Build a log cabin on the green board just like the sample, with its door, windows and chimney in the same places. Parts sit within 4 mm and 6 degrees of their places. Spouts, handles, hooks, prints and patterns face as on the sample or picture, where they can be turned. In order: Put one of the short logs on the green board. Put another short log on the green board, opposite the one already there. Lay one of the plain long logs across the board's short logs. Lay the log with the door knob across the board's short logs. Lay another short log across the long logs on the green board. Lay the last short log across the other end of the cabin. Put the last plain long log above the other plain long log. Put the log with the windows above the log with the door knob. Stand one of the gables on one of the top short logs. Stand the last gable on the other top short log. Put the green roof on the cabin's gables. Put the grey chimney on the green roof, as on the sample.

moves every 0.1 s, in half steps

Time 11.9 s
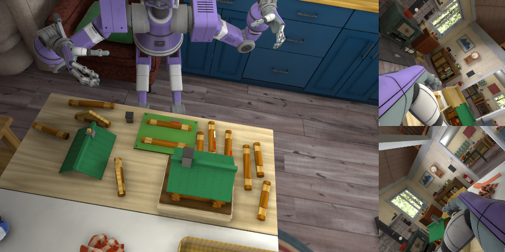C555 R443654412599508490490497401096t515488623i521606624m504606625r487607622e372713479 L587656470437508422422485561096t515512623i521394624m504394625r487393622e592721544

hold
R500494500e496492504 L500496500
R500482502e489472511 L500482502e500484504
R498464502e485452516 L500466502e501468506
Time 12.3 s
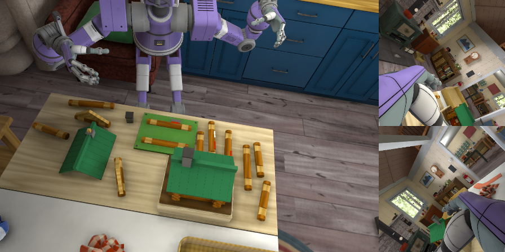C555 R443652412599508490490497401096t515488623i521606624m504606625r487607622e371711479 L587653470437508422422486561096t515512623i521394624m504394625r487393622e592720544

R498452502e485438516 L500454502e504454504
R500442500498500500500e485430512 L500444500e508446501
R502446500e489434509 L500444500498500500500e508446501
R500450500e493442507 L500448500e506452501
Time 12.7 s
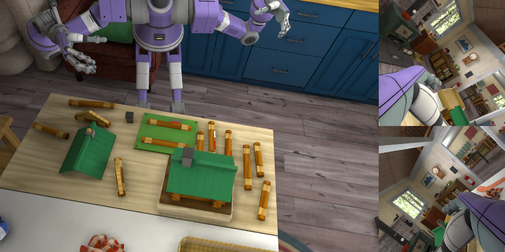C555 R443640412599508490490496401096t515488623i521606624m504606625r487607622e369697482 L587642471437507422422486561096t515512623i521394624m504394625r487393622e594709545

R500458500e495450507 L500458500500500500500e502458502
R500460500e495450509 L500460500e502458500
R500458498e495448509 L500458498e502456500
R500464498502500500500e495450511 L500462498e500460500
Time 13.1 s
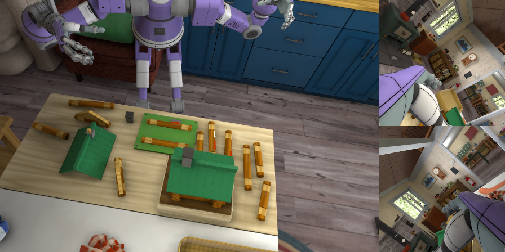C555 R442631412599508490490496401096t515488623i521606624m504606625r487607622e368686483 L587633470437508422422486561096t515512623i521394624m504394625r487393622e595700545

R500478498e495462513 L500476498e496474500
R500492498e497480510 Le496490498
hold
L500500500
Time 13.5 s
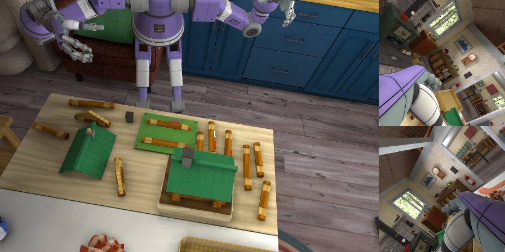C555 R443630412599508490490497401096t515488623i521606624m504606625r487607622e367681485 L587631470437508423422486561096t515512623i521394624m504394625r487393622e594697544

hold
hold
B500501499
B502505494
L502500500502500500500 B506512487
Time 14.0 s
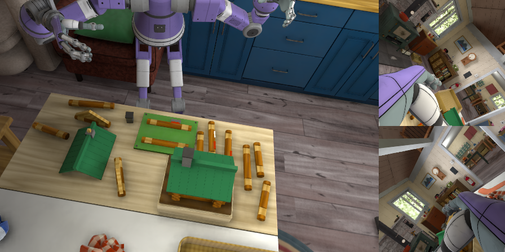C555 R442630412599507489489497401096t515488623i521606624m504606625r487607622e367681485 L587631469437508423423486562096t515512623i521394624m504394625r487393622e595697544

B510520479
B513526473
L504502498 B515530468
B517533464
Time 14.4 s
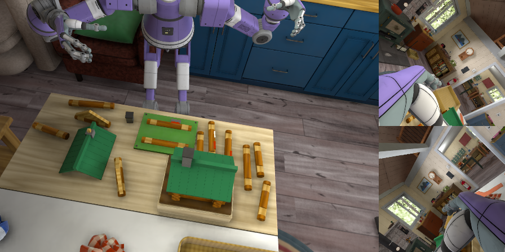C555 R444630411598507481481497402096t515488623i521606624m504606625r487607622e374681490 L593631456431508428428485568096t515512623i521394624m504394625r487393622e605696531

B518535462
B518535462
B517533464
B514528469
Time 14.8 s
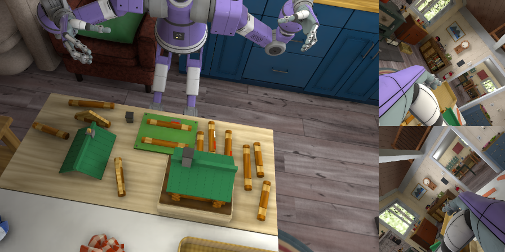C555 R445630409595508471471497404096t515488623i521606624m504606625r487607622e384681495 L598631438423508436436485575096t515512623i521394624m504394625r487393622e618696512

B512524473
B508518481
B505510489
hold
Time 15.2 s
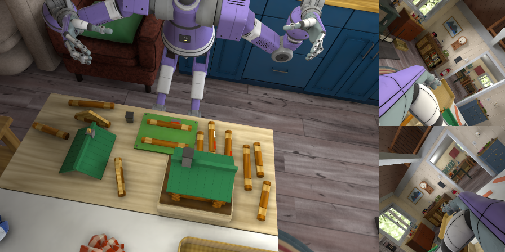C555 R446630409594508466467497406096t515488623i521606624m504606625r487607622e390681498 L600631430420508440440485578096t515512623i521394624m504394625r487393622e625696501

hold
hold
hold
hold
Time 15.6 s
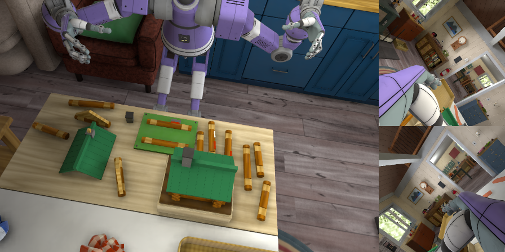C555 R445630409594508466467497406096t515488623i521606624m504606625r487607622e389681498 L599631431420508440439485578096t515512623i521394624m504394625r487393622e624697501

L500500500
hold
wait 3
Li501500500r500505501
Lm501500500r500528499
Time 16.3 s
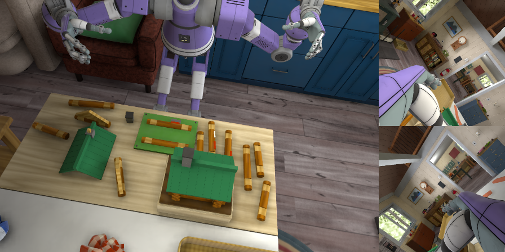C555 R445630409594507466467497406096t515488623i521606624m504606625r487607622e389681498 L599631431420508440439485578096t515512623i521394624m504394625r487394622e624697501

Li502500500m502500500r501560478
Lr502560452
Lr504537447
Lr502509468
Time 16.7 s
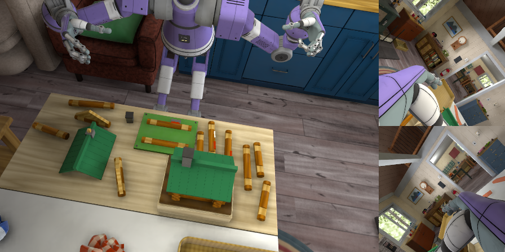C555 R445630409594507466467497406096t515488623i521606624m504606625r487607622e389681498 L599631431420508440439485578096t515512623i523394624m506394625r490460580e624696501

Lr500501490
Lr500500496
L499506492502500498500t500496501i501507501m500504500
L497520474506498495500t500490501i501513501m500510500
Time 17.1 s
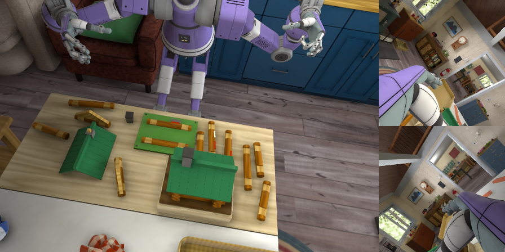C555 R445630409594507466467497406096t515488623i521606624m504606625r487607622e389681498 L599632430421509440439485578096t515512623i523396625m506394625r490460567e624696501

L495540452509496491500t500489501i500514501m500512500
L491558429513494487500t500487500i500512500m500512500
L489570413516492482500t500488500i500512500m500512500
L487576407520490480500t500487500i500510500m500512500
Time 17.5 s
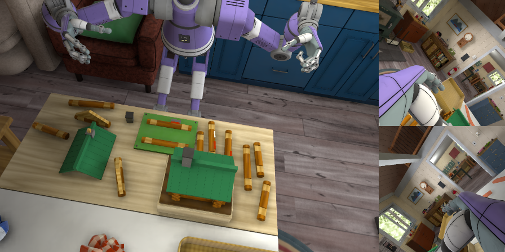C555 R445630409594508466467497406096t515488623i521606624m504606625r487607622e389681498 L598643417424521439435484575070t515496624i524413626m506409625r490460567e625695502

L487578407522488480500t500493500i500504500m500506500
L486580403522486478500t500495500i500502500m500505500
L488578403520484478500i500502500m500501500r500500499
L488578403520484476500t499500500i500501500
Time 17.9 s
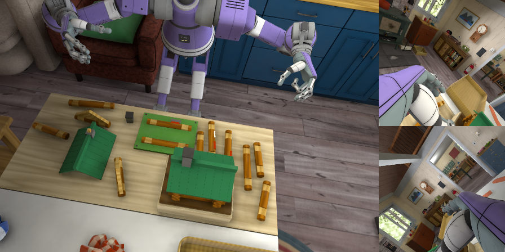C555 R445630409594508466467497406096t515488623i521606624m504606625r487607622e389681498 L595660397434541437427484566056t515489624i524419626m506417625r490460566e630685498

L488578405520484478500t500498500i500501500m500501500
L486578403518484478500t500492500i500504500m500505500r500499499
L486578401518482476500t500499500i500501500m501501500r500500501
L486578405518482476500i500499500m501501500r500500501
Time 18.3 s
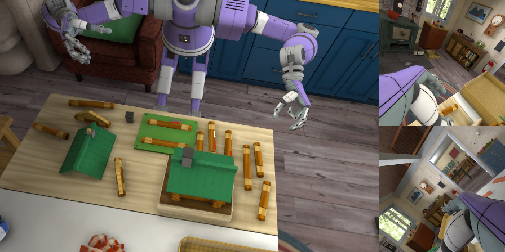C555 R445630409594508466467497406096t515488623i521606624m504606625r487607622e389681498 L593676378448559438418488556048t515484624i524422626m506420625r490460565e634665485

L486578403516480476500r500500501e468338383
L488578403516480476500e438362367
L484580401516480476500
L484578401514480478500
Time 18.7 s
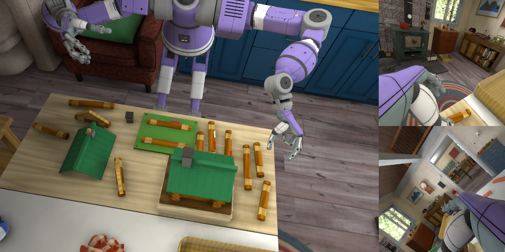C555 R445630409594508466467497406096t515488623i521606624m504606625r487607622e389681498 L592693358468573440410497544053t515487624i524419626m507419625r490460566e624638459

L482578401512482479500
L483572407510484481500e396516386
L484562421507486485500e417544414
L488550439505488489500e437552438
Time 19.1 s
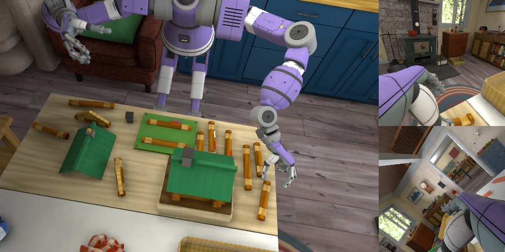C555 R445630409594508466467497406096t515488623i521606624m504606625r487607622e389681498 L589708340484581443406506534053t515487624i524419626m507419625r490460566e604639436

L492530463503494492500e464542465
L496514482
hold
L498500500498498500500
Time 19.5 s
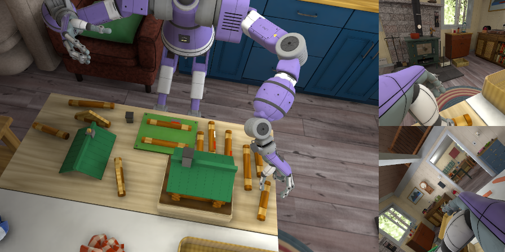C555 R445630409594508466467497406096t515488623i521606624m504606625r487607622e389681498 L589712335489582444406509532053t515487624i524419626m507419625r490460566e599644431

hold
hold
L502514498t500495500i500504500m500505500
L502530498i500505500
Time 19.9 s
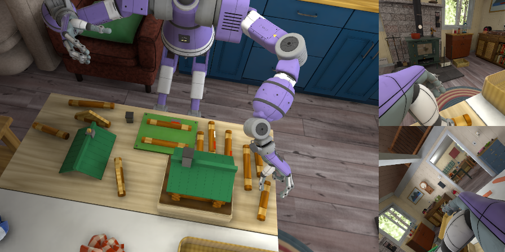C555 R445630409594507466467497406096t515488623i521606624m504606625r487607622e389681498 L588713335489582444405509531052t515487624i524420626m507420625r490460566e599645431

L502548500t500495500i500505500m500505500
L502558500t500496500i500505500m500505500
L500564500t500496500i500506500m500505500
L500564500t500496500i500506500m500505500
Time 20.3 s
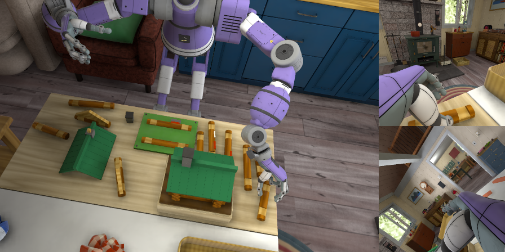C555 R445630409594508466467497406096t515488623i521606624m504606625r487607622e389681498 L589724335489582444405509531039t515481624i524427626m507427625r490460566e596651429

L500552500t500496500i500506500m500505500
L500536500t500496500i500506500m500505500
L500518500t500496500i500506500m500505500
L500510500t500496500i500506500m500505500
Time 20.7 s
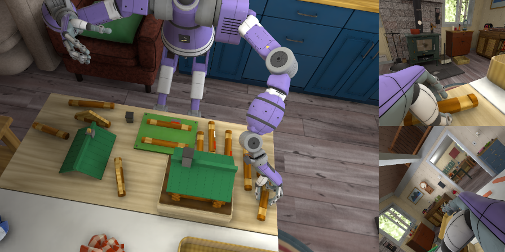C555 R445630409594508466467497406096t515488623i521606624m504606625r487607622e389681498 L589733335489582444405509531028t515476624i524434626m507433625r490460566e594656427

Lt500496500i500506500m500505500
Lt500495500i500506500m500505500
Lt500499500i500502500m500501500
Lt500493498i499503498m499502498r500500499
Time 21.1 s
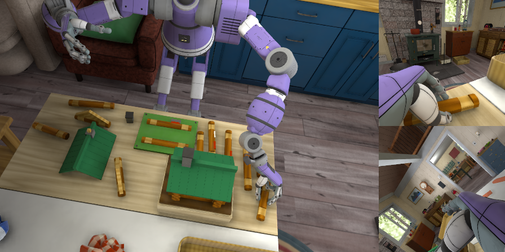C555 R445630409594507466467497406096t515488623i521606624m504606625r487607622e389681498 L589733335489582444405509531023t515475625i524438626m507437626r490460566e594656427

Lt501487496i499506497m499505497r500500497
Lt501484496i499507497m499507497
Li499508498r500500497
Lr500500497
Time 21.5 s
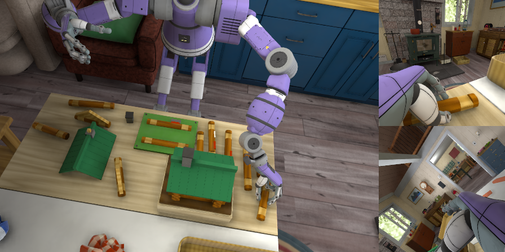C555 R445630409594507466467497406096t515488623i521606624m504606625r487607622e389681498 L589733335489582444405509531021t515474624i524438625m506437625r490460563e594656427

L500496500
L500484500r500500497
L500468500
L500462500r500499497
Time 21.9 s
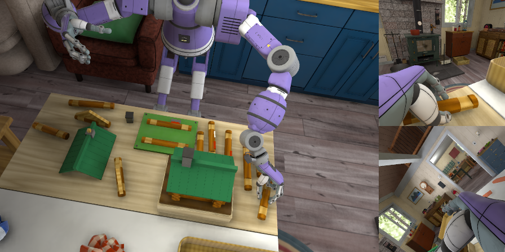C555 R445630409594507466467497406096t515488623i521606624m504606625r487607622e389681498 L589729335489582444405509531021t515474624i524438626m506437625r490460560e595654428

L500466500
L500482500
L500492500r500499498
hold
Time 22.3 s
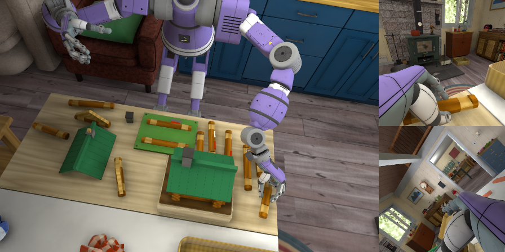C555 R445630409594507466467497406096t515488623i521606624m504606625r487607622e389681498 L589725335489582444405509531021t515474624i524438626m506437625r490458558e596652429

hold
Lr500499499
B500505500
B500512500
B500521500
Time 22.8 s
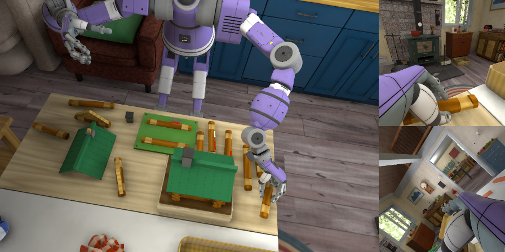C555 R446630409594507466467497406096t515488623i521606624m504606625r487607622e391681498 L589725335490582444405509531021t515474624i524438626m506437625r490457556e598651428

L504502500500500502500 B500528500
B500531500
B500530500
L498500500 B500526500
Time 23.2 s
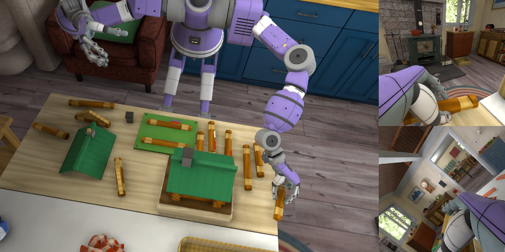C555 R458630407594508467467497406096t515488623i521606624m504606625r487607622e403681496 L601726333489582444405508531021t515474624i524438626m506437625r490457556e610651427

B500518500
B500510500
hold
hold
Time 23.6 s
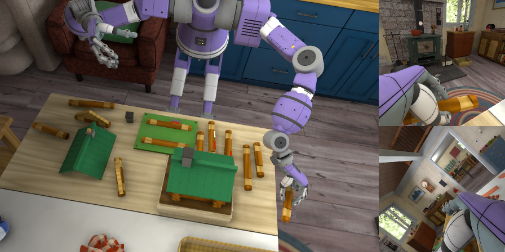C555 R464630406594508466467497406096t515488623i521606624m504606625r487607622e408681495 L608726332489582444405508531021t515474624i524438626m506437625r490457556e615652426

hold
hold
hold
hold
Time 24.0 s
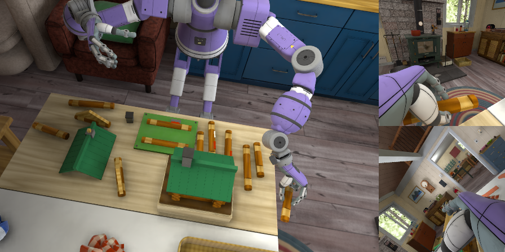C555 R464630406594507466467497406096t515488623i521606624m504606625r487607622e408681495 L607726332489582444405508531021t515474624i524438626m506437625r490457556e615652426

Rr500497501
Ri501500500m501500500r500476499
Ri502500500m502500500r501442481
Rr502439455
Ri502500500r503460449
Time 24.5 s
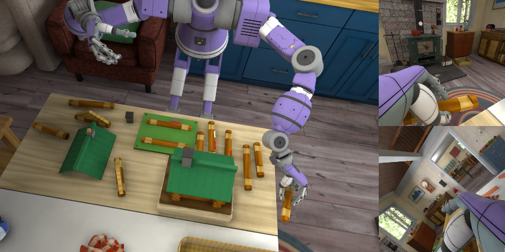C555 R464630406594507466467497406096t515488623i523605624m506606625r488552605e408681495 L607726332489582444405508531021t515474624i524438626m506437625r490457556e615652426

hold
Rr501498486
Rr500500494
R500498500502500496500t500504501i500493501m500496500
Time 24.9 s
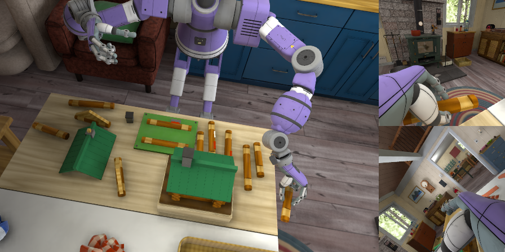C555 R464630406594507466467497406096t515488623i524605624m506606625r490539569e408681495 L607726332489582444405508531021t515474624i524438626m506437625r490457556e615652426

R502488500503496486500t500509501i500488501m500491500
R502478500505492471500t500511501i500486501m500488500
R500468498510488455500t500513500i500488500m500488500
R493462495513488444500t500512500i500489500m500488500 Lt502486496i498508497
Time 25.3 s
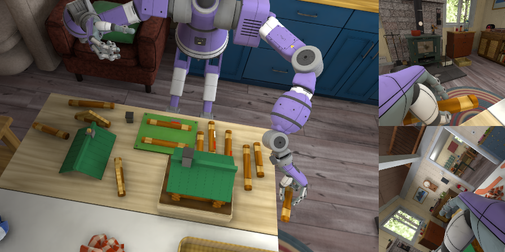C555 R464625406595491471472507404078t515499624i524590626m506595625r490540567e409684493 L607726332489582444405508531021t515474624i524438626m506437625r490457556e615652426

R489458493512488440500t500513500i500490500m500488500
R483460492514488438500t500507500i500496500m501490500
R477462490514486438500t500506500i500497500m501495500
R469464489516486438500t500502500m500499500r500500499
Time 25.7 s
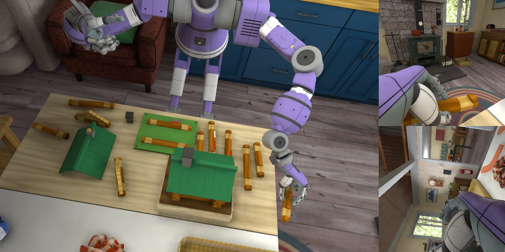C555 R460615405585454477488525404056t515511624i524582626m507582625r490540567e412688489 L607726332489582444405508531021t515474624i523438625m506437625r490457556e615652426

R462468486516488440500t500506500i500496500m500498500r500500498
R458472484516490442500t500501500i500499500m500499500r500500499
R454476481516490440500
R452482481516490440500r500500501
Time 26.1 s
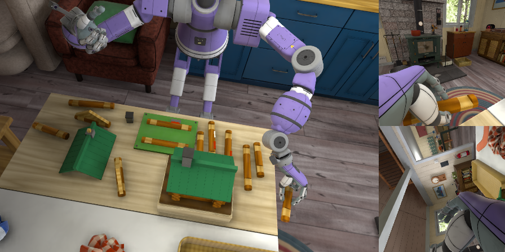C555 R451608402562425476509537408052t515514624i524580626m507581625r490540565e414691487 L607726332489582444405508531021t515474624i523438625m506437625r490457556e615652426

R445486477516490438500
R441492476516492438500
R439498474516492438500
R435506472518492438500
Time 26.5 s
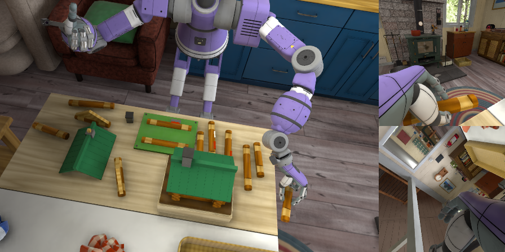C555 R438605396526408469532538413053t515513624i524580626m507581625r490540566e413690488 L607726332489582444405508531021t515474624i523438625m506437625r490457556e615652426

R435512472518492440500
R435516472516492440500
R433522473516494440500
R429530473516496438500
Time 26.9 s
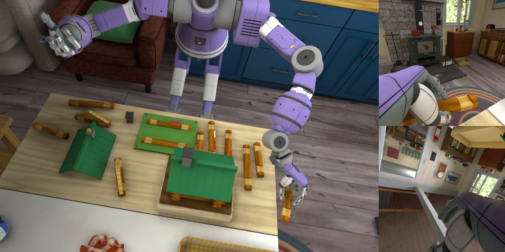C555 R423609390488410459552530420053t515513624i524580626m507581625r490540566e407678495 L607726332489582444405508531021t515474624i523438625m506437625r490457556e615652426

R427538475516498438500
R429546473516498436500
R433552473516500436500
R435556476514502438500
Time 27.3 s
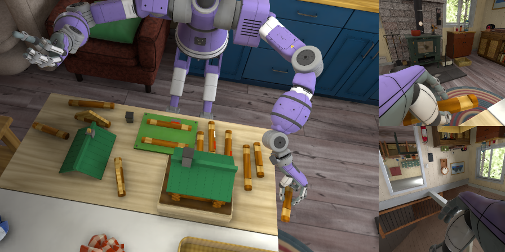C555 R409616385456425450562515423053t515513624i524580626m507581625r490540566e405670498 L607726332489582444405508531021t515474624i523438625m506437625r490457556e615652426

R438564480514502438500
R442570482514502436500
R444576484514504436500
R448578487514506436500
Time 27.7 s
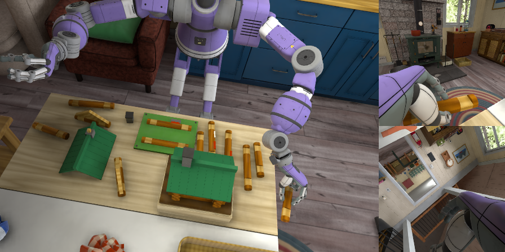C555 R394633380426461445562492422053t515513624i524580626m507581625r490540566e405670497 L607726332489582444405508531021t515474624i523438625m506437625r490457556e615652426

R453582491514508438500
R455586494512510439500
R460594498514514438500
R466594503514516440500
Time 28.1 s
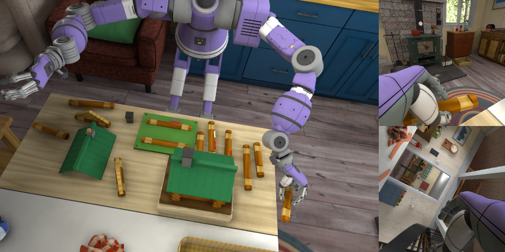C555 R384653379414501449549475416053t515513624i524580626m507581625r490540566e405671496 L607726332489582444405508531021t515474624i523438625m506437625r490457556e615652426

R471594509512516440500 Lt501486497m501506498
R475596513512518440500e502504496
R480598518514520440500e502504496
R488596523514522442500e502504496
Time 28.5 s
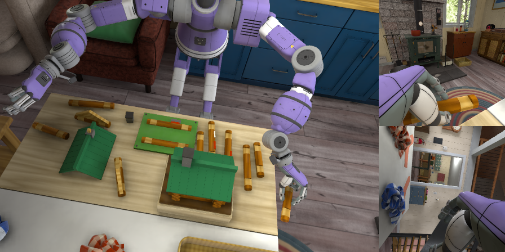C555 R379674382417541462525467409053t515513624i524580626m507581625r490540566e405673496 L607726332489582444405508531021t515474624i523439625m507437625r490457556e615651426

R493602529516526442500
R497600532516528442500
R504596536516530444500
R506592540517530448500
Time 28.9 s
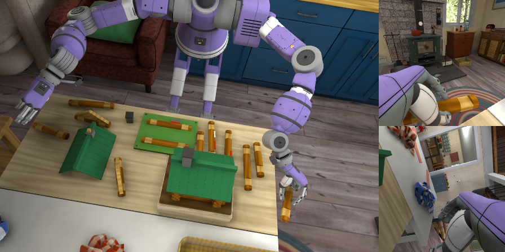C555 R379696389436575483494474404053t515513624i524580626m507581625r490540566e406675495 L607726332489582444405508531021t515474624i523439625m507437625r490457556e615652426

R512588541517530452500
R512578539516528458500
R511564529511520473500
R508550519508512483500
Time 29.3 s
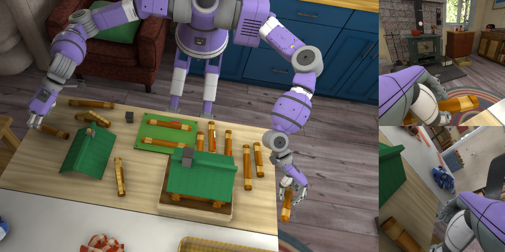C555 R382713398459591502471489405053t515513624i524580626m507581625r490540566e407678495 L607726332489582444405508531021t515474624i523439625m507437625r490457556e615652426

R503526508503506494500
hold
hold
R500526500t500501500i500499500m500499500
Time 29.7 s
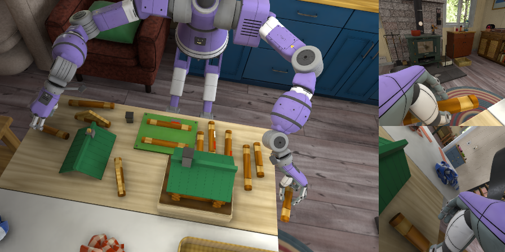C555 R383716399462592504468491406053t515513624i524580626m507581625r490540566e407679495 L607726332489582444405508531021t515474624i523439625m507437625r490457556e615652426

R500552500t500505500i500495500m500495500
R500566502
R498558502t500505500i500495500m500495500e504512502
R500548500t500504500i500494500m500495500
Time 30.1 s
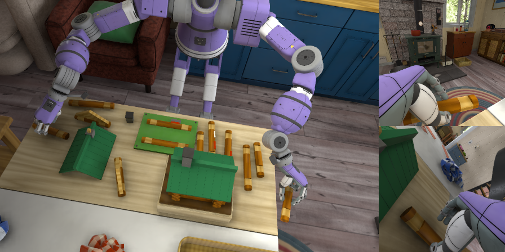C555 R383728399462592505468491406044t515517624i524576626m507576625r490540566e408682495 L607726332489582444405508531021t515474624i523439625m507437625r490457556e615651426

R500532498t500504500i500494500m500495500 Lt502485496i499507498
R500520500t500504500i500494500m500495500
R500510500t500504500i500494500m500495500
Rt500504500i500494500m500495500
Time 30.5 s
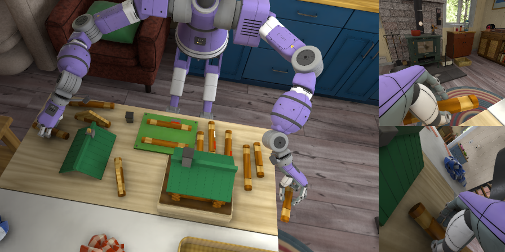C555 R383732399462592504468491406033t515522624i524568626m506570625r490540566e409684495 L607726332489582444405508531021t515474624i524438625m507437625r490457556e615651426

Rt500504500i500494500m500495500
Rt500504500i500494500m500495500
Rt499504500i500494500m500495500
Rt499500500i500499500m500495500
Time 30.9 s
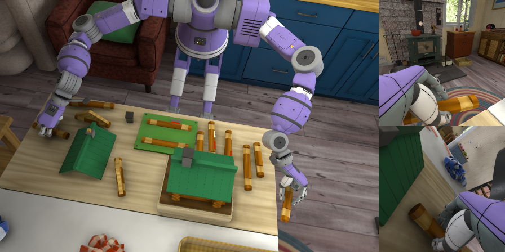C555 R383732399462592504468491406024t515524625i524563626m506564625r490540566e409684495 L607726332489582444405508531021t515474624i524438625m507437625r490457556e615651426

Rm500495500
Rt500503500i499496499m500499500
Rt501510498i499493498m500498498r500500499
Rt501516497i499491498m500496498r500500497
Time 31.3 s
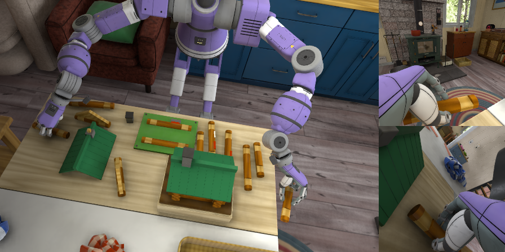C555 R383732399462592504468491406023t515524625i524561626m507562626r490540566e409684495 L607726332489582444405508531021t515474624i524438625m507437625r490457556e615651426

Rt502518495i499491497m499494497
R498496500r500500497
R500476500i498490497r500500497
R504450502500496498500m500494498
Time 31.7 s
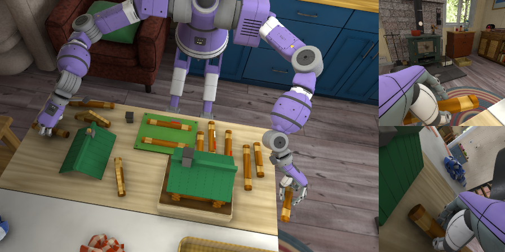C555 R383731399462592504468491406021t514526624i524562626m506562625r490540562e409683495 L607726332489582444405508531021t515474624i524438625m507437625r490457556e615651426

R521422508502486496500i498489497r500500497
R542408514503476494500
R567410523505462489500r500501497
R585426528505452487500
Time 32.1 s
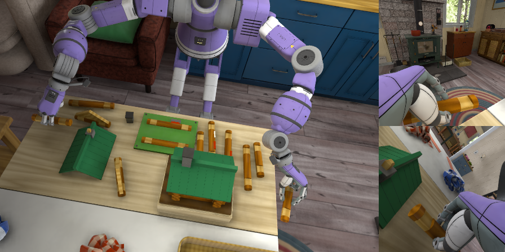C555 R390714401465594500483494402021t514526624i525562626m506562625r490540559e405674500 L607726332489582444405508531021t515474624i524438625m507437625r490457556e615651426

R599440528505444487500
R605454526503442488500t503516496r500501498
R613466521501442490500 Lt503485496m499507497
R614478517501444490500
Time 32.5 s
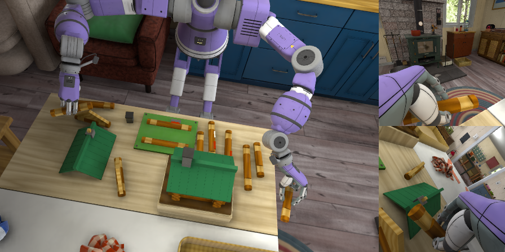C555 R412704406474596490522496403021t515526624i525562626m506562625r490542557e403664507 L607726332489582444405508531021t515474624i524438625m507437625r490457556e615651426

R618488512499442492500r500501499
R618494510497442494500
R619500508495442494500
R619506506496442496500
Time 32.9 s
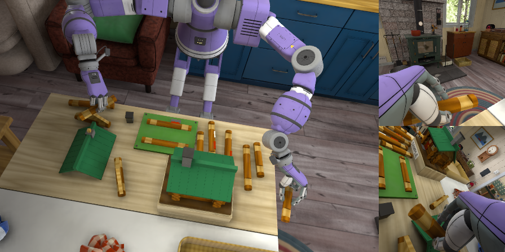C555 R436702408483596480558493419021t515526624i525562626m506561625r490543556e403666505 L607726332489582444405508531021t516474624i524438625m507437625r490457556e615651426

R619512502494442499500e510546459
R619516500492442501500
R616526496490442501500
R612536491490444503500
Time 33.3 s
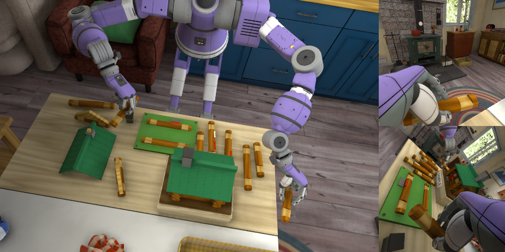C555 R460706408493595469586490450021t515526624i525562626m506561625r490543556e407677495 L607725332489582444405508531021t516474624i524438625m507437625r490457556e615652426

R601550486490450503500
R591556485490458503500
R567564489492470503500
R544564494494482503500
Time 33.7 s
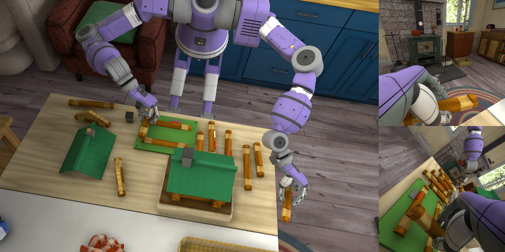C555 R478715405501593463597490476021t515526624i525562626m506561625r490543556e414689485 L607726332489582444405508531021t516474624i524438625m507437625r490457556e615652426

R518552498
R506540499 Lt501485496
R500524500500500500500i497488496
R500508500
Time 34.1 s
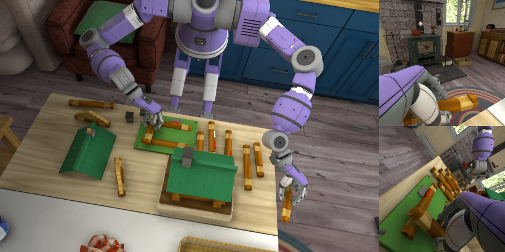C555 R482725405502592461598490481021t515526624i524562626m506561625r490543556e416693485 L607726332489582444405508531021t516474624i524438625m507437625r490457556e615652426

hold
hold
hold
R498504500496500498500
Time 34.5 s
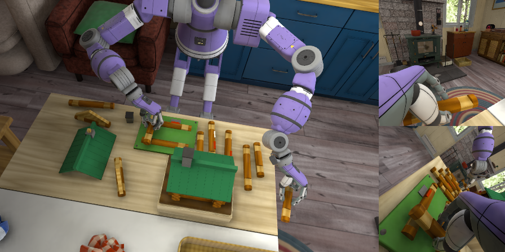C555 R481725404502592461598490481021t515526624i524562626m506561625r490543556e416693485 L607726332489582444405508531021t516474624i524438625m507437625r490457556e615652426

R498508502492498499500
R498510502494498499500
R500510502
R500512500
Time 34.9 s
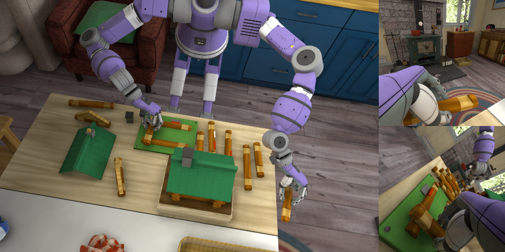C555 R481727405503591458598489483021t515526624i524562626m506561625r490543556e416694487 L607726332489582444405508531021t516474624i524438625m507437625r490457556e615652426

R500510500
R500508500
R500508500
Lt500485496i499507498
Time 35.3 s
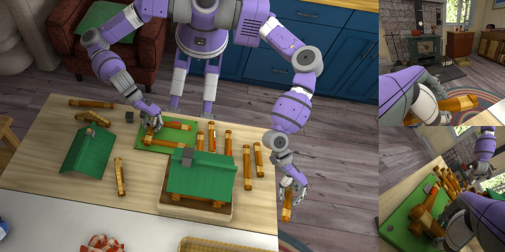C555 R481729405503591458598489483021t515526624i523562626m506561625r490543556e416695488 L607726332489582444405508531021t516474624i524438625m507437625r490457556e615652426

hold
hold
R498500500t501508498i499494498m500498499
R498498500t501500500i500499500m500499500
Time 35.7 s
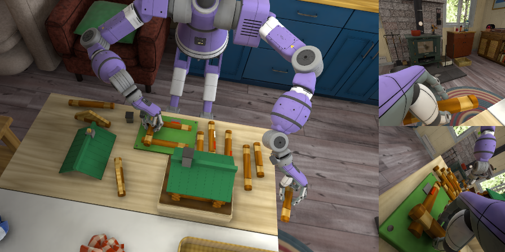C555 R481729405503591458598489483021t515526624i524562626m506561625r490543556e416695488 L607726332489582444405508531021t515474624i524438625m507437625r490457556e615652426

R498496500t500499500i500501500m500501500
Rt500498500i500501500m500502500
R500496500t500498500i500502500m500502500
R500492500t500497500i499502500m500503500
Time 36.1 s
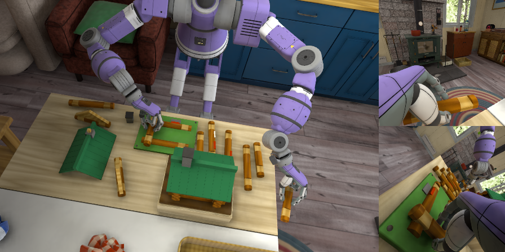C555 R481729405503591458598489483025t515523624i524564627m506564625r490543556e416694488 L607726332489582444405508531021t515474624i524438625m507437625r490457556e615652426

R500474500t500493500i500512499m500510500r500499504
R498452504498498500500i500511499m500510500r500498506
R492426519492496501500t500497500i500508499r500498508
R484410538488492503500t500501500
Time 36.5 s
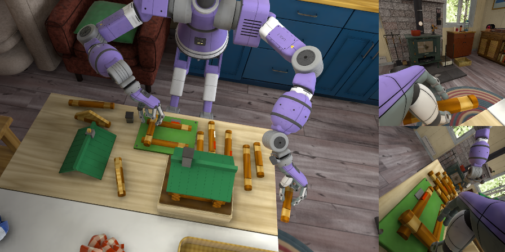C555 R480717407503589455598489485042t515518624i523575626m506574625r490541562e414691488 L607726332489582444405508531021t515474624i524438625m507437625r490457556e615652426

R475402555484490504500m500501500r500500504
R472400563482490504500t500501500
R474410561484490504500r500500502e463408568
R477422555488490503500
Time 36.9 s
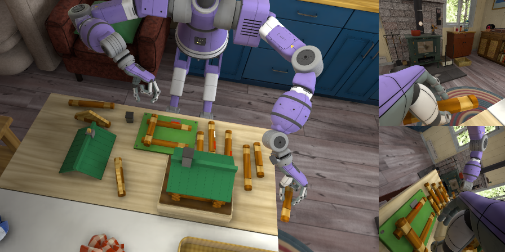C555 R475697419504584445599490493040t515519624i523575626m506574625r490541566e405675500 L607725332489582444405508531021t515474624i524438625m507437625r490457556e615652426

R482438540490494503500
R489458527494496503500
R493478513
hold
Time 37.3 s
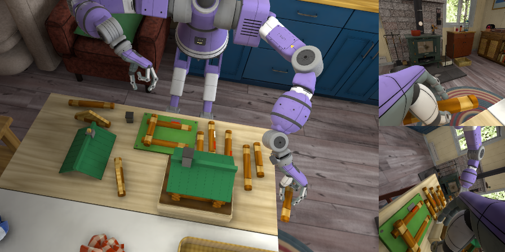C555 R473690424504582443600492496040t515519624i523575626m506574625r490540566e403662508 L607726332489582444405508531021t515474624i524438625m507437625r490457556e615652426

hold
hold
B501500500
B509500500
B522500500
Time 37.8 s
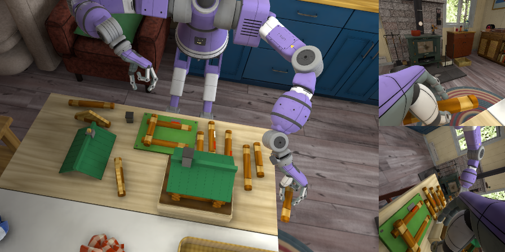C555 R472690423504582442600492496040t515519624i523575626m506574625r490540566e403662507 L607725332489582444405508531021t515474624i524438625m507437625r490457556e615651425

Lt502485496 B532500500
R499504492 B531500501
B519500501
hold
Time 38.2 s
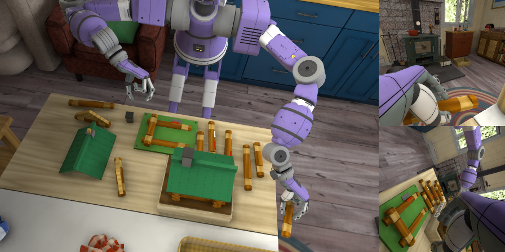C555 R471690410505582443600492496040t515519624i523575626m506574625r490540566e401662495 L606726319489582444405508531021t515474624i524438625m507437625r490457556e613651414

hold
hold
hold
hold
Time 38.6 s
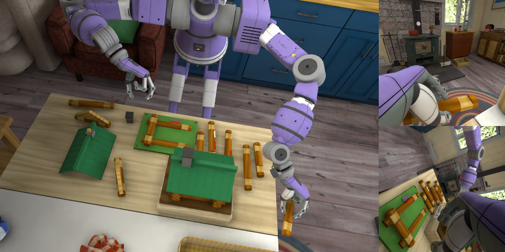C555 R471690412504582443600492496040t515519624i523575626m506574625r490540566e401662496 L606726320489582444405508531021t515474624i524438625m507437625r490457556e613651414

hold
hold
hold
hold
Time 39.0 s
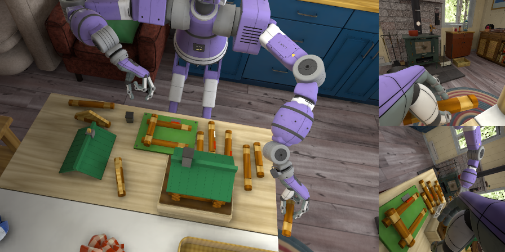C555 R471690412504582443600492496040t515519624i523575626m506574625r490540566e401662496 L606726320489582444405508531021t515474624i524438625m507437625r490457556e613651414

R507488491501510494500
R517474484505522487500
R529460473508534481500
R537450466510544477500
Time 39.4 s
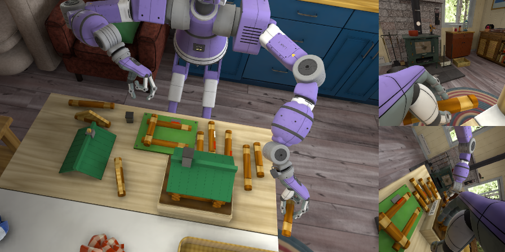C555 R474685409503583445597485482040t515519624i523575626m506574625r490540566e402667491 L606725320489582444405508531021t515474624i524438625m507437625r490457556e613651414

R541448464507550473500
R541452466507552473500
R545460467507554473500
R547466467507554473500
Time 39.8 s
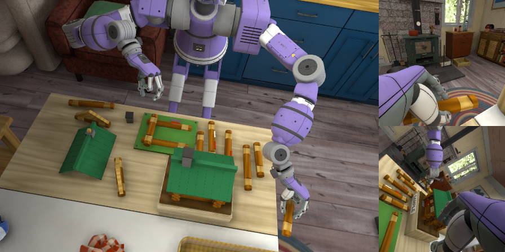C555 R482676402499586450580471448040t515519624i523575626m506574625r490540566e407676473 L606725320489582444405508531021t515474624i524438625m507437625r490457556e613651414

R551474469508554475500
R553480471506554475500
R556486472506554477500
R557492472506554477500
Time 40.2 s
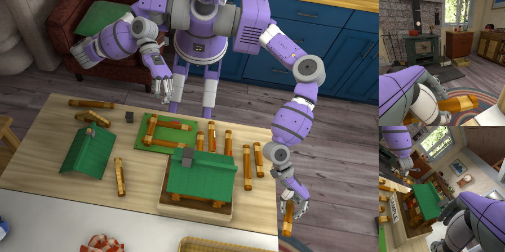C555 R493672396496589455549462422040t515519624i523575626m506574625r490540566e421679450 L606726320489582444405508531021t515474624i524438625m507437625r490457556e613651414

R559498472504554480500
R560506476504556480500e598482412
R558514478504556481500e587464427
R558522482504554481500e562412439
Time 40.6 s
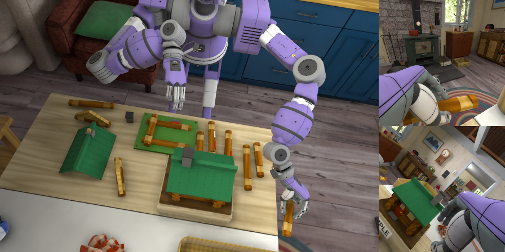C555 R505672391493591460510461409040t515519624i523575626m506574625r490540566e440675431 L606726320489582444405508531021t515474624i524438625m507437625r490457556e613651414

R555534484504556481500e547358451
R545540485502558482500e555336464
R537546488502558484500e574362474 Le498498498
R535552490502558484500e589398481 Le498496500
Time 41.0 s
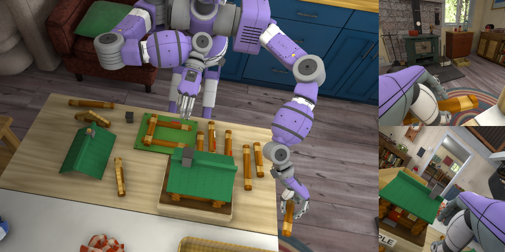C555 R515680388489593465470463412040t515519624i523575626m506574625r490540566e452647423 L606725320489582444405508531021t515474624i524438625m507437625r490457556e613651414

R531556493502558484500e597432484
R530556495500558484500e597456488
R528556495499558486500e594478491
R526558497499558488500e588502491
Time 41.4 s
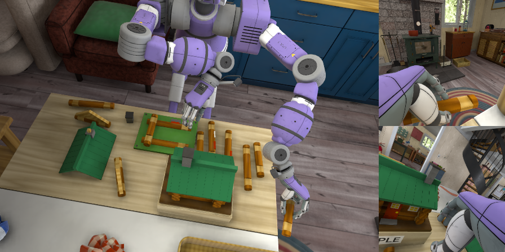C555 R521692387485594471433469432040t515519624i523575626m506574625r490540566e472637420 L606725320489582444405508531021t515474624i524438625m507437625r490457556e613651414

R524556498499556488500e578514494
R524560498499558488500e576524496
R524562498499556490500e572534499
R526564499497556490500e568544501
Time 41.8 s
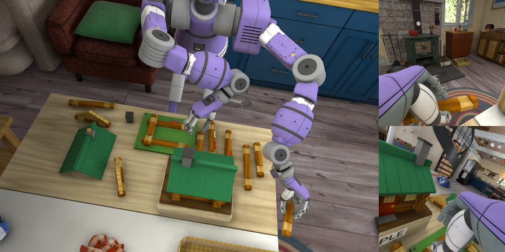C555 R525704387482595476410474465040t515519624i523575626m506574625r490540566e488642420 L606726320489582444405508531021t515474624i524438625m507437625r490457556e613651414

R526566499497554492500e569548505
R524562498497548492500e561552506
R518550498497538494500e547544507
R512536499498526496500e531532507
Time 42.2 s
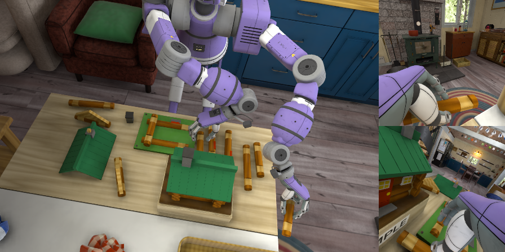C555 R530717387479596482402479499040t515519624i523575626m506574625r490540566e500652421 L606726320489582444405508531021t515474624i524438625m507437625r490457556e613651414

R506516499498514498500
hold
hold
hold
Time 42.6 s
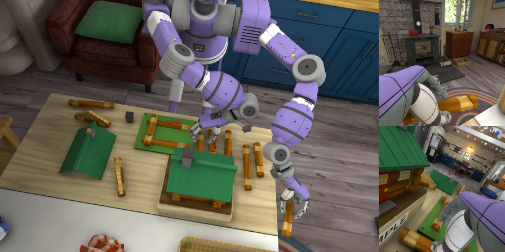C555 R531719387479596482402479505040t515519624i523575626m506574625r490540566e503654421 L606726320489582444405508531021t515474624i524438625m507437625r490457556e613651414

R500522498t500503500i500497500m500497500
R500544498t500505500i500495500m500495500e504542500
R500556500t500505500i500494500m500495500e500552502
R500550500t500505500i500494500m500495500e500550504
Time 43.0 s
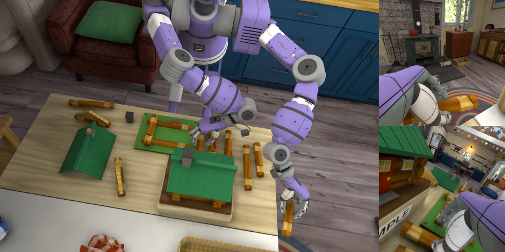C555 R531726387479596482402479505032t515523624i523571626m506570625r490540566e503660422 L606726320489582444405508531021t515474624i524438625m507437625r490457556e613651414

R500538500t500504500i500494500m500495500e502538504
R500528502t500504500i500494500m500495500e500528504
R500516500t500499500i500494500m500495500
R500508500i500494500m500495500
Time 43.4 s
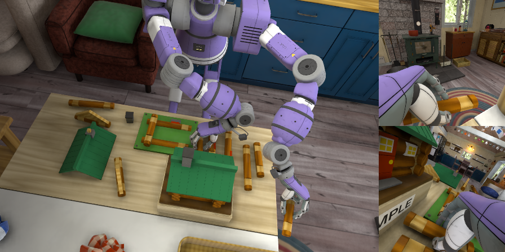C555 R531732387479596482402479505023t515526625i523564626m506565626r490540566e503666422 L606725320489582444405508531021t515474624i524438625m507437625r490457556e613651414

Rt500504499i500498499m500498499
Rt501512498i500497499m500498499r500500498
Rt501518496i499496498m500496498r500500497
R500502500i499494498m499495498
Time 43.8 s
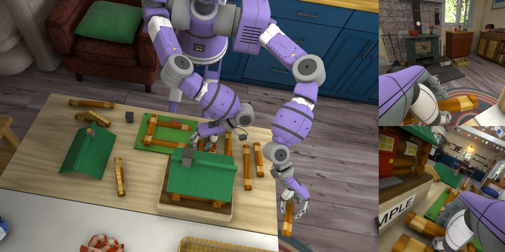C555 R531732387479596482402479505022t515527624i524564626m507565625r490541564e503667422 L606726320489582444405508531021t515474624i524438625m507437625r490457556e613651414

Rt501516496i499492498m499493498r500500497
Rm499492497r500500497
hold
Rr500500497
R498498500500498500500 L500496500
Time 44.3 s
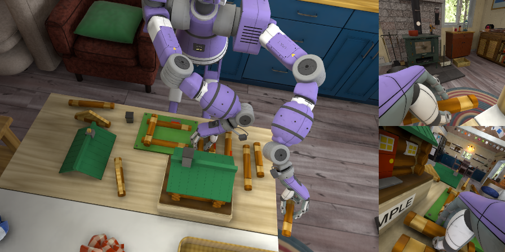C555 R531732387479596482402479505021t515527624i524563626m506564625r490541560e503667422 L606726320489582444405508531021t515474624i524438625m507437625r490457556e613651414

R496476502500496500500e491476493 L500480500500502500500
R492454505502490500500r500501497e479454488 L501460506500504500500
R478444518506472497500e444446480 L503444534502518500500
R463452534510454497500e411452479 L504440564506532497500
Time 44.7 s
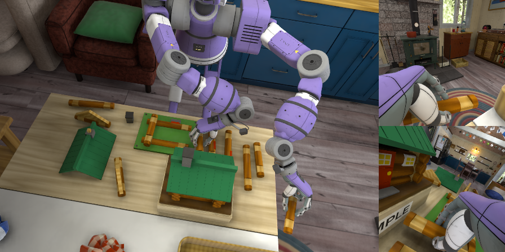C555 R529725388481596481402480495021t515527624i524563626m506564625r490541557e498659420 L606719323486582445407508536021t515474624i524438625m507437625r490457556e618646418

R456466541510444497500e396470484 L505444588506542497500
R458476538508442497500r500502499e401486492 L504448596504546500500e606484610
R457482534506440495500e409464499 L506452602502550502500
R455482529506440495500e416442506 L504452602500550502500
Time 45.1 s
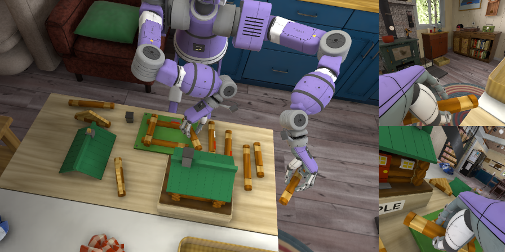C555 R521720395490598481410483460021t515527624i524563626m506564625r490543556e477653418 L606709339474584453420508559021t515474624i524438625m507437625r490457556e638642439

R452478523504442498500e411436513 L501454592498544502500
R448478519504440498500e402448522 L500462580496538502500
R449478513502440496500 L500472560496528504500
R449476509500442496500 L500480542498518502500
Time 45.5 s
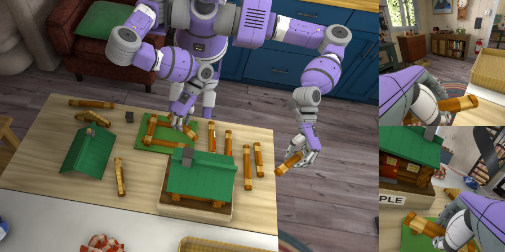C555 R511715399502598481438487423021t515527624i524563626m506564625r490543556e457641422 L606699358459582461441509580021t515474624i524438625m507437625r490457556e650653462

R446478507498442496500 L500492522500510502500
R448474505496442496500 L499494506
R448476503494442497500
R450474501491442495500
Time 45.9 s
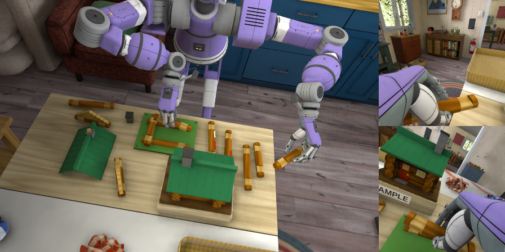C555 R500710401513597481474485404021t515527624i524563626m506564625r490543556e432637437 L606698361456582463445508583021t515474624i524438625m507437625r490457556e651657466

R449474497491442495500e378516625
R449476495489442495500e387542636
R449476491487442495500e409548634
R448476487485442495500e437540617
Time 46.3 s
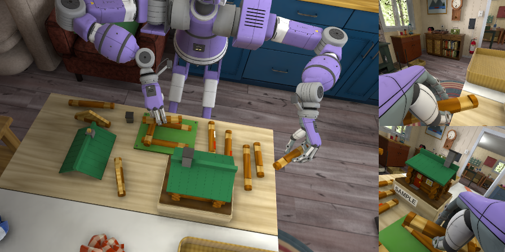C555 R491705400523596482515478404021t515527624i524563626m506564625r490543556e410643463 L606698361456582463445508583021t515474624i524438625m507437625r490457556e651658466

R454478485485448495500e463526588
R460482482485452495500e482504556
R468486483488460497500e495482529
R476482482488470497500e501470512
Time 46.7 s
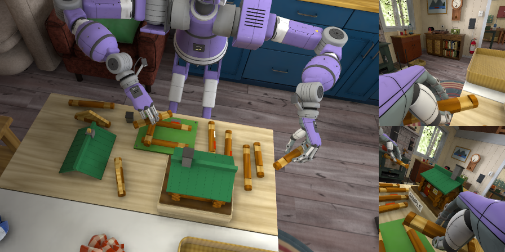C555 R483701397532593482545469416021t515527624i524563626m506564625r490543556e405644476 L606698361457582463445508583021t515474624i524438625m507437625r490457556e651658466

R480490486492478499500e502480504
R484492485492482499500
R485494487492482499500i498491497m500493498
R485492487492480499500
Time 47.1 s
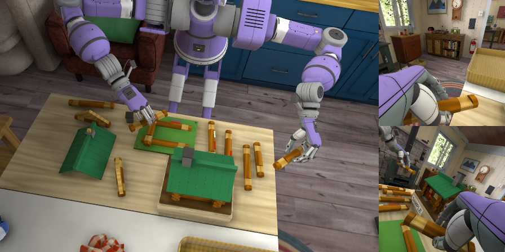C555 R479699394536592481555463425021t515527624i524563626m506564625r490543556e404644476 L606698361457582463444508583021t515474624i524438625m507437625r490457556e651659466

R478492486492476499500
R472488477488466497500
R465484471483462496500
R473484475483466496500
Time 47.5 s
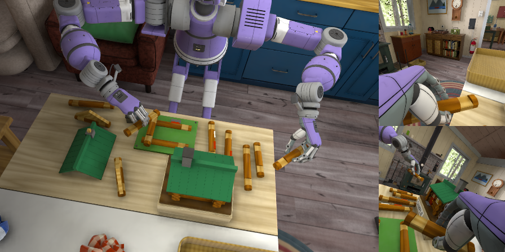C555 R474697390541589482569457442021t515527625i523563626m506564626r490543556e404653475 L606698361457582463444508583021t515474624i524438625m507437625r490457556e651659466

R482488484488478497500
R491494493494488499500
R498498498
hold
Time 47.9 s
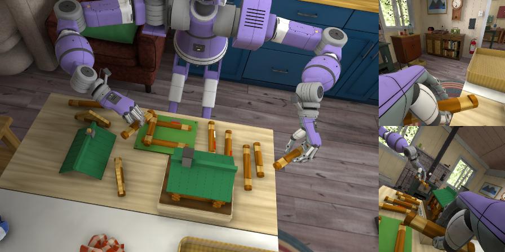C555 R471695387544588482574453452021t515527625i523563626m506564626r490543556e404655473 L606698361457582463444508583021t515474624i524438625m507437625r490457556e651659466

hold
B499499500
B496495500
B492488500
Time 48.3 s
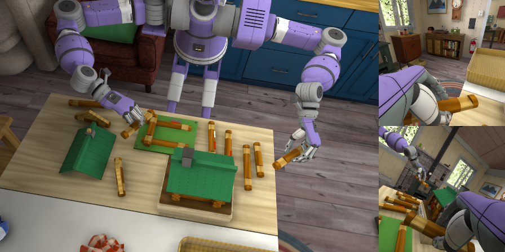C555 R471695388544588482574453452021t515527625i523563626m506564626r490543556e404655474 L606699362456582463444508583021t515474624i524438625m507437625r490457556e651659466

B487481500
B483475500
B479469500
B477466500
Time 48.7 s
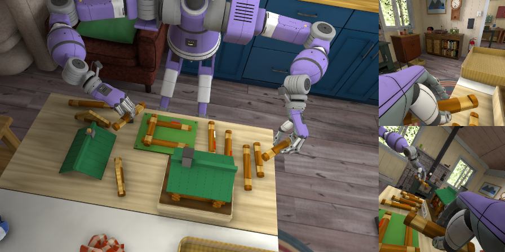C555 R461695397544588482574453452021t515527625i523563626m506564626r490543556e395655481 L596698371456582463445508583021t515474624i524438625m507437625r490457556e642659474

B476464500
B475463501
B476465501
B479468500
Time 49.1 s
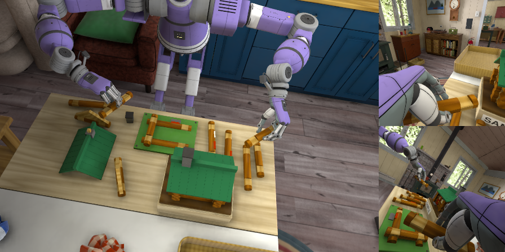C555 R448695409544588482574453452021t515527625i523563626m506564626r490543556e382655493 L582698383457582462444509583021t515474624i524438625m507437625r490457556e629659486

B482473500
B485478500
B489485500
B494491500
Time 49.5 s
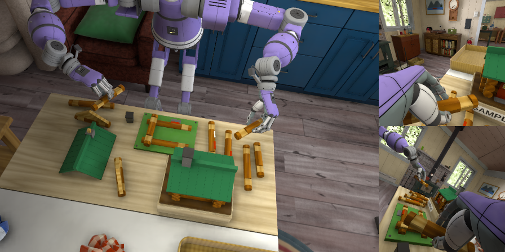C555 R440695416544588482574453452021t515527625i523563626m506564626r490543556e374655501 L575698390457582462444509583021t515474624i524438625m507437625r490457556e620659494

hold
Ri499492498m500493497
hold
hold
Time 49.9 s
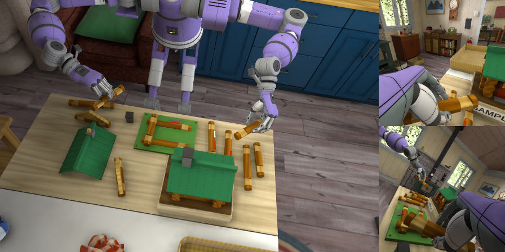C555 R441695416544588482574453452021t515527625i523563626m507564626r490543556e373655501 L575698390457582463444508583021t515474624i524438625m507437625r490457556e620659494

hold
hold
hold
hold
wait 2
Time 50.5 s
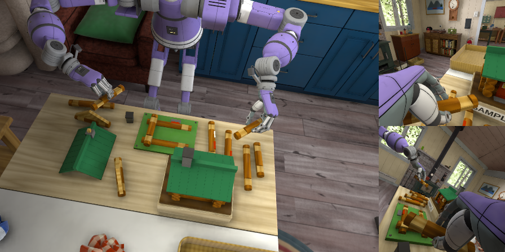C555 R440695416544588482574453452021t515527625i523563626m507564626r490543556e373655501 L575698390457582463444508583021t515474624i524438625m507437625r490457556e620659494

Le498508502
hold
hold
hold
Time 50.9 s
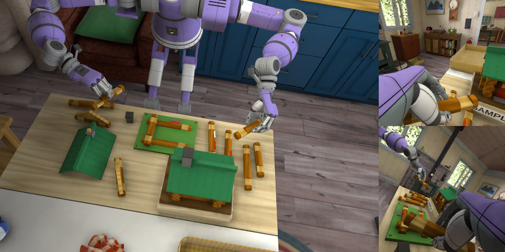C555 R440695416544588482574453452021t515527625i523563626m507564626r490543556e373656501 L575698390457582462444508583021t515474624i524438625m507437625r490457556e620660495

hold
Le486602499
Le478640500
Le463664488
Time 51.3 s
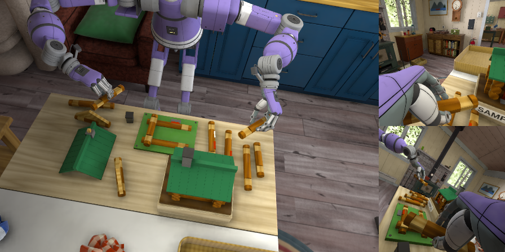C555 R440695416544588482574453452021t515527625i523563626m507564626r490543556e373655501 L579698391458582461442509581021t515474624i524438625m507437625r490457556e619667497

Le449658471
Le444628467
Le447598477
Le446582479
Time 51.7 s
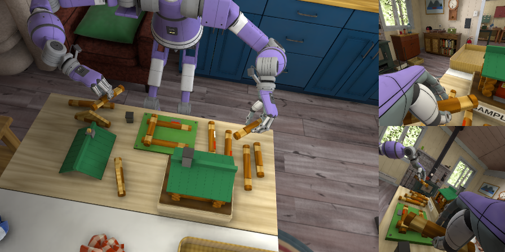C555 R440695416544588482574453452021t515527625i523563626m507564626r490543556e373655501 L575698390457582463445508583021t515474624i524438625m507437625r490457556e609694492

Le439576476
Le433570473
Le428566467
Le430554467
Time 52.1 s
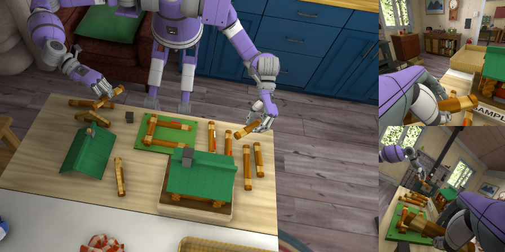C555 R440695416544588482574453452021t515527625i523563626m507564626r490543556e373655501 L575698390456582462444508583021t515474624i524438625m507437625r490457556e596709486

Le454532479
hold
hold
hold
hold
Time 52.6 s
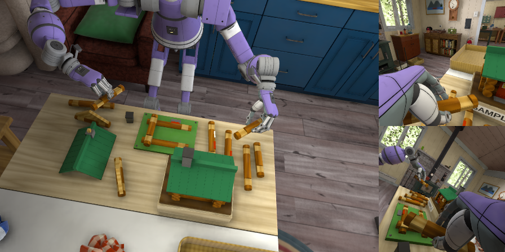C555 R440695416544588482574453452021t515527625i523563626m507564626r490543556e373655501 L575698390457582462444508583021t515474624i524438625m507437625r490457556e590713483

L476508504502492498500
L449520509502482498500
L413534513502470496500
L391542517504460496500
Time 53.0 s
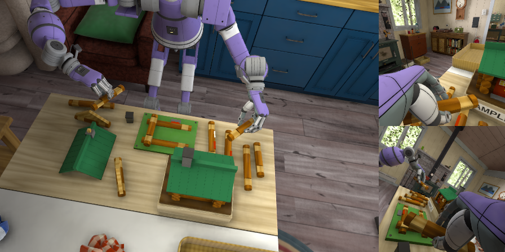C555 R440695416544588482574453452021t515527625i523563626m507564626r490543556e373655501 L566702392463583459435508576021t515474624i524438625m507437625r490457556e584716483

L381542518502452496500
L375546521500448496500
L375544521496448498500
L375546521494450499500
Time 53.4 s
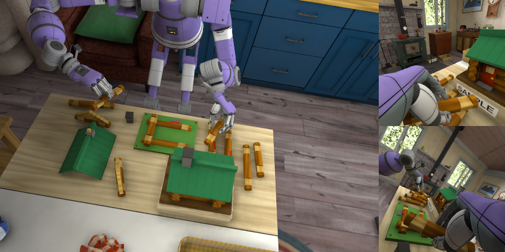C555 R440695416544588482574453452021t515527625i523563626m507564626r490543556e373655501 L542711395481584449413510549021t515474624i524438625m507437625r490457556e563724478

L379542520492452501500e357524500
L385538518490454501500
L401538516490464501500
L429540511492476501500
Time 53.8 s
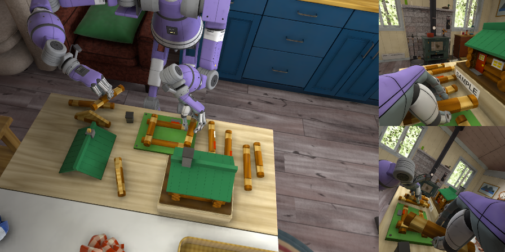C555 R440695416544588482574453452021t515527625i523563626m507564626r490543556e373655501 L519719398498580440403512519021t515474624i524438625m507437625r490457556e538727478

L461542508496488500500
L484536504
L498522500
L502508500500500502500
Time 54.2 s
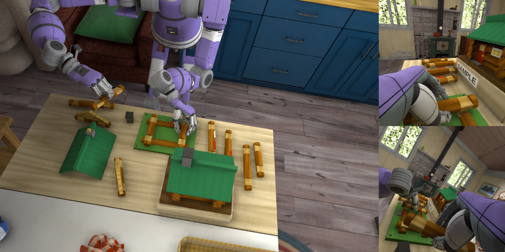C555 R440695416544588482574453452021t515527625i523563626m507564626r490543556e373655501 L514726399501579438402512514021t515474624i524438625m507437625r490457556e533728481

hold
L500500500
hold
L500504500
L502508500
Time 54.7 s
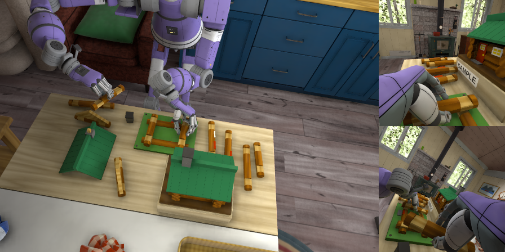C555 R440695416544588482574453452021t515527625i523563626m507564626r490543556e373655501 L514727399500579438402511514021t515474624i524438625m507437625r490457556e533728481

L502510500
L500510500
L500510500
L500510500
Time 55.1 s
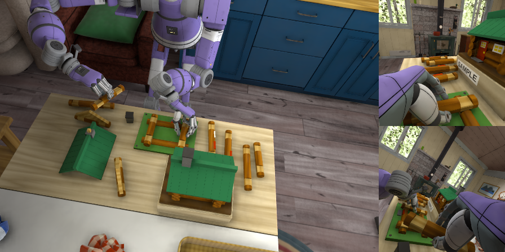C555 R440695416544588482574453452021t515527625i523563626m507564626r490543556e373655501 L514729399500579438402511514021t515474624i524438625m507437625r490457556e533728482

L500508500
L500506500
L500504500
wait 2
L500500500t501492498i499503499m500503499
Lt499500500i500501500m500501500
Lt500501500i500499500m500499500
L500500500t500502500i500498500m500498500
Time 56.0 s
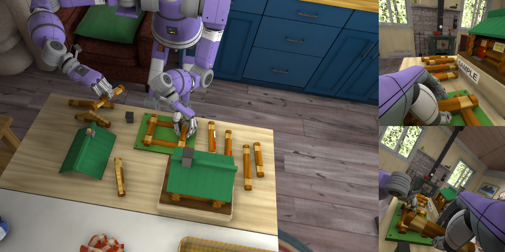C555 R440695416544588482574453452021t515527625i523563626m507564626r490543556e373655501 L514730399500579438402511514024t515475624i524437626m507436625r490457556e534729483

L500498500t500502500i500497500m500498500
L500492500t500502500i500497500m500497500
L500474500500498498500t500507500i500490500m500491500r500501504e500494484
L506456497502498498500t500509500i500488500m500489500r500502506
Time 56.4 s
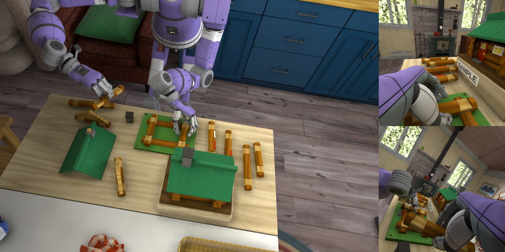C555 R440695416544588482574453452021t515527625i523563626m507564626r490543556e373655501 L514726399501579438402512513035t515479624i524430626m507430625r490458558e533728482

L528442483504498496500t500506500r500503507
L557440470507496491500r500501505
L582452458509496487500r500501504
L595468450511494485500r500500503e547476451
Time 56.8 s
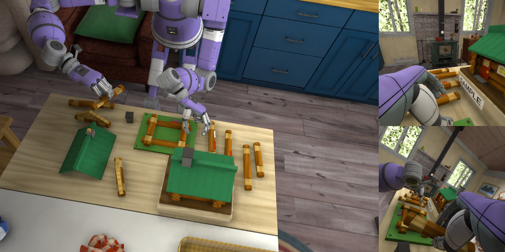C555 R440695416544588482574453452021t515527625i523563626m507564626r490543556e373655501 L527716393508582443402518512046t515484624i524423626m507423626r490460564e536724473

L601484446512494483500e554476456
L603490445512494483500e555476462
L601494448510494483500e551478471
L603498447510494483500e550476473
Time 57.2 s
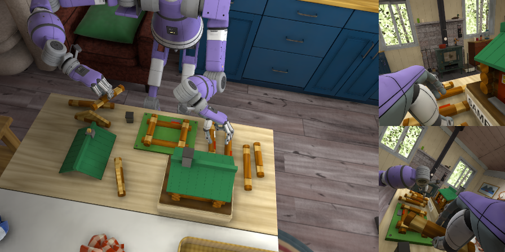C555 R440695416544588482574453452021t515527625i523563626m507564626r490543556e373655501 L546714384519584450404527509046t515484624i524423626m507423626r490460566e547720465

L605502447510494483500e534480478
L601508448511494485500e522484482
L592514453509494485500
L580518458507496487500
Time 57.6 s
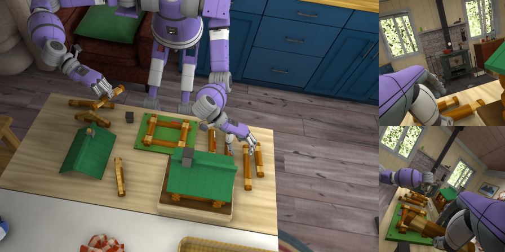C555 R440695416544588482574453452021t515527625i523563626m507564626r490543556e373655501 L569716372532585458408538508046t515484624i524423626m507423626r490460566e553715460

L559516470505498491500
L542514480503498494500
L521506490
hold
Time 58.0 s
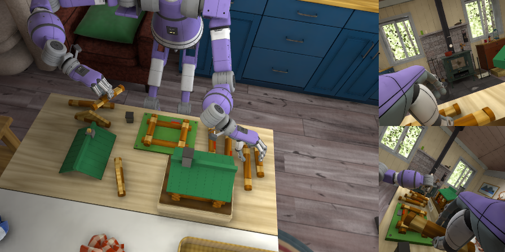C555 R440695416544588482574453452021t515527625i523563626m507564626r490543556e373655501 L577718369535585460409541507046t515484624i524423626m507423626r490460566e556713459

hold
hold
L498524498498502500500t500495500i500506500m499505500
L498546496498502502500
L498558498t500495500i500506500m500505500
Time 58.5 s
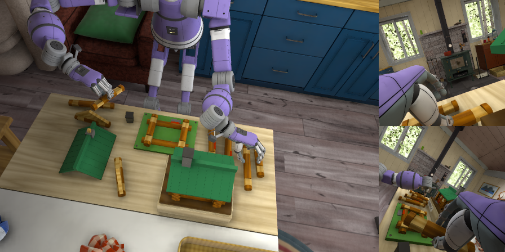C555 R440695416544588482574453452021t515527625i523563626m507564626r490543556e373655501 L577723368534585459409541508039t515481624i524427626m506427626r490460566e556714460

L500550498t500496500i500506500m500505500
L500542500t500496500i500506500m500505500
L500528500t500496500i500506500m500505500
L500514500t500496500i500506500m500506500
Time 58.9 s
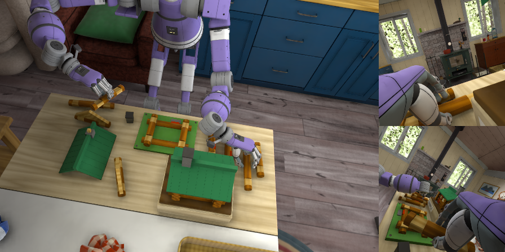C555 R440695416544588482574453452021t515527625i523563626m507564626r490543556e373655501 L576731368534585459409540508028t515476624i524434626m506432626r490460566e555716462

L500508500t500496500i500506500m500505500
Lt500495500i500506500m500506500
Lt500499500i500502500m500501500
Lt500494498i499504498m500503498
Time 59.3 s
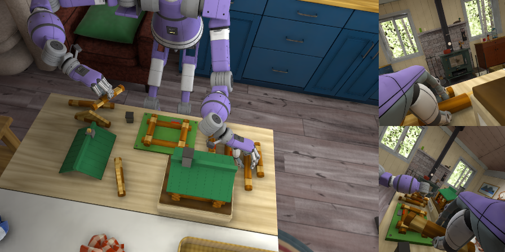C555 R440695416544588482574453452021t515527625i523563626m507564626r490543556e373655501 L576732368534585459409541508022t515474625i524438626m506436626r490460566e555716462

Lt500489497i498506497m500506497r500500497
Lt501485496i498508497m500508497
Lr500500497
Lr500500497
hold
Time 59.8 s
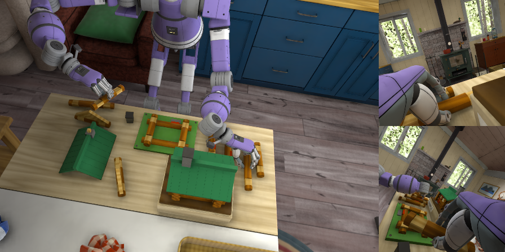C555 R440695416544588482574453452021t515527625i523563626m507564626r490543556e373655501 L576732368534585459409540508020t515473624i524438625m507436625r490460562e555716462

L500496500r500500497
L500474500
L498446502500504500500m499507497r500499497
L494412517504512500500t501486496i499507498m499508497e524490498
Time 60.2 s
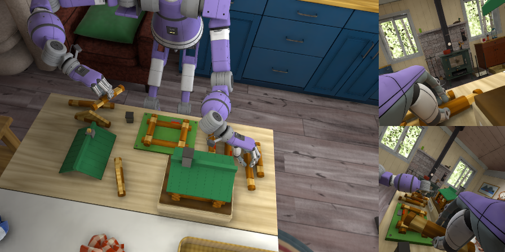C555 R440695416544588482574453452021t515527625i523563626m507564626r490543556e373655501 L576727368534585459409540509005t516463622i523445624m506442624r490460559e555716461

L487392533508522501500t500494499i500504500r500499498e536492502
L477392555512536503500m500502500r500499498
L474418559512536503500t499507504i501498502m500499503r500501508
L485460536508522501500t499505504i501500502m500500503
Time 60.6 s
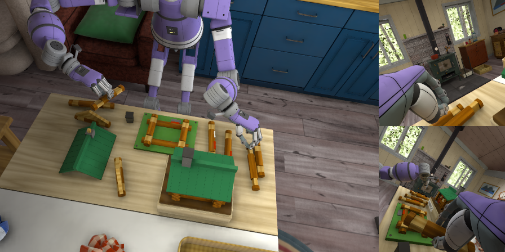C555 R440695416544588482574453452021t515527625i523563626m507564626r490543556e373655501 L572707378524588459412538530000t516460622i523447624m506445623r490459558e563715464

L495490511t499503503i501501501m500501502r500501508
Lt500497500i500504500m500504500
Lt500494500m500505500
Li500501500m500502500
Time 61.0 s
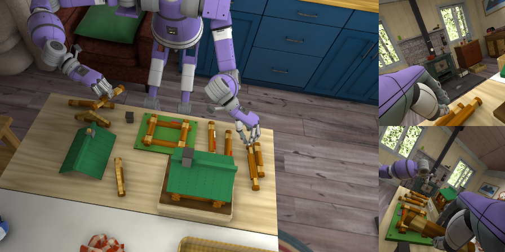C555 R440695416544588482574453452021t515527625i523563626m507564626r490543556e373655501 L571706379522589460413537534000t515461624i524449625m506447625r490460566e564716464

L500502500502508498500t500500501i500497500m501497500
L502506498503520494500t500511500i501487501m501487500
L506510495505534489500t500520500i501481501m500482500
L505512491507544485500t500520499i500479500m500481500
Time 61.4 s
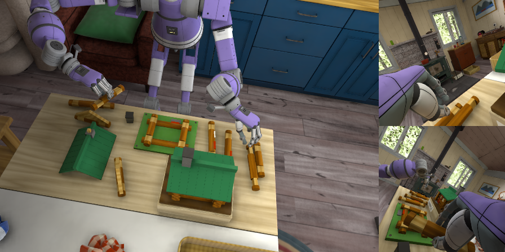C555 R440695416544588482574453452021t515527625i523563626m507564626r490543556e373655501 L571707378521589459420540545015t515468625i524438626m507437625r490460566e567716467

L505516491508552483500
L505516493508554483500
L505512493506554481500e570484541
L505512493506556481500m500499500e574476541
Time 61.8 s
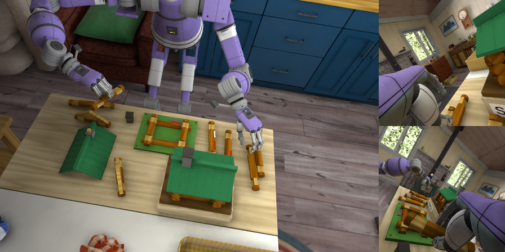C555 R440695416544588482574453452021t515527625i523563626m507564626r490543556e373655501 L572710377517589457448545572041t515481624i524425626m507425625r490460566e580715475

L505514493506556481500e574470539
L505514493504554481500e570464535
L505514491504554481500
L505514491504556480500
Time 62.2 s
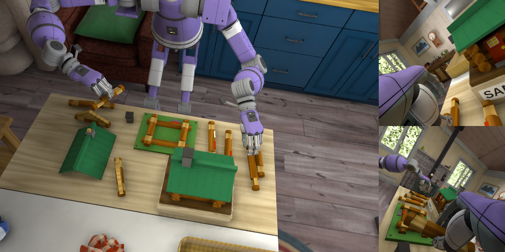C555 R440695416544588482574453452021t515527625i523563626m507564626r490543556e373655501 L573713375512588455485547587042t515482624i524424626m507425625r490460566e594708482

L505514493504556480500
L505514493502554480500
L505514491500554480500
L505514491502554480500
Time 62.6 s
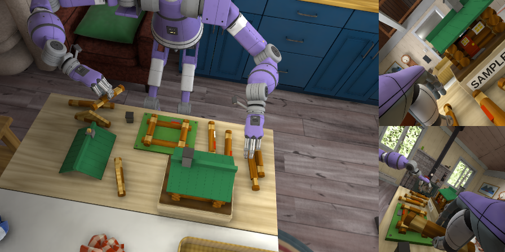C555 R440695416544588482574453452021t515527625i523563626m507564626r490543556e373655501 L573716374508588453527544586042t515482624i524424626m507425625r490460566e606695485

L507512493502554480500
L509514493500554480500
L511514493498552478500
L509514491498552478500
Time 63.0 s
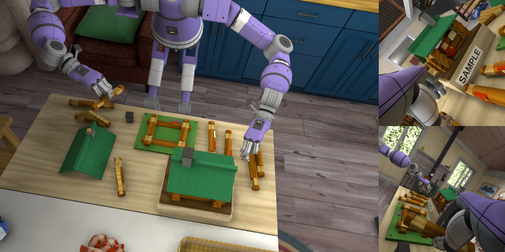C555 R440695416544588482574453452021t515527625i523563626m507564626r490543556e373655501 L575718372503587451562537569042t515482624i524424626m507425625r490460566e611682482

L505512491498554478500
L501514492498556478500
L501512492496554476500
L501514494494554477500
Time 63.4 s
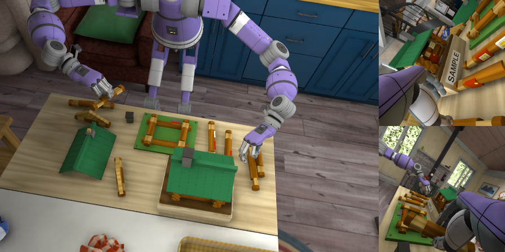C555 R440695416544588482574453452021t515527625i523563626m507564626r490543556e373655501 L576721370498586449588525539042t515482624i524424626m507425625r490460566e606686475

L503514494494550477500
L505514491496548478500
L503512492496538480500
L502510496497528486500
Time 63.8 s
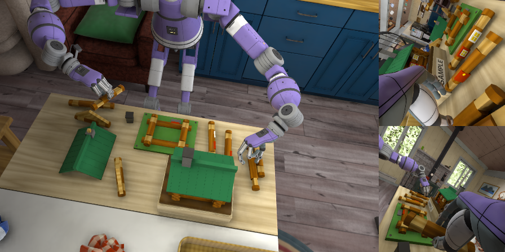C555 R440695416544588482574453452021t515527625i523563626m507564626r490543556e373655501 L576724369493585447599513507042t515482624i524424626m507425625r490460566e599686465

L502506500497516490500
L502502500
hold
hold
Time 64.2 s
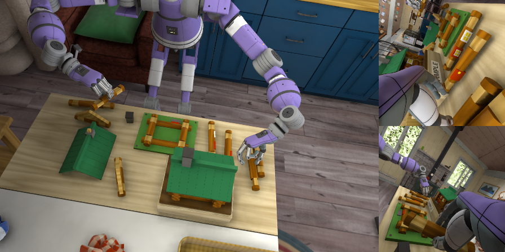C555 R440695416544588482574453452021t515527625i523563626m507564626r490543556e373655501 L576724369493584447600509500042t515482624i524424626m507425625r490460566e597686463

L500510498
L498520498502500500500
L498522500
L498516500
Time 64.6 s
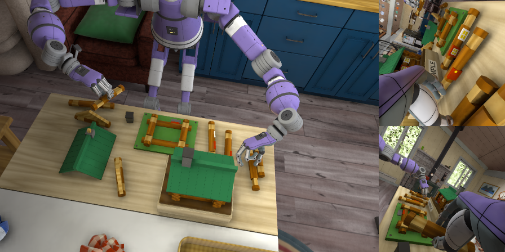C555 R440695416544588482574453452021t515527625i523563626m507564626r490543556e373655501 L576728368493585447600508500042t515482624i524424626m507425625r490460566e596687462

L500508500
hold
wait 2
L496502500500500504500
L494500501501500508500
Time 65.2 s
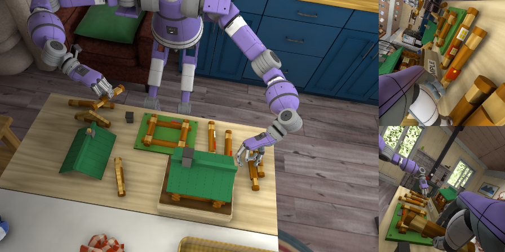C555 R440695416544588482574453452021t515527625i523563626m507564626r490543556e373655501 L576728368492585447600509500043t514482624i524424626m507425625r490460566e596687463

Ri500493497m499493497 L490500499499500512500
L488498499500500516500t502499501
L486498499500498520500
L484498500500500520500
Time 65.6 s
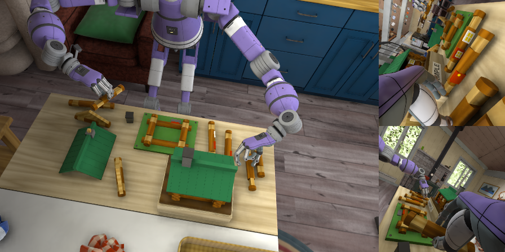C555 R440695416544588482574453452021t515527625i524563625m506564625r490543556e373655501 L573727368484583447598519500043t514482625i524424626m507425625r490460566e595689462

L482500500500500520500t503499500
L482500500500500522500
L484502500500500522500t504499500
L486504499500500520500t504499500
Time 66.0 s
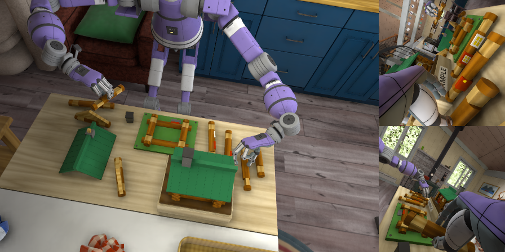C555 R440695416544588482574453452021t515527625i524563625m506564625r490543556e373655501 L570726368472580447594533500042t514481625i524424626m507425625r490460566e593691462

L486506499502500518500
L490508501501500514500t505500500
hold
L496504500
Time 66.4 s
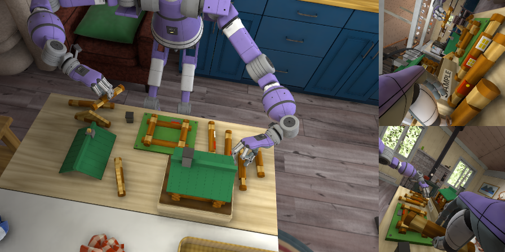C555 R440695416544588482574453452021t515527625i524563625m506564625r490543556e373655501 L568726368465577447591542500041t513480624i524424626m507425625r490460566e592692461

L498490500501500492500t506502500
L504474500500500482500t507502500
L522472500499500468500t502501500
L538484500500500458500t497500500e529462505
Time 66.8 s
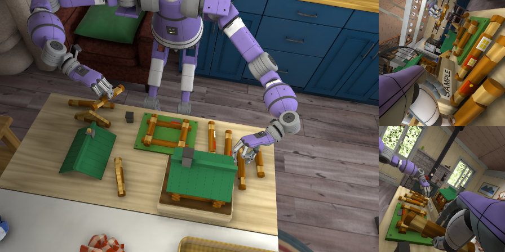C555 R440695416544588482574453452021t515527625i524563625m506564625r490543556e373655501 L569723368475581447595530500042t519482624i524424626m507425625r490460566e595690462

L538496500500500462500
L528498499501500472500t497500500
L514500501501500486500
hold
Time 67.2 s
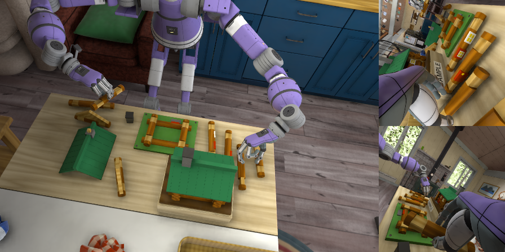C555 R440695416544588482574453452021t515527625i524563625m506564625r490543556e373655501 L576722368492585447600509500042t516482624i524424626m507425625r490460566e598685463

hold
hold
L486500499501502510500
L472500501500504522500
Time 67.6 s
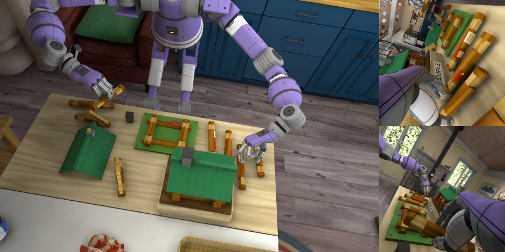C555 R440695416544588482574453452021t515527625i524563625m506564625r490543556e373655501 L575722369490584447599511500042t515482624i524424626m507425625r490460566e597685463

L462500502501506532500
L460500504502506536500
L462502502501506534500
L470508501501506528500
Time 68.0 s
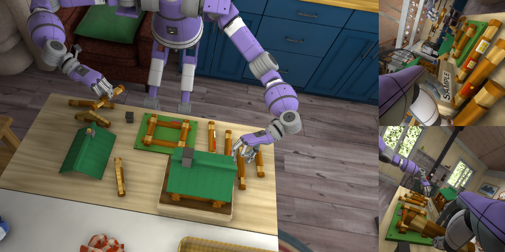C555 R440695416544588482574453452021t515527625i524563625m506564625r490543556e373655501 L567722369469580449594534496042t515482624i524424626m507425625r490460566e593689461

L484516502500504518500
L494522501499502508500
L500518500500500500500
L504508500499500494500
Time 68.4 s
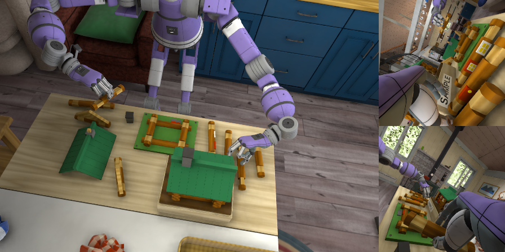C555 R440695416544588482574453452021t515527625i524563625m506564625r490543556e373655501 L564725369462577449591542494041t515481624i524424626m507425625r490460566e590691459

L510506499501500486500
L512508499500500480500
L514510499500500476500t501504501
L514514501499500474500
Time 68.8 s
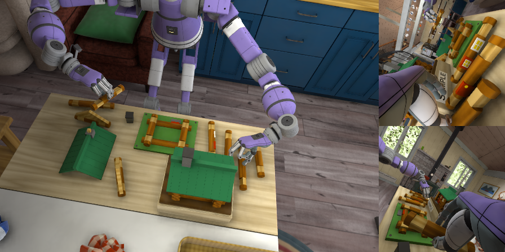C555 R440695416544588482574453452021t515527625i524563625m506564625r490543556e373655501 L567726369471581449595530494039t514479624i524424626m507425625r490460566e592690460

L514514499499500474500t502505501
L512514499497500474500
L512512499497500474500
L514512499498500476500t500499500
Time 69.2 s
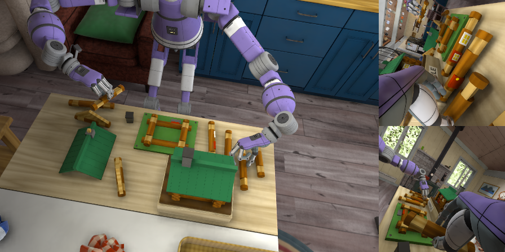C555 R440695416544588482574453452021t515527625i524563625m506564625r490543556e373655501 L570729369487584448599512494044t516483625i524424626m507425625r490460566e594689461

L512508499498500480500
L508504499498500484500
L508486499499500494500e510484499
L512466499501500506500
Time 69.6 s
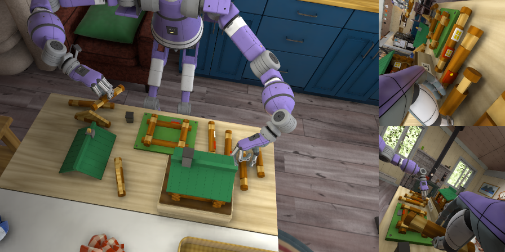C555 R440695416544588482574453452021t515527625i524563625m506564625r490543556e373655501 L572730369496585447600501494043t516482625i524424626m507425625r490460566e596687462

L520460498501500512500
L522468500501500512500
L514482499501500508500
L506494499
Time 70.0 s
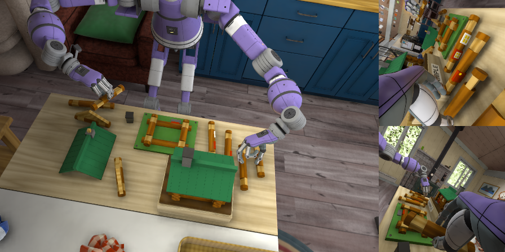C555 R440695416544588482574453452021t515527625i524563625m506564625r490543556e373655501 L576723368490585448599508494043t516482625i524424626m507425625r490460566e596684461

hold
hold
hold
L496500500500500502500
L478500500501500508500
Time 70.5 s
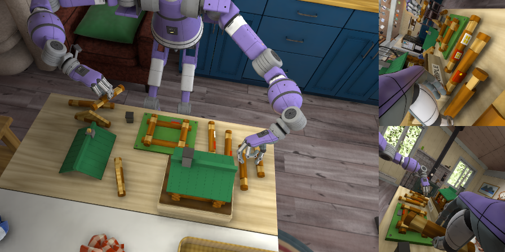C555 R440695416544588482574453452021t515527625i524563625m506564625r490543556e373655501 L575723368489585448599510494043t516482625i524424626m507425625r490460566e596684461

L458502502502500516500
L446506503502500522500
L452510503500500522500
L468518501500500516500
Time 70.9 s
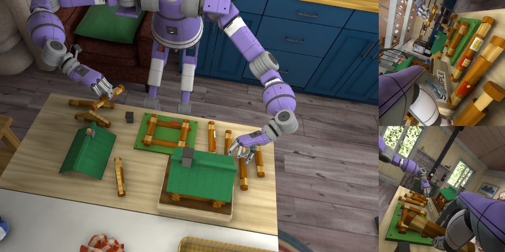C555 R440695416544588482574453452021t515527625i524563625m506564625r490543556e373655501 L566724369478583449597522494043t516482625i524424626m507425625r490460566e594688461

L486522501
L498518500500500502500
hold
L504506500500500498500
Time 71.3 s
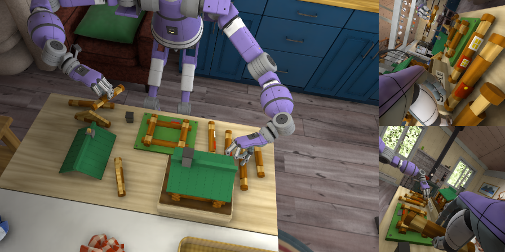C555 R440695416544588482574453452021t515527625i524563625m506564625r490543556e373655501 L564727369475582448597525494041t514480624i524424626m507425625r490460566e593690461

Rt503516496i498493499 L510504499501500494500t501502500
L514506499501500492500t501503500
L516506498501500490500
L516506500499500488500t502504500
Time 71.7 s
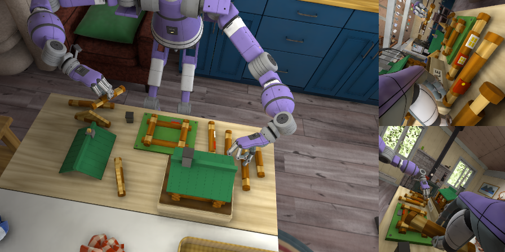C555 R440695416544588482574453452021t517527625i523564626m506564625r490543556e373655501 L567727369480583448598520494040t514479624i524424626m507425625r490460566e593689461

L518508500499500486500t502505501
Rt500516496m500493497 L518508500499500488500t503505501
L516510498501500490500
L514510499501500490500t504506501
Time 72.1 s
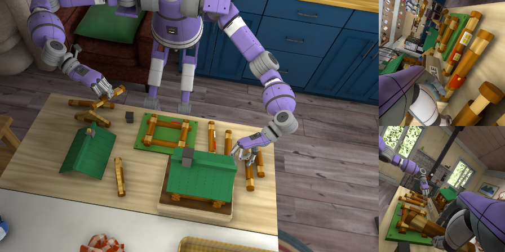C555 R440695416544588482574453452021t516527625i523564626m506564625r490543556e373655501 L570728368487584447599512494040t513479624i524424626m507425625r490460566e594688461

L512508499501500492500
L514494501t504507501
L516478498t505508501
L522474498500500500500
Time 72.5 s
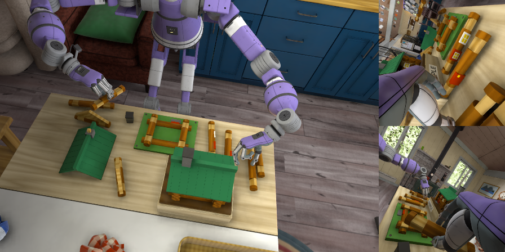C555 R440695416544588482574453452021t516528625i523564626m506564625r490543556e373655501 L573725368489585448599509494046t517486625i524424626m507425625r490460566e595687461

L524482498t499498500
L518492500t497496499
L508498499
Rt500515495m500493497
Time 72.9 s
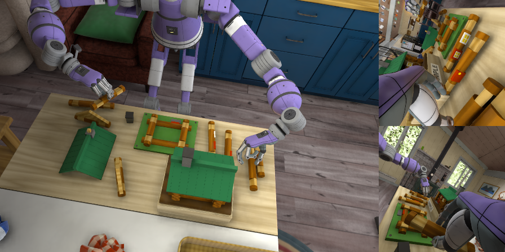C555 R440695416544588482574453452021t516528625i523564626m506564625r490543556e373655501 L576724368489584448599509494043t515483624i524424626m507425625r490460566e595685460

Lt500499500
L500502500502500498500
L504508500511502493500
L508516499521502488500
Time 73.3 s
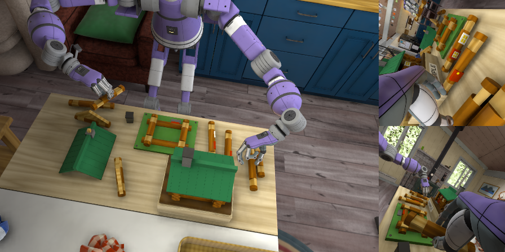C555 R440695416544588482574453452021t515527624i523563626m506564625r490543556e373655501 L577725368492587452600506493042t515482624i524424626m507425625r490460566e594684459

L506522497525502487500
L502522498521502488500
L500516498
L498510498504500496500
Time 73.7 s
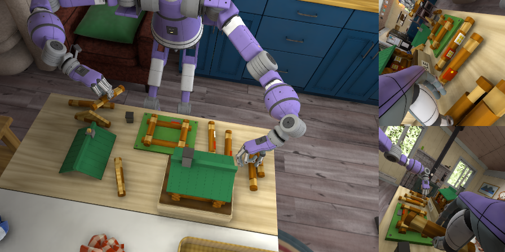C555 R440695416544588482574453452021t515527624i523563626m506564625r490543556e373655501 L577729368497593462600500493042t515482624i524424626m507425625r490460566e588680452

L494508501
L486508501
L484508502
L484508502
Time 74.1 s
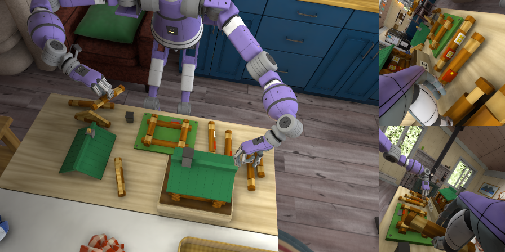C555 R440695416544588482574453452021t515527624i523563626m506564625r490543556e373655501 L575730368498593462600499493044t514483624i524424626m507425625r490460566e588682452

L486508501
L490506501t502497500
Lt503496500
hold
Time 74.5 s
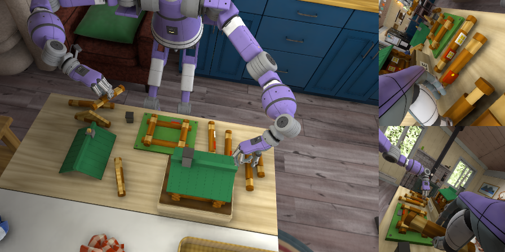C555 R440695416544588482574453452021t515527624i523563626m506564625r490543556e373655501 L573730369498593462600499493044t513484624i524424626m507425625r490460566e589682453

L498506500t504496500
Lt504495500
Lt504497500i500501500m500501500
L500506500501500494500t502500500i500505500m500505500
L504504500498500482500
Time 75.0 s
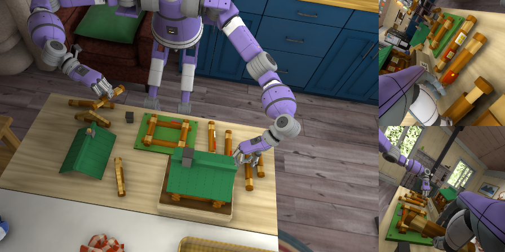C555 R440695416544588482574453452021t515527624i523563626m506564625r490543556e373655501 L573730369500593462600498493042t513482624i524426626m507426625r490460566e589682453

L508508497497502470500i500506500m500505500
Rt500515496i500492497 L510512497497502468500i500506500m500505500e510492503
L508510497499502472500i500506500m500505500
L508506499500500480500i500506500m500505500
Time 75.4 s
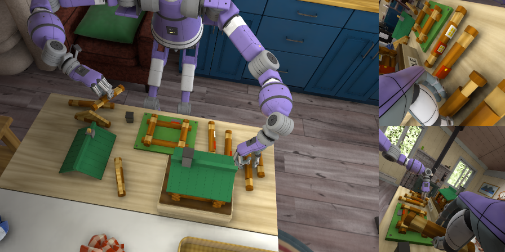C555 R440695416544588482574453452021t515527624i524563626m506564625r490543556e373655501 L576732368518590461597477492035t515483624i524433626m507433625r490460566e590681454

L506502499499500490500i500506500m500505500
L506502499i500506500m500505500
Li500506500m500505500
L504500500i500506500m500505500
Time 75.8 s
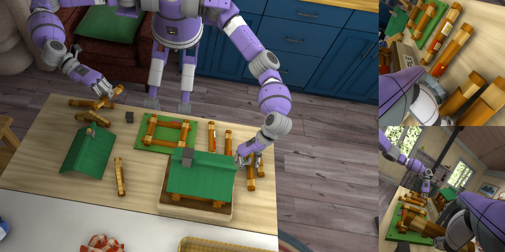C555 R440695416544588482574453452021t514527624i524563625m506564625r490543556e373655501 L577732368522589461596472492029t515483624i524440626m507439625r490460566e591681454

Li500506500m500505500
Li500506500m500505500
Lm500505500
Li499501499m500506500
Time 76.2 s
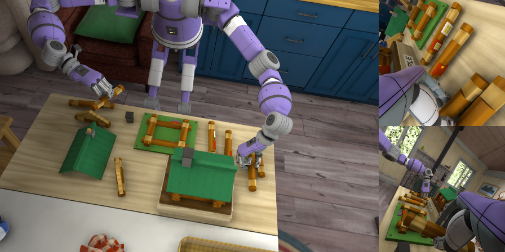C555 R440695416544588482574453452021t514527624i524563625m506564625r490543556e373655501 L577732368522589461596473492024t515484624i524445626m507444626r490460566e591681454

Lt500495500i499504499m500501500
Lt501489499i499505498m499502498r500500499
Lt501486498i499507498m499502497r500500497
L498500500501502506500t501495499i499503498m500502499r500500499
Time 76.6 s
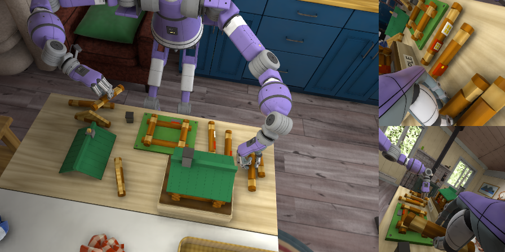C555 R440695416544588482574453452021t514527624i524563625m506564625r490543556e373655501 L577732368522589460596473492020t515482624i524446626m506447625r490460565e591681454

Rt502515496i498493498 L494498501504502518500t500503500i499500500m501499502r500500501
L490494499505502528500t500504500i499499500m501498502
L486490499503502534500t500504500i500497500m500497501
L486490501503500532500t501504500i500497500m500497500
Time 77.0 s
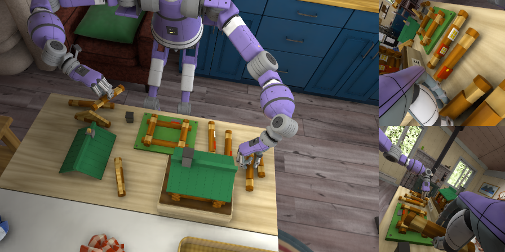C555 R440695416544588482574453452021t515527624i523563625m506564625r490543556e373655501 L575731368506592462599489490024t514485624i523445626m507446626r490460566e588681452

L488492501503500528500t501504500i500496500m500496500
L496498500502500516500t501508500i500487500m500487500
L506504499500500502500i500485499m500482500
L514512499499500492500i500485499m500484499
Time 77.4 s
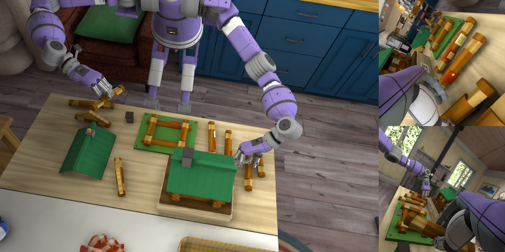C555 R440695416544588482574453452021t515527624i523563625m506564625r490543556e373655501 L573730368495593463599501490043t515492624i524434626m507434626r490460566e586681450

L514516499499500488500t500501500i500491500m500491500
L508514499499500490500t500497500
L504506500499500494500t500496500
hold
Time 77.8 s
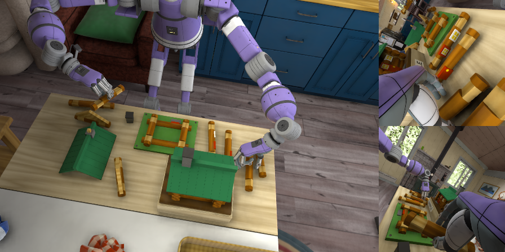C555 R440695416544588482574453452021t515527624i523563625m506564625r490543556e373655501 L576733368501593463599495490051t515491624i524425626m507425625r490460566e586681451

Lt500497501
Lt500496501
Lt500497500i500503500m500502500
Lt500494500i500506500m500505500
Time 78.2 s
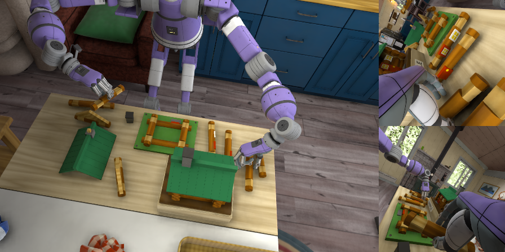C555 R440695416544588482574453452021t515527624i523563625m506564625r490543556e373655501 L576733368501593463599495490047t515487625i524426626m507426626r490460566e586681451

Lt500494500m500505500
L502502500500502500500t500494500i500506500m500506500
L504502500t500495500i500506500m500506500
L506500499500504500500t499495500i500506500m500506500
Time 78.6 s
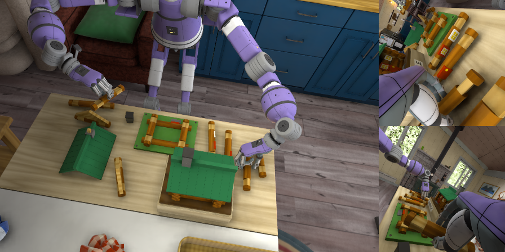C555 R440695416544588482574453452021t515527624i523563625m506564625r490543556e373655501 L576733368501593463599495489033t516481625i524433626m507433626r490460566e586681450

L506500499t499495500i500506500m500506500
L506500499500504500500t500494500i500506500m500506500
L504502500500504500500t500497500i500506500m500506500
L504502500t501494499i500503499m500502499
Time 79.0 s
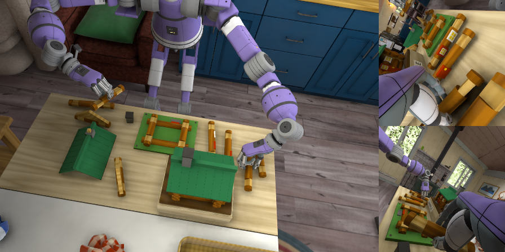C555 R440695416544588482574453452021t515527624i523563625m506564625r490543556e373655501 L577733368499593463599495486025t515478625i524438626m507438626r490460566e584679449

L504502498500502498500t501488498i499504498m499503498r500500498
Lt501482496i499506497m499505497r500500497
Lt501483496m499506497
Lt501483496i499509498m500508497r500500497
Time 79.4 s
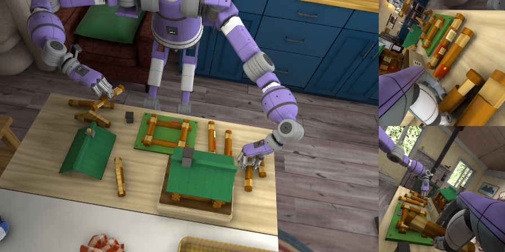C555 R440695416544588482574453452021t515527624i523563625m506564625r490543556e373655501 L578733367500593462599494485023t515476625i524438626m506438625r490460563e584679448

Lr500500497
Li498509497
Li498509497r500500497
hold
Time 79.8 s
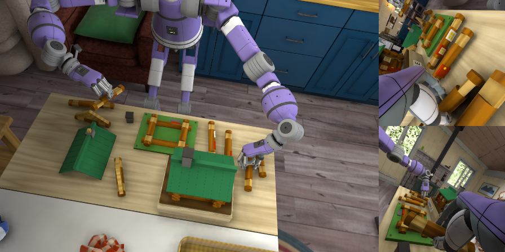C555 R440695416544588482574453452021t515527624i523563625m506564625r490543556e373655501 L578733367500593462599494485023t515476625i524439626m507439625r490460560e584679448

hold
L500478502r500499498
L497456506500496502500
L490448523496490502500
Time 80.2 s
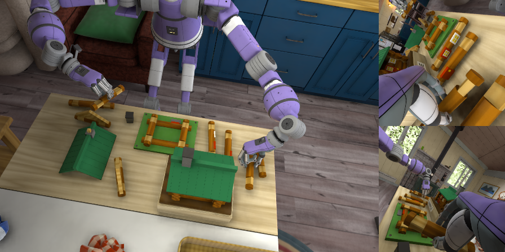C555 R440695416544588482574453452021t515527624i523563625m506564625r490543556e373655501 L577728368500593462599495487023t515476625i524439626m507439625r490459557e586679449

L482460540496484504500r500499499
L477468551495482507500e576514579
L471470555493476507500
L464476566491466509500r500499499
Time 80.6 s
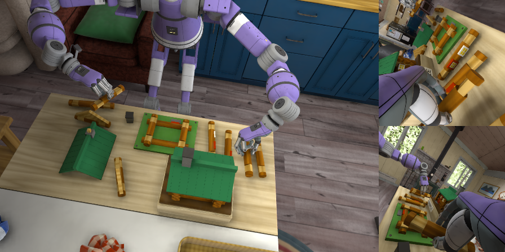C555 R440695416544588482574453452021t515527624i523563625m506564625r490543556e373655501 L572721378504591458600497503023t515476625i524439626m507439625r490458557e601682465

L455478575489456513500
L444480580486452518500
L433484573484452518500
L424488562486456518500
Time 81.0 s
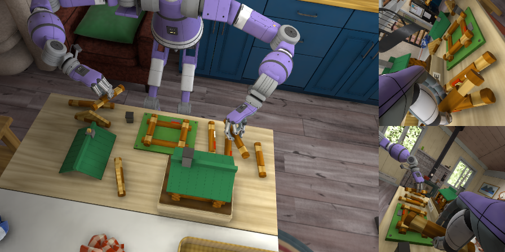C555 R440695416544588482574453452021t515527624i523563625m506564625r490543556e373655501 L561717393511587452593509536023t515476625i524439626m507439625r490457556e615673485

L421490550486462518500e511492529
L418494542486462520500e494548517
L413496537484458520500e471610509
L408494529480452522500e438656500
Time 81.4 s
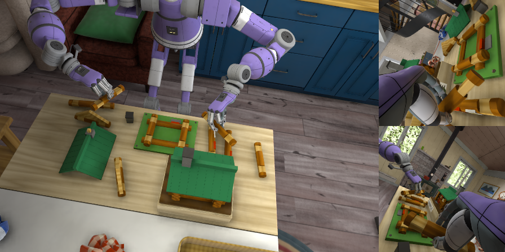C555 R440695416544588482574453452021t515527624i523563625m506564625r490543556e373655501 L544716402514583446578525558023t515476625i524439626m507439625r490457556e614680489

Rt503515496 L402492522476450523500
L401494512476450524500
L398498504476452524500
L397500492476454524500
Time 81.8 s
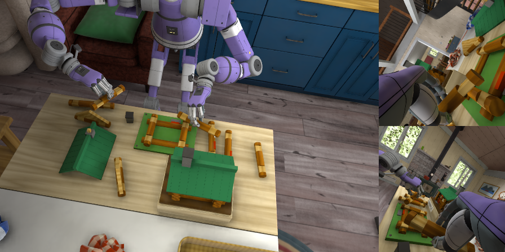C555 R440695416544588482574453452021t516527624i523563626m506564625r490543556e373655501 L524715404519577439548547574023t515476625i524439626m507439625r490457556e590715488

L396504480476454524500e323596496
L400508468474456525500e333562495
L403510455476460523500e358532482
L413514452480470518500e399504460
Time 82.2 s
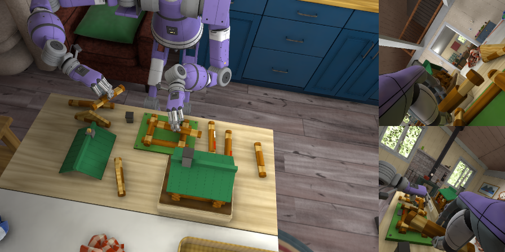C555 R440695416544588482574453452021t516527624i523563626m506564625r490543556e373655501 L504717396526571434515564575023t515476625i524439626m507439625r490457556e556730486

L425518455485480514500e438488446
Rt500515496m500494498 L448524467491490507500t502483495e464488461
L474528483
L491526495498500500500
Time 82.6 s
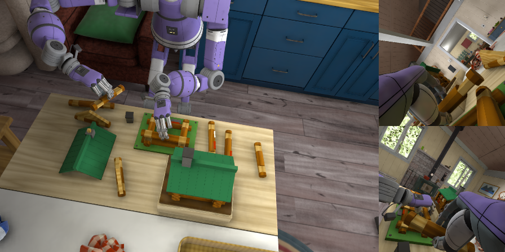C555 R440695416544588482574453452021t515527624i523563626m507564625r490543556e373655501 L495721391527568432507569572023t515476625i524439626m507439625r490457556e546728479

hold
L500506500
hold
hold
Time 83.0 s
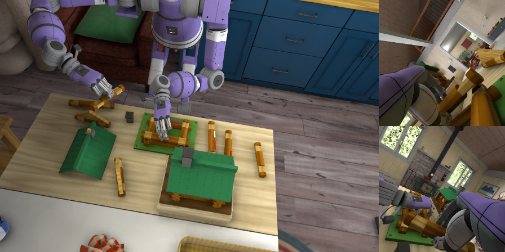C555 R440695416544588482574453452021t515527624i523563626m507564625r490543556e373655501 L495723391527568431507570571023t515476624i524439626m507439625r490457556e546728480

L500504500498500498500
L498510500496500496500
L498512500
L500510500
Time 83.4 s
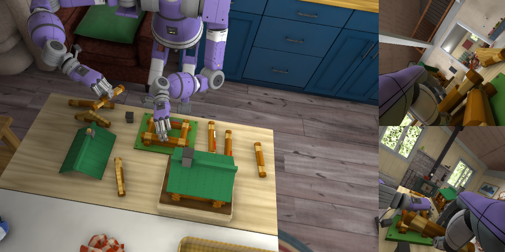C555 R440695416544588482574453452021t515527624i523563626m507564625r490543556e373655501 L495724391528566430508571570023t515476624i524439626m507439625r490457556e546728480

L500510500
L500510500
L500508500
L500508498
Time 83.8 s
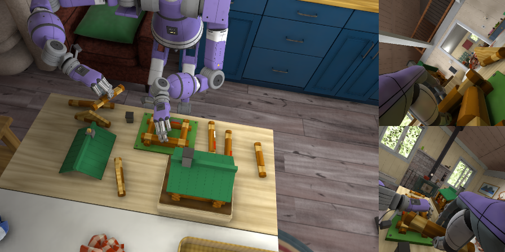C555 R440695416544588482574453452021t515527624i523563626m507564625r490543556e373655501 L495726391528566430508571570022t514476624i524439626m507439625r490457556e547728481

hold
L502506498
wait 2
L502502498t502491499i499505499m500504499
L500500498t500499500i500501500m500501500
L500498500t500501500i500499500m500499500
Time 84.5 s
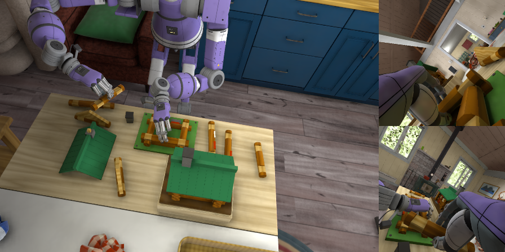C555 R440695416544588482574453452021t515527624i523563626m507564625r490543556e373655501 L495726391528566430508571570024t514477624i524438626m507438626r490457556e546729481

Lt500501500i500498500m500498500
L500498502t500501500i500498500m500498500
L500496504t500502500i500497500m500497500
L501492506t500507499i500489499m500489499r500501503
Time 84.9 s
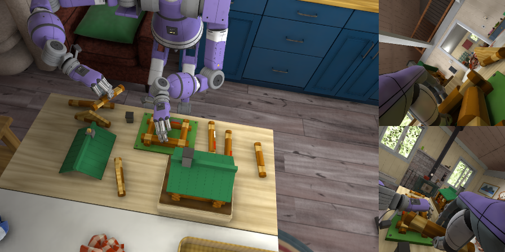C555 R440695416544588482574453452021t515527624i523563626m507564625r490543556e373655501 L495726391528566430508571570028t514479624i524436626m507436626r490457556e546729481

L503484506t501510499i500486499m500486499r500501505
L504468504502502500500t501506500r500501506
L510456499504506498500t501501500r500501506e512492483
L538460494511518489500r500501505e554486478
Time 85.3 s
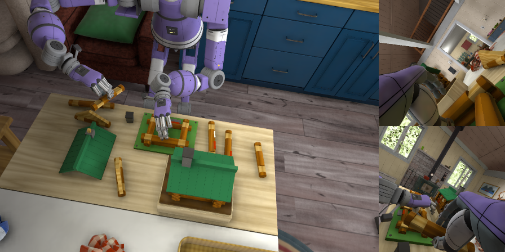C555 R440695416544588482574453452021t515527624i523563626m507564625r490543556e373655501 L496720392527567430510570571049t515486624i524422625m507422625r490458562e547728480

L567472491516532482500t500498500r500501504e602474480
L580488492520540478500e631462485
L576496492520544476500
L574502493520548476500
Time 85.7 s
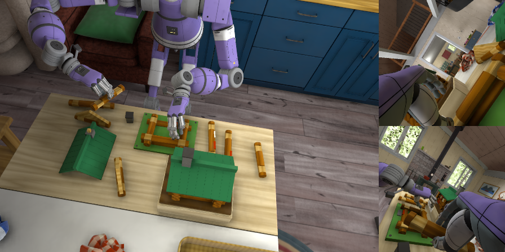C555 R440695416544588482574453452021t515527624i523563626m507564625r490543556e373655501 L510717390520572433538557573048t515485624i524422625m507422625r490459566e571721476

L574502493520550476500
L576504492518550478500
L574504493516550478500
L574506493516550478500
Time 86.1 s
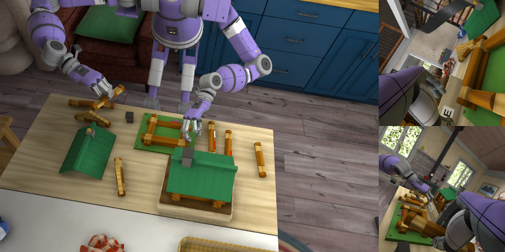C555 R440695416544588482574453452021t515527624i523563626m507564625r490543556e373655501 L522717389511576436567542562048t515485624i524422625m507422625r490459566e598700476

L572506493514550480500
L565504491513544485500e557386502
L559502492509536487500e536406500
L556504492507534487500
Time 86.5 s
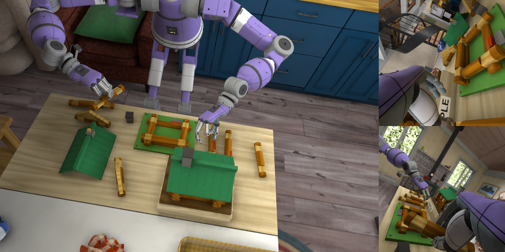C555 R440695416544588482574453452021t515527624i523563626m507564625r490543556e373655501 L537718388501581441590525536048t515485624i524422625m507422625r490459566e610677477

L554504493507534487500
L552504493505534489500
L552502493505538489500
L558504494505542487500
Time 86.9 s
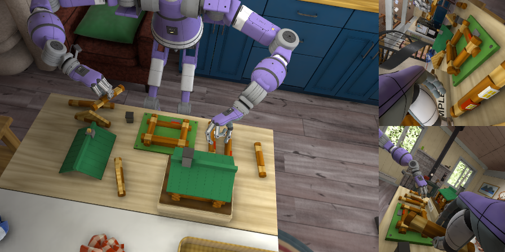C555 R440695416544588482574453452021t515527624i523563626m507564625r490543556e373655501 L548719386494583445598516514048t515485624i524422625m507422625r490459566e612672477

L562502494503542488500
L550502495501534492500
L534500497499524494500
L518500498
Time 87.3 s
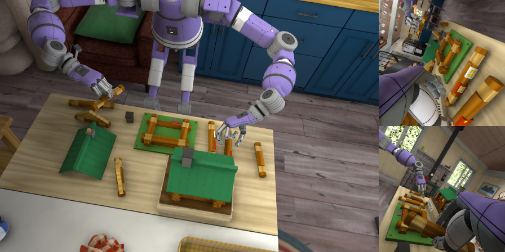C555 R440695416544588482574453452021t515527624i523563626m507564625r490543556e373655501 L557719386487584448599511492048t515485624i524422625m507422625r490459566e610673475

hold
hold
L498504500
L498522500500500498500t500495500i500505500m500505500
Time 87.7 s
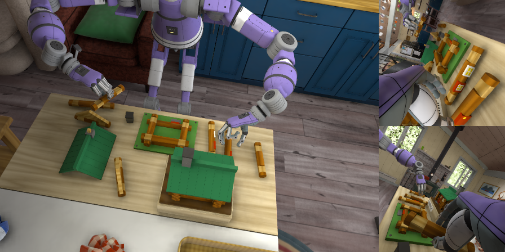C555 R440695416544588482574453452021t515527624i523563626m507564625r490543556e373655501 L559720386486584448599509489048t515484624i524422625m507422625r490459566e610673474

L498544500
L500554500
L502550500t500496500i500505500m500504500
L502540500i500505500m500504500
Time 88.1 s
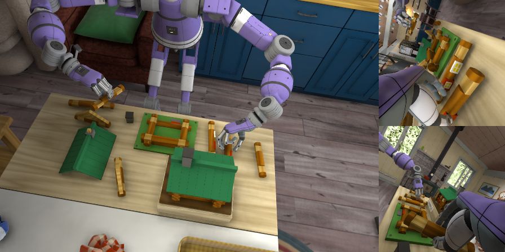C555 R440695416544588482574453452021t515527624i523563626m507564625r490543556e373655501 L559730385487584448599509489036t515479624i524428625m507428625r490459566e609677474

L500526500t500497500m500504500
L500516502t500497500i500505500m500504500e500498498
Lt500497500i500505500m500504500
L500500500t500497500m500504500
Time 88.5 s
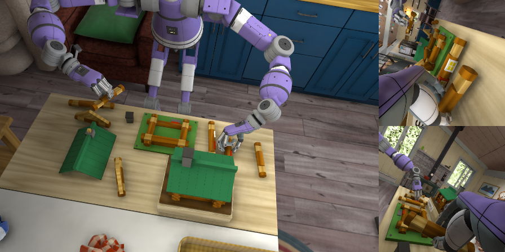C555 R440695416544588482574453452021t515527624i523563626m507564625r490543556e373655501 L559733386487584448599508489028t515476624i524434625m507432625r490459566e609678474

Lt500496500i500505500m500504500
Li500505500m500504500
Lt500501500i499500500m500504500
Lm500505500
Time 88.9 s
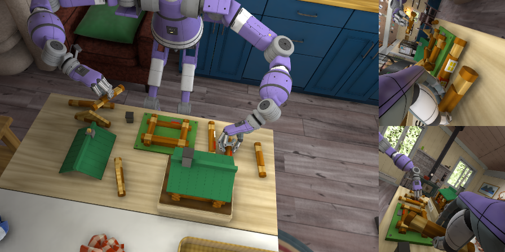C555 R440695416544588482574453452021t515527624i523563626m507564625r490543556e373655501 L559733386487584448599509489025t515476624i524436626m507437625r490459566e608678474

Lt500498500i499502500m499500500
Lt501491499i500505499m499501499r500500499
Lt501485497i500508498m499503498r500500497
Lt501483496i499508498m500506498
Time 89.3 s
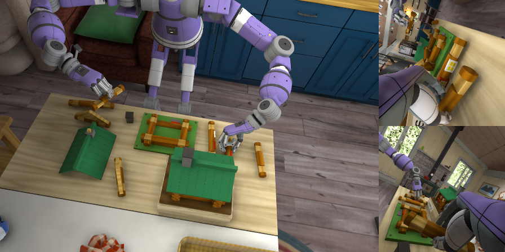C555 R440695416544588482574453452021t515527624i523563626m507564625r490543556e373655501 L559733386487584448599508489022t515474624i524437626m506437625r490459564e609678474

Lt501485496i499509497r500500497
L500498500i498510497m500506498r500500497
L498476500502498500500
L494452505504494500500t502485496r500500497
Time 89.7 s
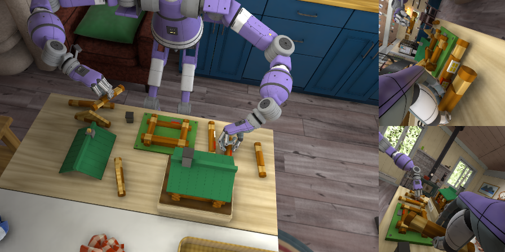C555 R440695416544588482574453452021t515527624i523563626m507564625r490543556e373655501 L559730386488585448599508490021t515473624i524437626m506438625r490459561e609677474

L476436521508476501500
L456438541512460503500r500499497
L441450550514452503500
L439468548514450503500
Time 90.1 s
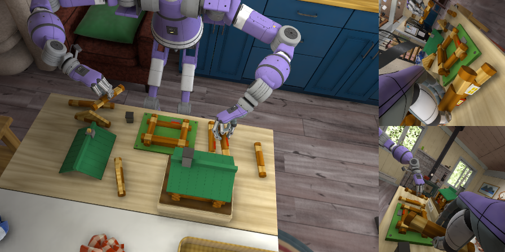C555 R440695416544588482574453452021t515527624i523563626m507564625r490543556e373655501 L550719394500589454598509517021t515473624i524437626m506438625r490458558e613669479

L438480540512452503500r500499498
Rt502515496i500492498m499493497 L437486536508452503500
L435488535506452501500e481530476
L429490533506446499500e465548455
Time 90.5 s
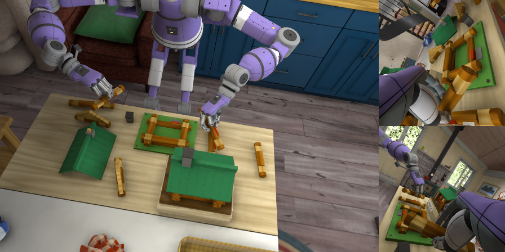C555 R440695416544588482574453452021t515527624i524563626m506564625r490543556e373655501 L538716402514591462587507549021t515473624i524437626m506438625r490458556e612670477

L423492532504442498500e445558433
L418492528500438496500
L418494528497440494500
L412498527495438492500e365562397
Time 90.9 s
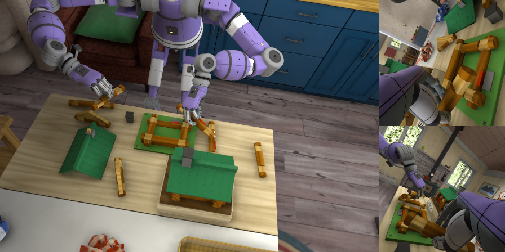C555 R440695416544588482574453452021t515527624i524563626m506564625r490543556e373655501 L522715408531591471559506581021t515473624i524437626m506438625r490458556e597683461

L418500522495444490500e354546408
L433502515493456491500e373530432
L449506511495468490500e399516454
L452506507495476492500e421480456
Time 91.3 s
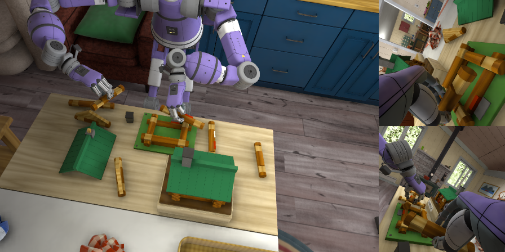C555 R440695416544588482574453452021t515527624i524563626m506564625r490543556e373655501 L510716412543587479534506594021t515473624i524437626m506438625r490458556e572690447

L454506507495478494500e432414441
L450512503495474494500e421384436
L448522501493472493500e402394448
L456532502495482494500e417438472
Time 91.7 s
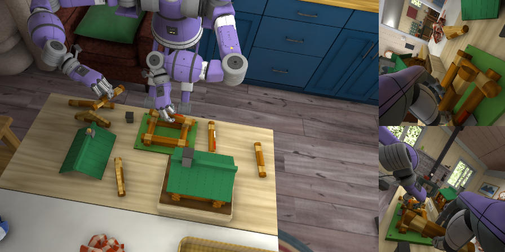C555 R440695416544588482574453452021t515527624i524563626m506564625r490543556e373655501 L499719412551584483517510598021t515473624i524437626m506438625r490458556e556672435

L478534502498492498500e453468489
L496524500e486490497
hold
hold
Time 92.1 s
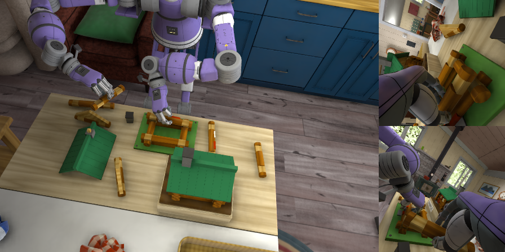C555 R440695416544588482574453452021t515527624i524563626m506564625r490543556e373655501 L498723412551584483515510598021t515473624i524437626m506438625r490458556e550668434

L500500500500500500500
L500500500
L500500502500496496500
L498502502497494492500e476490496
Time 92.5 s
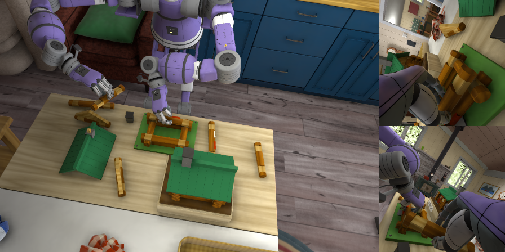C555 R440695416544588482574453452021t515527624i524563626m506564625r490543556e373655501 L498723413553583484514510599021t515473624i524437626m506438625r490458556e549668434

L496508502
L498512500500498496500e486488497
L500514500e492490499
L502510500e494486499
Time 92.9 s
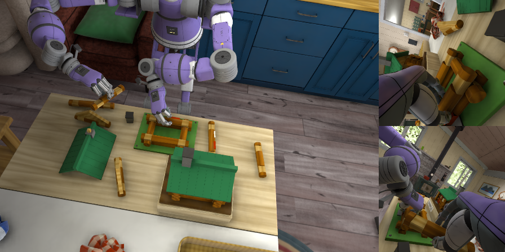C555 R440695416544588482574453452021t515527624i524563626m506564625r490543556e373655501 L498725413555582484513510599021t515473624i524437626m506438625r490458556e546666433

L500508500e494488499
L500506500e494488499
Le496490498
hold
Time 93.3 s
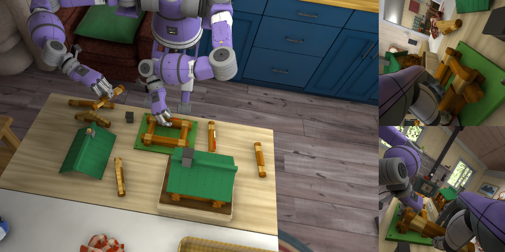C555 R440695416544588482574453452021t515527624i524563626m506564625r490543556e373655501 L498726413555582484513510599021t515473624i524437626m506438625r490458556e545664433

L500502500
hold
R500500498 Lt502487497i498509497m500505498r500499500
R502502482500498502500 L500500500t501495499i499504499m500502499
R506506459502494504500e519508452 Lt500501500i500499500m500499500r500501500e496488498
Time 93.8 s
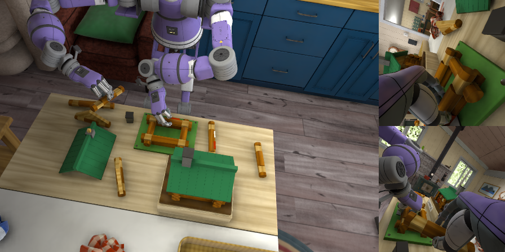C555 R441695414544588483575454453021t515527624i524563626m506564625r490543556e373655500 L498726413555582484513510599022t515474624i523437626m506438625r490457556e544664433

R511512429505488508500e534520418 Lt500501500r500501500
R517520406507482511500e555532390 L500498500t500501500i500498500m500498500e494482499
R532528394507478513500 Lt500502500i500498500m500497500e494480499
R548534401507478513500e596528376 L500496500t500504500i500495500m500495500
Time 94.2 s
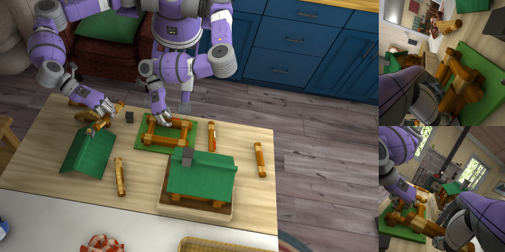C555 R445700395539592493584461461021t515527624i524563626m506564625r490543556e384660479 L498726413555582484513510599027t515476624i524435626m506435625r490458556e543660433

R573538422507478511500 L502478500t500509500i500489500m500489500r500501505e502476500
R592546451509476511500 L506456497500502502500t500509500i500488500m500488500e514464499
R601542488509476513500 L533444487502510504500t500505500r500501505e557452502
R603536522509476513500i498491497m500494498 L570448475507522505500r500501506e610450513
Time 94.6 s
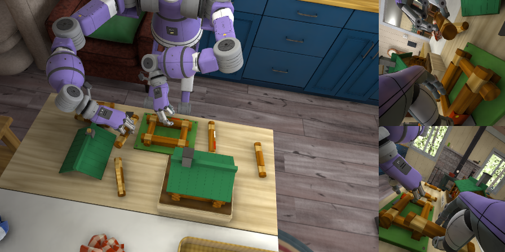C555 R463709388532595505592471474021t515527624i524563626m506564625r490543556e404664460 L502718411553583483518509598047t514484624i524422626m506423625r490459561e547654433

R595524549509478509500 L601458464509534509500e660450534
R579524566509478507500 L613478463511546511500e687468562
R561520564507484505500 L614486458509552511500e694482589
R545528552506490503500e498500500 L617494460509554511500r500500501e678498613
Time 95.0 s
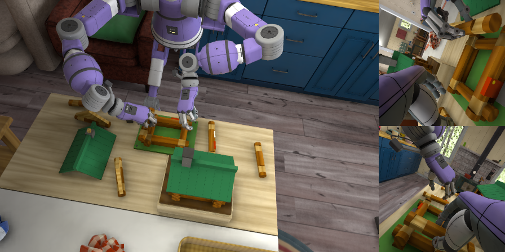C555 R477713399526596514596476485021t515527624i523563626m506564625r490543556e408664458 L521713404542587475543505590047t514484624i524422626m506422625r490460565e583646444

R525532532504494502500e498518502 L619498460507554509500e655508625
R512530515 L617500460505554508500
R502518504 L609498461501552506500
R500510500 L595502466498546504500
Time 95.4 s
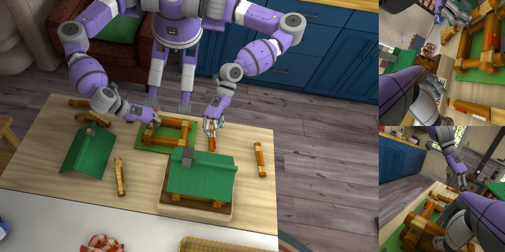C555 R481719404525596516597477487021t515527624i523563626m506564625r490543556e408667458 L546713395524590464576506565047t514484624i524422626m506422625r490460566e608649468

L585502469496542504500
L575502470496536502500
L570502473494532501500e517516526
L568504475494532499500e510522517
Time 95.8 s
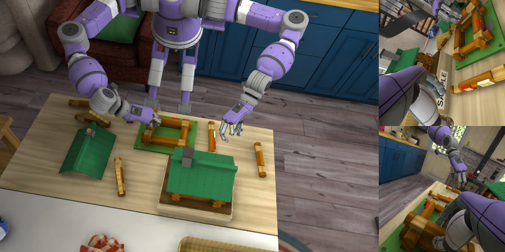C555 R481719404525596516596477487021t515527624i523563626m506564625r490543556e408667458 L561714389513589457589509544047t514484624i524422626m506422625r490460566e614652478

Re500500500 L570508475494534499500e505526510
Re500500502 L574510472494536499500e500524498
L576514472492538499500e493526489
L579516470490538499500
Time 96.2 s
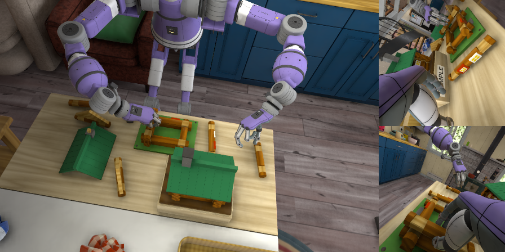C555 R481719404525596516596477487021t515527624i523563626m506564625r490543556e408667458 L576716383502587451597510520047t514484624i524422626m506422625r490460566e614657479

L585520467490536497500
L575518470488530497500
L556514478490522499500
L537510486494514499500
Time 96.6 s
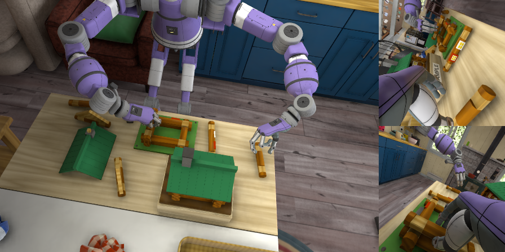C555 R481719404525596516596477487021t515527624i523563626m506564625r490543556e408667458 L590719377492583445600510500047t514484624i524422626m506422625r490460566e610661471

L516504494
hold
hold
L500504500t501499500i500501500
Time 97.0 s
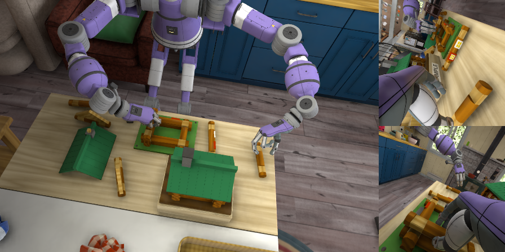C555 R481719404525596516596477487021t515527624i523563626m506564625r490543556e408667458 L591719377492583445600509499047t514484624i524422626m506422625r490460566e609662470

R500502500500500498500 L502522500t501495500i500506500m500505500
R498506500500500496500 L502542498500498498500
R498510500 L500552498t500495500i500506500e493530493
R498512500 L498550500t500496500i500507500m500505501e493534493
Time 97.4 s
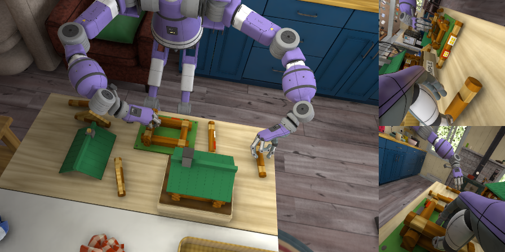C555 R480720404526595516596475487021t515527624i523563626m506564625r490543556e408669458 L591728377493583445600508500037t515479625i524428626m506427625r490460566e608665469

R500510500 L500540502t500496500i500506500e493526495
R500508498 L502526500500500500500t500496500i500507500m500505500e494518497
R500508498 L500514500t500495500i500507500m500506500e496512496
R500508500 L498508500t500495500i500507500m500506500e498510500
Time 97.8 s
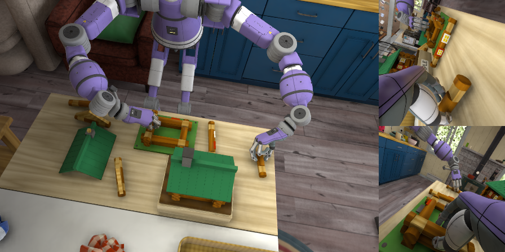C555 R480722403526595516596476487021t515527624i523563626m506564625r490543556e408670458 L591733377493583445600508500026t515475625i524436626m506433626r490460566e607670468

L500502500t499500500m500506500
Li500501499m500506500
Lm500506500
Lt501496499i500504499m500501499
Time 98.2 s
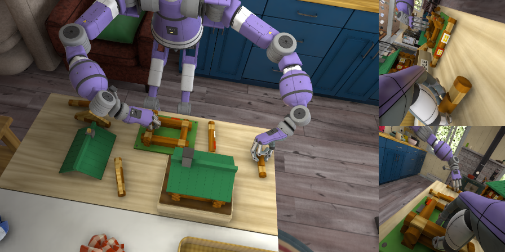C555 R480722404526595516596475487021t515527624i523563626m506564625r490543556e408670458 L591733377493583445600508500024t514477625i524437626m506439626r490460566e607670468

Lt501489498i499507499m500502498r500500499
Lt502484496i499509498m500504497r500500497
Lt502482496i498510497m500507497
Lr500500497
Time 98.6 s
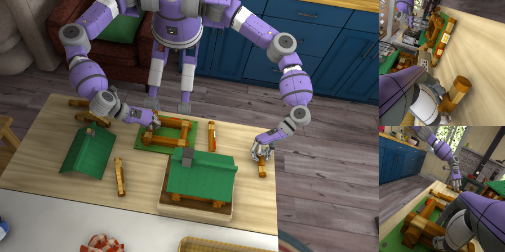C555 R480722404526595516596475487021t515527624i523563626m506564625r490543556e408670458 L591733377493583445600508500021t514475624i524439626m506439625r490460563e607670468

Rt500511497i499494498m500495498 L500496500r500500497
R500500500t500504499i500498499m500498499 L496478500
R500498500t500499500i500501500m500501500 L486458503r500500497
R500496500t500499500m500502500 L453456515500502500500
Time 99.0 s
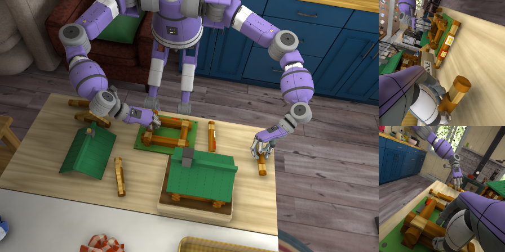C555 R480722404526595516596476487024t515525624i524564625m507565625r490543556e408670458 L589727378493583445600508500021t514474624i524439626m507439625r490460560e608668469

Rt500498500i500502500m500502500 L416464525500504500500r500499497
R500496500t500498500i500503500m500503500 L391476533500506502500
R498492500t500495500i500507500m500506500r500499502 L387480533500506502500
R496474502500502500500t500490500i500512500m500511500r500499505 L385484536500506504500t503484496m499506498r500499498e507484509
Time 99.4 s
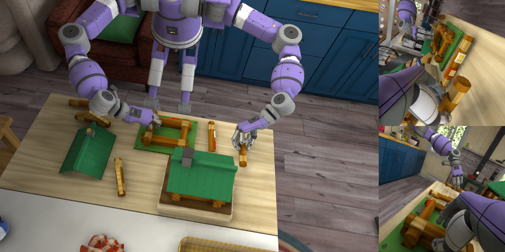C555 R480721404526595516596476487032t515522624i524569626m507569625r490543556e408670458 L567723384491583446600509496021t514474624i524439626m507439625r490459558e612665475

R488458505500506500500t500492500i500511500m500510500r500499505 L383484536500506504500
R458462520500522502500t500495500r500499505e438468538 L387484535500506502500
R427478535500538502500r500499505e406464568 L385484534500506502500i498511496m500505498r500499499
R410494543502550502500r500499504 L385482534500506502500
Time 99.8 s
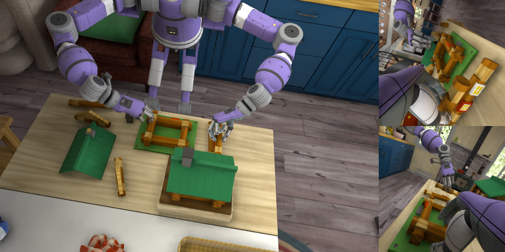C555 R473715407527595512594477473047t515516624i524578626m507578625r490542562e397664466 L547720390488583446599510493021t515475625i524439626m506439625r490458556e612663473

R410502545502554500500r500499504 L385482536500506502500
R414506545504556500500r500499502 L391482533500506502500
R416508545504556498500 L397488531e476490462
R416508543504556496500 L412492527500504502500e474490462
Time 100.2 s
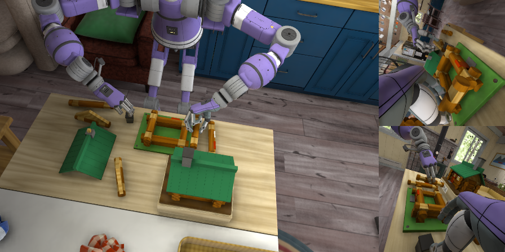C555 R453716417531595501573477435047t515516624i524578626m507578625r490540566e379659487 L522716397485583446599511489021t515475625i524439626m506439625r490457556e607662467

R412508543504558496500 L426500524e474490464
R412508545505556493500 L453514515
R418506544505554491500 L479520506500500502500
R416508543505556489500 L496518502
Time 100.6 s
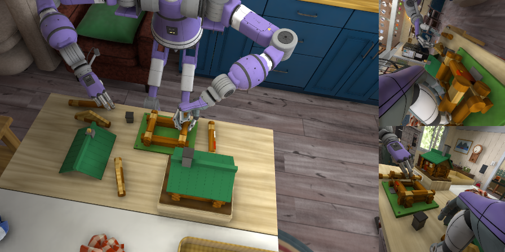C555 R435717425534594490540476412047t515516624i524578626m507578625r490540566e371656509 L513719400484583447599512488021t515475625i524439626m506439625r490457556e603661461

R418508540507554489500 L500508500
R414510543507552489500
R420508540505546489500
R435508533505536491500
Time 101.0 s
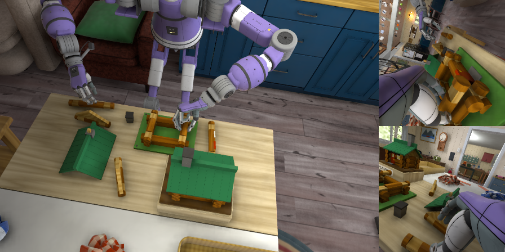C555 R418719434537591481505478403047t515516624i524578626m507578625r490540566e370659529 L513720400484583447599512488021t515475625i524439626m506439625r490457556e603662461

R454504523503524494500
R477502510502512498500
hold
hold
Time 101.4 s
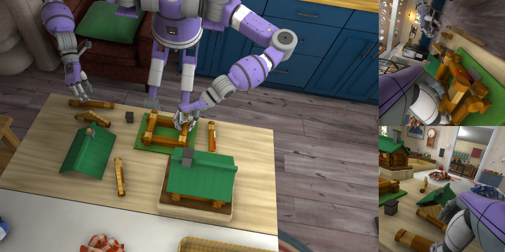C555 R414719436537591479497479402047t515516624i524578626m507578625r490540566e370659536 L513720400484583447599512488021t515475625i524439626m506439625r490457556e603662461

R500524498502500500500t500503500i500497500m500497500 L500504500496500498500
R498546498t500505500i500495500m500495500 L500508502492500499500
R498556500t500505500i500495500 L500510502494500501500
R500550500t500505500i500495500m500495500 L500510500
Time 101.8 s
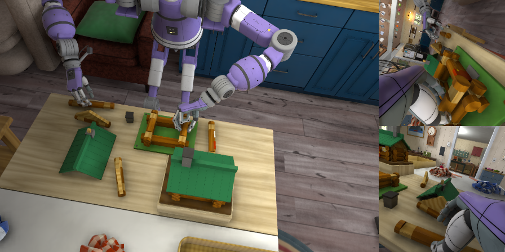C555 R414728435537591480497480402038t515520624i524573626m507573625r490540566e370660533 L513721400484581444599511488021t515475625i524439626m506439625r490457556e603662461

R500538500t500504500i500495500m500495500 L502510500
R500528500t500504500i500494500m500495500 L500510500
R500516502t500504500i500494500m500495500 L500508500
R500508502t500504500i500494500m500495500 L500506500
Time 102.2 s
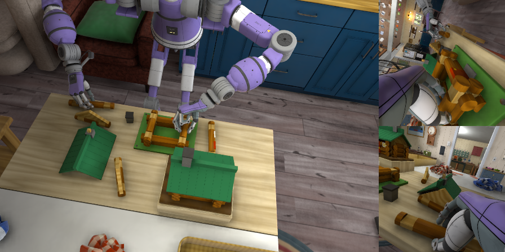C555 R414733435537591480497480402027t515524624i524566626m507567625r490540566e370660530 L513723400484581444599511488021t515475625i524439626m506439625r490457556e603663461

R500504500t500504500i500494500m500495500
Rt500505500i500494500m500495500
Rt500501500i500498500m500499500
Rt500507499i499497499m500498499r500500499 Lt502484496i498511496m500504499
Rt501512497i499494498m499496498r500500497
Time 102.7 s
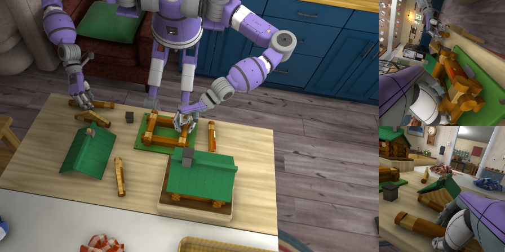C555 R414733435537591480497480402023t515526625i524564626m507565626r490540565e370660529 L513723400484581444599511488021t514475625i524439626m506439625r490457556e603663461

Rt501516495i499492497m499494497
Rr500500497
Rt501516496i499491497m500492497r500500497
R500496500 Lt501488498i499509498m500503499
R500474498r500500497 Lt500496499i500503499m500501499
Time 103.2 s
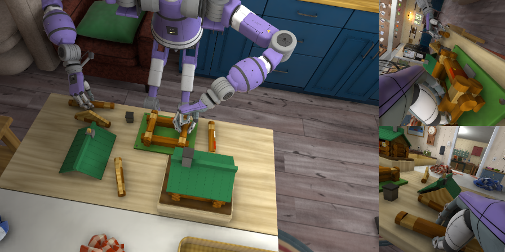C555 R414733436537591480497480402022t515527624i524563625m506564625r490540561e370660529 L513723400484581444599511488021t514475625i524439626m506439625r490457556e603663461

R506450495 Lt500501500i500499500m500499500
R532430483r500501497 L500500500t500501500
R563424466500502500500 Lt500502500i499498500m500498500
R588434451500504500500 L500498500t500502500i500498500m500497500
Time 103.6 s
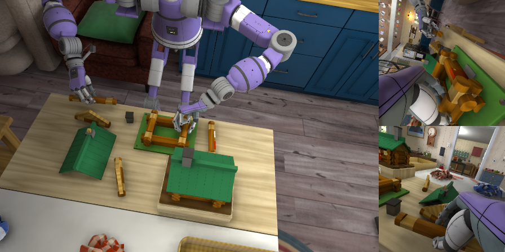C555 R418722433537591480497480402021t515527624i524563625m507564625r490541558e370659529 L513723400484581444599511488024t514477625i524437626m506438625r490457556e603663461

R597452444498504500500r500501498e502484399 L500494500t500505500i500493500m500492500r500501502
R607464441498504498500e512480378 L500474500t501509499i500487499m500487500r500501505
R606472439498504500500 L506456497502500500500t501508500i500487500m500487500r500501505
R610480439500506500500 L531442493508498499500t501504500m500492500r500501505
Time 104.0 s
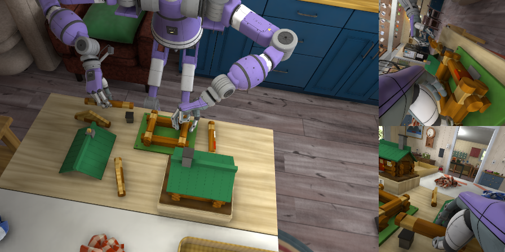C555 R441712420536591478494479402021t515527624i524563625m507564625r490542556e372656505 L514718400484581444599511488044t515484624i524425626m506425625r490458560e604661462

R610486439500506498500 L561442488516496496500i500497500r500501505
R612488438498506498500e561498371 L589462483520494496500t500499500r500501505
R610490439498504500500 L601492482522494496500
R610492439498504500500 L597522484520494496500t500499500
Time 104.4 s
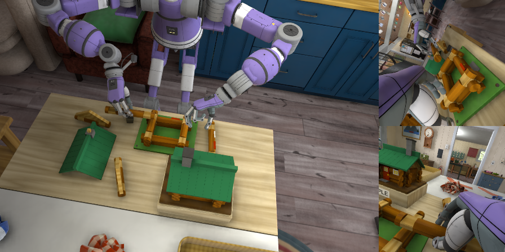C555 R463710408536591477490479403021t515527625i524563625m507564625r490542556e384655479 L529711398488588454599510493047t515485625i524423626m506422625r490460565e609659468

R612496438500504500500e592506396 L579538486518494496500
R607502441500504500500e595506410 L553542491514496497500
R603508443498504500500e599510422 L533532493508498499500
R588516451e585516441 L516518496
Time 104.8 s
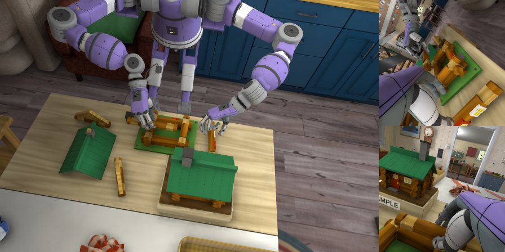C555 R485710395535591476487479403021t515527625i524563625m507564625r490542556e403657460 L542718396490592463600509496047t515484625i524422626m506422625r490460566e610661470

R566520461e568518459
R538528478e542522478 L500500500
R517532490e517522492
R502522498
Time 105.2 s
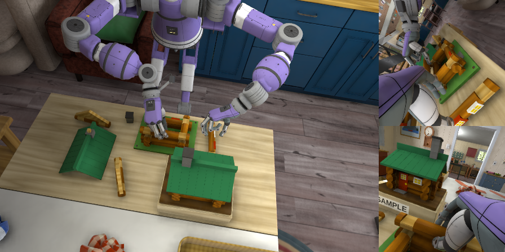C555 R495715390535590475487478403021t515527625i524563625m507564625r490542556e413661455 L543719396490592463600509496047t515484625i524422626m506422625r490460566e610661470

R500508500
R498500500t503516496m499493498r500501500
hold
R500500500500502498500 L500504500t500497500i500503500m500503500
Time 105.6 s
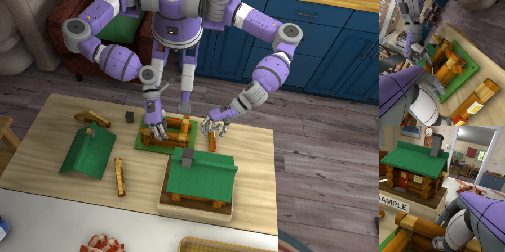C555 R495716390535590475487478403021t516527625i524563625m506564625r490543556e413662455 L543719396490592463600509496047t515484625i524422626m506422625r490460566e610661470

R500504500 L500522500502498498500t500495500i500505500m500505500
R500506500502504496500 L502542500t500495500i500505500m500505500
R500510500 L502552502t500495500i500506500m500505500
R500510500 L500550502t500496500i500506500m500505500e495510494
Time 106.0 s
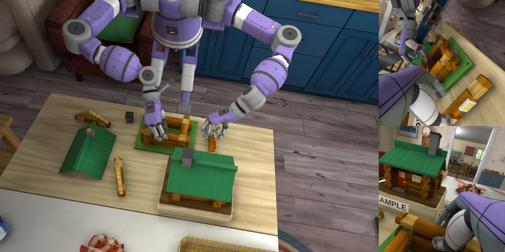C555 R495717390536590475484479404021t516527625i524563625m506563625r490543556e413663455 L543726396491593463600508497037t515479625i524428626m506428625r490460566e609663469

R500512500 L500538500t500496500i500506500m500505500
R500510500 L500526498t500495500i500506500m500505500
R500512500 L500518500t500495500i500506500m500505500
R500514500 Lt500495500i500506500m500505500
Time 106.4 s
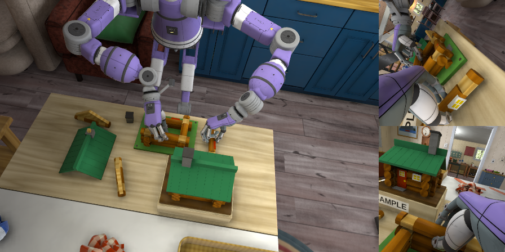C555 R495718390536589474484479404021t516527625i524563625m506563625r490543556e413664455 L543732396491593463600508497025t515475625i524435626m506434625r490460566e608665468

Rt500516496i498491498 Lt500500499i500501500m500505500
Lm500506500
Lt500494499i499504499m500502499
Lt501487498i499507498m500503498r500500498
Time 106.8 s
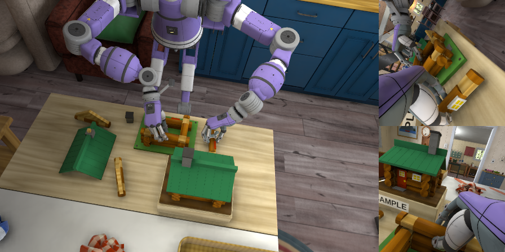C555 R495718390537589474484479404021t516527624i524564626m506563625r490543556e413664455 L543732396491593463600508497024t515476624i524436626m507438626r490460566e608665468

Lt501481496i499509498m499504497r500500497
Lm499506497
Li499509497r500500497
Lt502484496i498510497r500500497
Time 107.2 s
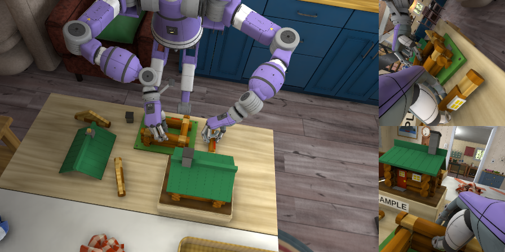C555 R495718390537589474484479404021t516527624i524564626m506563625r490543556e413664455 L543732396491593463600508497021t514473624i524437626m506437625r490460563e608665468

hold
Lt503484496i498509497m500506498r500500497
L500504498
hold
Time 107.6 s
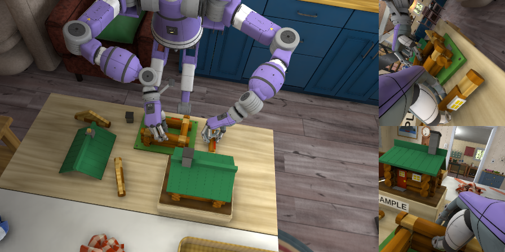C555 R495718390537589474484479404021t516527624i524564626m506563625r490543556e413664455 L543732396491593463600508497021t515473625i524437626m506437625r490459559e608665468

Rt499516496 Lr500499498
hold
hold
R500498500 Lm500505498r500499498
R500488500500500500500
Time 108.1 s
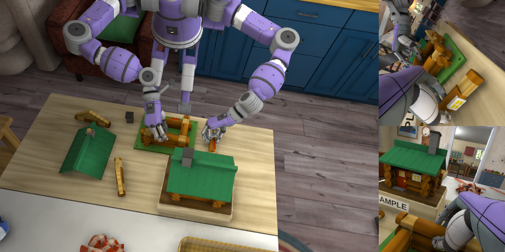C555 R495718390537589474484479404021t516527625i524563626m506564626r490543556e413664455 L543733396491593463600508497021t515473625i524437626m506437625r490458557e608665468

R500486498
hold
hold
R500500500
R500500500500500498500
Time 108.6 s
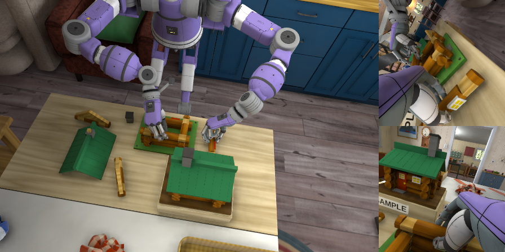C555 R495716390537589474484479404021t514527625i524563626m506564626r490543556e413663455 L543733396491593463600508497021t515473625i524437626m506438625r490458556e608665468

R500502500501502494500e494498503
R498504500503502490500
R498508498503502492500
R498512500
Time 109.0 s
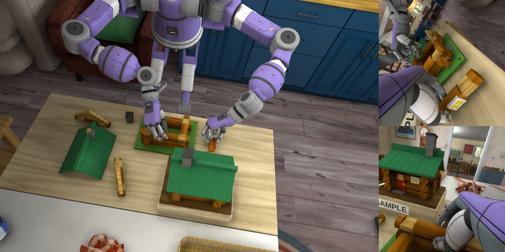C555 R495717390541588475482481404021t514527625i524563626m506564626r490543556e412664456 L543733396491593463600508497021t515473625i524437626m506438625r490458556e608665468

R500512500
R500512500
R500510498
R502508500
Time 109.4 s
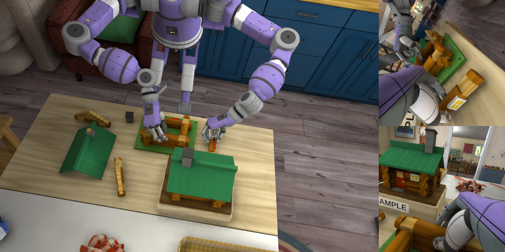C555 R495719390541588475482481404021t514527625i524563626m506564626r490543556e412666456 L543733396491593463600508497021t515473625i524437626m506438625r490458556e608665468

Rt503516495m501493497
R500502500
hold
hold
R500500500t501512497i499493498m499495498 L500480498500498500500
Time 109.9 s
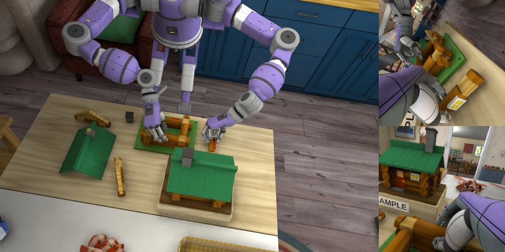C555 R495720390541588475482481404021t515527624i524563626m507564626r490543556e412666456 L543732396491593463600508497021t515473625i524437626m506438625r490458556e608665468

Rt500504499i500498499m500498499 L498456500502492500500
R500498500t500499500i500501500m500501500 L486434503506476501500
Rt500499500i500502500m500501500 L473432509510460501500
R500496500t500498500i500502500m500502500 L461438512510450501500
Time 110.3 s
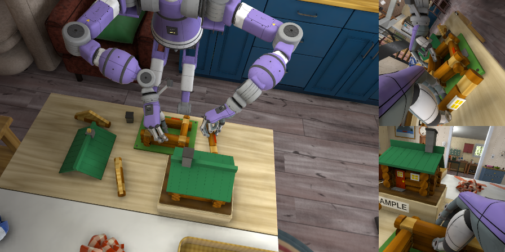C555 R495719390541588475482481404025t514525624i524564626m507565626r490543556e412666456 L540720397498594466598508517021t515473625i524437626m506438625r490458556e610660470

R500496500t500498500i500503500m500502500 L455452515510448503500
R498478500t500495500i500507500m500506500r500499501 L450464519508448503500
R492460503t500494500i500509500m500508500r500499505 L446470520506448499500
R463454512505502508500t501497500r500497507e473454511 L440476520504446500500
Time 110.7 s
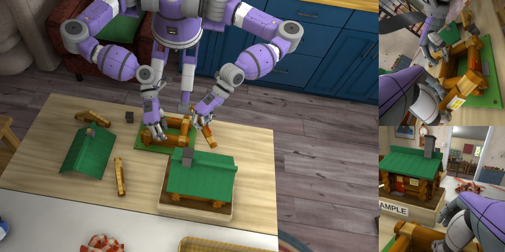C555 R494714390541588475482481404037t514520624i524572626m507572626r490542559e411664456 L530713401509596473586506551021t515473625i524437626m506438625r490458556e608656467

R426466524510504515500r500498507e452446525 L436480519502444500500
R395480531512504523500m499501500r500499505e438446538 L434484521502442498500i499510497m500504499r500499500
R387492535515504527500r500500503e442456542 L434486521500442496500
R385498536515506529500r500500502e448458543 L434492523498442496500
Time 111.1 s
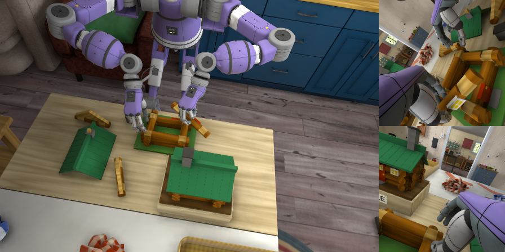C555 R473710397525595482481487403039t515520624i524574626m506574626r490540565e400654463 L517710405521596479559505581021t515473625i524437626m506437625r490457556e597656454

R387498535515506531500 L434494521495442494500
R387498537515508531500 L436498523495444492500e376496422
R387500537515508531500 L438504522495448492500e377502436
R387500535515506531500 L444512520495456492500e381508452
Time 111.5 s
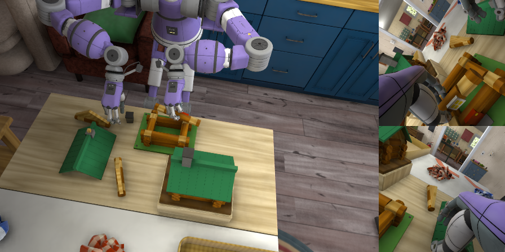C555 R448710405504599491478492403039t515520624i524574626m506574626r490540566e390648472 L504710410531594486525506597021t515473625i525437626m506437625r490457556e574656439

R385498536515506531500 L448524519495466494500e394510466
R389502535515506529500 L463532514495478494500e424512480
R401496530511506525500 L482530506e459510492
R422502526508504519500 L498524502500496498500
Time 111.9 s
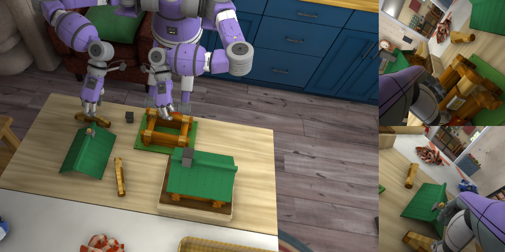C555 R426710412485599500475496403039t515520624i524574626m506574626r490540566e383645482 L498716412536592488512508599021t515473625i525437626m506437625r490457556e558658434

R443500518505504514500 L502510500
R467500509503502508500 L500502500
R486500503
hold
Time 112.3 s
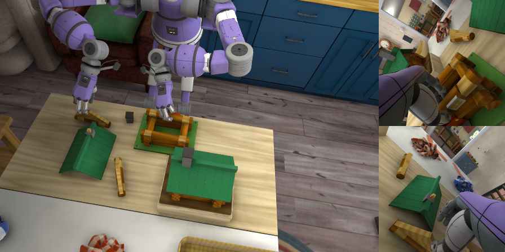C555 R420710414481598501475496403039t515520624i524574626m506574626r490540566e380645487 L498716412536592488512508599021t515473625i525437626m506437625r490457556e557659434

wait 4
L500498502t504484496i498511497
hold
hold
hold
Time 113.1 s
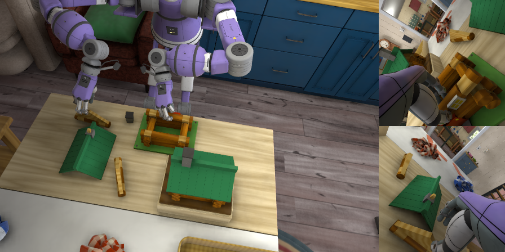C555 R420710414481598501474496403039t515520624i524574626m506574626r490540566e380645487 L498716413536592488512508599021t516473625i525437626m506438625r490457556e558659434

R500524500t500504500i500494499m500495499 L500502500500502496500
R500548500t500505500m500494499e507514489 L498504500497502492500e484488498
R500562502i500494500 L498508500497502492500e484484498
R500556500500500500500t500504500i500496500m500495500 L498510500e488482497
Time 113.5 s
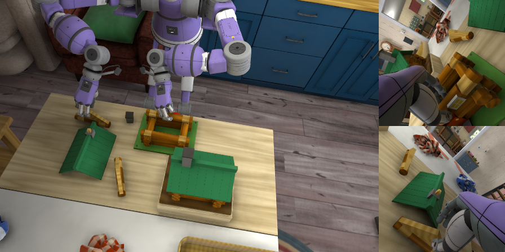C555 R420718414481598501474496403030t515524624i524569625m506569625r490540566e381648485 L498717413540591486513509599021t516473625i525437626m506438625r490457556e555657434

R500548500t500504500i500496500m500496500 L500512500
R500530500i500495500m500496500 L500510500
R500514500t500504500i500495500m500496500 L500508500
R500510502t500504500i500495500m500496500 L500508500
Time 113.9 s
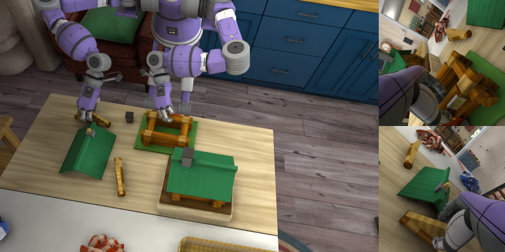C555 R420725414481598502474497403021t515528624i524563625m506564625r490540566e381651483 L498719413540591486513509599021t516473625i525437626m506438625r490457556e554657433

R500504500t500504500i500495500m500496500 Lt501484495m500503499
Rt499504500i500495500m500496500
Rt499504500i500495500m500496500
Rt500504500i500495500m500496500
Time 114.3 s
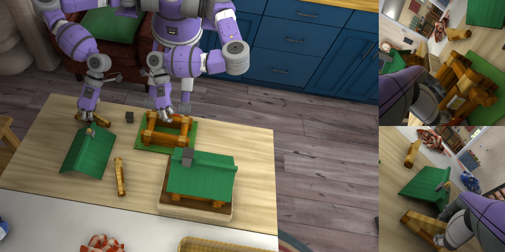C555 R420726414481598502474497403011t515532624i524558626m506559625r490540566e381652483 L498719413540591486513509599021t515473624i525437626m507438625r490457556e554657433

Rt500499500i499499500m500496500
Rt500500499m500495500
Rt500507498i499496498m500499499
Rt501514496i499493498m500498498r500500497
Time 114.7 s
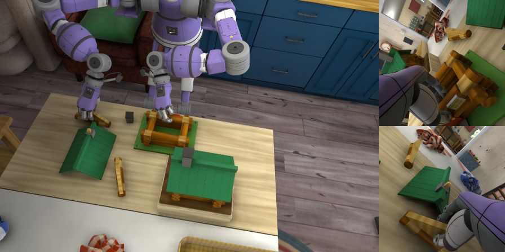C555 R420726414481598502474497403010t515531624i523557625m506556626r490540566e381652483 L498719413540591486513509599021t515473624i525437626m507438625r490457556e554657433

Rt502518495i499492497m500496497
Rt502516495r500500497
R500496500t502514496i498492497m500494497r500500497 Lt502488497i498509497m500502499
R502474500500498500500r500500497 Lt501496499i499503499m500501500
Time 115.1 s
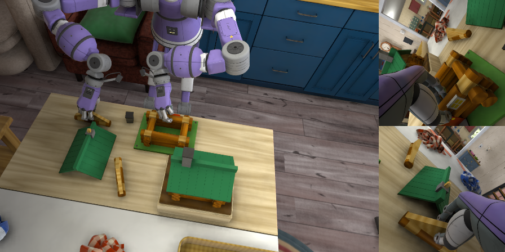C555 R420726414481598502474497403007t515534624i524556625m506558625r490540563e381651483 L498719413540591486513509599021t515473624i525437626m507437625r490457556e554657433

R508448497500494500500 L502500500t500501500i500499500m500499500
R534428495502482498500m499494497r500500497e501464506 Lt500501500
R561420490502468496500e510458495 L500498500t500501500i500498500m500498500
R585430485501454494500e513460489 Lt500502500i500498500m500497500
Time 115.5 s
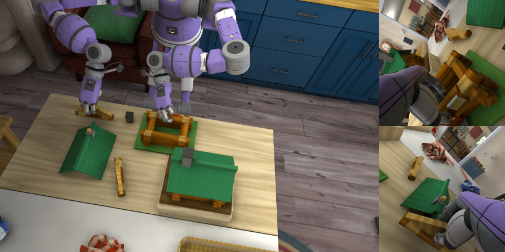C555 R426712413482598500486497401007t515534624i524556625m506557625r490540559e382645484 L498719413540591486513509599025t515475624i525435626m507436625r490457556e554656434

R595448486503446494500r500501498e518474480 L500494500t500505500i500493500m500493500r500501502
R603460486501442494500e525476471 L500470500500502502500t500507500i500491499m500491500r500501505
R605470483502442496500 L506444499500504504500t500504500r500503507
R607476483500440496500r500501499 L526414503502514516500i499496499r500502507
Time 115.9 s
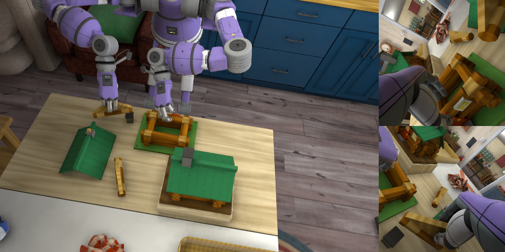C555 R447703410486599495526499403007t515534624i524556625m506557625r490541557e387640479 L498713413539591486515509599039t515481624i524427625m507428625r490458560e556653434

R607482483500442496500 L553402507501526528500i499499500r500501505
R607486485498444496500e542494456 L584406512500534536500r500500503
R603488486498444496500r500501499e546494455 L604426516498538536500r500500502e705490618
R597492486498448498500e548494457 L612448517496538537500e697512657
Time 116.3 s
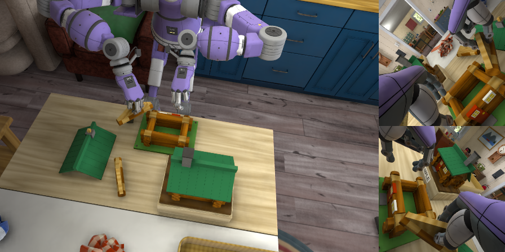C555 R469700406491599490562497421007t515534624i524556625m506557625r490542556e395638470 L512696414514597480533514593040t515481624i524426625m507426625r490460565e589648448

R593492487498450498500e550500457 L612464519493538535500
R589494487496452498500e552510457 L610478519491536533500
R583496488496454498500e550512461 L606484517489532531500
R579498488496456500500 L602490516489530529500
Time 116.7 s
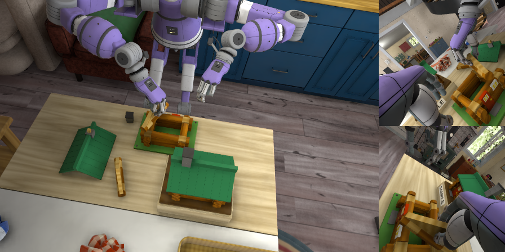C555 R488699404496599486585496447007t515534624i524556625m506557625r490543555e406639461 L533690418486596474550530581040t515481624i524426625m507426625r490460566e618655488

R571500489496460500500 L592496513488526525500
R569502489494464501500 L581500510486522522500
R567504489494468501500 L577506510486520520500
R569508489496472502500 L571508509488518517500e496528565
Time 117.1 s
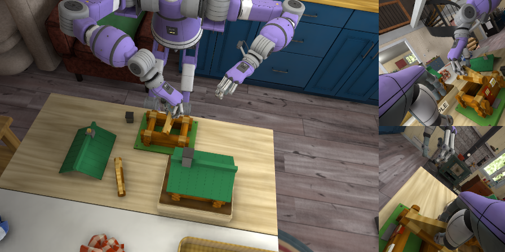C555 R502699401500598482596495471007t515534624i524556625m506557625r490543555e416645454 L550690421466589470557545569040t515481624i523426625m507426625r490460566e621659513

R569514489498478502500e564518473 L561506506489514513500e494538543
R559524490498484500500e556520478 L541504506493512509500
R533528493e531514489 L519502504496506504500
R512530499e512516495
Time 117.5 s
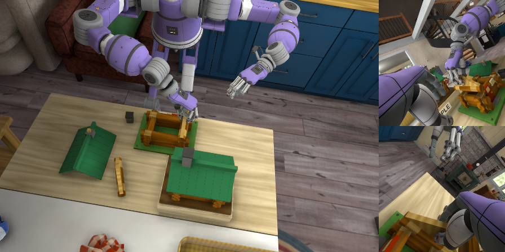C555 R514704399501598481598495483007t515534624i524556625m506557625r490543555e427649449 L559690422457584468558553562040t515481624i523426625m507426625r490460566e621665519

R502514500498500500500
hold
hold
hold
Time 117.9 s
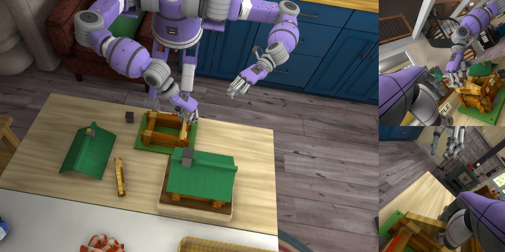C555 R514706399501598481598495483007t515534624i524556625m506557625r490543555e428649449 L559690422457585468558553562040t515481624i523426625m507426625r490460566e620665520

R498502500502502500500
R498506498504502500500t503514496i498491497
R500510498
R502510500502500500500
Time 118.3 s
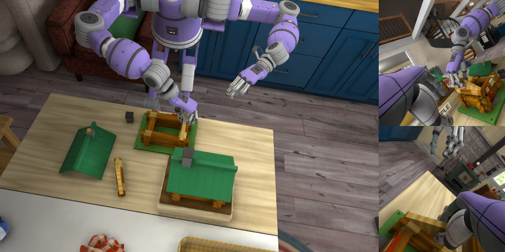C555 R514707399501598482598496482007t515534624i523556626m506557625r490543555e428650449 L559690422458585468558553562040t515481624i523426625m507426625r490460566e620665519

R500510502
R498510500
R498508500
R500506500
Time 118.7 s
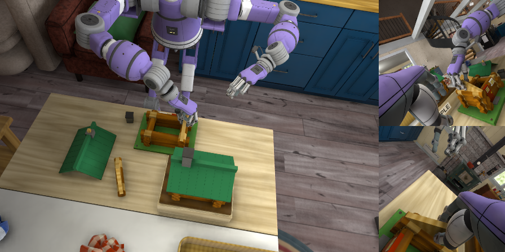C555 R514709399501599483598496482007t515534624i523556626m506557625r490543555e428652449 L559690422458585468558553562040t515481624i523426625m507426625r490460566e621665519

R500504500
hold
hold
R500500500t501507498i499495498m500497499 L488488481498502498500t500498500
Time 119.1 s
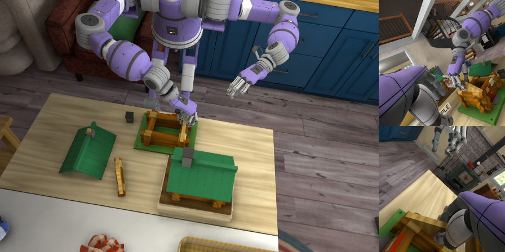C555 R514709399501598483598496482007t515534624i523556626m506557625r490543555e428652449 L559690422458585468558553562040t515481624i523426625m507426625r490460566e621665519

R500498500t500499500i500499500m500499500 L474474462495504494500t500494499i500503499m500502499r500500499
Ri500501500m500501500 L458460438493504489500t500498500i500502500m500502500r500500501
R500496500t500499500i500502500m500502500 L448450423493506487500t500497500r499500500
Rt500499500i500503500m500503500 L437446414490506485500t500493499i500503500m500503500r500500498
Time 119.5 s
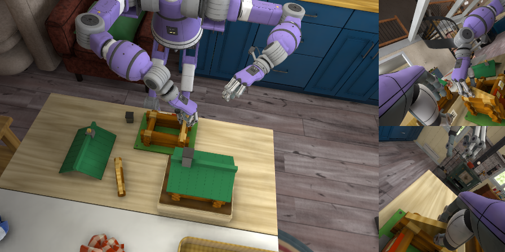C555 R514709399501599483598496482011t515532625i523558626m506559625r490543555e428652449 L551683411462586466564551558035t515478624i523428625m507428625r490460566e621659504

R500492500t500498500i500503500m500503500 L431450414490506483500t500499500i501500500m499500500r500500499
R498474500t500492500i500510500m500508500r500499504 L423458417488508481500t500502500i500501500m500500501r500500501
R496450500t500490500i500513500m500511500r500499505 L413464416488508481500m500499501
R478428502498500500500r500499505 L410476421488508481500r500500501e445456389
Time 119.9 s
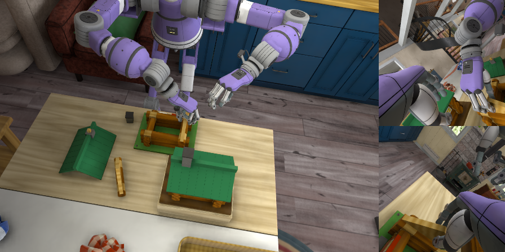C555 R514704399501598483598496482025t515526625i523566626m506566625r490542558e427649449 L537674393471588462573546551033t515477624i524429625m506428626r490460566e615652480

R456416506494500501500r500499506 L404482423488508481500e435452394
R421436512490498503500m500502500r500499505 L400488430488506479500
R395466517488498503500r500499504e412478541 L397494432490506479500
R381488518486498503500r500499502e401490552 L395502434490508479500
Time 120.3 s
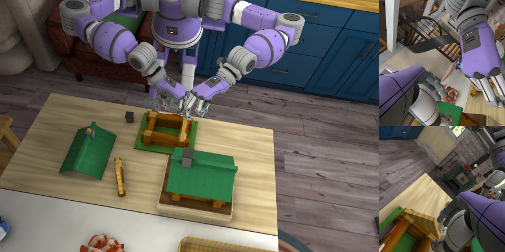C555 R500691401500597476598496483035t514522625i524572626m506572625r490541565e414642455 L517672378481588457581539543034t515478624i524429625m506428626r490460566e600643459

R379496518486498503500e402498560 L395508436490508481500
R379502518486498505500r500500501 L395520440490508479500
R381506518488498505500 L396528444490508479500
R379510520488498505500 L396544450490508479500
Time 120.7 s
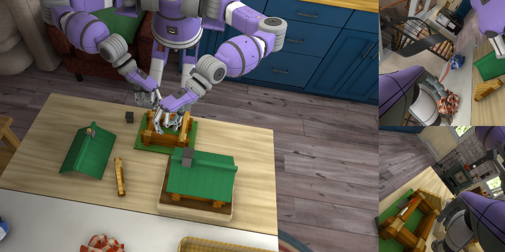C555 R478690404498595468599497484035t514521625i524572626m506572625r490540566e395644468 L498674367489588453588530537034t515478624i524429625m506428626r490460566e579639443

R379510518486500503500e426520580 L399554456490508479500e387506453
R381514518486500503500e434520583 L404568465492508479500e392514465
R385520518486498505500e444524582 L411578473492506479500e393526471
R385528518486498505500e450528583 L415588478492506481500e393536477
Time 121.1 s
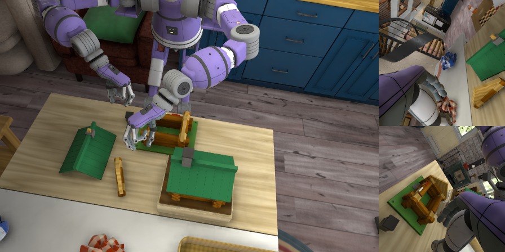C555 R453693408496591458599498485035t514521625i524572626m506572625r490540566e380649485 L478685359499586449593519530034t515478624i524429625m506428626r490460566e556642435

R387538517486498505500e456530583 L420592482492506481500e396542486
R395542517488500503500e467528574 L424586486494506482500e399548494
R409544515490500503500 L435580488494506484500e408550501
R433536509494500503500 L451562491495504488500
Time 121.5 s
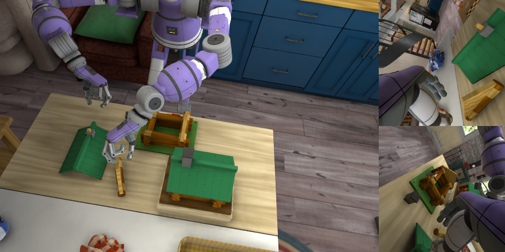C555 R429701411494586449599499486035t514521625i524572626m506572625r490540566e373654501 L460705355508583445597507525034t515478624i524429625m506428626r490460566e535652433

R456526506496498502500 L467544493497502490500
R478512502 L483522496
hold
R500500500
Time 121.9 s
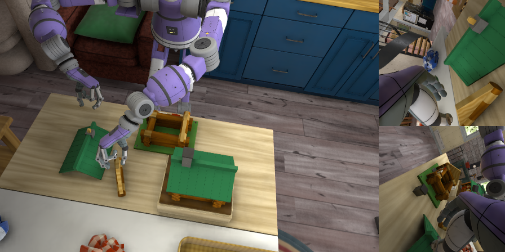C555 R423705412494585448599500487035t514521625i524572626m506572625r490540566e372656504 L455710354511582444597503524034t515478624i524429625m506428626r490460566e527656434

hold
hold
hold
L502526498t500496500i500504500m500506499
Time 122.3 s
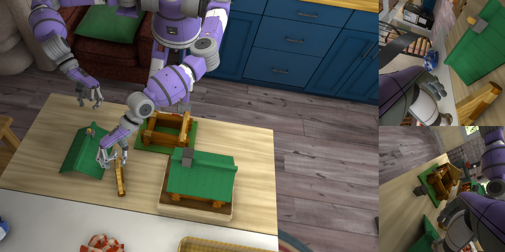C555 R423705412493585448599500487035t514521625i524572626m506572625r490540566e372656504 L455710354511582444597503524034t515478624i524429625m506428626r490460566e527656434

L502552496
L502564496t500496500i500504500m500506499
L500556498498502500500t500496500i500504500m500505500
L500544500i500504500m500504500
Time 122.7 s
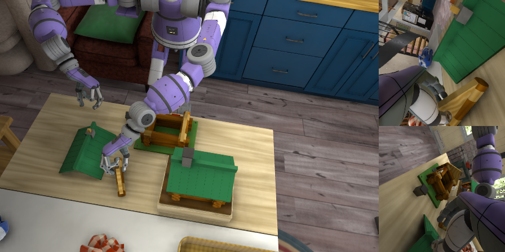C555 R423705412493585448599500487035t514521625i524572626m506572625r490540566e372656504 L456722354511582443597504524023t516473624i524434625m506436625r490460566e525664435

L500530500t500497500i500504500m500504500
L500518500t499496500i500505500m500505500
Li500504500
L500502500t500496500i500505500m500504500
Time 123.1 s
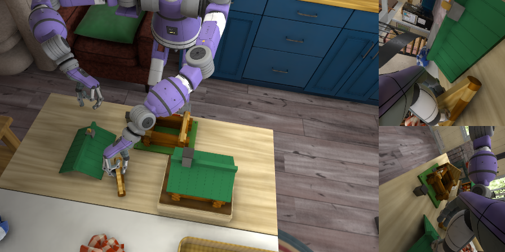C555 R423705412493585448599500487035t514521625i524572626m506572625r490540566e372656504 L456726354511582443597504523013t515469624i524440625m506441625r490460566e524667436

L500500500t500496500i500505500m500505500
Lt500496500i500505500m500505500
Lt500501500i500505500m500499500
Lt500497499i500501499m500501499
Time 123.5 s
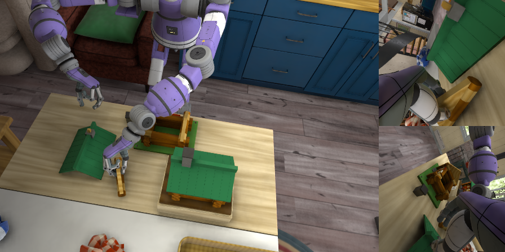C555 R423705412493585448599500487035t514521625i524572626m506572625r490540566e372656504 L455726354511582443597504523010t515469625i524444626m506443626r490460566e524667436

Lt501491497i499503498m500504498r500500498
Lt502484495i499505497m499507497r500500497
Lt502484495m499507497
L500496500i499506498r500500497
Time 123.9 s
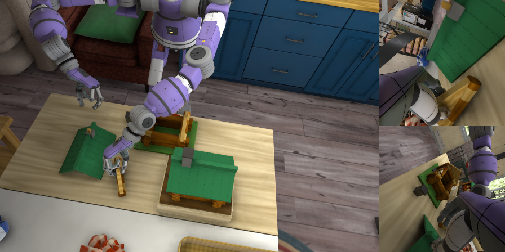C555 R423705412493585448599500487035t514521625i524572626m506572625r490540566e372656504 L456726354511582443597504523008t515466624i524444625m506444625r490460563e524667436

L500478500t501486496r500500497
L500454504m500507497e515462492
L510428517500506500500i498507498r500500497e543438486
L520412538502514500500e573424485
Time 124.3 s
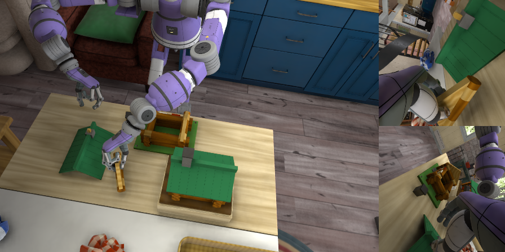C555 R423705412493585448599500487035t514521625i524572626m506572625r490540566e372656504 L456715356509581443598504521008t515466624i524443625m507443625r490460560e528660434

L534414563502518500500
L543432584502520502500r500499497
L548452596502522500500
Re500502500 L550464601502522500500e604456516
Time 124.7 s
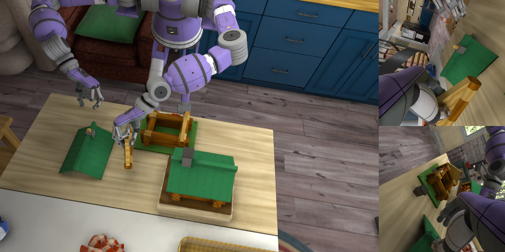C555 R423705412493585448599500487035t514521625i524572626m506572625r490540566e372656504 L464703370502582443600504509008t515466624i523444625m507444625r490459557e550646434

L553476605502522500500e599464522
L553484607502522500500r500498499e595474527
L553492605500520500500e589486529
L546500596500518500500
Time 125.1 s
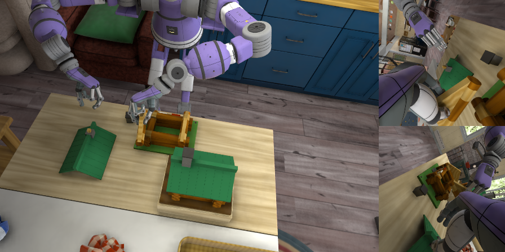C555 R423705412493585448599500487035t514521625i524572626m506572625r490540566e372656504 L475699394492581442600504492008t515466624i523444625m507444625r490457556e569640439

L538516581500514500500
L528524559502510500500
L516530535
L508530515
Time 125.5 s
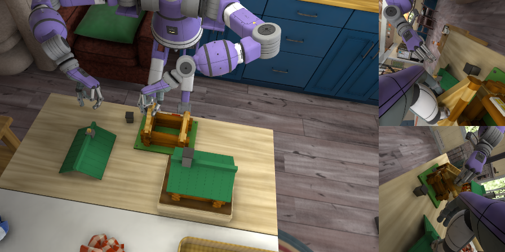C555 R423705412493585448599500487035t514521625i524572626m506572625r490540566e372656504 L480704404489582444599504487008t515466624i523444625m507444625r490457556e579644442

L500520504
hold
hold
hold
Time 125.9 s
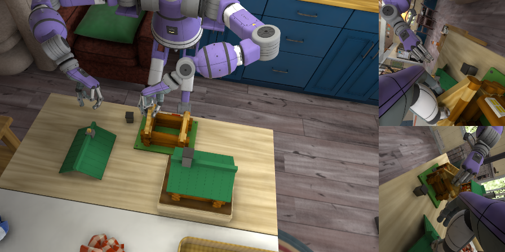C555 R423705412493585448599500487035t514521625i524572626m506572625r490540566e372656504 L480706405489582444599504487008t515466624i523444625m507444625r490457556e579646442

R502502476 L502502500500506498500
R503502447 L504504500500510498500
R504504415 L502508498
R503506393e539502408 L502514500
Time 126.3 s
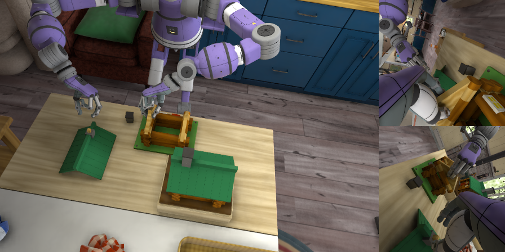C555 R423705399494585448599500487035t514521625i524572626m506572625r490540566e375657495 L480707404487582444598503482008t515466624i523444625m507444625r490457556e579644442

R503508389498502502500 L500514500
R502504397 L500512500
R502502421 L500506500
R501504446 L500506502
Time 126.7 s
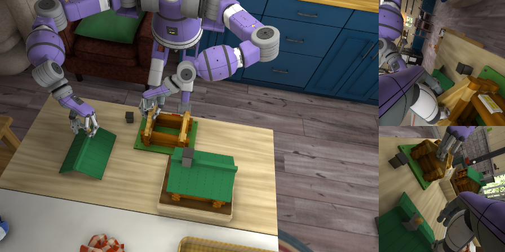C555 R424707380493585448599500487035t514521625i524572626m506572625r490540566e385658478 L480709404487582444598503482008t515466624i523444625m507444625r490457556e579647442

R499500474 L500502500
R499500492
hold
hold
R500522498t501504499i500496499m500498500 Lt501490497i499505498m499506497
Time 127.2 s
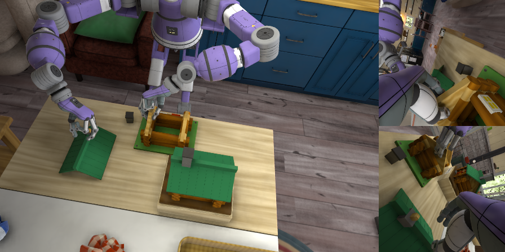C555 R424707378492585447599501486035t514521625i524572626m506572625r490540566e387659475 L480709404487582444598503482008t515466624i523444625m507444625r490457556e579647442

R500542498500500498500t501506499i500493499m500495500 L500500500t500497499i500502499m500502499
R500552498t500506500i500494500e506520495 Lt500501500i500499500m500499500
R500544498i500496500m500495500 L500498500t500501500m500498500
R500536500t500503500i500496500m500495500 Lt500501500i500498500m500498500
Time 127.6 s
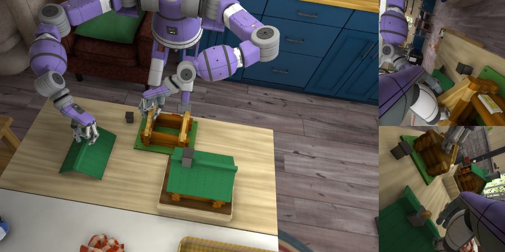C555 R424715378493585447599500486024t515527624i524566625m506567625r490540566e388663474 L480709404487582444598503482011t515468624i523442625m507442625r490457556e579646442

R500528502t500504500i500495500m500495500 L500494500t500502500i500497500m500498500
R500514500t500504500i500495500m500495500 L500470500500500502500t500506500i500492500m500493500r500501502
R502506500t500504500i500495500m500495500 L506444499500498504500t500511500i500488500m500488500r500501505e511462513
R502500500t500504500i500495500m500495500 L528422495505490512500t500515500i500484500m500484500r500503507e535456529
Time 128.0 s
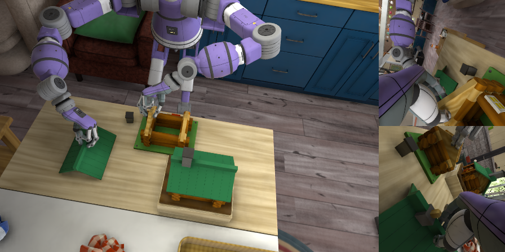C555 R424719378493585447599500486014t515531624i524560625m506561625r490540566e388665474 L481704404486582444598505483023t515473624i523435625m506436625r490458558e579643443

Rt500504500i500495500m500495500 L557414490510482521500t500513500i500486500m500485500r500502507e565470548
Rt500504500i500495500m500495500 L593436483515474531500t500508500r500501505e597500569
Rt500503499i500498499m500499499 L619472480520470536500r500500503e607530582
Rt501508497i499497498m500497498r500500498 L632496477524466538500r500500502e602542590
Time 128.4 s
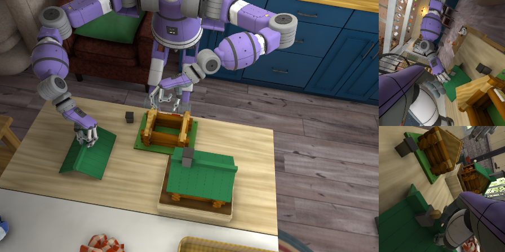C555 R424719378493585447599500487009t515532625i524557626m506557626r490540566e388665474 L497691402479584449597524500049t515486624i523422625m507421625r490460565e597642456

Rt501514495i499495497m499495497r500500497 L632504477524466536500i500499500
R500500500t501514495i499494498 L630510475524466534500
Rt501514496i499493498m499494497r500500497 L630516477525466534500
Rr500500497 L634526476528464535500
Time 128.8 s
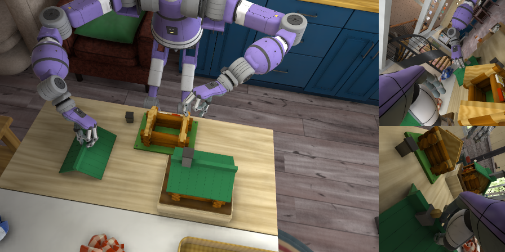C555 R424719378493585447599500486008t515534624i524557625m506557625r490540563e388665474 L524693397469585458584545529050t515486624i523421625m507421625r490460566e612652474

L626534477527466533500
Rr500500497 L614546478527470527500
L603552482524472524500
L573544487518480518500
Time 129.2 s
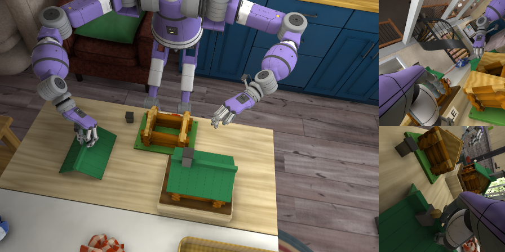C555 R424719378493585447599500486008t515534624i524557625m506557625r490541559e388665474 L548701393460585466565553555050t515486624i523421625m507421625r490460566e617658485

Rr500501497 L549532491511486511500
L526518495505494506500
hold
Rr500501499
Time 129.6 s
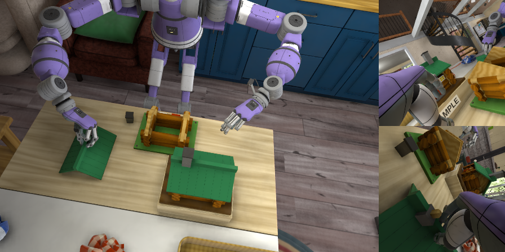C555 R424719378493585447599500486008t515534624i524557625m506557625r490541557e388665474 L554706392457584467558554561050t515486624i523421625m507421625r490460566e618659487

L498500500
hold
hold
R500476500500498500500
R502446500502494502500
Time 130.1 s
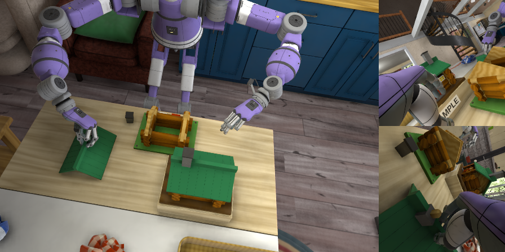C555 R424718378493585448599500487008t515534624i524557625m506557625r490542556e388664474 L554706392457584467558553561050t515486624i523421625m507421625r490460566e618659487

R508410501504484502500
R517392506510472503500e519448474
R531388511515458505500e538444460
R546396514515450505500e555448446
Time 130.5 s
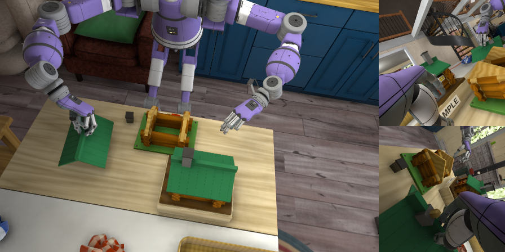C555 R427699379500588452600502505008t515534624i524557625m506557625r490542556e392655470 L554706392457584467558553561050t515486624i523421625m507421625r490460566e617659487

R560404518515444505500e569452443
R568416521512442503500e578454440
R581430526510442501500
R589448529508444499500
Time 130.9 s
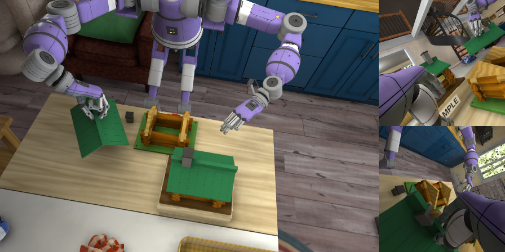C555 R442682384516591463590502544008t515534624i524557625m506557625r490542556e406647459 L554706392457584467558553561050t515486624i523421625m507421625r490460566e618660487

R598466530506444497500
R602480532504442496500i498492497r500501500
R606494534501442494500
R606502534499442492500
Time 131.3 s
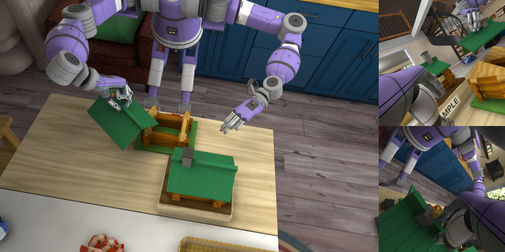C555 R462677391531592475565498576008t515534624i524557625m506557625r490543556e422645451 L554706392457584467558553561050t515486624i523421625m507421625r490460566e618660487

R604510534497442490500e582502474
R602516532495444488500
R598526530495448486500
R591536529493454487500
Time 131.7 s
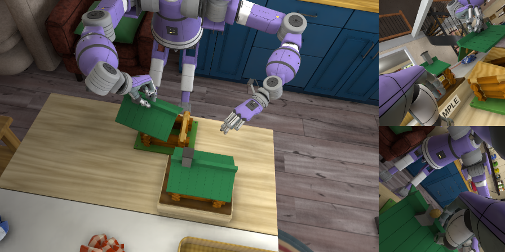C555 R484680398546588487531497595008t515534624i524557625m506557625r490543556e438647447 L554706392457584467558553561050t515486624i523421625m507421625r490460566e618660487

R575546525493466491500
R550550517495482494500
R525548510498492496500
R508538503
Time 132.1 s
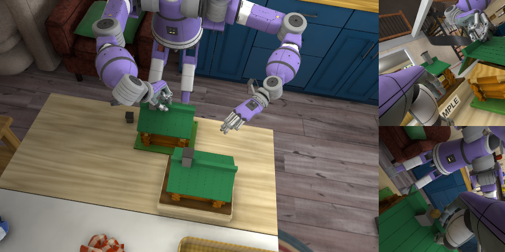C555 R496689402552585493514499599008t515534624i524557625m506557625r490543556e444653446 L554706392457584467558553561050t515486624i523421625m507421625r490460566e618660487

R500520500
R500506500500500500500
hold
hold
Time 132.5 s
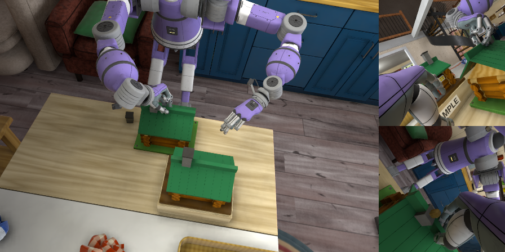C555 R496693402552585493514500599008t515534624i524557625m506557625r490543556e444655446 L554706392457584467558553561050t515486624i523421625m507421625r490460566e618660487

R498498498500498504500
R498502498503498506500
R500508498
R500516500500500502500
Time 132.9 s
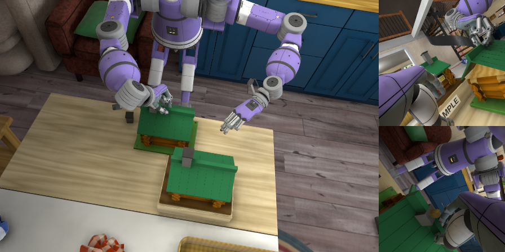C555 R496694402550586494513499599007t515534624i524557625m506557625r490543556e447655446 L554706392457584467558553561050t515486624i523421625m507421625r490460566e618660487

R500516500
R500512500
R500510500
hold
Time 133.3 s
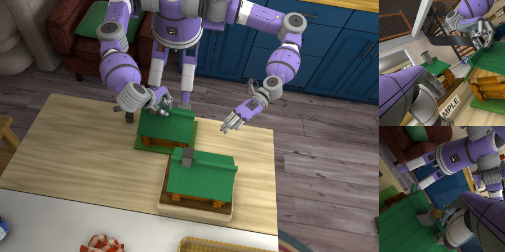C555 R496696402550586494513499599007t515534624i524557625m506557625r490543556e447656446 L554706392457584467558554561050t515486624i523421625m507421625r490460566e618660487

R498506498
R498506498
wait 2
R498488500
R500474500
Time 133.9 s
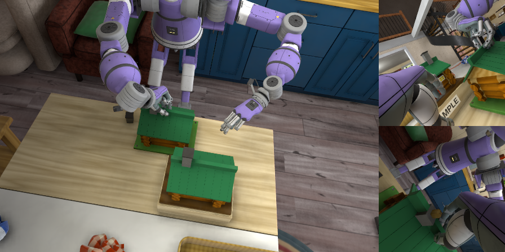C555 R496695402550586494513499599007t515534624i524557625m506557625r490543556e447656446 L554706392457584467558553561050t515486624i523421625m507421625r490460566e618660487

R500476500
Re502486500
R500496500
hold
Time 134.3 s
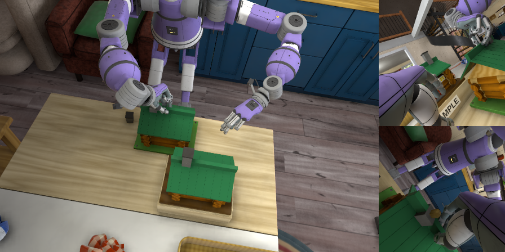C555 R496693402550586494513499599007t515534624i524557625m506557625r490543556e447653446 L554706392457584467558554561050t515486624i523421625m507421625r490460566e618659487

hold
R500504500500500498500
R498508500
R498512500
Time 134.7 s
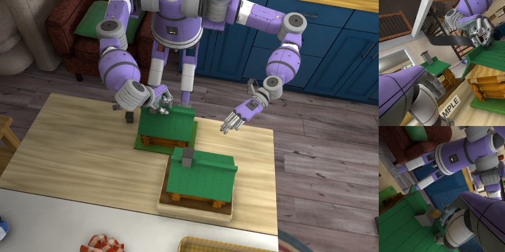C555 R496694402551586494513499599007t515534624i524557625m506557625r490543556e446654446 L554706392457584467558553561050t515486624i523421625m507421625r490460566e617659487

R498512500
R500512500
R500510500t500513495m501495498
R500510500
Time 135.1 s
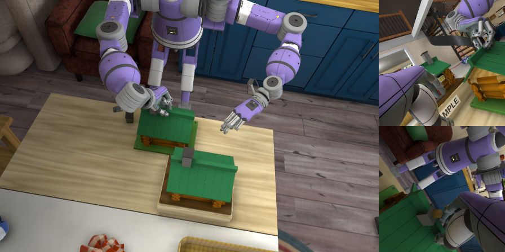C555 R496696402551586494513499599007t515534624i524557625m506557625r490543556e446655446 L554706392457584467558554561050t515486624i523421625m507421625r490460566e618659487

R500510500
hold
hold
hold
R500490500
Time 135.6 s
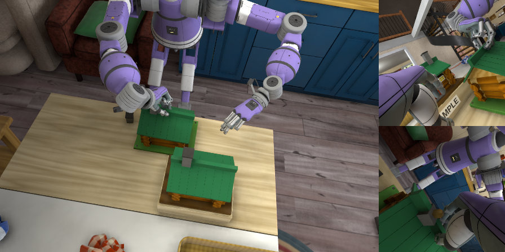C555 R496696402551586494513499599007t514534624i524557625m507557625r490543556e446656446 L554706392457584467558554561050t515486624i523421625m507421625r490460566e617659487

R500476500
R500476500500498498500
hold
R500496502t502513496
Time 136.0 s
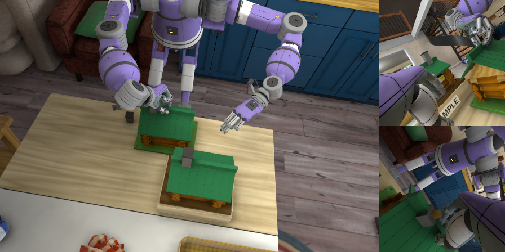C555 R496693402551586494512499599007t514534624i524557625m507558625r490543556e446654446 L554706392457584467558553561050t515486624i523421625m507421625r490460566e617659487

hold
hold
R498500498504504498500
R496502498506508495500
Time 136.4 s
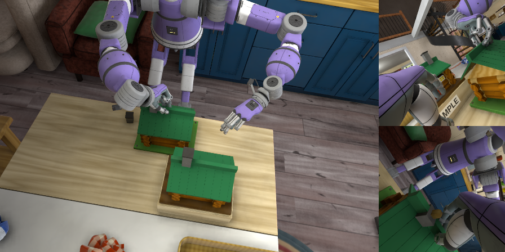C555 R496693402552585495514497599008t514534624i524557625m507558625r490543556e446654446 L554706392457584467558553561050t515486624i523421625m507421625r490460566e617659487

R496510498506506495500
R496516500
R498516500
R500512500t503513496
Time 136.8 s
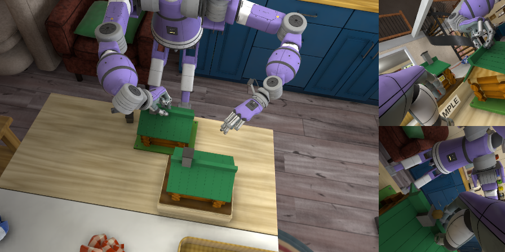C555 R496696402554584495516495599007t514534624i524557625m507558625r490543556e445657446 L554706392457584467558553561050t515486624i523421625m507421625r490460566e618659487

R500510500
R498510500
hold
hold
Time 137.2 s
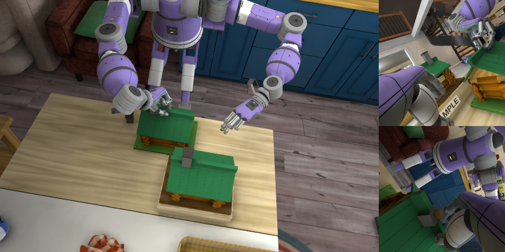C555 R496697402554584495515496599007t514535624i524557625m507557625r490543556e445657446 L554706392457584467558554561050t515486624i523421625m507421625r490460566e618659487

R500490500
R500474500
R500476500
hold
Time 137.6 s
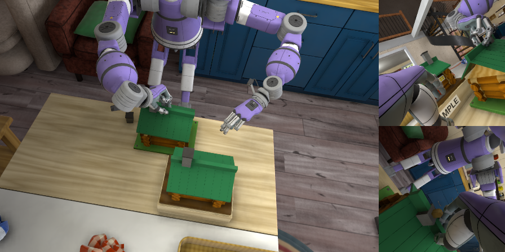C555 R496693402553584495516496599008t515534624i524557625m507557625r490543556e445656446 L554706392457584467558553561050t515486624i523421625m507421625r490460566e617659487

hold
R500498500
hold
R502498500498498498500
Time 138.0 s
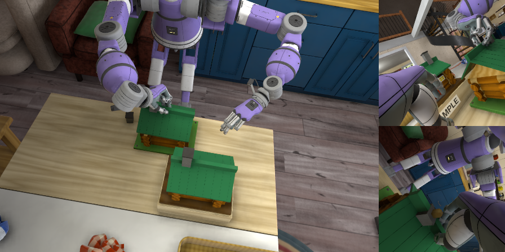C555 R496693402553584495516496599008t515534624i524557625m507557625r490543556e445656446 L554706392457584467558553561050t515486624i523421625m507421625r490460566e617659487

R502502500496496496500
R502510500t504513496i498492497m499494497
R500516498
R500514500
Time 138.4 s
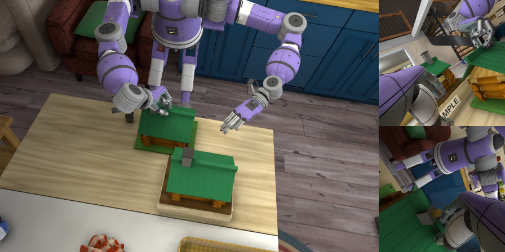C555 R496695402555583495514497599008t516534624i523557625m507557625r490543556e445657446 L554706392457584467558553561050t515486624i523421625m507421625r490460566e617659487

R500512500
R498510500
R500510500
hold
hold
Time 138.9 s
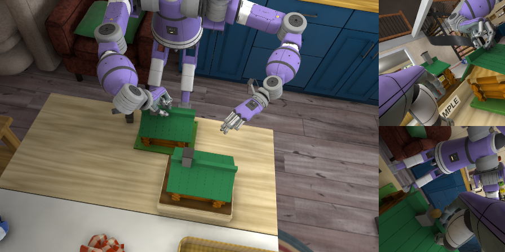C555 R496696402555583495514497599007t515534624i523556625m507557624r490543556e445657446 L554706392457584467558554561050t515486624i523421625m507421625r490460566e617659487

R498500500499500494500
R498496500499500490500
R496496500499500490500
hold
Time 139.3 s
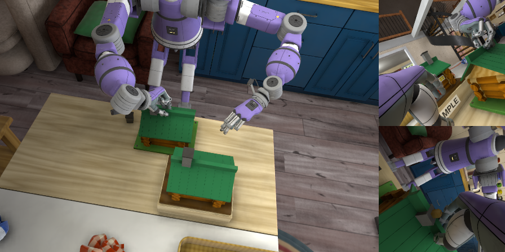C555 R496696402559580494514497599008t516534624i523556625m507557625r490543556e442659446 L554706392457584467558553561050t515486624i523421625m507421625r490460566e617659487

R498498500500500500500
R500500500500500502500
R502502500500500504500
R502504500501500506500t502513496
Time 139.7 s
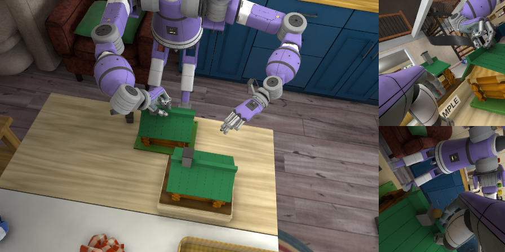C555 R496696402559581494514497599008t516534624i523557625m507557625r490543556e442658446 L554706392457584467558553561050t515486624i523421625m507421625r490460566e618659487

R502504500501500506500
R504506500501502506500
hold
R502508500500500502500
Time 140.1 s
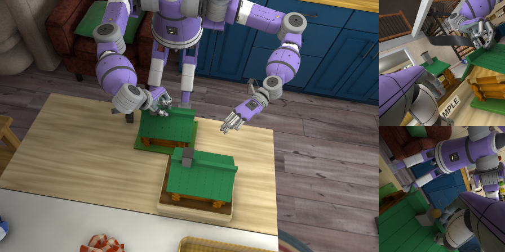C555 R496696402555583494514498599007t515534624i523556625m507557624r490543556e444658446 L554706392457584467558554561050t515486624i523421625m507421625r490460566e617659487

R502508500
hold
hold
R502502500
R500498500500500496500e492494499
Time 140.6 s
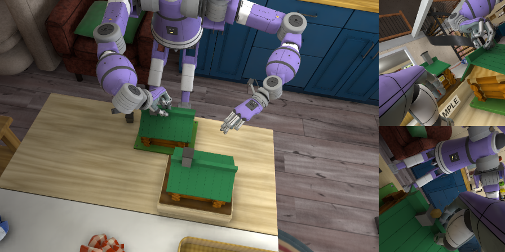C555 R496696402555583494514498599007t515534624i523556625m507557624r490543556e444658446 L554706392457584467558553561050t515486624i523421625m507421625r490460566e617659487

R500496500
R498494500500500496500
hold
hold
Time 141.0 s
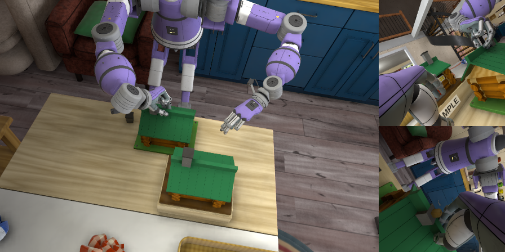C555 R496696402557582494514498599008t516534624i523557625m507557625r490543556e442657446 L554706392457584467558553561050t515486624i523421625m507421625r490460566e618659487

hold
R498498500500498500500
R498498500498496500500t501514496i499493498
R498498500498496502500
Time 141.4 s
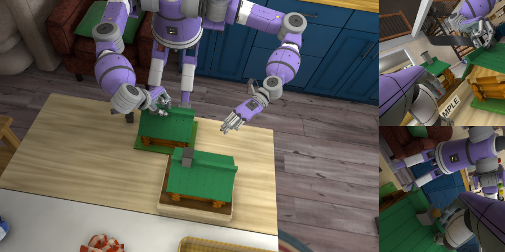C555 R496696402558582494512498599008t516534624i523557625m507557625r490543556e443657446 L554706392457584467558553561050t515486624i523421625m507421625r490460566e618659487

R498498502
R498500502500500502500
R500502500500500504500
hold
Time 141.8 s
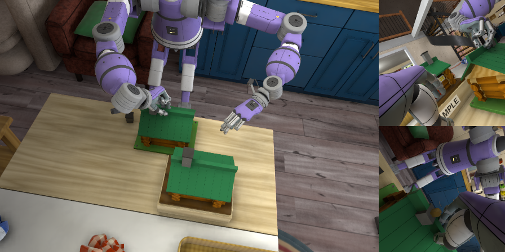C555 R495696402556583495512499599008t516534624i523557626m507557625r490543556e444657446 L554706392457584467558553561050t515486624i523421625m507421625r490460566e618659487

R504502500500500504500
R504504500
R504504500500500502500
R502504500
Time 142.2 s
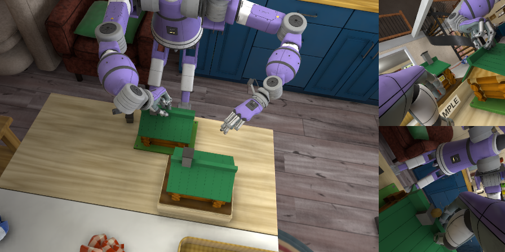C555 R496697402554584495512499599008t516534624i523557626m507557625r490543556e445657446 L554706392457584467558553561050t515486624i523421625m507421625r490460566e618659487

R500504500
Rt500513496i499492497m499495498
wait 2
Rt500507498i499496499m500497499
R500500500t501500500i499500500m501500500
Rt500499500i500501500m500501500
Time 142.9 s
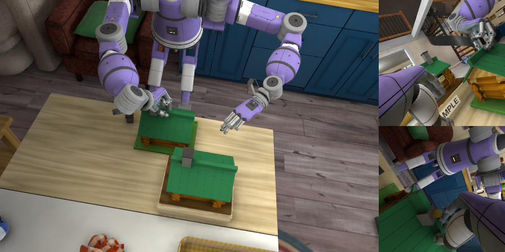C555 R496697402554584495512499599010t515533625i523558626m507558625r490543556e446657446 L554706392457584467558553561050t515486624i523421625m507421625r490460566e618659487

Rt500499500i500502500m500502500
R500498500t500498500i500502500m500503500
R500492500t500498500i500503500m500503500
R500472504t500492500i500510500m500509500r500498504
R497454510t500487500i500514500m500513500r500499505
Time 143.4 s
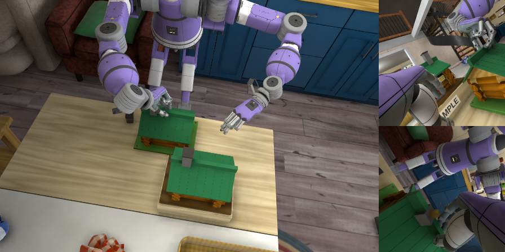C555 R496695402554584495512499599017t515530625i523562626m507562625r490543557e445656446 L554706392457584467558553561050t515486624i523421625m507421625r490460566e618659487

R491456531t500483500i500518500m500517500r500499505
R483472554t500489500r500499505
R479482566r500499505e396498521
R469488569502512504500r500499504
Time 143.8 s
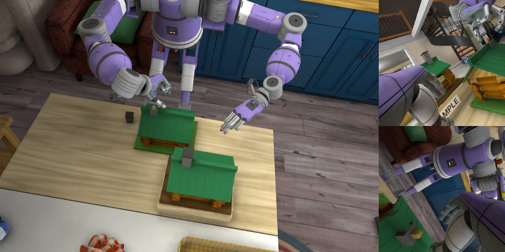C555 R493688411554584494512499599049t515515625i523579626m507578625r490541564e429654449 L554706392457584467558554561050t515486624i523421625m507421625r490460566e617659487

R453498569507532509500
R440508562509548513500
R439512548509556513500e391498559
R445516532509558511500e408494562
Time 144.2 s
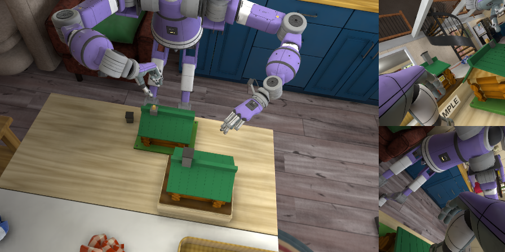C555 R482689423543589483541498591050t515514625i523580626m507579625r490541566e405654459 L554705392457584467558554561050t515486624i523421625m507421625r490460566e617659487

R446518520507560509500e422494560
R445524512503560508500e428496564
R446528503499558506500
R449532493496560504500
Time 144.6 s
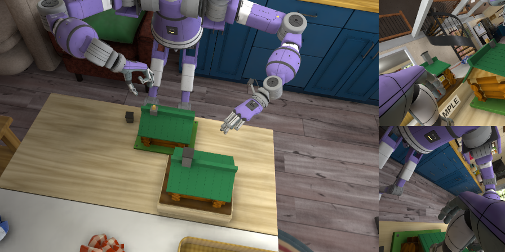C555 R471694425528591470575499566050t515514625i523580626m507579625r490541566e390653472 L554706392457584467558554561050t515486624i523421625m507421625r490460566e617659487

R452534485494560503500
R458538482492560499500
R462546482490560497500e461504556
R468556485488556497500
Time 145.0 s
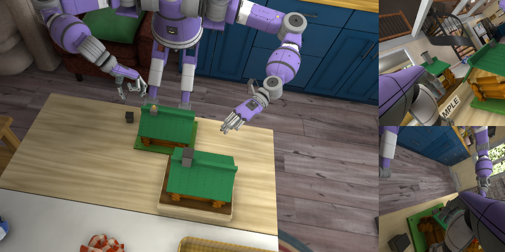C555 R461702421512589456596502529050t515514625i523580626m507579625r490541566e381655483 L554706392457584467558554561050t515486624i523421625m507421625r490460566e617659487

R479570490486550497500
R489570495489536495500
R496562500494520497500
R500542500
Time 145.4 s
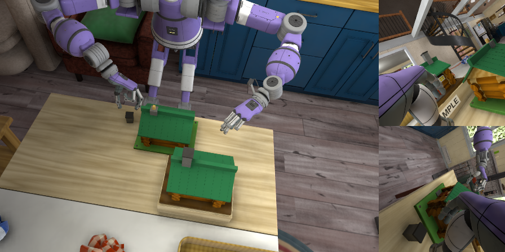C555 R458714419501586449600500503050t515514625i523580626m507579625r490541566e378658488 L554706392457584467558553561050t515486624i523421625m507421625r490460566e618660487

R502520500
R500506500
hold
R500500500
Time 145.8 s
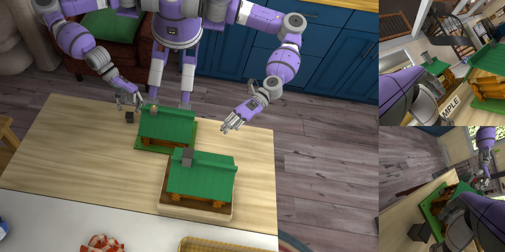C555 R458718419500585448600501502050t515514625i523580626m507579625r490541566e378659488 L554706392457584467558553561050t515486624i523421625m507421625r490460566e618660487

R500512500500500498500t500506500i500495500m500495500
R500532500
R498548500i500495500m500495500e504514496
R500552500t500505500i500494500m500495500
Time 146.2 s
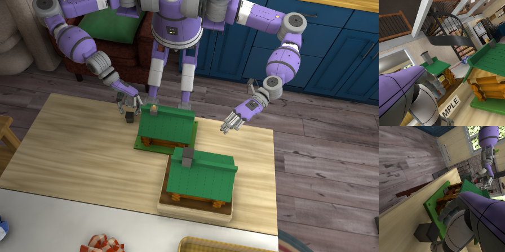C555 R458724419501585448600500502039t515520625i523575626m507574625r490541566e379662488 L554705392457584467558554561050t515486624i523421625m507421625r490460566e618660487

R500544500t500504500i500494500m500495500
R500534500t500504500i500494500m500495500
R500522498t500505500i500493500m500495500
R500512500t500505500i500493500m500495500
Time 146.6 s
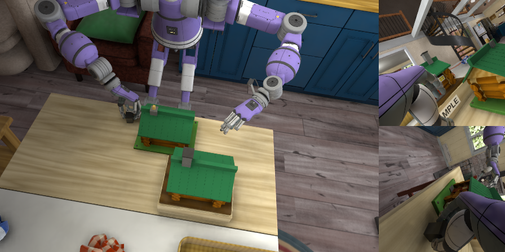C555 R458731419501585448600500502027t515525625i523567626m507568625r490541566e380664487 L554706392457584467558553561050t515486624i523421625m507421625r490460566e617659487

Rt500505500i500493500m500495500
R500500500t500501500i500498500m500495500
Rt500502499i500497499m500499500
Rt500508498i500495498m499498499
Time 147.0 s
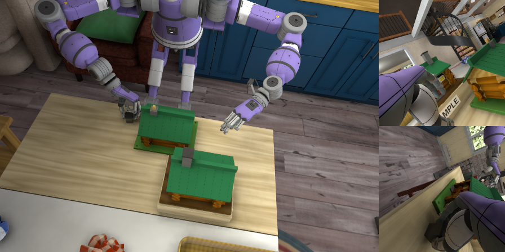C555 R458731419501585448600500502024t515525625i524564626m507564626r490541566e380665487 L554706392457584467558553561050t515486624i523421625m507421625r490460566e617659487

Rt501515496i499493498m499496498r500500497
Rt501518495i499492497m499494497
Rt502516496i499492498
Rr500500497
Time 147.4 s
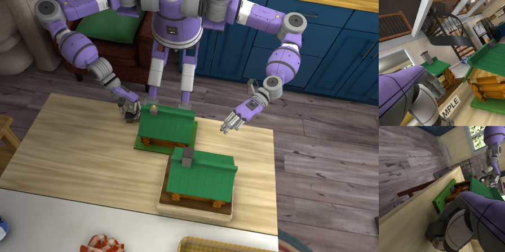C555 R458731419501585448600500502022t515527624i524563626m506564625r490541563e380665487 L554706392457584467558553561050t515486624i523421625m507421625r490460566e617659487

hold
R500488500m500494498r500500497
R500466500
R500436500i498491497r500501497
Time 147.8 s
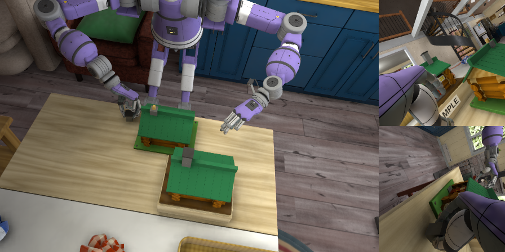C555 R458726419501585448600500502022t515527624i524563626m506564625r490541560e379664487 L554706392457584467558553561050t515486624i523421625m507421625r490460566e617659487

R502408500500502500500
R504390498502506500500e496452504
R508384495502510500500r500501498e496446502
R515382490500512500500e503448494
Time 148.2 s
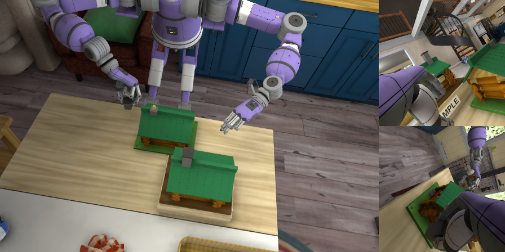C555 R458704419499586449600500497022t515527624i524563626m506564625r490542557e378655488 L554706392457584467558553561050t515486624i523421625m507421625r490460566e617659487

R527388485500512500500e514452478
R544394475500510498500e526448463
R561408466502512498500
R576424458502512500500
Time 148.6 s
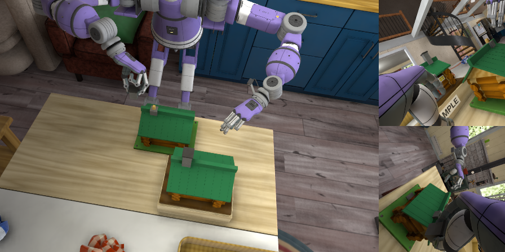C555 R468683413495586449599499489022t515527624i524563626m506564625r490542556e384644481 L554706392457584467558553561050t515486624i523421625m507421625r490460566e617659487

R584444453500510500500
R578472456498508500500
R568496461498506500500e559480448
R546516475
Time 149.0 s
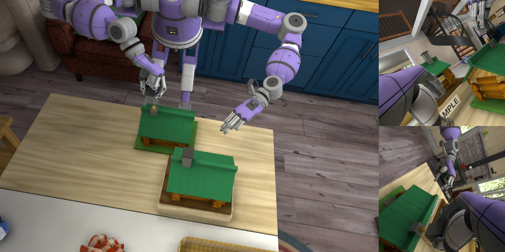C555 R484679405492586450599500483022t515527624i524563626m506564625r490542556e397638468 L554706392457584467558553561050t515486624i523421625m507421625r490460566e617659487

R523526488
R506524497
R500514500
hold
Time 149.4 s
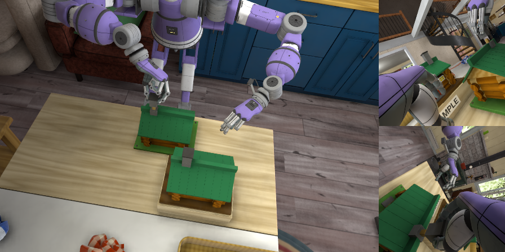C555 R485683404492586449599499483022t515527624i524563626m506564625r490542556e400639465 L554706392457584467558553561050t515486624i523421625m507421625r490460566e617659487

hold
hold
R498508498500502498500
R498514498500504496500
R498518498
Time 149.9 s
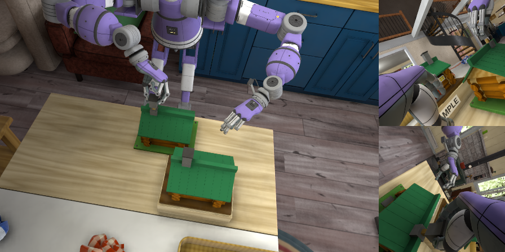C555 R485684404493586449598498482022t515527624i524563626m506564625r490542556e399640465 L554706392457584467558553561050t515486624i523421625m507421625r490460566e617659487

R500518500
R500518500
R500518500
R500514500
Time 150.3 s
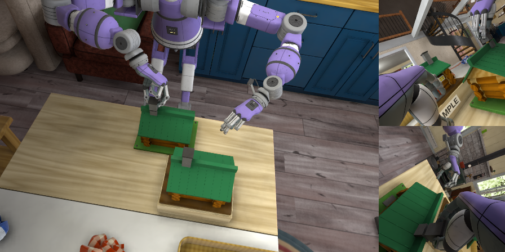C555 R485688404493586449598498482022t515527624i524563626m506564625r490542556e399642465 L554706392457584467558553561050t515486624i523421625m507421625r490460566e617659487

R500510500
hold
R500502500
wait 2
R500500500t502508499i499496499m500497499
Rt501500500i500499500m500499500
Rt500499500i500501500m500501500
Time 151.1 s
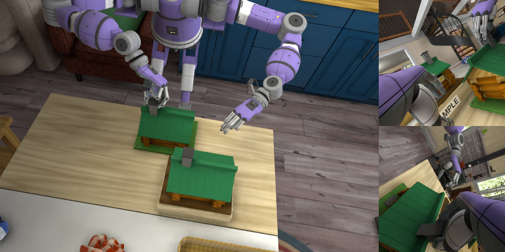C555 R485689404493586449598498482024t515525625i523564626m506565625r490542556e399643465 L554706392457584467558553561050t515486624i523421625m507421625r490460566e617659487

R500500500t500499500i500502500m500502500
Rt500498500i500502500m500503500
R500498500t500498500i500503500m500503500
Rt500492500i500510500m500508500r500499504
Rt500488500i500515500m500513500r500498506
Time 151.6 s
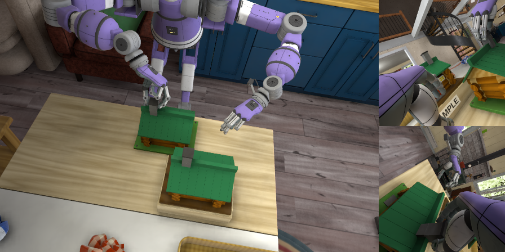C555 R485688404493586449598498482035t514520625i524571626m506571625r490542558e399643465 L554706392457584467558553561050t515486624i523421625m507421625r490460566e617659487

R500496500i500514500m500513500r500498506
R500490500r500499506
R500468500500502500500
R494446501502504496500t501499500r500500503
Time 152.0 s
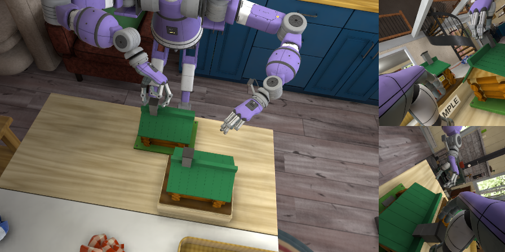C555 R485684404493586449598497481055t514512625i524582626m506582625r490540565e399642465 L554706392457584467558553561050t515486624i523421625m507421625r490460566e617659487

R468428503501512486500e473476531
R434428507501522474500e442492558
R397454510502530464500e414518587
R377492514504532459500e412540601
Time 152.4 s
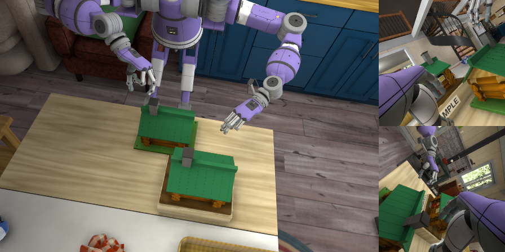C555 R470673405502587451591479465055t515512625i524582626m506582625r490540566e389640475 L554706392457584467558554561050t515486624i523421625m507421625r490460566e618660487

R369522515506534459500
R379540514508532461500
R393560513508530463500
R413570511507526469500
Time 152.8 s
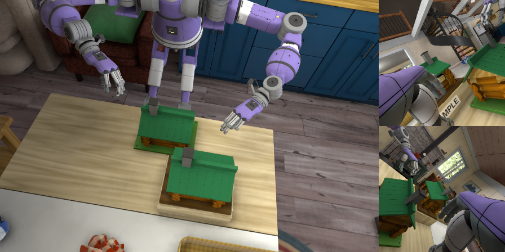C555 R447682408515587453573458446055t515512625i524582626m506582625r490540566e374652498 L554706392457584467558554561050t515486624i523421625m507421625r490460566e617659487

R439564508506520477500
R460546504505514485500
R482524502503506494500
hold
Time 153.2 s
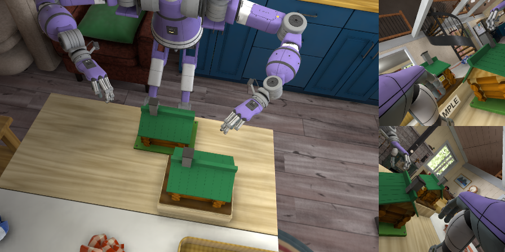C555 R440690409520587455564453439055t515512625i524582626m506582625r490540566e372656506 L554706392457584467558553561050t515486624i523421625m507421625r490460566e617659487

R500500500500500500500
hold
hold
hold
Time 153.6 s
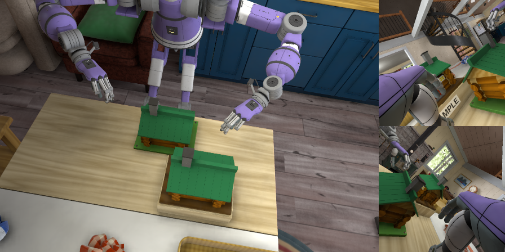C555 R440690409520587454564453439055t515512625i524582626m506582625r490540566e372656506 L554706392457584467558553561050t515486624i523421625m507421625r490460566e617659487

hold
hold
hold
hold
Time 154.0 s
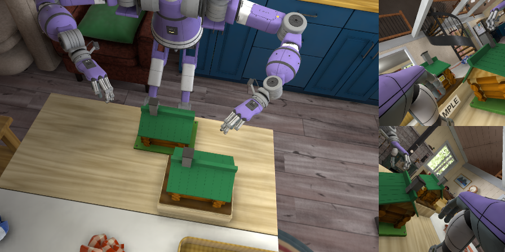C555 R440690409520587454564453439055t515512625i524582626m506582625r490540566e372656506 L554706392457584467558553561050t515486624i523421625m507421625r490460566e617659487

done
